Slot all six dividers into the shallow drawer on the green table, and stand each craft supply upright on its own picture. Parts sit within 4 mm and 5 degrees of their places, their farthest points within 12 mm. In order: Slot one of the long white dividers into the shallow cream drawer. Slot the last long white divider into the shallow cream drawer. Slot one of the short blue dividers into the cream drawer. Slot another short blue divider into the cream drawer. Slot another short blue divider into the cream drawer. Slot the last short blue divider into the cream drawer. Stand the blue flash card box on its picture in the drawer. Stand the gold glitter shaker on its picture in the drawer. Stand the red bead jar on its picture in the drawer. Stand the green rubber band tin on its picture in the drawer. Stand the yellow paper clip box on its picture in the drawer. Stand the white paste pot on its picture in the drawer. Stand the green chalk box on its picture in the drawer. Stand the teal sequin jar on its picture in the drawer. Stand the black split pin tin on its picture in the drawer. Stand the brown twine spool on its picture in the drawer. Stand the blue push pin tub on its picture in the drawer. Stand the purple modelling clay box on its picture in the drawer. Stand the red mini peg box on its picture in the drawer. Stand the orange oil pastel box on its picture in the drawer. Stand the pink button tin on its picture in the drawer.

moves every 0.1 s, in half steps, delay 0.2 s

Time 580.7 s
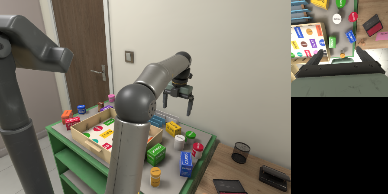C524 R538590418500600500581500441110e495542339

hold
R500496500
R500484500e500484500
R500468500e500466500
R500456498e500458500
R500448500e500460500
R500454500e500460500
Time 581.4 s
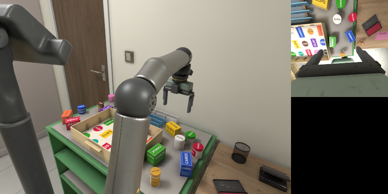C524 R538583418500600500581500441110e495537339

R500460500e500460500
R500462500e500460500
R500460500e500460500
R502460500e500460500
R500462500e500460500
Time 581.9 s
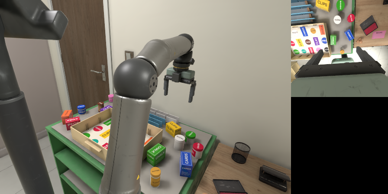C524 R537571418500600500581500441110e495525339

R500468500e500460500
R500478500e500464498
hold
hold
hold
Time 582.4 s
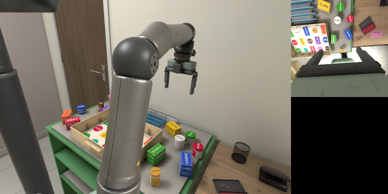C524 R538563418500600500581500441110e495516339

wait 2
B500501500
B500506500
B500515500
B500526500
B500535501
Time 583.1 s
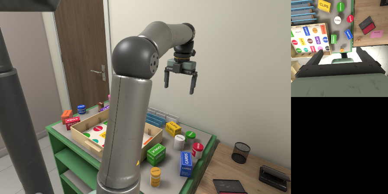C524 R536563419500600500581500441110e492516341

B500543501
B500550500
B500556500
B500560501
B500564501
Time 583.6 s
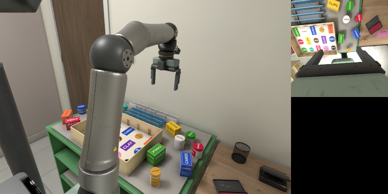C524 R518563432500600500581500441110e472516355

B501566501
B501566501
B500565501
B500563500
B500560500
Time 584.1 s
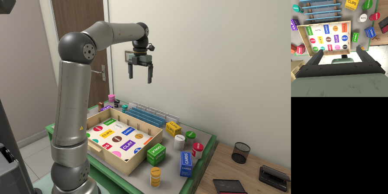C524 R488564454500600500581500441110e442516377

B501555501
B501548501
B500541500
B500533500
B500525501
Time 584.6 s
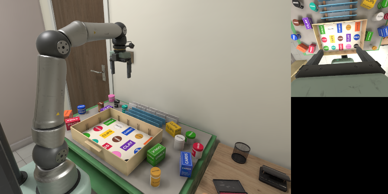C524 R462563473500600500581500442110e419516395

B500515501
hold
hold
hold
hold
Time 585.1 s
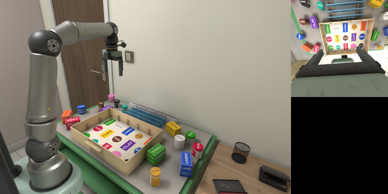C524 R455563478500600500581500442110e413516399

hold
hold
R517524516500486500460
R537550533499470498460
R551566547499462498460
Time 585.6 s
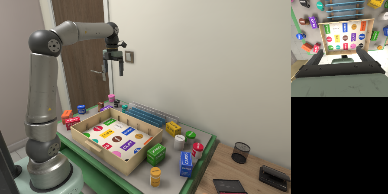C524 R456565479500600501584500445101e413517400

R554570550500458498460
R556574550500456498460
R558576550499456498487
R556576550500456498500
R556574552500456498500
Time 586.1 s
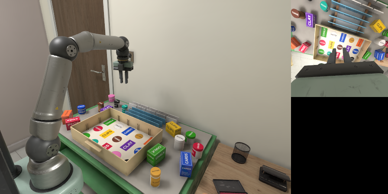C524 R471585493502600499598498483019e424524416

R558574552501456496500
R558576552501454496500
R556574550501454496500
R556574552502456499500
R556574552502456499500
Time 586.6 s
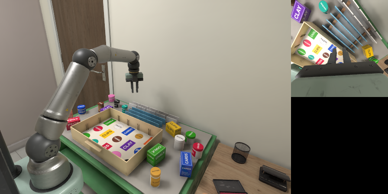C524 R487606507504600501596496526019e437538431

R558574552503456497500
R556574552503456497500
R556574552503456497500
R552570549502458499500
R545562543500462498500
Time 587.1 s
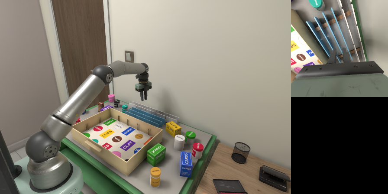C524 R503627522505600505576493564019e451561444

R535548535500472498500
R523532526502480499500
R513516513
hold
hold
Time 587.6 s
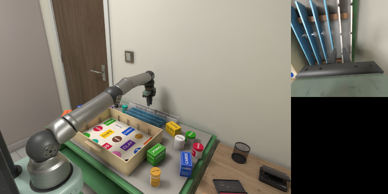C524 R511639530504600506559492580019e457589453

hold
R502520500
R503540503
R505550505
R505550505
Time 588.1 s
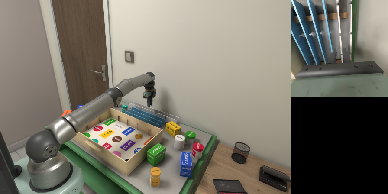C524 R512643531505600507559492580019e457590453

R505542503502500499500
R503534503
R503526503
R501526502
R500516500
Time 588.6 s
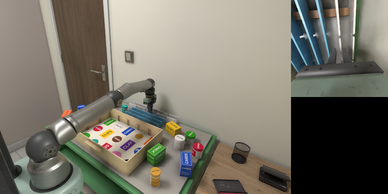C524 R513654532505600508559491580019e458594453

hold
hold
hold
hold
R500498500498500500481
hold
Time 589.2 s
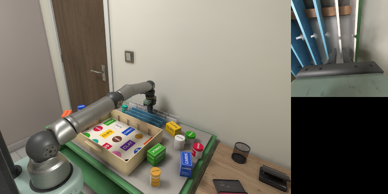C524 R513656532505600508559491580019e458594453

R498502500
hold
hold
hold
R497482497
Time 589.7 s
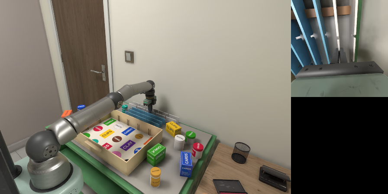C524 R513656532506600507559491580004e458595453

R495458495
R496424493
R494406490
R488416483
R480436473
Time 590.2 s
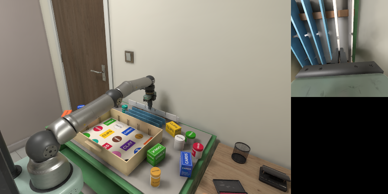C524 R512641531506600507559491580004e457588452

R474454463500500502500
R462478450
R456494441498500501500
R448498430
R440502420498500501500
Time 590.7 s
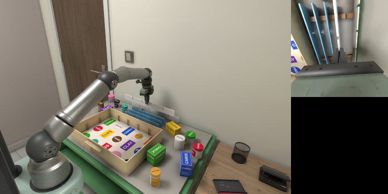C524 R503631519505600506559492580004e452557440

R434500413497500503500
R435500411
R436502413495500503500
R434500413
R436500413497500503500
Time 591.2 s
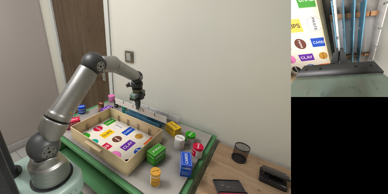C524 R486631495504600505559494580004e441535423

R436500413497500503500
R436500415495500503500
R436500415
R436500413498500501500
R436498413497498503500
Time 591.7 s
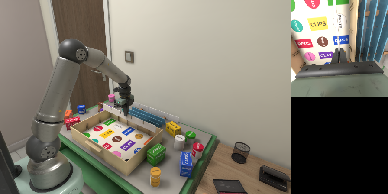C524 R468631471502600503559497580004e428521406

R439498418495498503500
R445500426
R456500441
R469500458498500501500
R481504475
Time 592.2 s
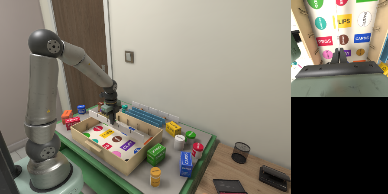C524 R453631450501600501559499581004e414515391

R492508490
R498508500
hold
R500500500
hold
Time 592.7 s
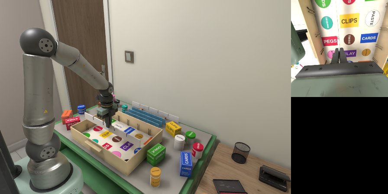C524 R450633446500600500559500581004e413515390

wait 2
R502502500
R504504499500502500500
R504504499
R500506500
R500512500
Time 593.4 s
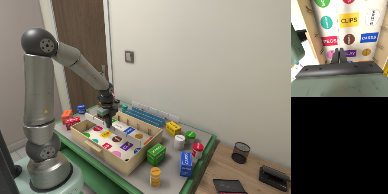C524 R451634446500600500560500580004e413515390

R500516500
R500526500
R500536500
R500542500
R500542500
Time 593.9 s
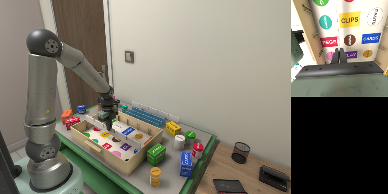C524 R451640446500600500560500580004e417516394

R500540500
R500536500
R500532500
R500530500
R500528500
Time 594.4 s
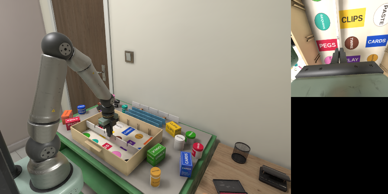C524 R451650446500600500560500580004e423519401

R500526500
R500516500
hold
hold
R496500493
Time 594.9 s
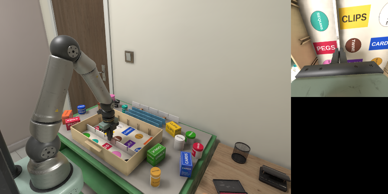C524 R451656446500600500560500580004e426521405

R489500485
R486500480
R486500480
R486500480
R488500483
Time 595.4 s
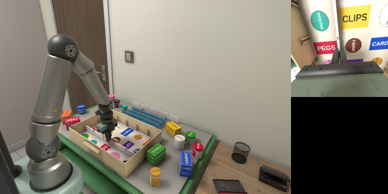C524 R448656443501600500560500580004e425519402

R492500490
hold
hold
R500500500500500500519
hold
hold
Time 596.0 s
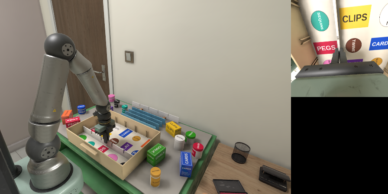C524 R446656441501600500560500580004e424519401

hold
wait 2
R500480500
R500458500
R498432500
R503418507
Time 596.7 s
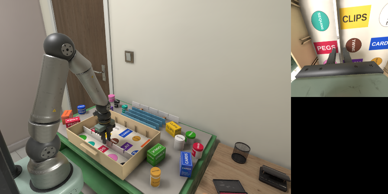C524 R447653441501600500560500580023e420517397

R525440533502500499500
R551474565505500497500
R563494582505500497500
R561500582505500497500
R561500584505500497500
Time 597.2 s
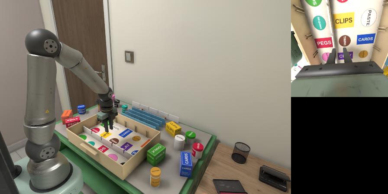C524 R454638451502600502559497580023e419517396

R562502584505500495500
R561502582505500495500
R561500584507500496500
R562500584507500496500
R561500582505500495500e533536553
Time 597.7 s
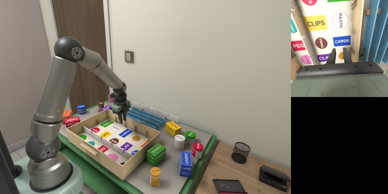C524 R471638474505600507559492580023e433525410

R561500584505500495500
R561500584505500495500
R563500582507500496500
R561500582507500496500
R561500584505500495500
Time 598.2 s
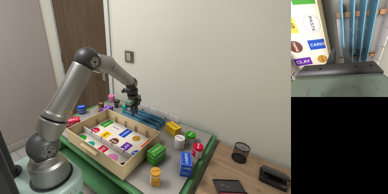C524 R488638497509599511559486580023e443537425

R562500584505500495500
R563500582507500496500
R561500582507500496500
R556500577505500495500
R550500569505500497500
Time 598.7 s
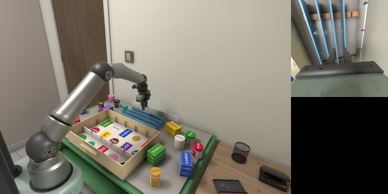C524 R505638521512598517558479579023e453557439

R537498552505500497500
R527498535
R514498518
hold
hold
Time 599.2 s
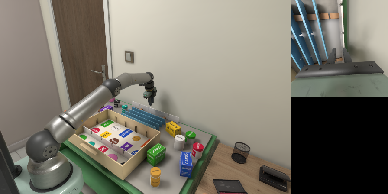C524 R516638535514597519558476578023e457578449

hold
R506520510502500499500
R510540517505500497500
R512552519505500497500
R512550517505500495500
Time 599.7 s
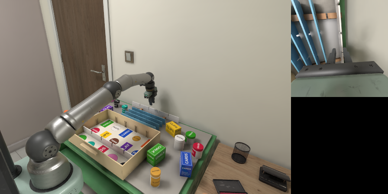C524 R517641537515597521557474578023e457581450

R511546515
R507538512
R506532508
R503526505
R495516495495500503500
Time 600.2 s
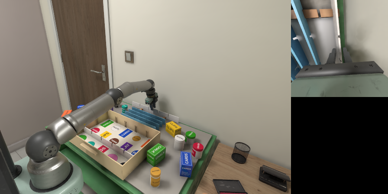C524 R519654541517596523557471577023e458593453

R488504483490500508500
R485500478489500510500
R485500478490500508500
R482500473488500507500
R480500471488500509500
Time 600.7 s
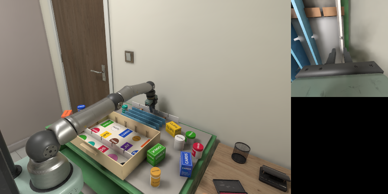C524 R517656538513598517558478579024e458596453

R482502473488500509500
R483502476488500507500
R487502485
R494502492497500503500
hold
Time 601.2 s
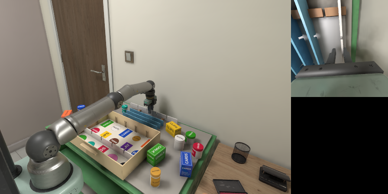C524 R513656532507599508559490580024e458594453

hold
R495504495498500501476
hold
hold
hold
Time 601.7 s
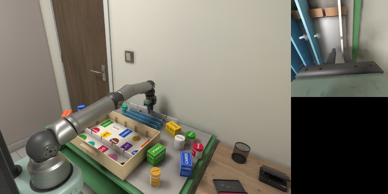C524 R513656532506600508559490580004e458595453

hold
hold
hold
hold
hold
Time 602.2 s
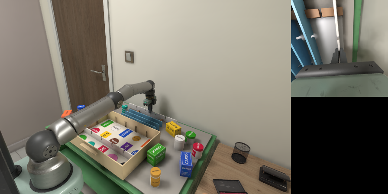C524 R513656532506600508559490580004e458595453

R497486495
R495464495
R494432492
R492412490
R489406487
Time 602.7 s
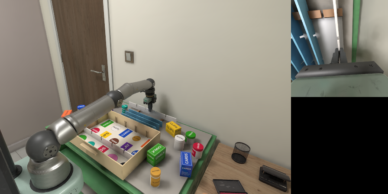C524 R512648531505600507559491580004e458591453

R484418480
R477448468
R469482458498500501500
R466496453
R463500448498500501500
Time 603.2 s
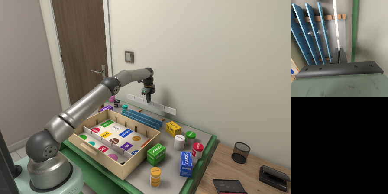C524 R507631524505600506559492580004e454566445

R450500433
R440498420497500503500
R439498416
R441502418495500503500
R439502418
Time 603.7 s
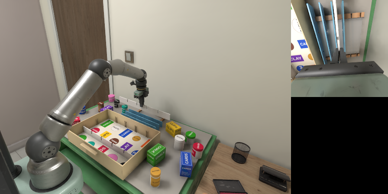C524 R493631505504600505559494580004e446542429

R439500418495500503500
R441500417
R441500418497500503500
R439500418497500503500
R442500423495500503500
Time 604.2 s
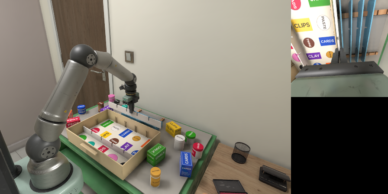C524 R476631482502600502559497580004e435527413

R448498430
R458498443
R469500458498500501500
R480504473
R493508488
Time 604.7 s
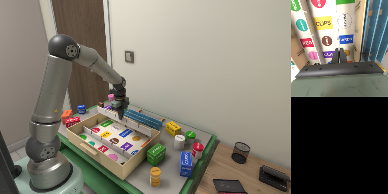C524 R463631464501600500559499580004e425519402

R499508498
hold
hold
hold
R502494500
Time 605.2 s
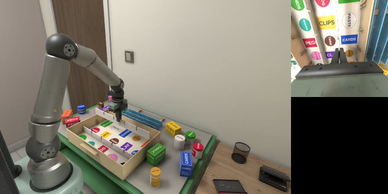C524 R462633462500600500559500580004e424519401

R502490500
R500498500
R500506500
R500506500
R500502500
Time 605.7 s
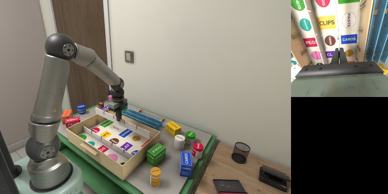C524 R462632463500600500559500580004e424519401

hold
hold
R500520500
R500542500
R500550502
R500548500
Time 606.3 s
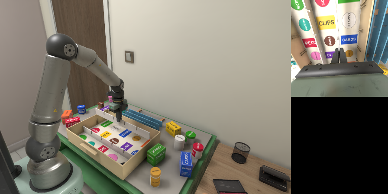C524 R462636462500600500559500580004e427520404

R500546500
R500542500
R500538500
R500536500
R500534500e510512521
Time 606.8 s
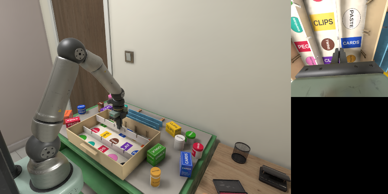C524 R462648463500600500559500580004e432524410

R500530500e510512519
R500518500e506508510
Re503502503
hold
hold
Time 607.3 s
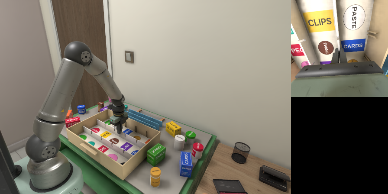C524 R462656463500600500560500580004e434526413

R500500500500500500512
hold
hold
hold
hold
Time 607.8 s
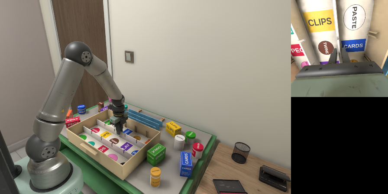C524 R462656463500600500559500580016e434526413

hold
R500480500
R500456500
R500430500
R507416504
R540440522
R574476542
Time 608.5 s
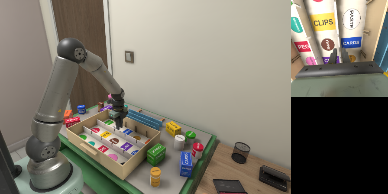C524 R463641463501600500559500580016e428521406

R593498550
R591500548
R584500546
R576502542
R559502530
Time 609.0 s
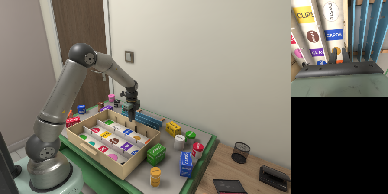C524 R486638476500600499559501580016e441530414

R540502522
R520504513
R505508503
R500506500
hold
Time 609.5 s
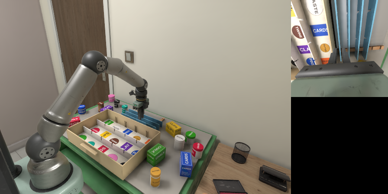C524 R495639481500600500559500580016e447535419

hold
hold
R475528519
R451556536
R448564537
R458558529502500500500e494522536
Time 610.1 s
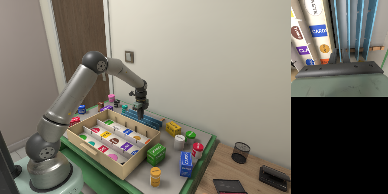C524 R491644483500600500559500580016e447537422

R470546522
R482530514
R493514504
R498504501
hold
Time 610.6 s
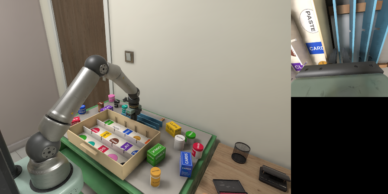C524 R483656490500600500559500580016e446542429

hold
R500500500500500500484
hold
hold
hold
hold
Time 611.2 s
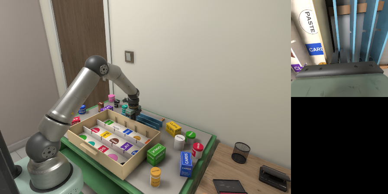C524 R483656490500600500559500580004e446542429

hold
R500480500
R500458500
R500432500
R500412500
R500406500
R501418496500502500500
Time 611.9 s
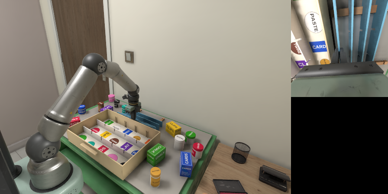C524 R483645490500600501559499580004e442536424

R502448482500514500500
R500476463500528500500
R499494444500542500500
R499500432498552500500
R499502426498556501500
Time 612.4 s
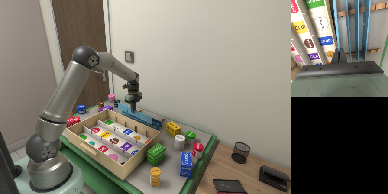C524 R483630484500600501571499570004e437529416

R499502426500556500500
R499502426500558500500
R499502426500558500500
R501504426500556500500
R499502426500556500500
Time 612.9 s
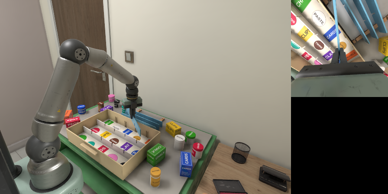C524 R482630464500600501598500522004e430522406

R499502426498556500500
R499502424498556501500
R501502426500556500500
R502502431500554500500
R499502444500542500500
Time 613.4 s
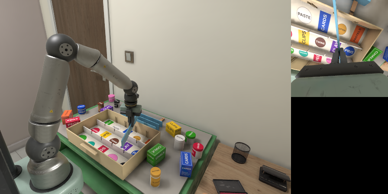C524 R482631442500600500595500468004e424518397

R499504461500530500500
R499506479498516500500
R499510494
hold
hold
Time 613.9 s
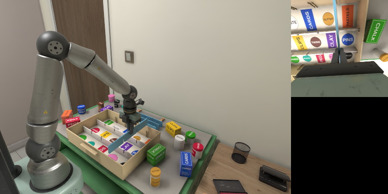C524 R482633431501600500581499441004e422517394

hold
R502504500502500500500
R504508499
R504512499
R502516500
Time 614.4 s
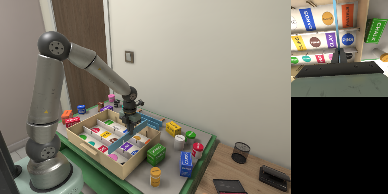C524 R482634431500600500581500441004e423517395

R500526502
R498536500
R500542500
R500544500
R500542502
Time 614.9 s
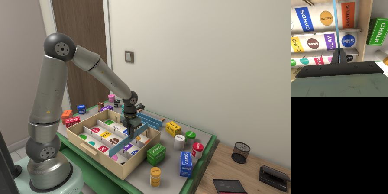C524 R483641431500600500581500441004e428519399

R500538502502500500500
R500534500
R500530498
R500530498
R500528500
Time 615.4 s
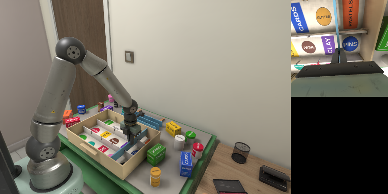C524 R483652431500600501581501441004e434523403

R500516500
R500504500
hold
hold
R500500500500500500512
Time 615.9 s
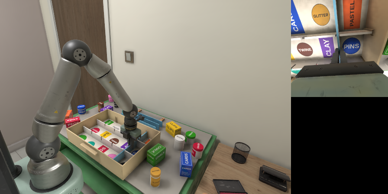C524 R483656431500600501581501441004e436524405

hold
hold
hold
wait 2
R500480500
R500456500
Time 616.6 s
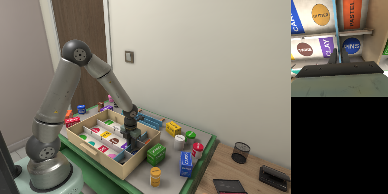C524 R483656431500600501581501441016e436524405

R500432500
R501420504500502500500
R499440520500514500500
R496468542498526500500
R496488571498542500500
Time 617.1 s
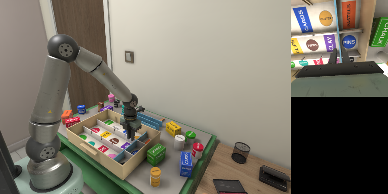C524 R483640433500600501578501437016e427519398

R493498591500554500500
R493502601500558500500
R490502604500560500500
R490500604500562500500
R492500603500562500500
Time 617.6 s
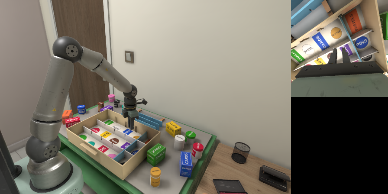C524 R481638458501600500538500408016e427523411

R493500601502560500500e490532568
R491500603502560500500e488536569
R490502604500560498500
R493502601500560498500
R493500593500556500500
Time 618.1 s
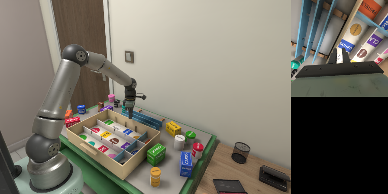C524 R478638487500600500480500402016e425533430

R495500583502550500500
R497500565502538500500
R496502544500526500500
R499506522500514498500
R499508506
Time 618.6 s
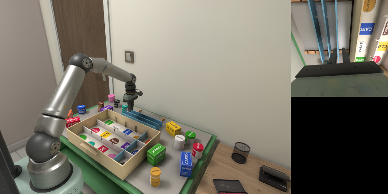C524 R476638507500600499442499418016e423544444

hold
R500502500
hold
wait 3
R525528481
R548556462501500502500
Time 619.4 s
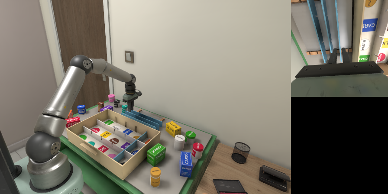C524 R476639508500600500441500419016e423544444

R550564460
R542558469500500500500
R528546478
R520530486
R508514494
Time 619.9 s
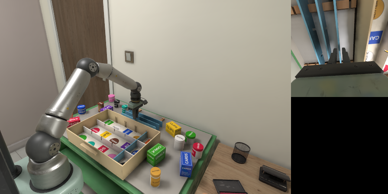C524 R487654500499600500441500420016e432549446

R502504499
hold
hold
hold
R500500500500500500484
hold
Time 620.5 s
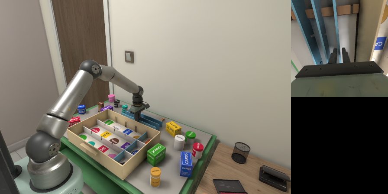C524 R489656498500600500441500419016e433550446

hold
hold
hold
hold
R500478500
R500452500
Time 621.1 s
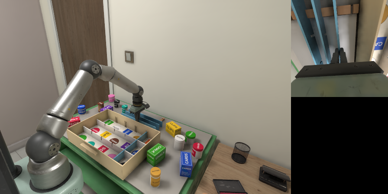C524 R489656498500600500441500419004e433550446

R500422500
R500406500
R499414496500496500500
R494436488500488500500
R485466468500472500500
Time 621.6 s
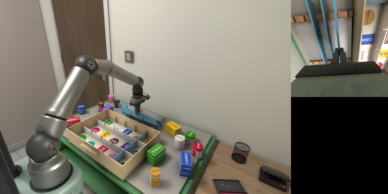C524 R489636498500600500442500419004e429542440

R475488447500456500500
R470496434500444500500
R467498429498440501500
R464500426498438501500
R466500426500438500500
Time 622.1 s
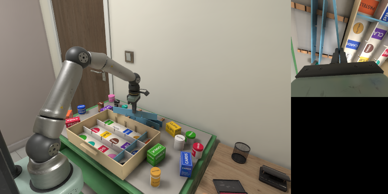C524 R482632483500600500482500402004e426531426

R466498426500438500500
R464498426500438502500
R466500426498440501500
R465500428498440500500
R465500428500438500500
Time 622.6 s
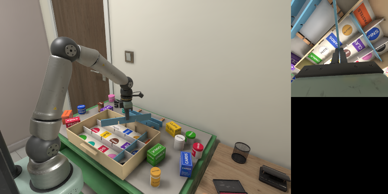C524 R472632462500600500541500409004e421521409

R467498431500442502500
R474498443500452502500
R481500459498464500500
R490506479498482500500
R497510495
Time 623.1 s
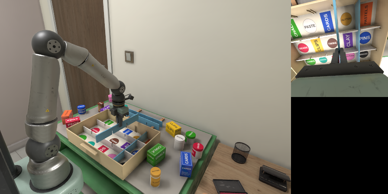C524 R464632445500600500579500439004e416516395

R500508500
R500502500500500500500
hold
R500500500
hold
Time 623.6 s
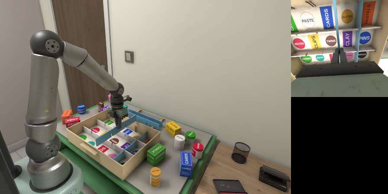C524 R464633445500600499581499441004e416516396

R500508500502500500500
R500518502
R500530500
R500538500
R500542500
R500544500
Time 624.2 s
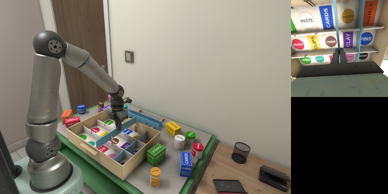C524 R464638445500600500581500441004e419517399

R500542500
R502538500
R500534500
R500532500
R500530500
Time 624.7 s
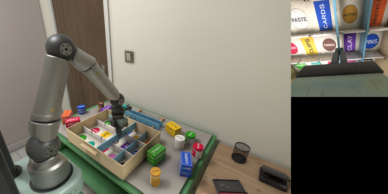C524 R464650445500600500581500441004e424521406

R500528500
R500518500
hold
hold
hold
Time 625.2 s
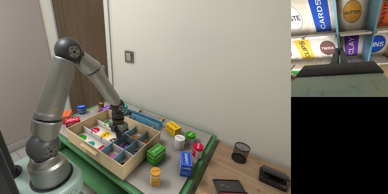C524 R464656445500600500581500441004e427523410

R500498500500500500512
hold
hold
hold
hold
hold
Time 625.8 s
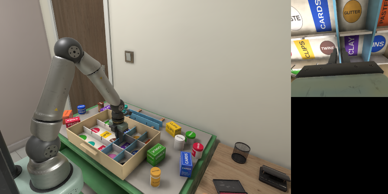C524 R464656445500600500580500441016e427523410

R500480500
R500454500
R500430500
R503420503500498500500
R514440518500484500500
R529470535500468500500
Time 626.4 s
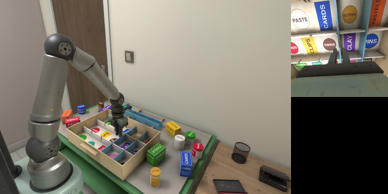C524 R464642445500600500581500441016e420518401

R548492556498452501500
R561498572498438501500
R567502581500432500500
R569502582502430500500
R569500582502428500500
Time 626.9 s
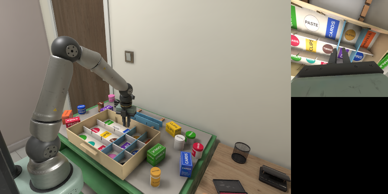C524 R478638462500600499599500486016e429523410

R569500584500428498500
R569502584500430498500
R567502581502432500500
R565502575502434500500
R558500567500440498500
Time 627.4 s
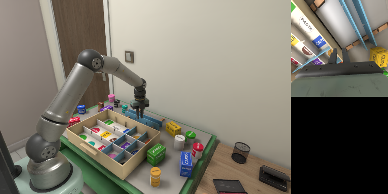C524 R497638485499600500585501552016e446538423

R543500553500454498500
R530500538502470500500
R516504520502484500500
R505510505
R498506500500500498500
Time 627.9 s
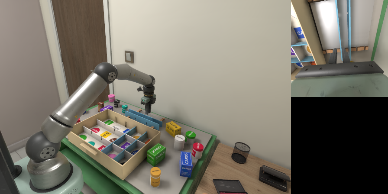C524 R508639497499600500559501581016e456550430

hold
hold
hold
R477528519
R454556539
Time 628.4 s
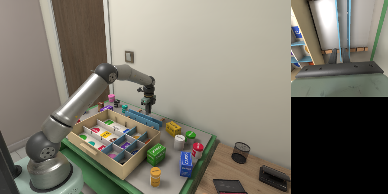C524 R508639497500600500559500581016e456550430

R449566542e483520537
R458560531e484518531
R470544522502502500500e491516521
R480532514
R491514504500500500500
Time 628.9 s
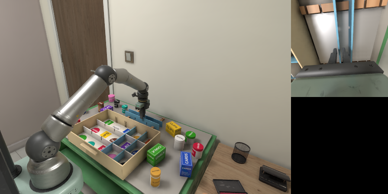C524 R496655506500600500560500580016e452555438

hold
hold
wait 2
R500500500500500500484
hold
hold
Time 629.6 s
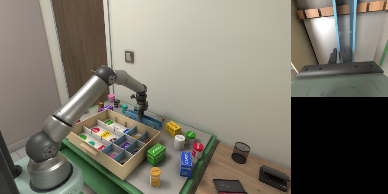C524 R495656507500600500560500580004e452556439

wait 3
R500478502
R500450502
R502420500
R500404498
R495414495500506500500
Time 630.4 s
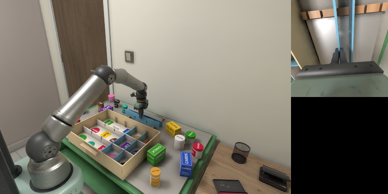C524 R495649507500600500560500580004e450552437

R485438486500514500500
R465466467500532500500
R446488448500548500500
R436498438500556500500
R433500433500560502500
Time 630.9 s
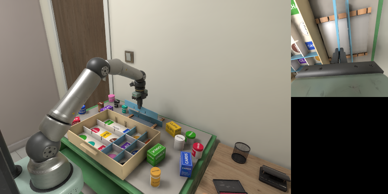C524 R489632502500600501573499568004e442539429

R431498433498562501500
R431498433498562500500
R430500432500562500500
R430500432500562502500
R431498433498562501500
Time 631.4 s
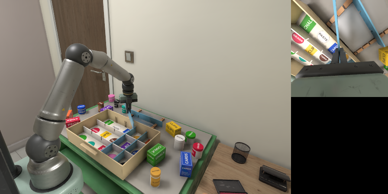C524 R471632483501600500599499516004e426525416

R431500433498562500500
R433500435500560500500
R438498440500554502500
R451498454500544502500
R466500468500532500500
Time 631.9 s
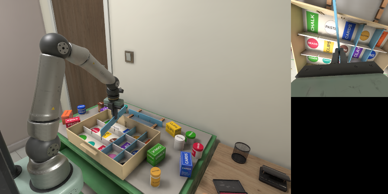C524 R452632464500600500591500458004e414517401

R483506484498516500500
R495510497
R500508500
hold
hold
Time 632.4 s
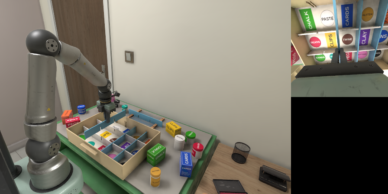C524 R445633458500600500581500441004e412516398

hold
R500494502
R500490502502500500500
R500498500
R500508498
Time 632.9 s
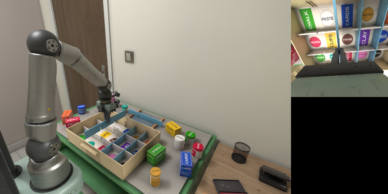C524 R445632458500600500581500441004e411516397

hold
hold
hold
R500504502
R500508502
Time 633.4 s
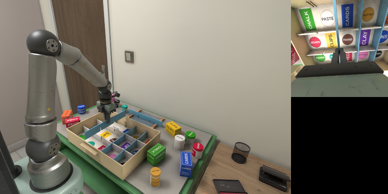C524 R445633458500600500581500441004e412516398

R500512500
R500516500
R500526500
R500536500
R500542500
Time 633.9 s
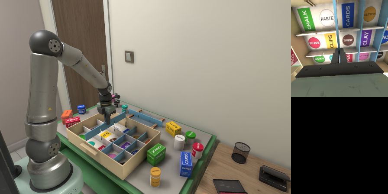C524 R445638458500600500581500441004e413517401

R500544500
R500542500
R500538500
R500534500
R500530500
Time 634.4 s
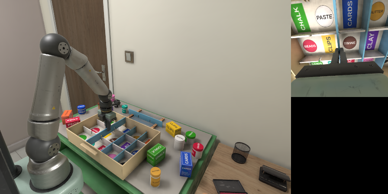C524 R445649458500600500581500441004e417520409

R500528500
R500526500
R500518500
hold
R500500500500500500500
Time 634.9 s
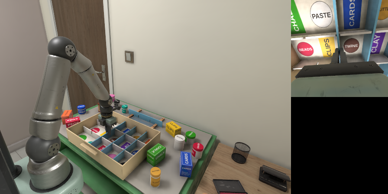C524 R445656458500600500581500441004e419523415

hold
R500500500500500500512
hold
hold
hold
hold
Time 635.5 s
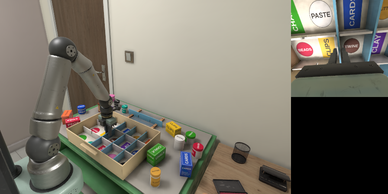C524 R445656458500600500581500441016e419523415

hold
R500480500
R500456500
R500430500
R503418505500504500500
R513440522500516500500
R527472541498528500500
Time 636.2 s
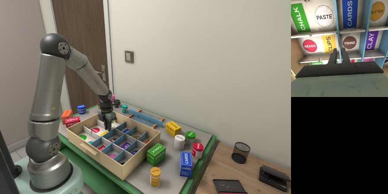C524 R446642459500600500580500440016e414518404

R542490565498544500500
R553498580500554500500
R558502587500558500500
R557502589500560500500
R556500587502560499500
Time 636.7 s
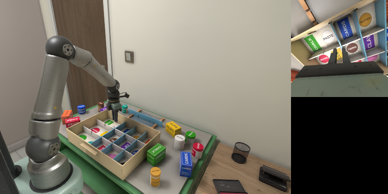C524 R458638477500600499547500412016e419524417

R558500587502560499500
R558500587500560500500
R558502587500558500500
R558502587500558498500
R558500587500558498500
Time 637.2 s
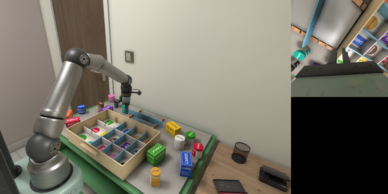C524 R473638502499600499491499400016e425539438

R553500582502554499500
R547500572502550499500
R537500554502538499500
R526502539502526499500
R514502520
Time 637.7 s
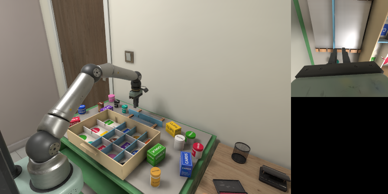C524 R487638522500600499446499416016e433559452

R504508507500504500500
hold
hold
hold
R525528479
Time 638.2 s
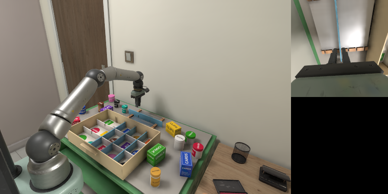C524 R488639525500600500440500420016e435563454

R550556462502498499500
R552564461
R540558468
R530546478
R520530486
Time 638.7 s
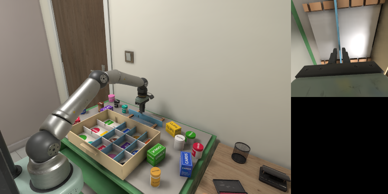C524 R499652517500600501441501419016e440566453

R508516494
hold
hold
hold
R500498500500500500484
hold
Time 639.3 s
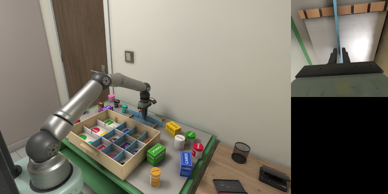C524 R501657515501600501441501419016e442567453

R500500500
hold
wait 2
R500478500
R500454500
R500424500
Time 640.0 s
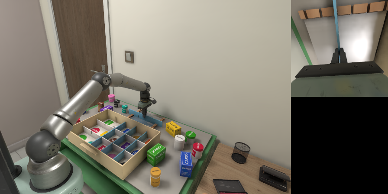C524 R501656515500600501441501419004e442567453

R498408500
R493412496498494500500
R482432490498486501500e476466486
R454462475500472502500e460442478
R428488458500458500500
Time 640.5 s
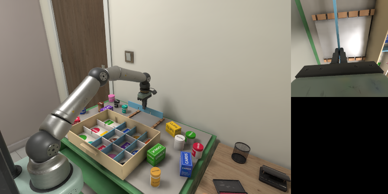C524 R500635514501600500444501417004e439557449

R415498449500450500500
R409500448500446500500
R409500448498446500500
R407498448498446501500
R409500448500446502500
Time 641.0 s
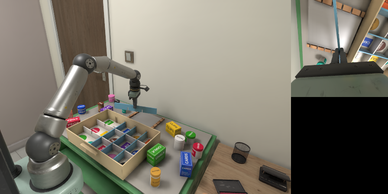C524 R479632502501600501485501401004e424536436

R410500446500446500500
R409498448498446500500
R409498448498444501500
R409500448500446502500
R411500449500448502500
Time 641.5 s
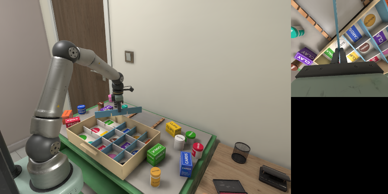C524 R453632487501600501537500407004e414524419

R416498454500450502500
R426500458500456500500
R444500466498466500500
R462500479498476501500
R479506491500488502500
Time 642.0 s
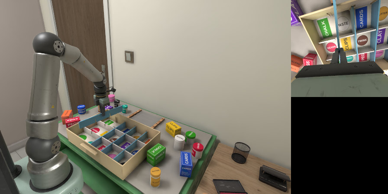C524 R431632474500600501576501435004e408517405

R495510497
hold
R502502500
hold
R500500500
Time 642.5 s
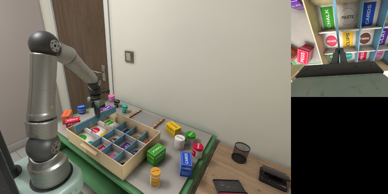C524 R427633472499600500581501441004e408517405

hold
R500494500
R500490500
R500496500
R500506500
R500508500
hold
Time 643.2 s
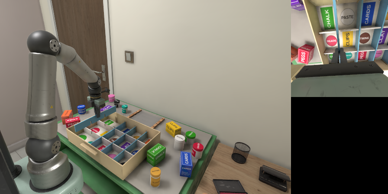C524 R427633472499600500581501441004e408517404

hold
R500508500
R498518500
R498530500
R500538500
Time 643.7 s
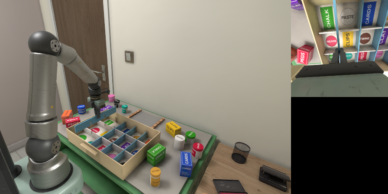C524 R427635472499600500581501441004e408518406

R500544500
R500544500
R500542500
R500538500
R500536500
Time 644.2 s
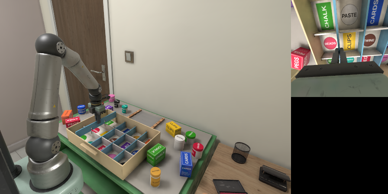C524 R427646472499600500581501441004e410521414

R500532500
R500530500
R500526500
R500516500
R500506500
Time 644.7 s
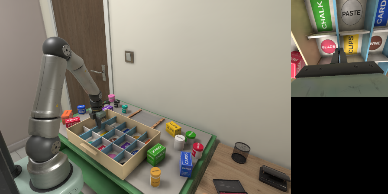C524 R427655472499600500581501441004e411524420

hold
hold
R500500500500500500540
R500500500500500500540
R500500500500500500540
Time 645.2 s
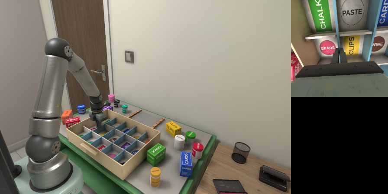C524 R427656472500600501581501441016e411524421

R500500500500500502519
hold
hold
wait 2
R500482500
R500458500
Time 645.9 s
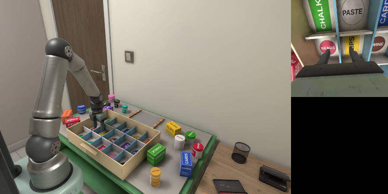C524 R427656472499600501581501441063e412524421

R500432500
R507418497
R535438481500496500500
R568470464500490500500
R586490456500488500500
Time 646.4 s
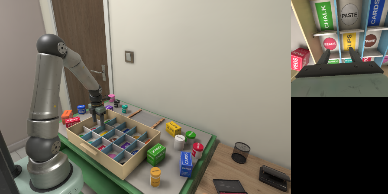C524 R428641471499600501581501441063e410518408

R589498453498488500500
R589500453498488500500
R591502453500488498500
R591500451500488498500
R589500451500488500500
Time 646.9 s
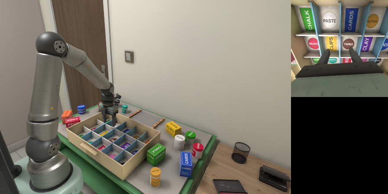C524 R452638459499600500587501451063e417518404

R589500453498488500500
R591500453498488500500
R591500453500490498500
R589500453500490498500
R589500453500488500500
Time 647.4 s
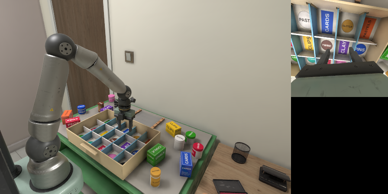C524 R478638446499600500592501461063e427520403

R591500453500488500500
R591500453500488498500e542520506
R589500453499488498500e544522504
R589500455498488500500e551524500
R589500453500488500500
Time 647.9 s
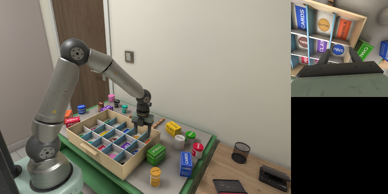C524 R503638432500600500596500472063e439525404

R582500457500490498500
R570500463500492498500
R554500471500492500500
R538500480
R519500490500498498500
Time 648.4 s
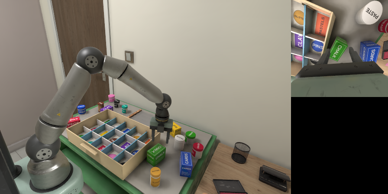C524 R526638421500600500598500482063e452531402

hold
hold
hold
B500495500
B500483500
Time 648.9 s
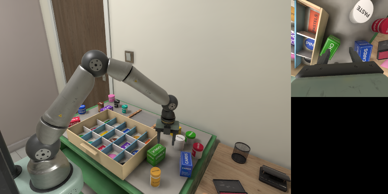C524 R529638419500600500599500484063e454532402

R502502499 B500468500
B500456500
B499451500
B499454500
B500463500
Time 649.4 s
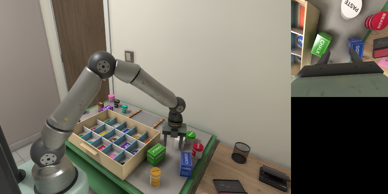C524 R542638410500600500599500484063e469532391

B500478500
hold
hold
hold
hold
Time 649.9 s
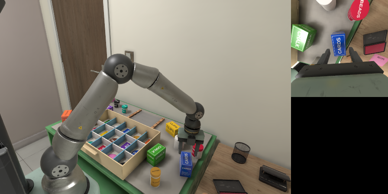C524 R553638402500600500599500484063e477532385

hold
hold
R504522499
R507542497
R506544499500498502500
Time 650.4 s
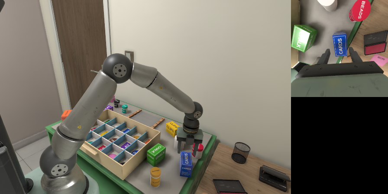C524 R553640402500600500599500484063e478533385

R502536500
R500530500
R500522500
R500512500
hold
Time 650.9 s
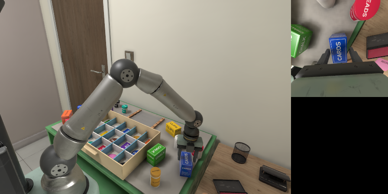C524 R554650402500600500599500484063e483537386

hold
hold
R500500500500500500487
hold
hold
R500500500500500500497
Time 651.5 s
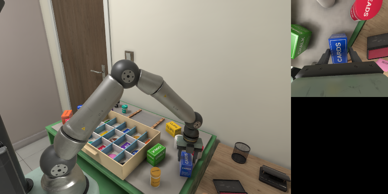C524 R554650402500600500599500484051e483537387

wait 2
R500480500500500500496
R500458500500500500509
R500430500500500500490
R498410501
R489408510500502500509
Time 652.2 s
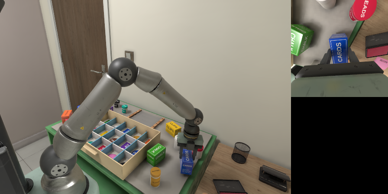C524 R554642402500600500599500484051e479534385

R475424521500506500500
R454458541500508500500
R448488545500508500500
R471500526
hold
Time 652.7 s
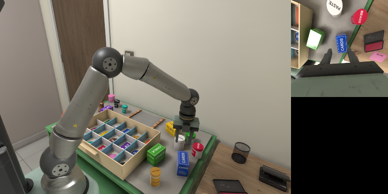C524 R545625409500600500598500479050e468526384

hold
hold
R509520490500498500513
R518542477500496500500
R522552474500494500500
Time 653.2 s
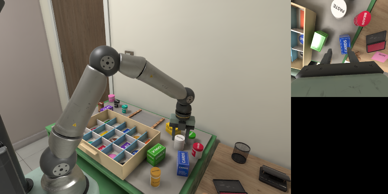C524 R545627409500600500598500479063e468527384

R520550476500494500500
R515540481500496500500
R511528486500496500500
R506514491
hold
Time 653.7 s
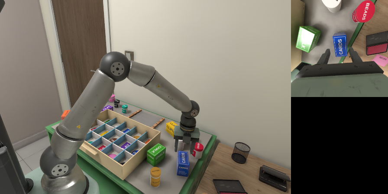C524 R550639403500600500599500484063e476531384

hold
hold
R500518502
R500538502
R500540500
R500532500
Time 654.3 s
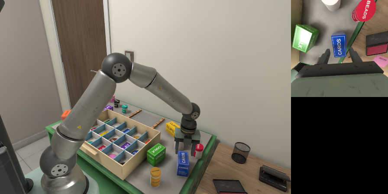C524 R550642403500600500599500484063e478533385

R500526500
R500522500
R500512500
hold
hold
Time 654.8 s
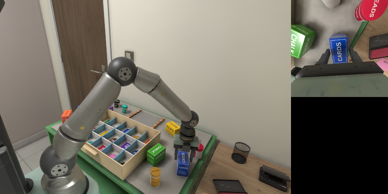C524 R550650403500600500599500484063e481535386

R500500500500502500486
hold
hold
hold
hold
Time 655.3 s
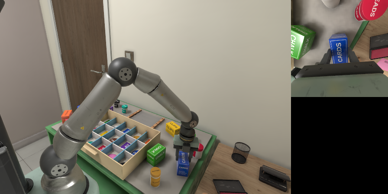C524 R550650403500600500599500483050e481535386

hold
R500478500
R500452500
R500424500
R498404501
R482410514500502500500
R466430531500506500500
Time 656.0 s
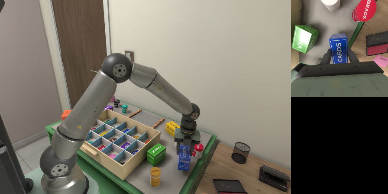C524 R550635403500600500599500484050e474530383

R445464551498510500500
R427490565500514500500
R417500573500514500500
R419500574500514500500
R420498572500514500500
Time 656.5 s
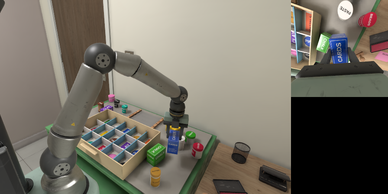C524 R533625418501600500597499474050e461523385

R420500572500514502500
R419500574500514502500
R419500574500514500500
R420498572502514500500
R420498572502514500500
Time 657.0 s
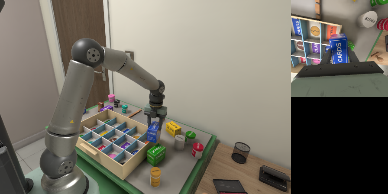C524 R510626438500600499592499461050e451521388

R419500574500512500500
R419500574500512500500
R420498572500514500500
R420498572500514500500
R425500567502514500500
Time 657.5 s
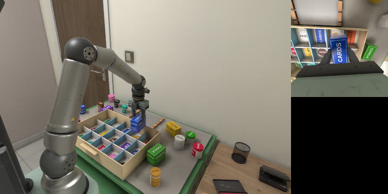C524 R488625459501600500586499449050e444521394

R435500559502512500500
R450500546500508502500
R464498533500506500500
R482498516
hold
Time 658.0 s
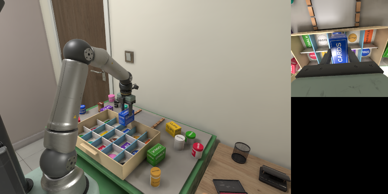C524 R471625473500600500580500440050e440523400

hold
hold
R499526498500500502500
R499552498
R500566498
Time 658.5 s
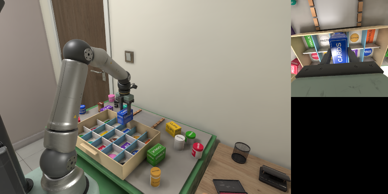C524 R470627473500600500580500440050e440524401

R500566498
R500560500e503518531
R500552500
R498538500
R502526499
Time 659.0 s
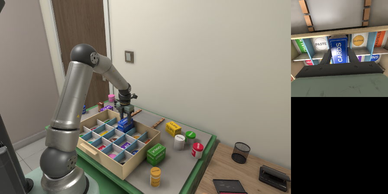C524 R470645473500600500580500440050e442529410

R500512498
R500502500
hold
hold
R500500500500500500507
hold
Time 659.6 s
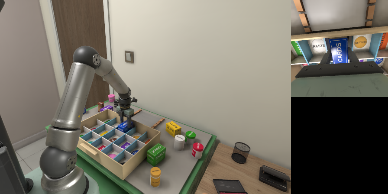C524 R471649473500600500580500440050e443530411

hold
hold
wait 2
R500478500
R500456498
R505448487500496500500
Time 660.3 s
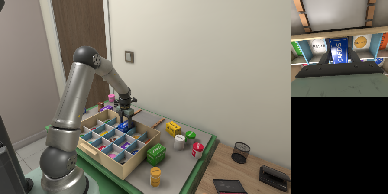C524 R470648473500600500580500440057e442529410

R513452470500490500500
R528472441500484500500
R540492415500478500500
R545502404500474500500
R543502403500472500500
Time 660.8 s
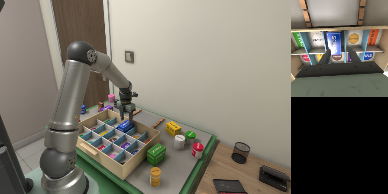C524 R475637463500600500586500448057e442523398

R545502404498474500500
R545504404498474500500
R545504402500474500500
R545502402500474500500
R545502404498474500500
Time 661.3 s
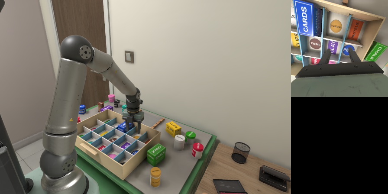C524 R488638436500600500596500472057e444518384

R545502404498474500500
R545502404500474500500
R545502404500472500500
R545504404498472500500
R545502406498474500500
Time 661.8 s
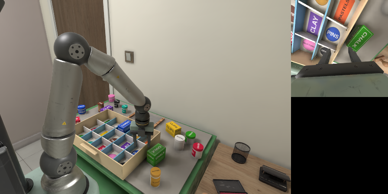C524 R501639409500600501600500497057e446516375

R541502411500476500500
R537502420500478500500
R529502439500484500500
R518502459498488500500
R509500478
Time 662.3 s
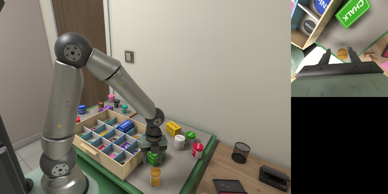C524 R512639385500600500598500520057e450517370

R504500493500498500500
hold
R500500502
hold
hold
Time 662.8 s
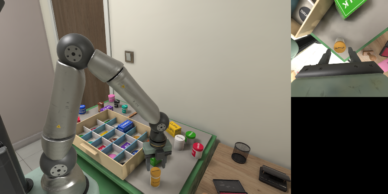C524 R514639380500600500597500524057e451517369

R502522500
R501542502500502500500
R501542502
R500530500
R500516500
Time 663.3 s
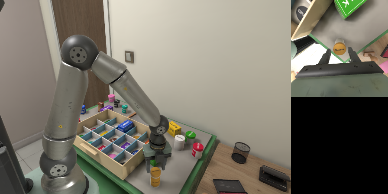C524 R514645381500600500597500523057e456519372

hold
hold
hold
R500500500500500500484
hold
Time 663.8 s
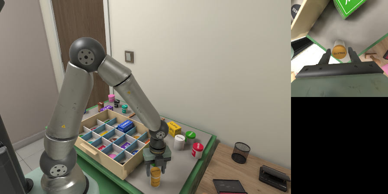C524 R514648381500600500597500523057e458520372

hold
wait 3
R500482500
R500460500
R500432500
R500412500
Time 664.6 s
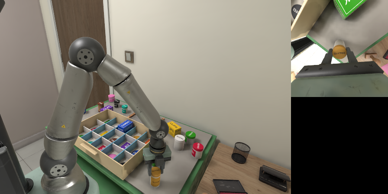C524 R514645381500600500597500523044e454518371

R498410508500502500500
R493422523500508500500
R483454554500518500500
R475486582500526500500
R471500596498530500500
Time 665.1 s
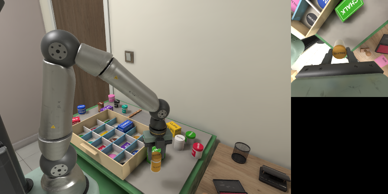C524 R513624385500600500598500518044e440514366

R471500596500530500500
R470500596502530500500
R470502596500530500500
R470500596500530500500
R471498596502530500500
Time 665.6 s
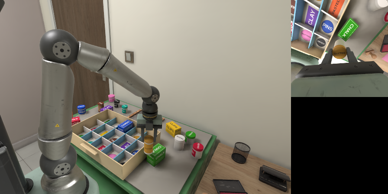C524 R505623411500600500600500490044e441515372

R470500594502530500500
R470500596500530500500
R470500596500530500500
R472502594502530500500
R474500586502528500500
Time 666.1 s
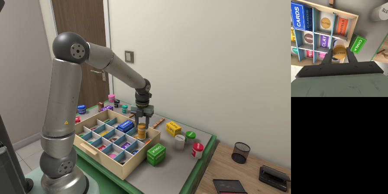C524 R496623438500600499593500462044e444518382

R476500575500524500500
R482500558500518500500
R489500540502514500500
R494498519
hold
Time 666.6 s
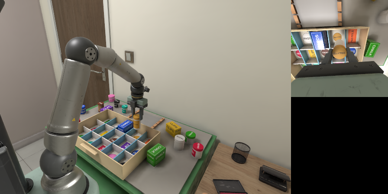C524 R490624458500600500582500442044e447521393

R500500500
hold
R500504500
R500524500
R500550500498500500500
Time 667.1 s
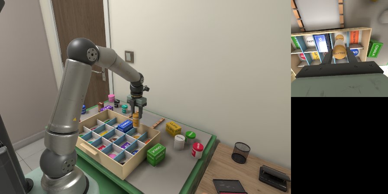C524 R489624460500600500580500441044e447522393

R500566500
R500568500
R500562498
R500552500
R500540500
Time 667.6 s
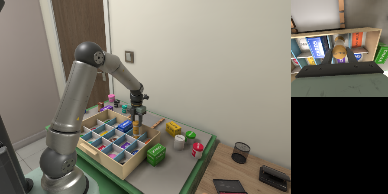C524 R489640460500600499580500441044e451526400

R500526500
R500512500
hold
hold
R500502500500500500523
hold
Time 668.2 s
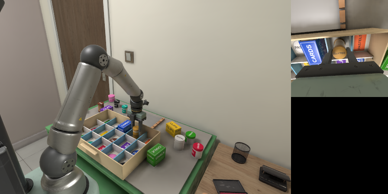C524 R489647460500600500580500441044e453528403

hold
hold
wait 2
R500480500
R502462499
R507456496500506500500
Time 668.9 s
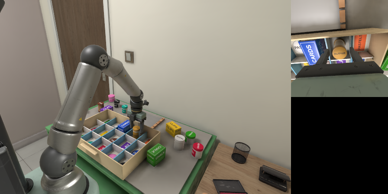C524 R489646460500600500580500441067e452527402

R518460492500516500500
R543476483500532500500
R566494474500548500500
R583502468500560500500
R590504466500566500500
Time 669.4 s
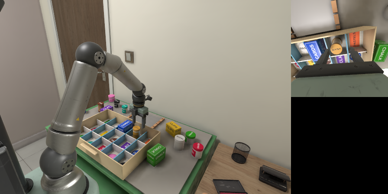C524 R496637457500600500568500427067e453526399

R595504463500568500500
R595502463500566500500
R593502462500568498500
R593504464500568498500
R595504465500568500500
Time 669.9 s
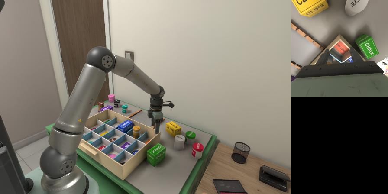C524 R522638447500600500511500401067e462531402

R595502463500568500500
R593502462500566498500
R593504464500566498500
R595504465500568500500
R593502464498566500500
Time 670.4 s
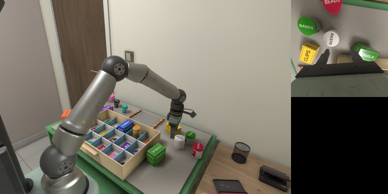C524 R548638437500600500447500415067e475541406

R584502466499560498500
R575504470500554498500
R557502476500542500500
R539502484500528500500
R520500494500514498500
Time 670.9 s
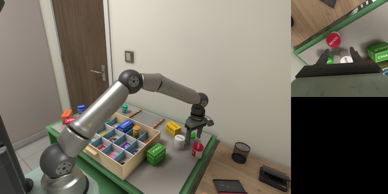C524 R572639428500600500409500458067e489555407

hold
hold
hold
R500522498500500500500
R500542498
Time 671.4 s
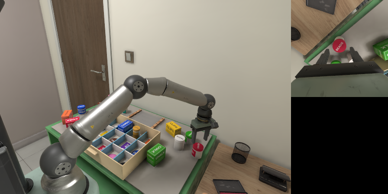C524 R575639426500600500406500467067e490556407

R500546500
R500538500502500500500
R500530500
R500522500
R498512500
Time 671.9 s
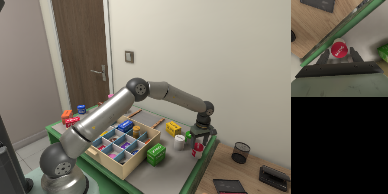C524 R576650426500600501405500467067e493560407

R500504500
hold
hold
R500500500500500500485
hold
hold
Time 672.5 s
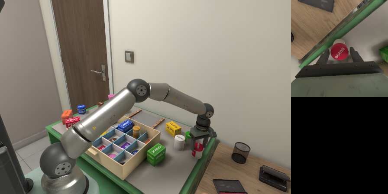C524 R576651426500600501405500467067e493561408

hold
hold
R500500500500500500497
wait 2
R500478500
R500450500
R498420500
R496404501
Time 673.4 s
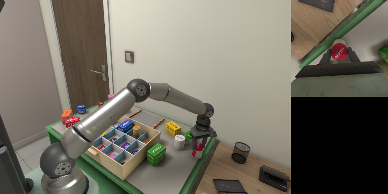C524 R576648426500600501405500467054e492559407

R477412509500494500500
R453434516500488500500
R427464524498482500500
R406488532498478500500
R397500536500476502500e424448507
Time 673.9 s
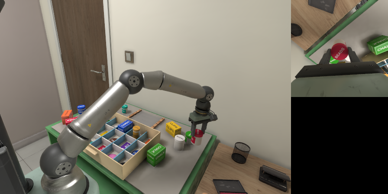C524 R568627429500600501408501461054e481545405

R397500536500476502500
R398500534500476500500
R398500534500476500500
R397498536500476502500
R397498536500476502500
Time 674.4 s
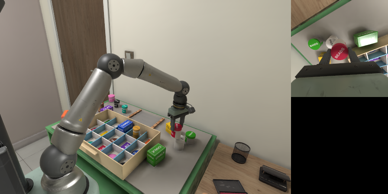C524 R540627438500600500419501441054e461532404

R397500536500476500500
R398500534500476500500
R400500534500476502500
R397498536500476502500
R397498536500474500500
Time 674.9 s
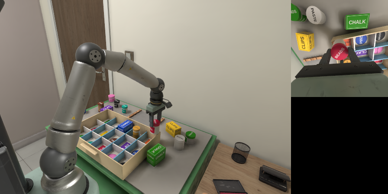C524 R511627448500600500435500424054e446524399

R398500534500474500500
R398500534500476502500
R397500536500476502500
R399500536500476500500
R398500534500476500500
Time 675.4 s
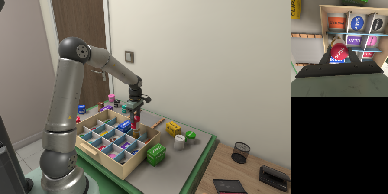C524 R482627457500600500455500410054e436520395

R398498534500476502500
R400498534500476502500
R399500536500476500500
R397500536500476500500
R397500536502476500500
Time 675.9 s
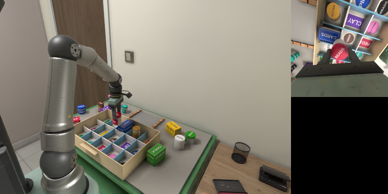C524 R453626467500600500478500402054e428520395

R400500534501476502500
R406500532500478502500
R417500528500480500500
R438500520500484500500
R458500513500490500500
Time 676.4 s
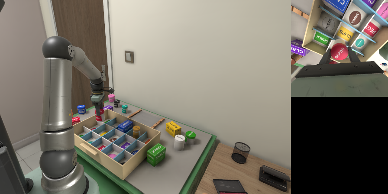C524 R425627476500600500500500400054e422522399

R480500508
hold
hold
hold
hold
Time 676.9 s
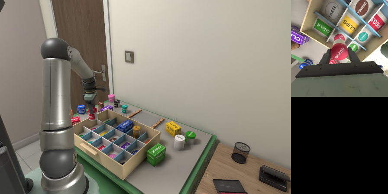C524 R418627479500600500507500400054e420523401

R500524500
R500552500501498502500
R500566502
R502568500
R500562500
R500552500
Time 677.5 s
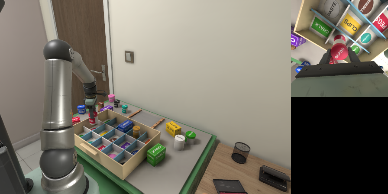C524 R418638479499600500507500400054e420526407

R500538498
R500526500
R500512500
hold
R500500500
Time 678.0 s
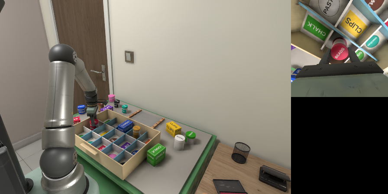C524 R418650479499600500507501400054e419529412

hold
R500500500500500500518
hold
hold
hold
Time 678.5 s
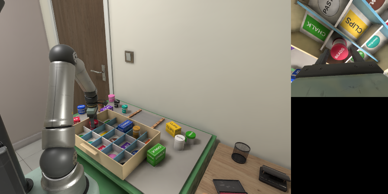C524 R418650479499600501507501400072e419529412

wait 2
R500478500
R504458499500502500500
R530452495500510500500
R559458493500520500500
R585476489500526500500
R600494484498530500500
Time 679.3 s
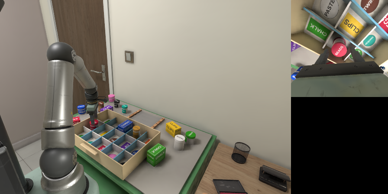C524 R422641478499600501502501400072e422525407

R606500484498532500500
R607500482500534498500
R607500482500534498500
R608500484500532500500
R608500484500532500500
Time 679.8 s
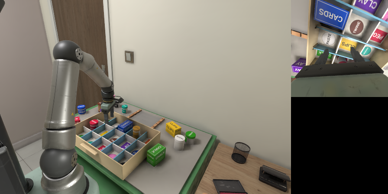C524 R451639474500600501472501404072e430525406

R607500482500534500500
R607502482500534500500
R608500484500532498500
R606500484499532498500
R606500484498532500500
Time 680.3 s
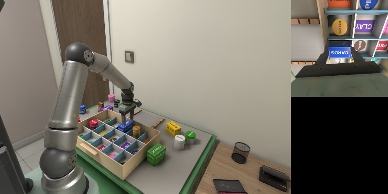C524 R481639469499600501443500418072e440528409

R606502484500534500500
R607500482500534498500
R607500482500532498500
R608500484500532500500
R608500484500532500500
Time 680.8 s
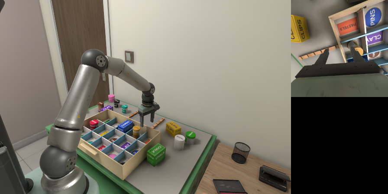C524 R511639465500600500420500441072e453536415

R606500484500532500500
R606500484500534498500
R606500484500534498500
R606500484500532500500
R606502484500532500500
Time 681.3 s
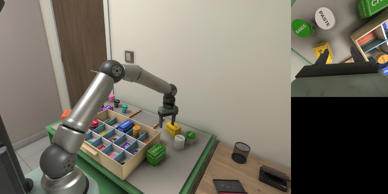C524 R542639460500600500405500469072e470549419

R600502484500530498500
R587500487500526498500
R566500489500520498500
R545502492500514500500
R521500497
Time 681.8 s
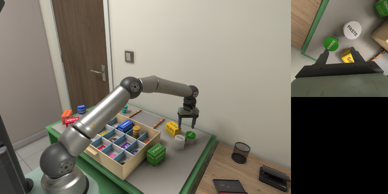C524 R568639456500600499400500497072e489567418

R506500499500502498500
hold
hold
R502524500
R502544500501500502500
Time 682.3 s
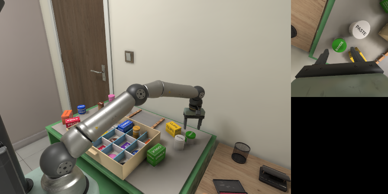C524 R573639455500600500400500502072e491569417

R500550500
R500542500
R498534501
R500524500
R500514500
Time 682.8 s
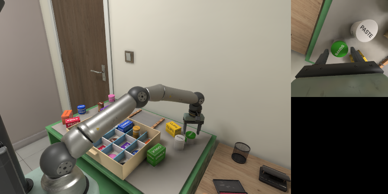C524 R573650455499600500400499502072e493574418

hold
R500500500
hold
R500500500500500500485
hold
hold
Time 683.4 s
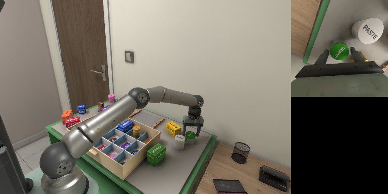C524 R573653455499600500400499502072e493574419

hold
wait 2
R500478500
R500452500
R500424500
R498408500
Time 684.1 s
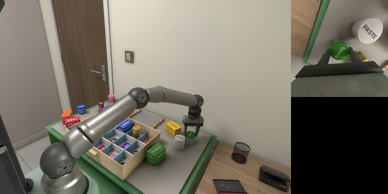C524 R573649455499600500400499502059e492573418

R482412500500496500500
R461428501500488500500
R430460502500480500500
R405488501500474500500
R395498502500470500500
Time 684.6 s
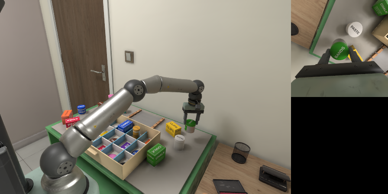C524 R567628455500600501400500496059e483557416

R395500502498470500500
R395500500498472500500
R393500502500472502500
R395500502500470502500
R397500501500470502500
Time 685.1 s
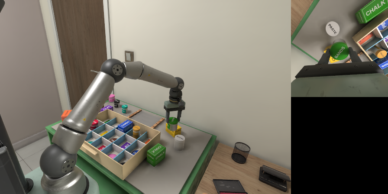C524 R537628456500600500405500468059e461537412

R395498500500472502500
R395498502500472500500
R395500502500472500500
R397500501498472501500
R397500501498470501500
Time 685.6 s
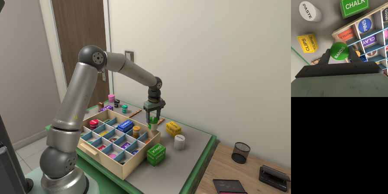C524 R508628456500600501418500443059e445526403

R395500502500470500500
R395498502500472500500
R397498503500472502500
R397500503500472502500
R395500502500472500500
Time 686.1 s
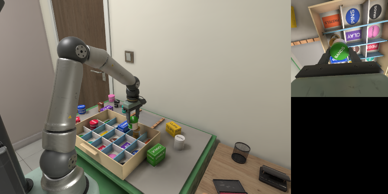C524 R478628456500600500437500422059e434520393

R395500500500470500500
R395500500500470502500
R397500503500472502500
R397500503500472500500
R397498503500470500500
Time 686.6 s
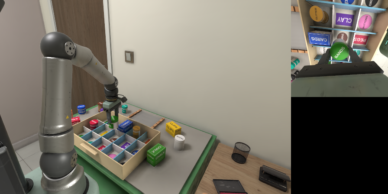C524 R449628456500600500462500408059e428517386

R395498502500470502500
R395500502500472502500
R397500501500472500500
R407500501500474500500
R418500501500478502500
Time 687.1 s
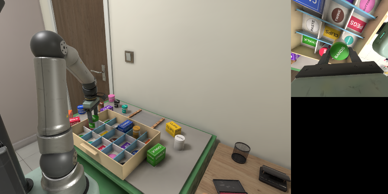C524 R419628457500600500489500401059e422516384

R438500502500482502500
R459500501500488500500
R479500501
R494500501
hold
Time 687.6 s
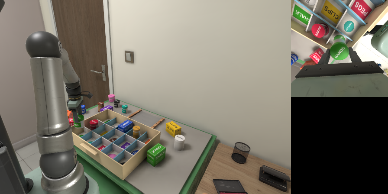C524 R402628457500600499506499400059e419517386

hold
R500524500
R500552500
R500566500500498500500
R500568498e483516539
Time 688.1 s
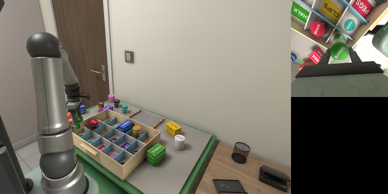C524 R401634457500600499506499400059e418518389

R500562498
R500552500
R502538500
R500526500
R498512500
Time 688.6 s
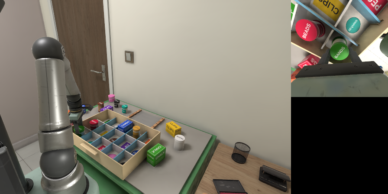C524 R402649457500600499507499400059e415523399

R500504500
hold
hold
R500500500500500500509
hold
hold
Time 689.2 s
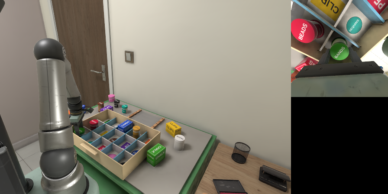C524 R402651457500600500507500400064e414523400

hold
R500478500
R504458501500502500500
R522448503500506500500
R548450507500510500500
R575468511500516500500
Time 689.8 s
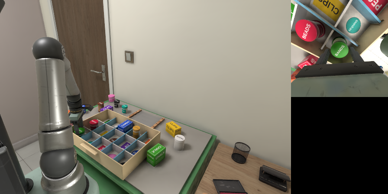C524 R403645457500600500506500400068e416521395

R596490512500520500500
R604500514500522500500
R606500514500522500500
R606500514500522500500
R605502516500522500500
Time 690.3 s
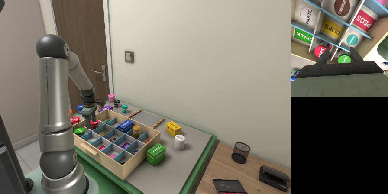C524 R426639460500600500488500401068e424520394

R604500514500522498500
R604500514500522498500
R603500516500520500500
R604500514500522500500
R604500514500522498500
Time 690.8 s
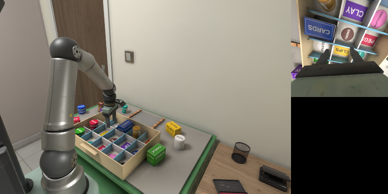C524 R456639465500600500467500405068e432523401

R606500514500522498500
R603500516500522500500
R603500516500522500500
R604500514500522498500
R604502514500522498500
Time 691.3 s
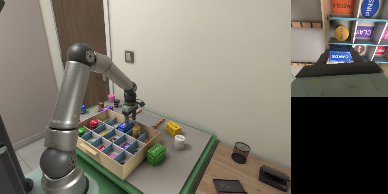C524 R485639469499600500448499415068e443530410

R606500514500520500500
R603500516500520500500
R604500514500522498500
R604500514500522498500
R606502514502522500500
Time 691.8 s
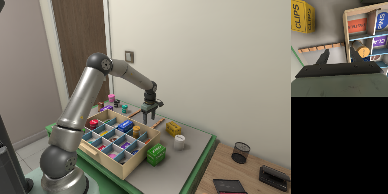C524 R514639473500600499432499427068e457541419

R604502514502522500500
R595500514500520498500
R583500513500518498500
R564500509500514498500
R544500506500508498500
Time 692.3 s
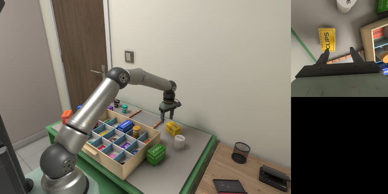C524 R542639477500600500418499443068e474559425

R519500505
R506500501
hold
R500500500
R500506500
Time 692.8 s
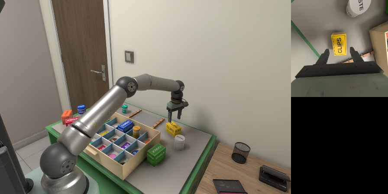C524 R550639478500600500415500447068e479564425

R500524500500502502500
R500544498
R500550498
R500542500
R500534500
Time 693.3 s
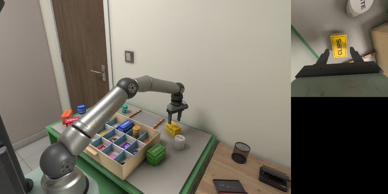C524 R550646478499600500415499448068e480567426

R500524500
R500512500
hold
hold
hold
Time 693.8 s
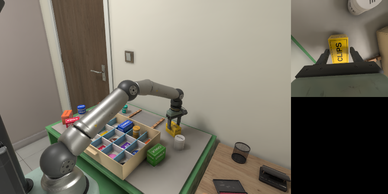C524 R550653478499600500415499448068e480569427

R500500500500500500486
hold
hold
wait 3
R500476500
R500448500
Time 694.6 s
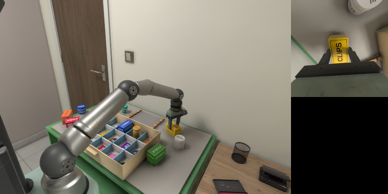C524 R550653478500600500415499448055e480569427

R500418500
R498404500
R488412499500494500500
R472434498500486500500
R440466494500470500500
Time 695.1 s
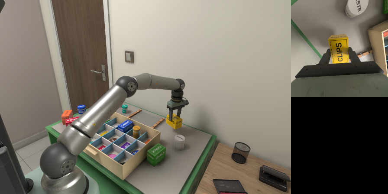C524 R549632478500600500416500446056e478561424

R408490491500456500500
R394498488500448500500
R392498487500446500500
R392498487500448502500
R390498489500448502500
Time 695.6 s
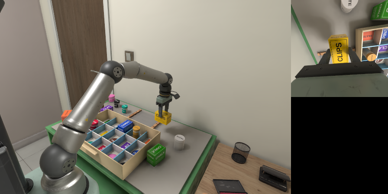C524 R525628475500600500444500417056e461541417

R394498490500446500500
R392498489498446500500
R392498489498448501500
R392500487500448502500
R394500488500448502500
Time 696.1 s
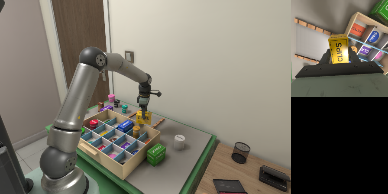C524 R495628472500600500493500400056e447529407

R392498489500448500500
R394498490500448500500
R392498487500448502500
R394498488498448501500
R394498490498448500500
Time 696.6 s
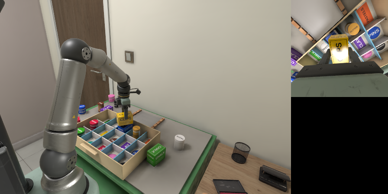C524 R464628468500600500543500410056e437521397

R402500489500450500500
R412500490500456502500
R434498493500468502500
R454498495500478500500
R476500498500488500500
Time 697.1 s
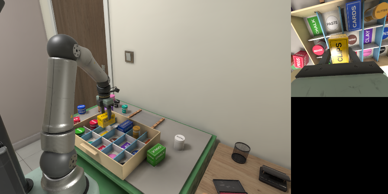C524 R439628465500600499577499437056e430519391

hold
hold
hold
R500524500
R500550500500502500500
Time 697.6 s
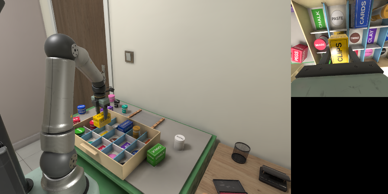C524 R436628465501600500581499441056e430519391

R500564500
R500566498
R500562498
R502552500
R500536500
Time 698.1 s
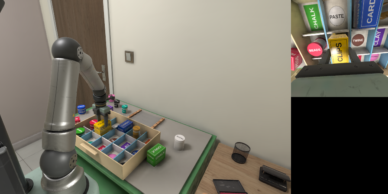C524 R436645465501600499580499440056e431523401

R500524500
R500512500
hold
hold
hold
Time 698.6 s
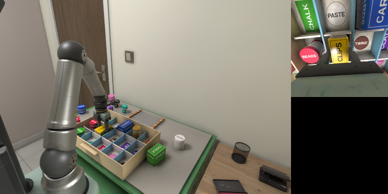C524 R436651465501600499580499440056e432525405

R500500500500500500514
hold
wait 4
R500480500
R502460500
R509448498500494500500
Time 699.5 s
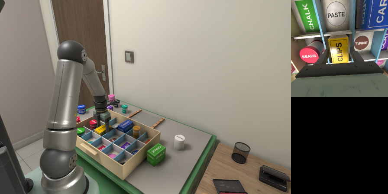C524 R436651465501600499580499440070e431524404

R522448495500486500500
R552466489500472500500
R582490484500458500500
R597500481500450500500
R599500480500446500500
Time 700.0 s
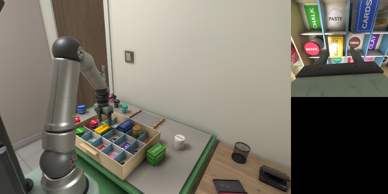C524 R445639463501600500589499454070e435521396

R601500480500446500500
R602500478500446500500
R600500478500446500500
R601500480500446500500
R601502480500444500500
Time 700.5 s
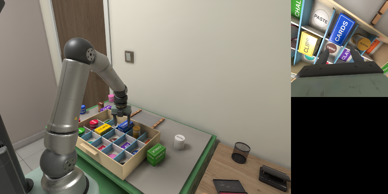C524 R473639458500600500600500504070e447522394

R601500480500444500500
R602500478498446500500
R601500480500446500500
R599500480500446500500
R602500478500446498500
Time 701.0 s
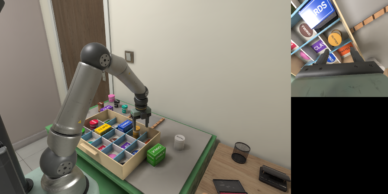C524 R501639452500600500584500554070e462527393

R601502480500446498500
R601500480500446500500
R599500480500446500500
R597500480500448500500
R591500480500452500500
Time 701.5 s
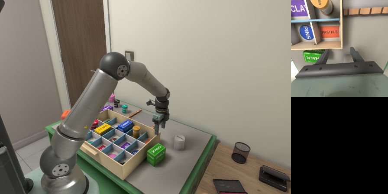C524 R530639447500600500546500589070e478535390

R582502484500456500500
R562502488500466498500
R541500491500478498500
R522498495500488500500
R506500499
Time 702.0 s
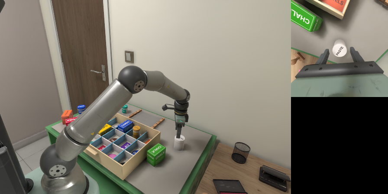C524 R551640442500600500508500600070e490544387

hold
hold
R498520501502502499500
R498538501
R500540502500502498500
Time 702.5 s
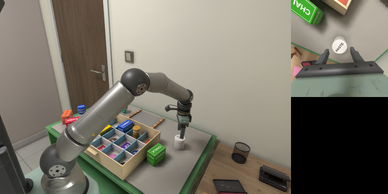C524 R553640442500600500504500600070e491545387

R500532502
R498526500
R500520498
R502512500
hold
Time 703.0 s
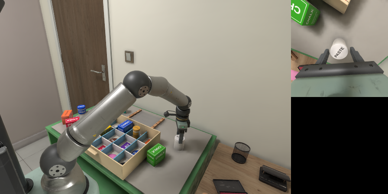C524 R553649442501600500506500600070e493548389

hold
hold
R500498498500500500485
hold
R500500500
hold
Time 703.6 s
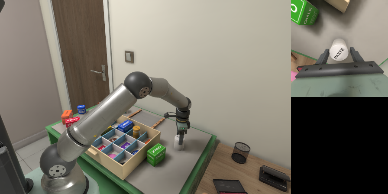C524 R553650442501600500506500600057e493548389

hold
R500500500500500500497
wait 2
R500476500
R500448500
R498420500
R498404500
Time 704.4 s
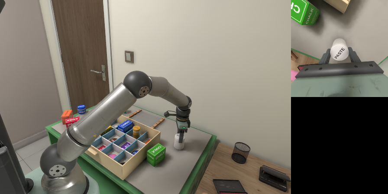C524 R553645442501600501506499600057e492546388

R495414503500506502500
R486438507500514500500
R465468517500532500500
R443488526500550500500
R426498534500564500500
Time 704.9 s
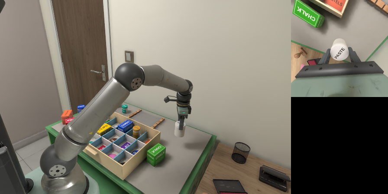C524 R549625444501600501519499598057e484538387

R415500538500572500500
R413500539500574500500
R413500539498576500500
R413500539498576500500
R411498539500576500500
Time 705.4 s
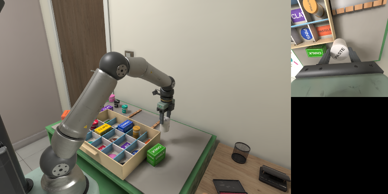C524 R526625454501600500576499565057e470531393

R413498539500578500500
R413500539500578500500
R413500539500576500500
R413500539500576500500
R413498539500576500500
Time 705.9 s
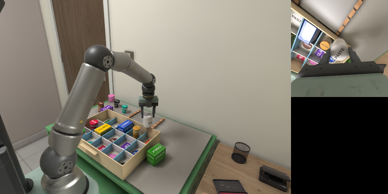C524 R501625465501600499600499496057e456527398

R411500539500576500500
R413500539500576500500
R413500539501576502500
R413498539502576500500
R413498539500576500500
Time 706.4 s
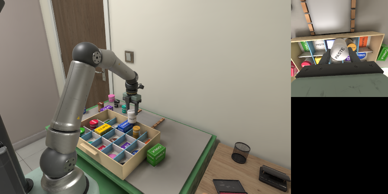C524 R476625476500600499572500430056e444526403

R417500538500574500500
R424502534500568500500
R438500527500552500500
R459498519500536500500
R479498510500520500500
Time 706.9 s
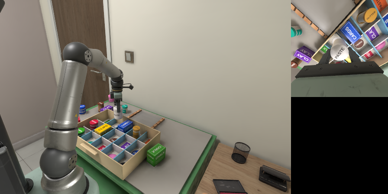C524 R455625486499600499515499401056e434527408

hold
R500500500
hold
R500504500502502500500
R502526500502508500500
R502548500501514502500
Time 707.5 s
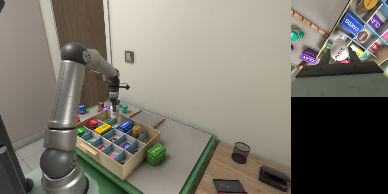C524 R452625487499600499506499400056e433527408

R502564500
R502568499
R500564500
R500554500
R500540500
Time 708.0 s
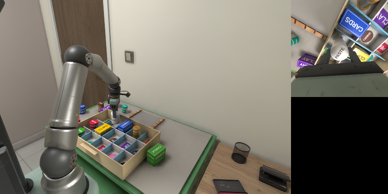C524 R452641487498600500499500400056e434531415

R500526500
R500512500
R500502500
hold
hold
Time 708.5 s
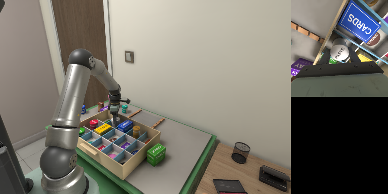C524 R452649487498600500499500400056e435534418

R500502500500502500507
hold
R500500500
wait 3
R500482500
R500464500
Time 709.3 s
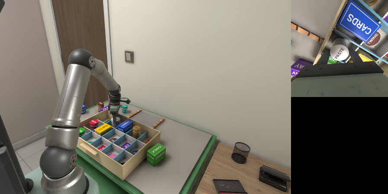C524 R452649487498600500498500400063e435534418

R503458495500506500500
R511464486500514500500
R530476468500530500500
R547492449500548498500
R562500436499562498500
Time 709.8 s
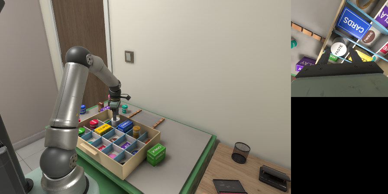C524 R454640484498600501490500400063e434529412

R568500428498570500500
R572500422500574500500
R572498422500574500500
R571500424498572500500
R571500424498572500500
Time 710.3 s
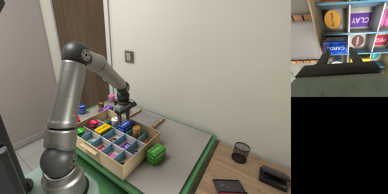C524 R472639465499600501432500426063e436524403

R571500424498572500500
R569500424500572500500
R571500424499574498500
R572500422498574500500
R572500422498572500500
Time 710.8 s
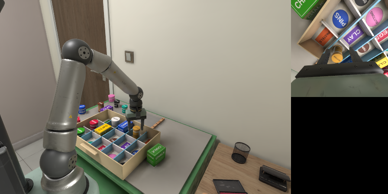C524 R493639444500600501401500488063e440523399

R569500424498572500500
R564500429500568500500
R560500438500560500500
R546500451498546500500
R530500468499530498500
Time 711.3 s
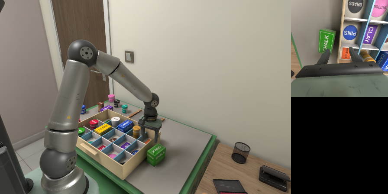C524 R512639423499600501416499554063e447524399

R516500483500516498500
hold
hold
hold
R500520502
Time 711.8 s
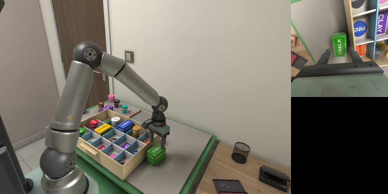C524 R518639417500600500429500570063e448525400

R499540504
R501542504
R500536500
R500528500500500500500
R500522500
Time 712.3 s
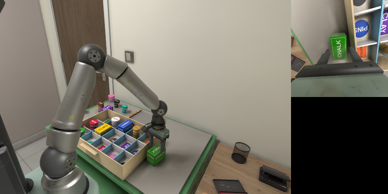C524 R518647418500600500429500570063e452528404

hold
hold
R500500500
hold
R500500500500500500488
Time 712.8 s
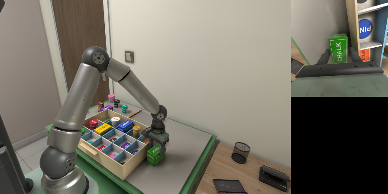C524 R518651418500600500429500570063e453530405

hold
hold
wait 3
R500480500
R500456500
R500428500
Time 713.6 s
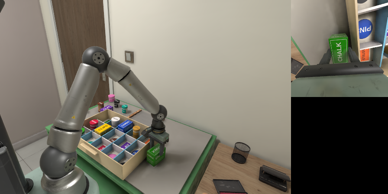C524 R518650418500600500429500570053e453529405

R500408500
R500404500
R497416503500496500500
R486448517500482502500
R470478530500466502500
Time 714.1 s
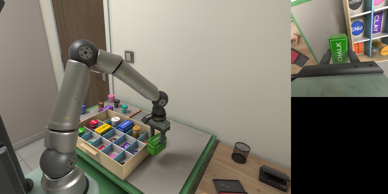C524 R518628418500600500428500570053e443521393

R457494545500450500500
R444500555500436500500
R439502560500430500500
R436502563500430500500
R436502563500430500500
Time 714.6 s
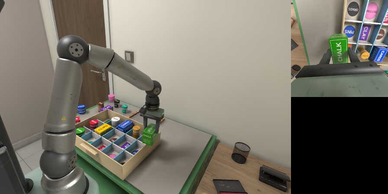C524 R506624429500600500405500532053e438519390

R436502563500430500500
R436500563502430500500
R436500561501428502500
R438502564500428502500
R438502564500430500500
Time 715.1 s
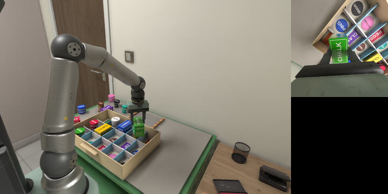C524 R488624446500600500407500464053e435519390

R436500563500430500500
R436500561500428500500
R438502564500430502500
R436502563501430502500
R436502563502428500500
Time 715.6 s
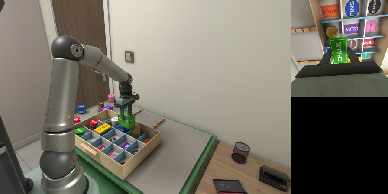C524 R470625464500600499452500412053e432521397

R436500561500428500500
R438502562500430500500
R438502564500430500500
R436500563500430500500
R436500561500430502500
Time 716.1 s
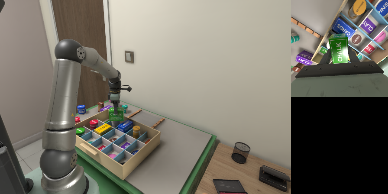C524 R452625482500600500519500402053e430525406

R441502558501434502500
R448502554502440500500
R457500541500452500500
R471500528500466500500
R484500515500482500500
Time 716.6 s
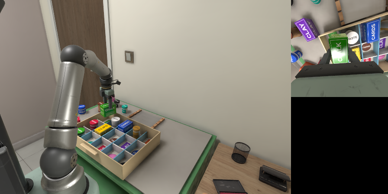C524 R436626498500600500574500432053e429531416

hold
hold
hold
R500524500502502500500
R500550500
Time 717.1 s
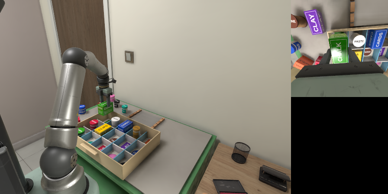C524 R433626500500600500581500441053e429532417

R502564499
R500566498
R500562498
R500552500
R500538500
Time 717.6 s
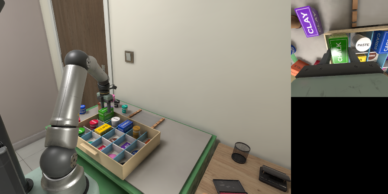C524 R433641500500600500581500441053e429537423

R500524500
R500512500
hold
hold
R500500500500500500507
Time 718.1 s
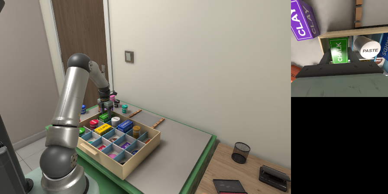C524 R433649500500600500581500441053e430539425

hold
hold
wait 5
R500480500
R500460500
R503446505
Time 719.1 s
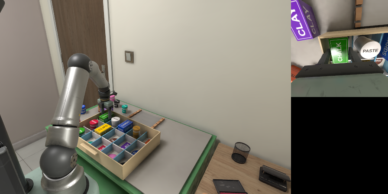C524 R433649500500600500581500441060e430539425

R510446517500502500500
R530468548502506499500
R546494574505510497500
R555506589505510495500
R557506589505510495500
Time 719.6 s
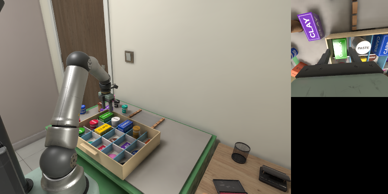C524 R438637508501600502579501438060e431541427

R557506589505510495500
R555506589505510495500
R553506582503510497500
R546506574503508497500
R535504560505506497500
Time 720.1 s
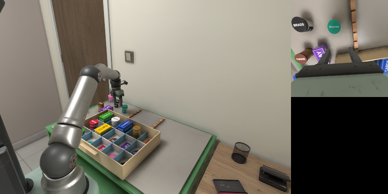C524 R453638532505600505572500431060e437564444

R523502540505506497500
R514500520
hold
hold
hold
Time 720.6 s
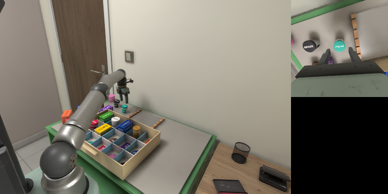C524 R461640544508599507569500427060e440583451

R500522502
R500544502
R500550500
R500542500
R500532500
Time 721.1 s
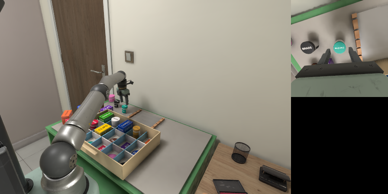C524 R461646544508599507569500427060e440583451

R500526500
R500512500
R500504500
hold
hold
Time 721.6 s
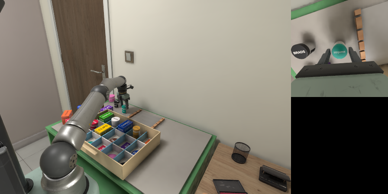C524 R461652544508599507569500427060e440585451

R500498500500500500484
hold
R500500500
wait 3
R500482500
R500458500
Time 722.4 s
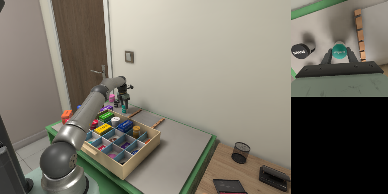C524 R461652544508599507569500427046e440585451

R500430500
R500412498
R496410489
R489422475
R483454459500498500500
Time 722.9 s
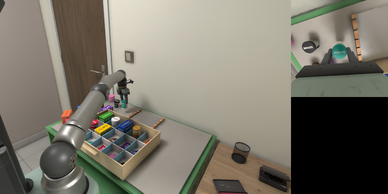C524 R461636544508599507569500427046e440579450

R479484448500496500500
R477498441
R471500430498496500500
R465500414498496500500
R460500407500496500500
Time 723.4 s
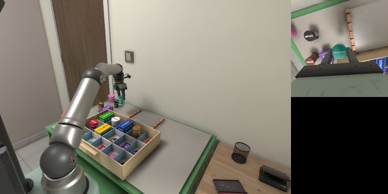C524 R455627530508599508570500429046e435552436

R461500405500494502500
R463502405498494501500
R463500405498496500500
R461500403498496500500
R461500403498494500500
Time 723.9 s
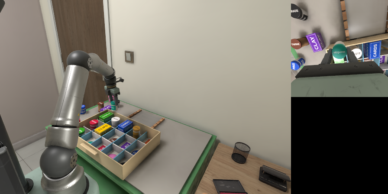C524 R445627504507599508574500432046e429531415

R460500407500494502500
R460500407500496502500
R463500405498496500500
R462500407498494500500
R462500407
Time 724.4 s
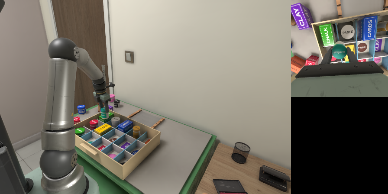C524 R434627477507599509577501436046e426520394

R463500405498496500500
R463498411498494500500
R467498420
R475500439500498502500
R481500457500496502500
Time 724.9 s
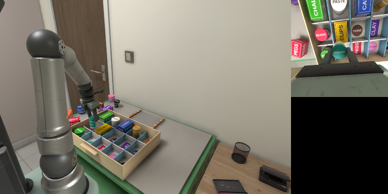C524 R423627452507599509580500440046e425514373

R489500475
hold
hold
hold
hold
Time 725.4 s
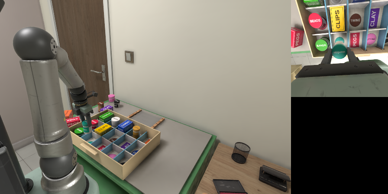C524 R420627443506599509581500441046e425514367

R500526500
R500552500498502500500
R500566500
R500568500
R500562500
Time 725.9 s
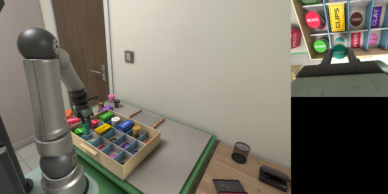C524 R420635444506600508580500441046e424515376

R500552500
R499538498
R500526500
R500514500
R500504500
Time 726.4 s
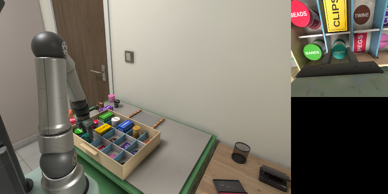C524 R420650443506600507580499441046e423518388

hold
hold
R500500500500500500516
hold
hold
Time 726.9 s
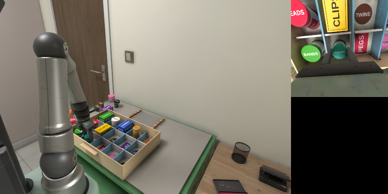C524 R420651443506600508580500441058e423518388

hold
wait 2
R500480500
R503458503
R515444516500496500500
R530444532500490500500
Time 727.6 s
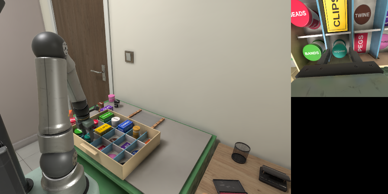C524 R420646444506600508580500441062e423516384

R549466553498486501500
R566488571498482501500
R572500578498480501500
R573502574498480501500
R573502574498480500500e522524563
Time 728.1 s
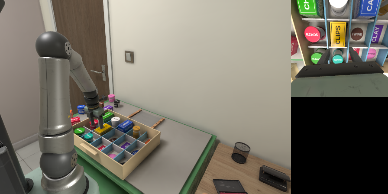C524 R435638459504600507588500453062e428518389

R573500576500480500500e525526561
R573500576500480502500
R575500575498480501500
R573502576498480500500
R571500576498480500500
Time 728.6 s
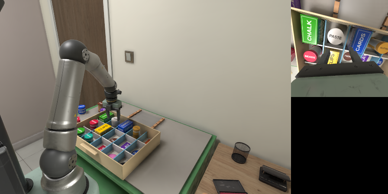C524 R455638480501600505596500471062e437526407

R571500576498480500500
R573500576498480500500
R573500574498480500500
R575502575498480500500
R573502576500480500500
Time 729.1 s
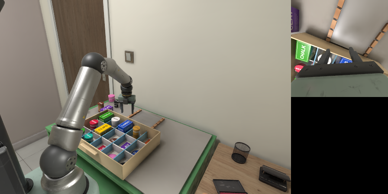C524 R475638502500600502600500490062e449541423

R570500578500482500500
R568498571498484500500
R561500564498484500500
R546500550500488500500
R531500534500492498500
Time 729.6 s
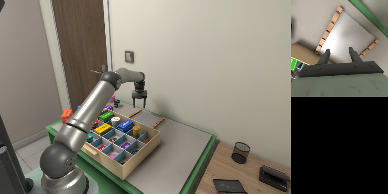C524 R494638522500600500600500508062e461568439

R514498518
R504498507502498500500
hold
hold
hold
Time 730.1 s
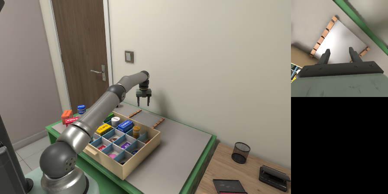C524 R499638526500600500599500512062e463580443

B500506500
B500517500
B500530500
B500541500
B501550500
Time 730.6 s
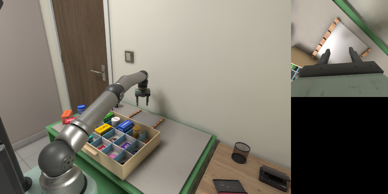C524 R493638530500600500599500512062e457580447

B501556500
B500560500
B501562500
B501562500
B500559500
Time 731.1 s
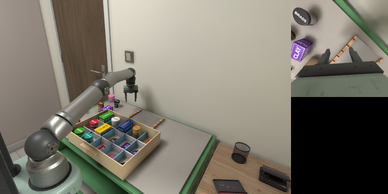C524 R468638549500600500599500512062e432580466

B500554500
B501546500
B501537500
B500526500
B500514500
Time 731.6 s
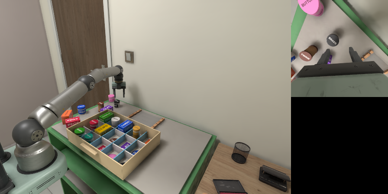C524 R445639566500600500599500512062e409580482

hold
hold
hold
hold
hold
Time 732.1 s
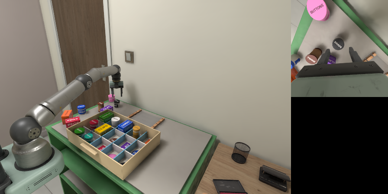C524 R442638568500600500599500512062e406580484

hold
R495524503
R490548506500498500500
R490556506
R498548501
R500536500
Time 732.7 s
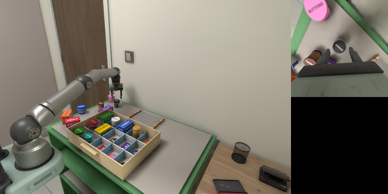C524 R440647569500600500599500513062e406582485

R500526500
R500512500
hold
hold
R500500500
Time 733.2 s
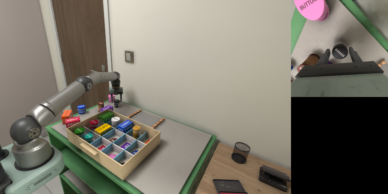C524 R440653568500600500599500513062e406583485

R500500500500500500484
hold
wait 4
R500480500
R500454500
R500424500
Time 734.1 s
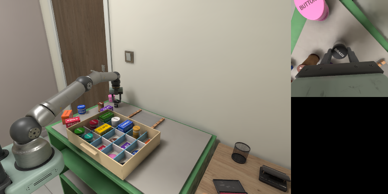C524 R440652568500600500599500513049e406583485

R500408498
R504412482
R508428465
R514458442
R515488426500498500500
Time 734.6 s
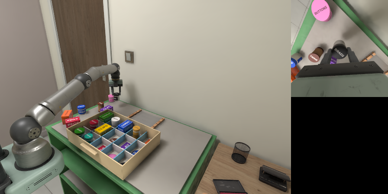C524 R441631566500600500599500513049e406572481

R517498411
R518498404500498500500
R519500400498498500500
R520500398
R520500398500498502500
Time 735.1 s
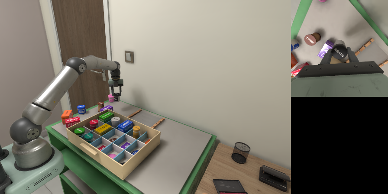C524 R446628543500600501599500515049e406545462

R520500398500498502500
R522500398498498500500
R522500398498498500500
R520498398
R520498398500498500500
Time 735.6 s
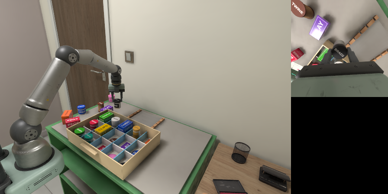C524 R452628514500600500599500517049e405531444

R522500398
R521500400500498502500
R521500400
R519498400498498500500
R520498398498496500500
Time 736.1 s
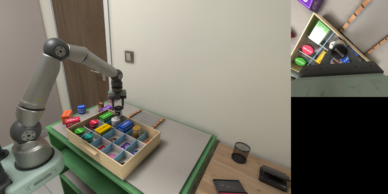C524 R458628486500600501598500518049e402523429

R522500398
R522500398
R519500400500498500500
R522500398
R522500398
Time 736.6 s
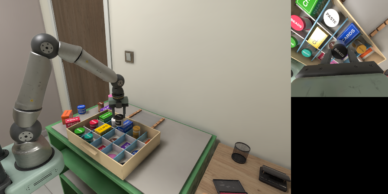C524 R464628457500600500598500520049e398519417

R519498400500498500500
R519498400
R522500398498498501500
R522500398
R520500404500498500500
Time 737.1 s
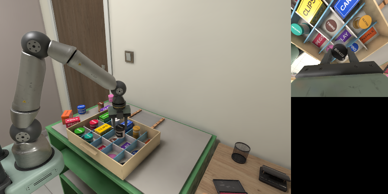C524 R469628429500600501598500522049e398518410

R516500413
R514500429
R509500451
R507500471
R503500488498498500500
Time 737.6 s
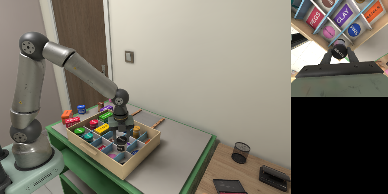C524 R474628405500600501597500523049e400518405

hold
R500498502500500500500
hold
hold
R502526499
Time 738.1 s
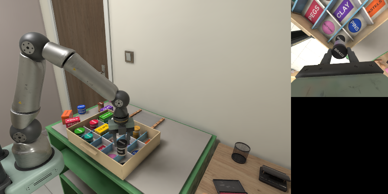C524 R475628403500600500597500524049e400519404

R506552499498500500500
R506566499
R500568500
R498562500
R500552500
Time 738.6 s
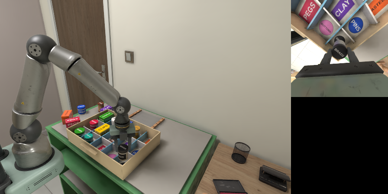C524 R476639403499600499597501524049e409522405

R500538500
R500526500
R500514502
hold
hold
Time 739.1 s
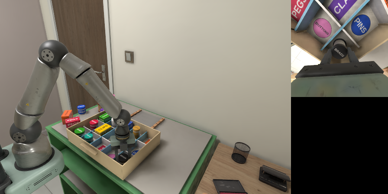C524 R476651403500600499597501524049e415525406

R500500500500500498517
hold
hold
hold
hold
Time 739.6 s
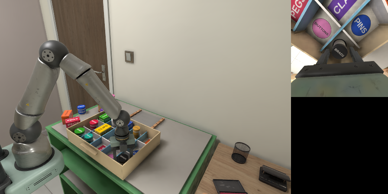C524 R476651403501600499597500524066e415525406

hold
R500476500
R497454503
R488448524
R480452549
R469472573
R461492587
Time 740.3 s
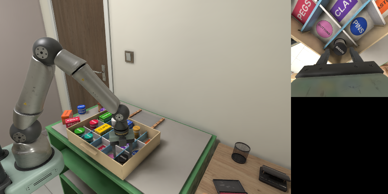C524 R474642407501600500597499524066e406521407

R459500595
R457500595
R457500595500498502500
R459500595
R459500595502498500500
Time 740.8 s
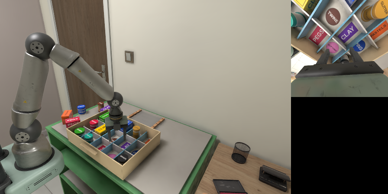C524 R463639432501600499597500524066e399519414

R457500595
R457500595
R459500595
R459500595
R459500595
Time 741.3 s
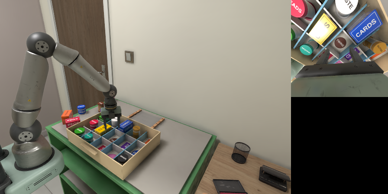C524 R451639458500600500597500525066e397519421

R457500597500498500500
R457500597
R459500595
R459500595
R459500595502498500500
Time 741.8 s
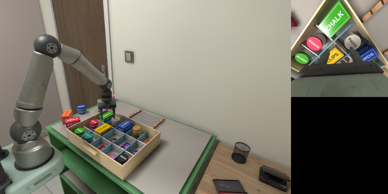C524 R439639485500600499597500526066e396523433

R457502595
R457502595
R459500597
R459500595
R459500595
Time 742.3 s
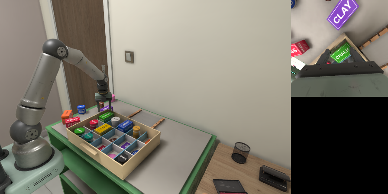C524 R427639512500600500596500527066e396529447

R457500595500498498500
R458500593
R462500586
R468500575
R476500558502498500500
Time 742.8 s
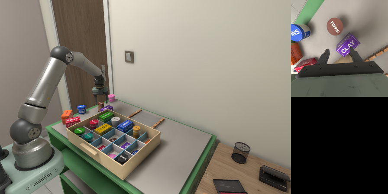C524 R415639538500600499596500527066e393540463

R483500539
R492500519
R497500505
hold
hold
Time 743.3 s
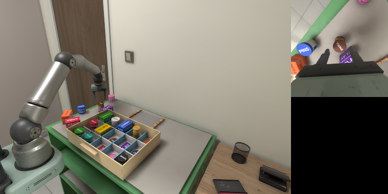C524 R410639550500600500596500528066e392545469

hold
hold
R502500499
hold
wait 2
R502522500
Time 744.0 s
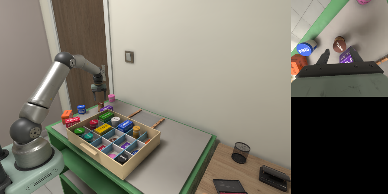C524 R410639550500600500596500528066e392545468

R502540500500502502500
R502544500
R500536500500500500500
R500528500
R500522500
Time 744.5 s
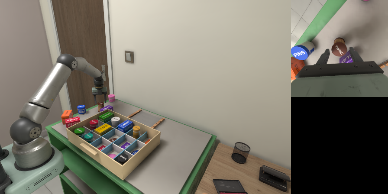C524 R411648550500600500596500528066e394548471

R500512500
hold
hold
R500500500500500500483
hold
hold
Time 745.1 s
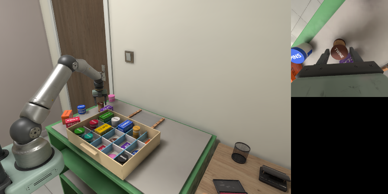C524 R411651550500600500596500528066e394550472

hold
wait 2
R500480500
R500458500
R500432500
R500412498
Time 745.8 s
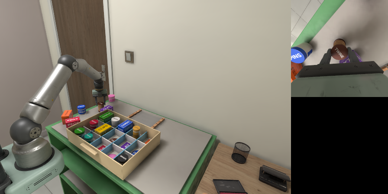C524 R411648550500600500596500528051e393548471

R505410487
R513422472
R525456444500498500500
R537486420500496500500
R542498407
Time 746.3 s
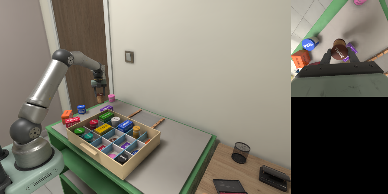C524 R413627545500600500596500528051e392537460

R543500405498496500500
R541498405498496500500
R542498407500496500500
R542500407
R540500407498496501500
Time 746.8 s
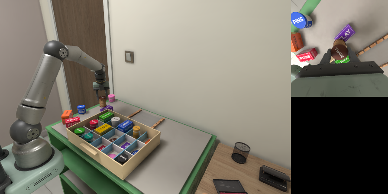C524 R424626520500600500595500531051e394526443

R540500409
R540500407500496500500
R540498407
R542498407500498500500
R542500409500496500500
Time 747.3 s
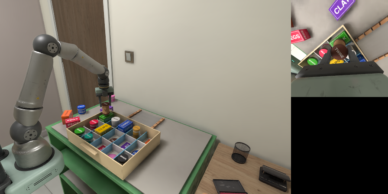C524 R436626493500600500594500535051e392520428

R540500407498496500500
R542498407498496500500
R542500409
R536500416500498500500
R531498427500496500500
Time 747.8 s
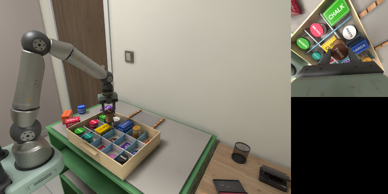C524 R448626467500600500593500538051e391517418

R525500444
R517500461
R508500481
hold
R500500500
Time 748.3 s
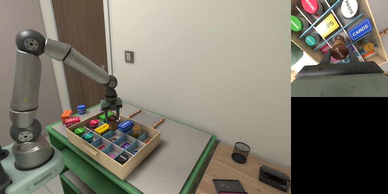C524 R455626451500600500592500540051e390516414

hold
R500504500
R500526500
R500548500
R500562500
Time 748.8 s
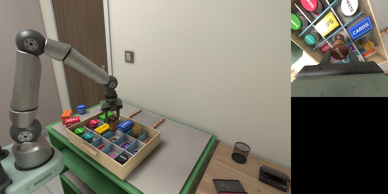C524 R455629451500600500592500540051e392517415

R500568500
R500562500
R500552500
R500538500
R500526500
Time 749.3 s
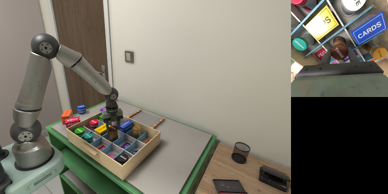C524 R455646451500600500592500540051e402521420

R500514500
hold
hold
R500500500500500500521
hold
hold
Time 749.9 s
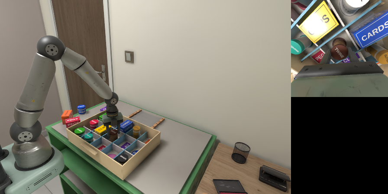C524 R455649451500600500592500539051e404522422

hold
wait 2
R500478500
R497458503500498500500
R484454517500492500500
R469462536500486500500
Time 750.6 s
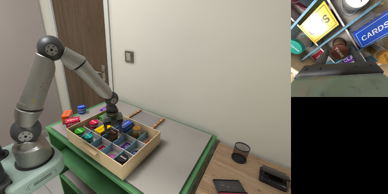C524 R455646451500600500592500540072e401521420

R448476558500478500500
R432492572500472500500
R428500580500470500500
R426502579500470500500
R426502579500468502500
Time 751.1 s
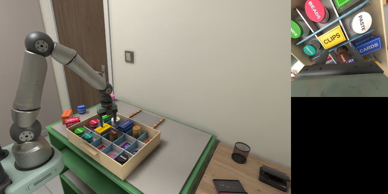C524 R442639466500600500582500557072e393518421

R426500579500468502500
R428500580500470500500
R426500579500470500500
R428500580502470500500e489510540
R428500580502470500500
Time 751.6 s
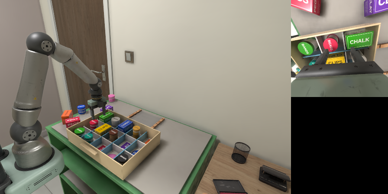C524 R421639488500600499562500579072e390520430

R426500579500468500500
R428500580500468500500
R428500580502470500500
R426502579502470500500
R428502580500470500500
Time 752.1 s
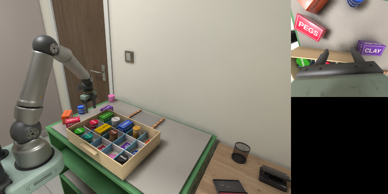C524 R400639510500600499535500594072e388524442

R428500580500470500500
R431500574502472500500
R440500564502474500500
R456500549500480500500
R470500534500488500500
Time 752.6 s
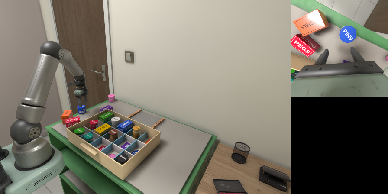C524 R380639531500600500508500600072e385533457

R483500519
R495500505500498500500
hold
hold
R502524499501500502500
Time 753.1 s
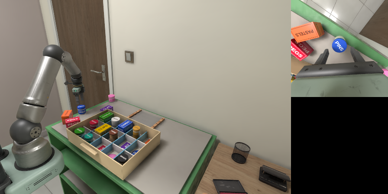C524 R374639538501600500499500600072e384535461

R502546499
R500550500
R498542500
R500532500
R502524500
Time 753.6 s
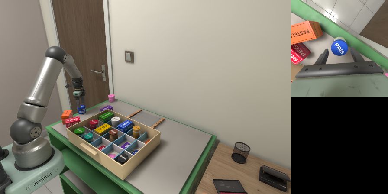C524 R374648538499600500499500600072e385539464

R500512500
R500504500
hold
R500500500
R500500500500500500485
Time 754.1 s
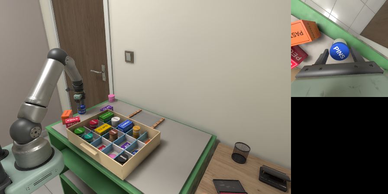C524 R375653538499600500499500600072e385540466

hold
hold
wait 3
R500478500
R500450500
R500422500
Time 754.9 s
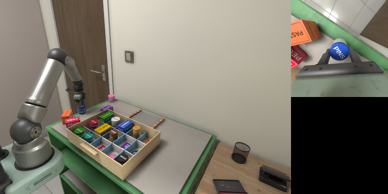C524 R375652538499600500499500600059e385539465

R502406499
R516414483500506500500
R532434466500510500500
R553464447500516500500
R569488432500520500500
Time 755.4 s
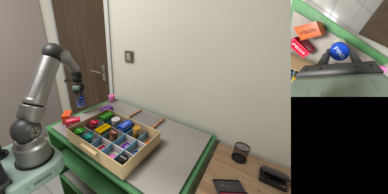C524 R377631535500600501502499600059e385530453

R577498425500522500500
R577500425500522500500
R577500425498522500500
R577500425498522500500
R575500425500520500500
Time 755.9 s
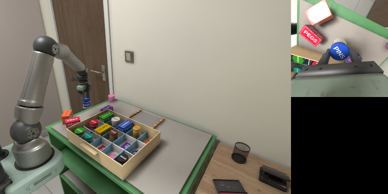C524 R397628516500600501522499598059e387522437

R575500425500522500500
R577500425498522500500
R577500425498522500500
R575500425500522500500
R575500425500520500500
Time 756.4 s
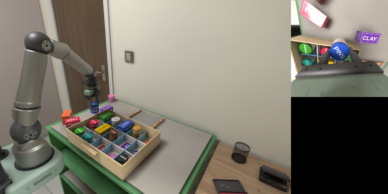C524 R419628495500600500542500591059e388518426

R576498427500520500500
R576500427498522500500
R574500427498522500500
R575500425500522500500
R577498425500522500500
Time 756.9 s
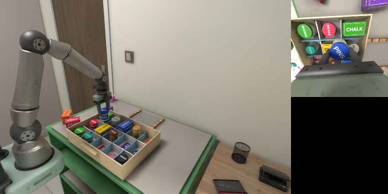C524 R440628474500600500560500580059e391517419

R577500425500522500500
R576500427500522500500
R574500427498522500500
R575500425498522500500
R577500425500520500500
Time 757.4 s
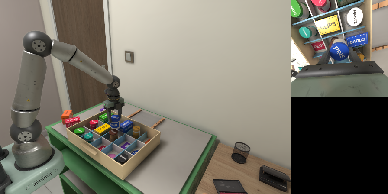C524 R462628454499600501575500566059e398519416

R577500425500520498500
R574500427499522498500
R569500434500520500500
R561500442500518500500
R545500455500514500500
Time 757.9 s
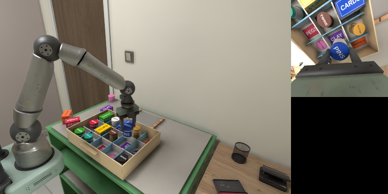C524 R483628433500600500587500549059e409523413

R530498470500508500500
R516498485
R505500495
R500500500499500498500
hold
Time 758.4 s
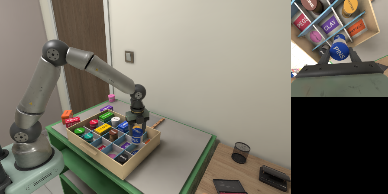C524 R492628424499600501591500541059e414525412

R500498502500500500500
hold
R500500500
R500504500
R500526500
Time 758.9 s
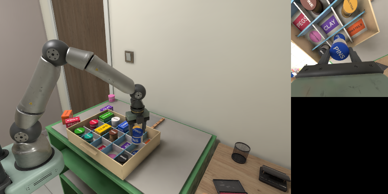C524 R492628424500600500591500541059e414525412

R500550500498502500500e519514515
R498564500
R498568501
R500564500
R500554500
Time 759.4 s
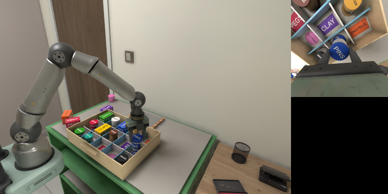C524 R492641424500600500592500540059e420529415

R500538500
R500526500
R500514500
hold
hold
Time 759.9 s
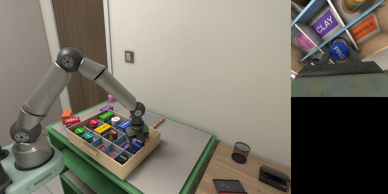C524 R492651424500600500592500540059e425533416

R500500500500500500507
hold
hold
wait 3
R500478500
R498456501
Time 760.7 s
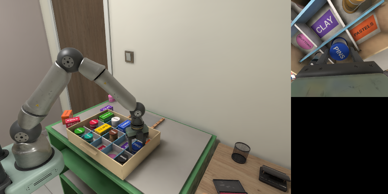C524 R492651424500600500592500540066e425533416

R491446512500498500500
R485450527500496500500
R468470556500490500500
R452490583500486500500
R445500594500486500500
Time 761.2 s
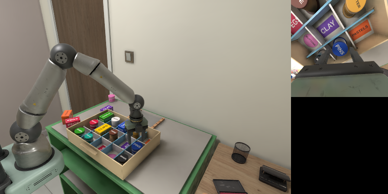C524 R489640429501600500591500542066e416527416

R446500592500486500500
R444500592500486502500
R443500594500486502500
R445500594500486500500
R446500592502486500500
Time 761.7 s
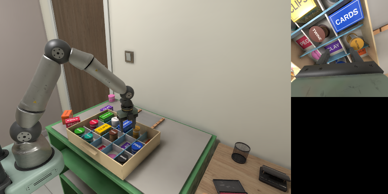C524 R474639454500600499584500555066e409525424

R446500592502486500500
R446500592500486500500
R445500594500484500500
R445500594500486500500
R446500592500486500500
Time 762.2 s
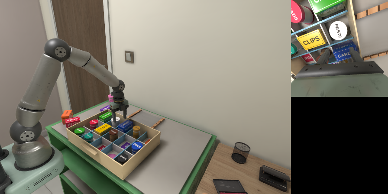C524 R458639480500600500575500566066e405526433

R446500592502486500500
R446502592502486500500e487516546
R445500594500486500500
R443500596500484500500
R446500590500486500500
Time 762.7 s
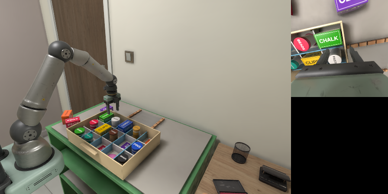C524 R443639507500600500566500576066e401530445

R451500585500488500500
R455502578502488500500
R466502558502490500500
R476500540500494500500
R487498520
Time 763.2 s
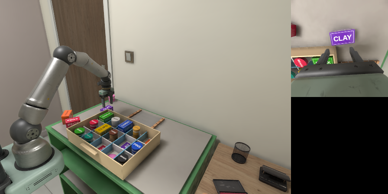C524 R429640530500600500555500583066e399537457

R497500505
hold
hold
R500500500500498500538
hold
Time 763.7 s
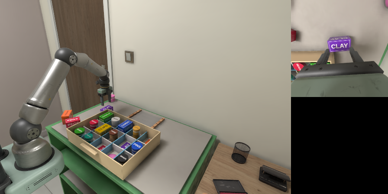C524 R426639534500600500554500584066e399538459

hold
hold
R500504500
R500524500502500500500
R500544500
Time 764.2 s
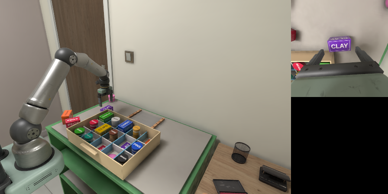C524 R426640534500600500553500585104e399539459

R500548500
R500542500
R500534500
R500524500
R500512500
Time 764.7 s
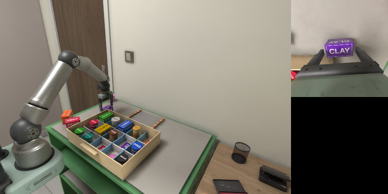C524 R426651534500600500553500585104e401543462

hold
hold
R500500500500500500486
hold
hold
R500500500500500500497
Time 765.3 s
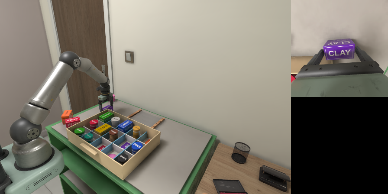C524 R426653534500600500553500585091e401543463

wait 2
R500478502500500500496
R500454502500500500508
R500424500
R500406498
R504400493
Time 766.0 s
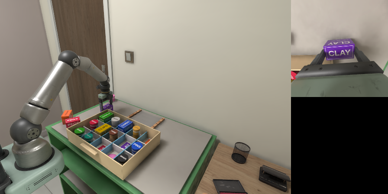C524 R426646534500600500553500585091e400540460

R510412482
R524448450500502500500
R539482421
R546500408500502500500
R544502408
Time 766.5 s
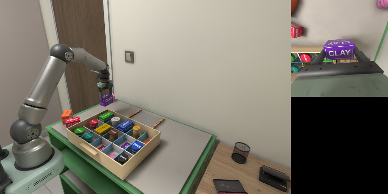C524 R430626526500600501554499584091e398530447

R544500408500502500500
R544500408
R544502410498502500500
R544500410
R546500410500502500500
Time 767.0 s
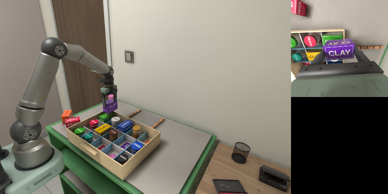C524 R443626500500600501555499583091e398523433

R546500408
R544500408500502500500
R544500410
R544502410498502501500
R544502408
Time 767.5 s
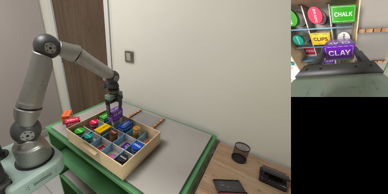C524 R456627474500600501557499582091e398520422

R544500408500502500500
R544498410
R542500417500502500500
R535502428
R527500447
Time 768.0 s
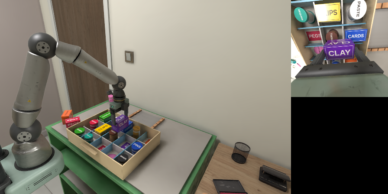C524 R468627449500600501558500582091e400519415

R519500463
R508500481
R501498494
hold
hold
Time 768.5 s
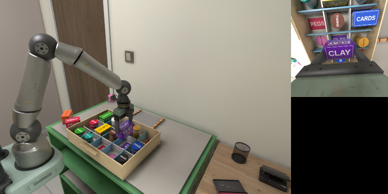C524 R474628438500600500558500581091e402520413

R502524500500502498500
R502550500e523512518
R500564500
R500566500
R498560500
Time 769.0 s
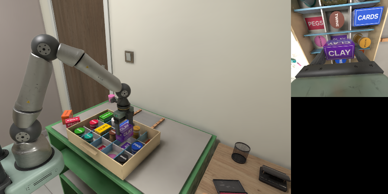C524 R474636438500600501559499581091e406522416

R498550501
R500536500
R500526500
R500512500
hold
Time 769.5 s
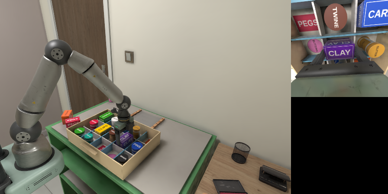C524 R474650438501600501559499581091e414526419

R500498500
hold
R500500500500500500510
R500500500500500500507
hold
hold
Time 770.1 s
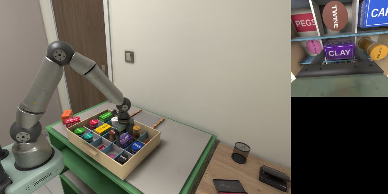C524 R474651438500600501559499581101e414527419

hold
hold
R500478500
R498458500500502500500
R491448504498508500500
R478450513498514500500
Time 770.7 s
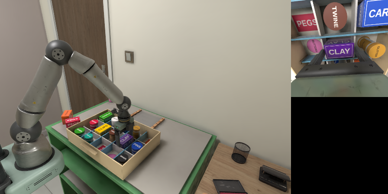C524 R474646438501600501560499580098e412525418

R450468527500528500500
R425490538500544500500
R413500546500552500500
R411500549500554502500
R409500549500556502500
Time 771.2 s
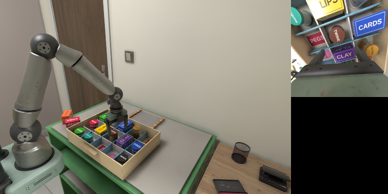C524 R458639446501600500582499557098e398519418

R408500550500556500500
R408500550500556500500
R409500549502556500500
R411500549502556500500
R409500549500556502500
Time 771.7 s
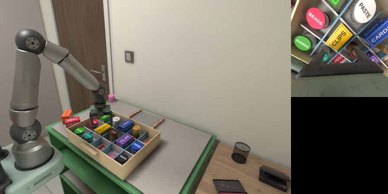C524 R432640460501600500600499507098e385516418

R408500550500556502500
R410500551500556500500
R408500550502556500500
R409500549502556500500
R409500549500556500500
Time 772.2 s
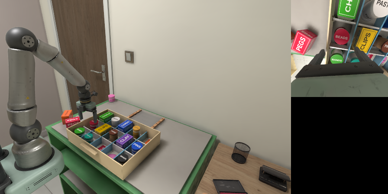C524 R407639474501600500589499455098e378515419

R411500549500556502500
R417500546501552502500
R427500540502546500500
R443500532500534500500
R462500522500524500500
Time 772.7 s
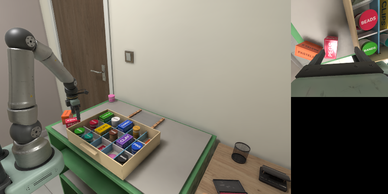C524 R383639487500600500557500418098e373516424

R481500510502514500500
hold
R500500500
hold
R500504500500498500468
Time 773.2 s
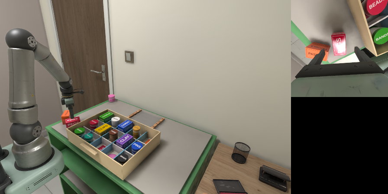C524 R377639489500600500546500411098e372516426

R500522500500500502500
R500542500
R502548500
R500542500
R500534500
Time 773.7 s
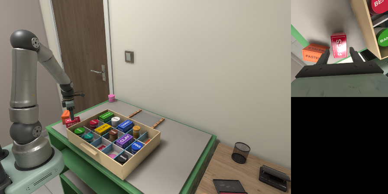C524 R377647490499600500546500411066e373518432

R500524500
R500512500
hold
R500500500
hold
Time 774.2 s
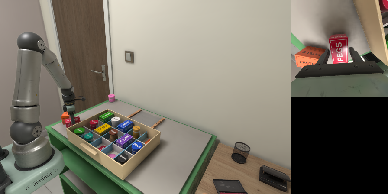C524 R377653490500600500546500411066e374520437

R500500500500500500486
hold
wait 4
R500480500
R500454500
R500426500
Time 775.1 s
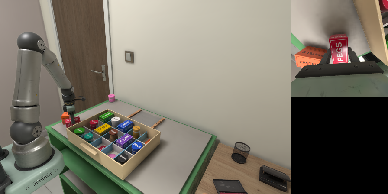C524 R377652490500600500546500411053e374520436

R500408498
R506402493500498500500
R516414485500496500500
R540450462500492500500
R562486438498486500500
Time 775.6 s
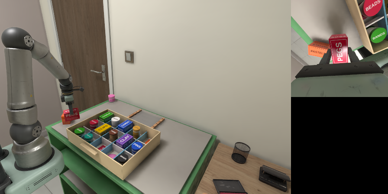C524 R378629488500600500548501412053e371514416

R574500429498484500500
R574504427500484500500
R573504427500484500500
R572504428500484500500
R574504429498484500500
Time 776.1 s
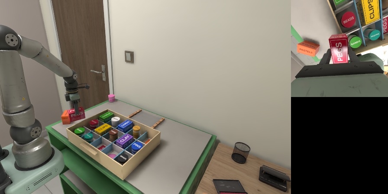C524 R397626471499600500559501419053e370513402

R574502427498484500500
R574502427500484500500
R574502427500484498500
R574502429499484498500
R574504429498484500500
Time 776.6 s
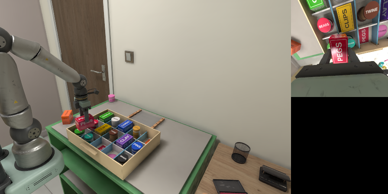C524 R417627451499600500571501429053e370513397

R569504434498486500500
R561502440499488498500
R547500456499490498500
R533500471498494500500
R518500486
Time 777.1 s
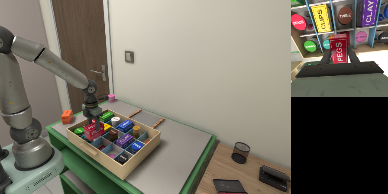C524 R436628432500600500580500440053e373513400

R505500495500498500500
hold
hold
hold
hold
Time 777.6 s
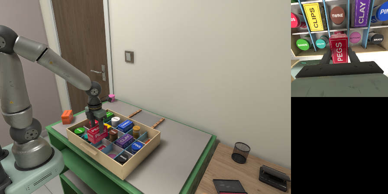C524 R439628430499600500581500442053e374513401

R498500501
hold
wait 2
R500526500
R502552500
R502566500498502500500
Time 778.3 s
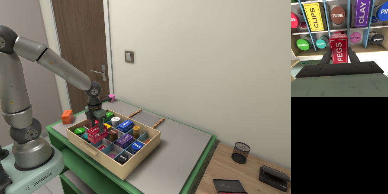C524 R439628430500600500581500442053e375513402

R500568498
R500560500
R500552500
R498538500
R500526500
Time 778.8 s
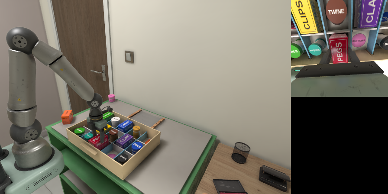C524 R439646430500600499581500441053e387516416

R500514500
hold
hold
R500500500500500500510
hold
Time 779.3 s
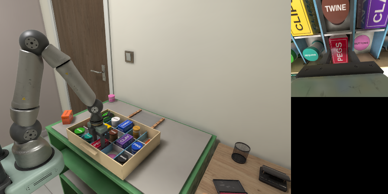C524 R439651430500600499581499441053e390517419

hold
hold
R500480500
R497458503
R484448515500494500500
R468450534500490500500
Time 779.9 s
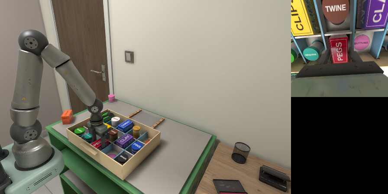C524 R439648430500600499581499441063e386516415

R448468554500484500500
R433490567500480500500
R428500572502480500500
R428500572502480500500
R427500573500480500500
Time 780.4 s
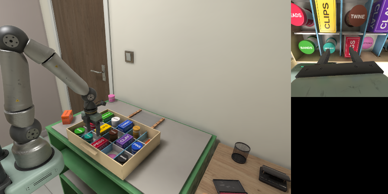C524 R426639443500600499588499452063e376514407

R427502573500478500500
R428500572501478502500
R427500573501480502500
R427500575502480500500
R426500573502478500500
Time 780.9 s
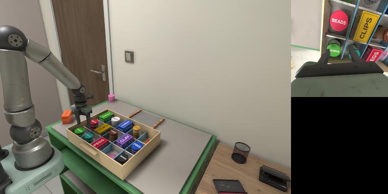C524 R405639463500600499596499471063e374514412

R428500572501478502500
R429502574500480502500
R428500572500480500500
R426500571502480500500e481512547
R427500573502480500500
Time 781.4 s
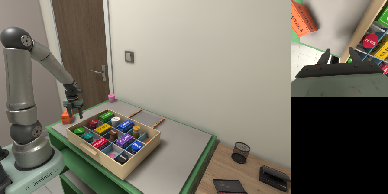C524 R385639484500600499600499491063e372516424

R429500574500478500500
R436500565500480502500
R442500556501484502500
R455500545502488500500
R470500532502492500500
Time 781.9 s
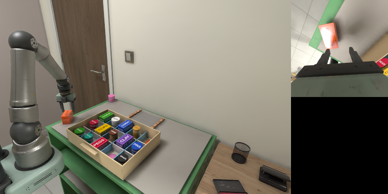C524 R365639503500600499599500511063e367520437

R484500515
R497500503500498500500
hold
hold
R500500500
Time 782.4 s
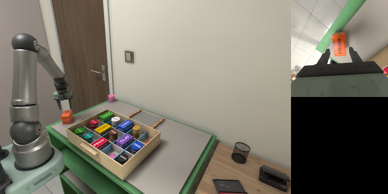C524 R359639508500600500599500516063e366522440

hold
R500512500
R500532500500502500500
R500542500
R500540500
R500534500
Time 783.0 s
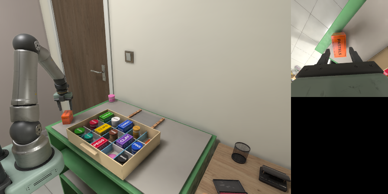C524 R359644508500600500599500515063e365523444

R500528500
R500518500
R500506500
hold
hold
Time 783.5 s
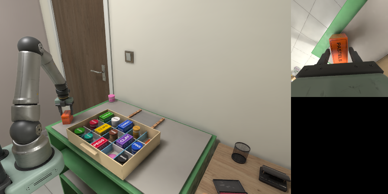C524 R359652508500600500599500515063e365526448

R500500500502500500486
hold
hold
hold
hold
hold
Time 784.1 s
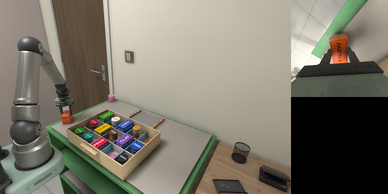C524 R359652508500600501599500515051e365525448

R500478500
R500452500
R500424500
R502408500500502500500
R504414499500504500500
R511432496500510500500
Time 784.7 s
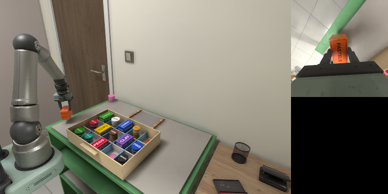C524 R359636508500600501599500515051e366520438

R534460485498528500500
R557484474500544500500
R578498467500558500500
R589500463500568500500
R593500460500572500500
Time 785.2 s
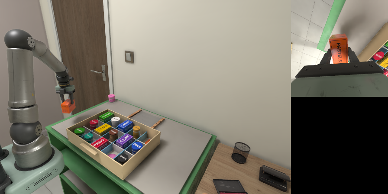C524 R371627503500600500598500482051e369517428

R596500459500572500500
R595498461500570500500
R593500460498572500500
R593500460498572500500
R593498460500572498500
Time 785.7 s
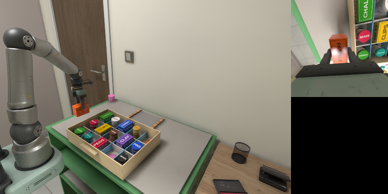C524 R398627492500600500563500423051e373516423

R594498458500570498500
R594500458500570500500
R595500461500572500500
R595498461499572498500
R593498460499570498500
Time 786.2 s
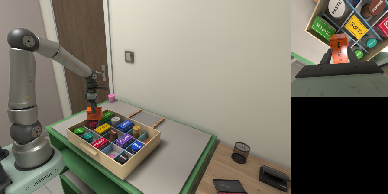C524 R425627481500600500498500400051e378516423

R593500460500570500500e522510530
R596500459500572500500
R595500461500572498500
R593498460500572498500
R593498460500570500500
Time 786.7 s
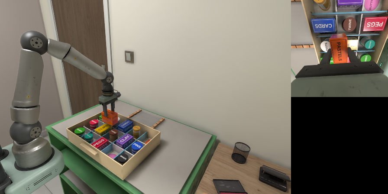C524 R452627470500600500434500425051e386519431

R595500461500570500500
R593500460498570500500
R593498460499572498500
R593500460500572498500
R596500459500572498500
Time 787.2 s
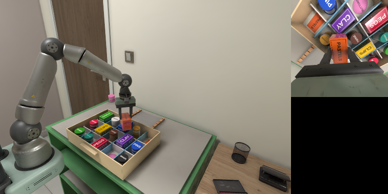C524 R478627458500600499401500485051e399528442

R593500460500570500500
R584500464500564500500
R575498468499556498500
R557498476499542498500
R537500484500528498500
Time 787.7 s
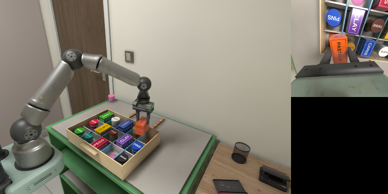C524 R503627448499600499412500547051e417540448

R519500490500514500500
R505498497500504500500
hold
hold
R500524500500500498500
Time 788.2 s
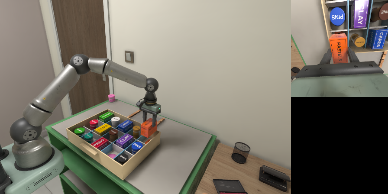C524 R508627446499600499419500559051e421544448

R500550500502502499500
R500562500
R500564500
R500558500
R500548500
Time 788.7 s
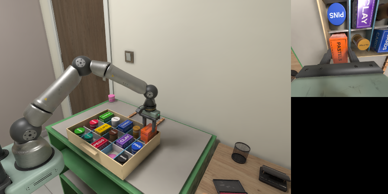C524 R508640446500600500420500560051e424547450

R500536500
R500524500
R500512500
hold
hold
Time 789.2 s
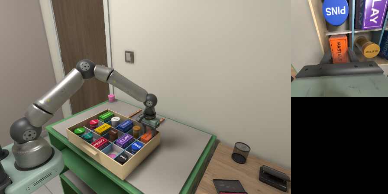C524 R508649446500600500420500560051e426551451

hold
R500500500500500500503
hold
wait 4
R500476500
R497456503500498500500
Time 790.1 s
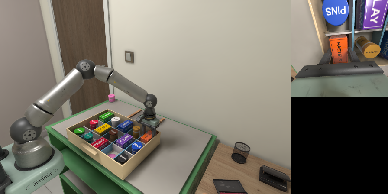C524 R508649446500600501420500560054e426551451

R491454512498490500500
R483466527498478501500
R472480551495460503500
R459494569493444503500
R451500585493436503500
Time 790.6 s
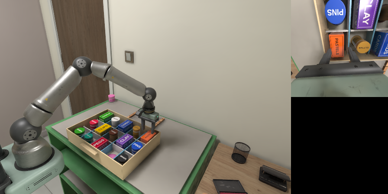C524 R505639450500600499413500549054e420546452

R449500589493432503500
R450500591494430501500
R450500593492430500500
R450500591492432498500
R452500591494432499500
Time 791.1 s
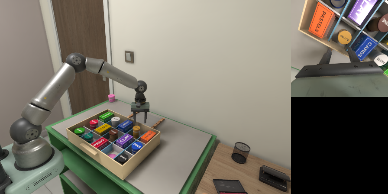C524 R491639474501600492401500487054e410543458

R452500591494430499500
R452500591493430496500
R450500593495432495500
R452500593497432493500
R452500593497430493500
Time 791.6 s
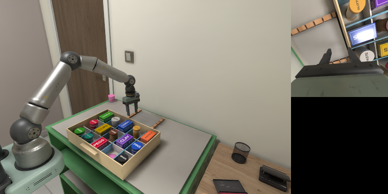C524 R477639500511599489431500427054e400543463

R451500595497432493500
R451500595497432493500
R451500595497430493500
R451500595500430492500
R451500597502432492500
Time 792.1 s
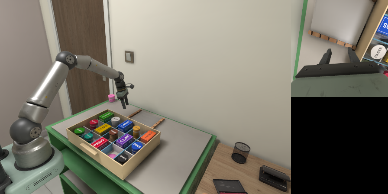C524 R463639526522597498492500400054e394545468

R449500597503432495500
R449500597503430495500
R449500597506430493500
R446500598505432495500
R447500596505432495500
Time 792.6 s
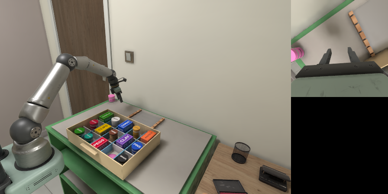C524 R449639554524596516557500418054e393549472

R446500598507430496500
R445498596509430498500
R443500596508432500500
R447500588506436499500
R453500577506444499500
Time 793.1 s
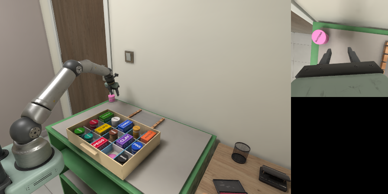C524 R433638581510593535596500471054e399562479

R466500558506458499500
R477502538504472501500
R487500520504484501500
hold
hold
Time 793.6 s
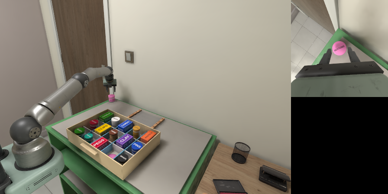C524 R423639597495592540599500512054e401581487

hold
R500500500500500500519
hold
hold
hold
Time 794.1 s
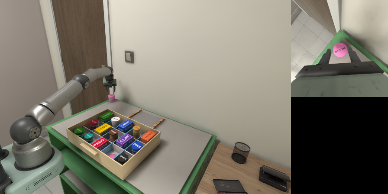C524 R423638597495591541599500513073e401581487

R500500500500502500500
R502500500500512500500
R502504500498520500500
R500524500498524500500
R500544500500522500500
R502548500500514500500
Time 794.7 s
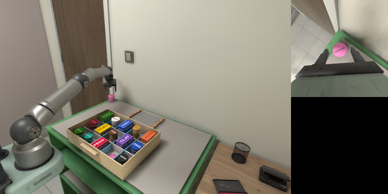C524 R423639598499592540600500503073e399580487

R502542500
R500534500
R500524500
R500514500
hold
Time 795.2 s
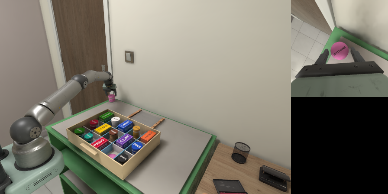C524 R424651598502592540600500494073e399582488

hold
hold
R500500500500500500484
hold
hold
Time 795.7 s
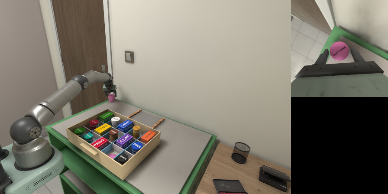C524 R423652598502592540600500494067e399582488

hold
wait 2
R500478500
R500452500
R498422500
R497406497
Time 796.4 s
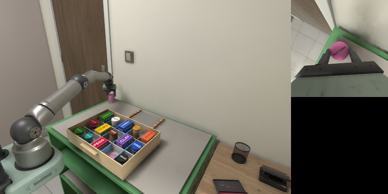C524 R424647598502592540600500494059e398580488

R491408486500504500500
R481424469500510500500
R467456449500516500500
R456486432500520500500
R451500421500522500500
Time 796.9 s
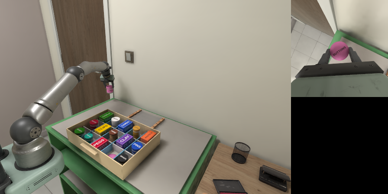C524 R419626591505591540599500487059e394561480

R449500412500526500500
R445500409498526500500
R443502409498526500500
R443502409498528500500
R443500409498526500500
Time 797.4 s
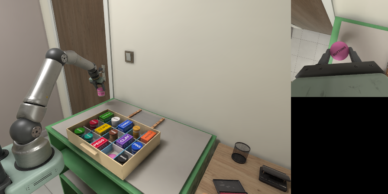C524 R404626567515591538593500463059e379536463

R443500409498526501500
R443502409498528501500
R443502409498526500500
R441500408498526500500
R443500409498528500500
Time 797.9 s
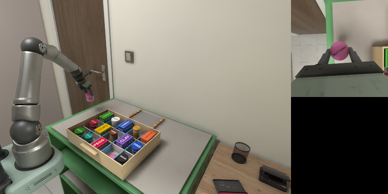C524 R388626541524591533580500441059e364524446

R443500411498528500500
R443500411498526500500
R443500409498526500500
R441500408500526500500
R441500410500528500500
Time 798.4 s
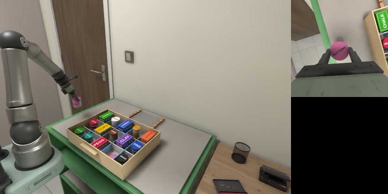C524 R373626516531592525562500422059e358518429

R446500415498526500500
R450500423498524500500
R457500437498520500500
R470498454500514500500
R484500474500508500500
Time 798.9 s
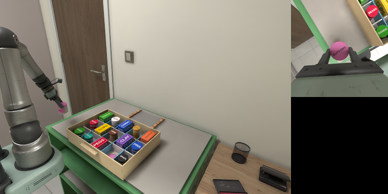C524 R358626493536592517543500410059e360515417

R494500490
R498500500
hold
hold
B500497500
B500491500
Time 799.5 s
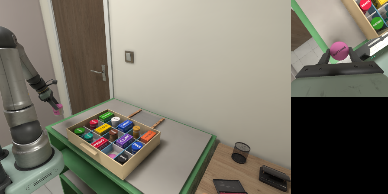C524 R356626490537592516540500408059e360514416

B500483500
B500475500
B499467500
B499460499
B500453499
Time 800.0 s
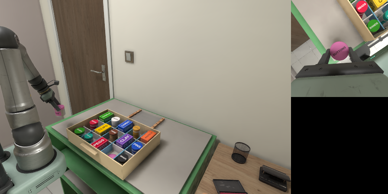C524 R363626485537592516540500408059e369514409

B500447500
B500443500
B499439499
B499436499
B500433499
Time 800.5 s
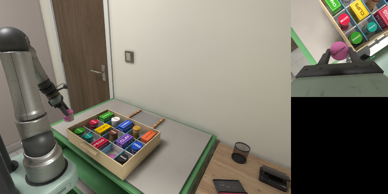C524 R387626468537592516539500408059e393514391

B500432499
B499432500
B499433500
B500435499
B500438499
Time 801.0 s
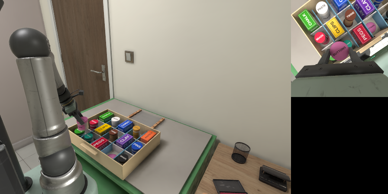C524 R417626445537592516539500408059e424514369

B500441500
B500446500
B500451499
B499458499
B499464500
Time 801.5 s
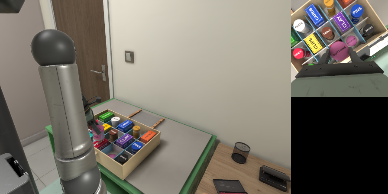C524 R445626426537592516539500408059e450514350

B501472500
B501480500
B499488500
hold
hold
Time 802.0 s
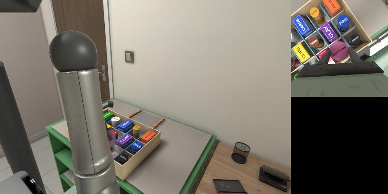C524 R458626416537592516539500408059e462514342

hold
hold
hold
hold
hold
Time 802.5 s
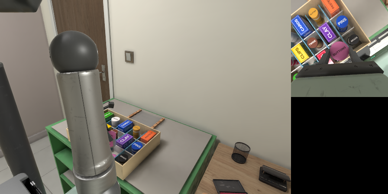C524 R458626416537592516539500408059e462514342

R498526500
R496554501498498501500
R496568501
R498570500
R498564500
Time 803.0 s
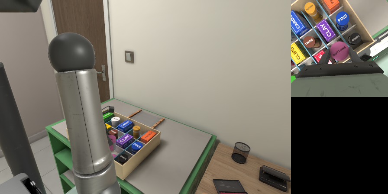C524 R458636416536592515540499408059e456516348

R500554500
R500542498
R500528498
R500514500
hold
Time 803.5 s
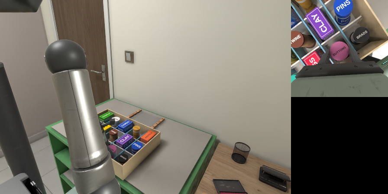C524 R457650416536592515540499408059e448521358

hold
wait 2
R500498500500500500507
hold
R500500500
hold
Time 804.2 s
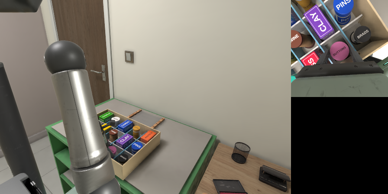C524 R458650416536592515540499408066e448521358

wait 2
R500482500
R500462500
R500438500
R500418500
R500408500
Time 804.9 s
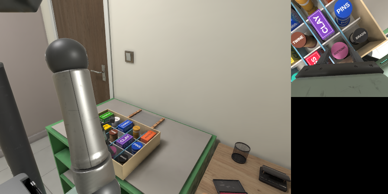C524 R458642416536592515540500408066e453518352

R500406502
R499408506500500500500
R495416511
R486448534
R479482557
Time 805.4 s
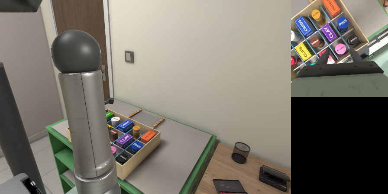C524 R457617417536592516540500408066e465514338

R479500557
R485502540
R494500519
hold
R500500500
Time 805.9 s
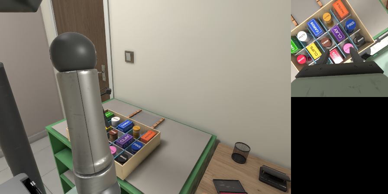C524 R453614429536592515540499408066e459515346

hold
hold
hold
hold
hold
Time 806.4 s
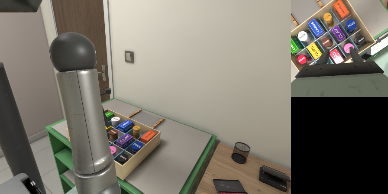C524 R453614429536592515540500408066e459515346

hold
hold
hold
hold
hold
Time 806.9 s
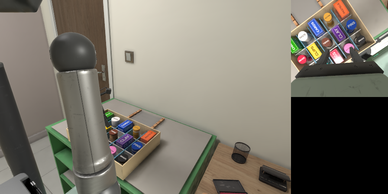C524 R453614429536592515540500408066e459515346

done
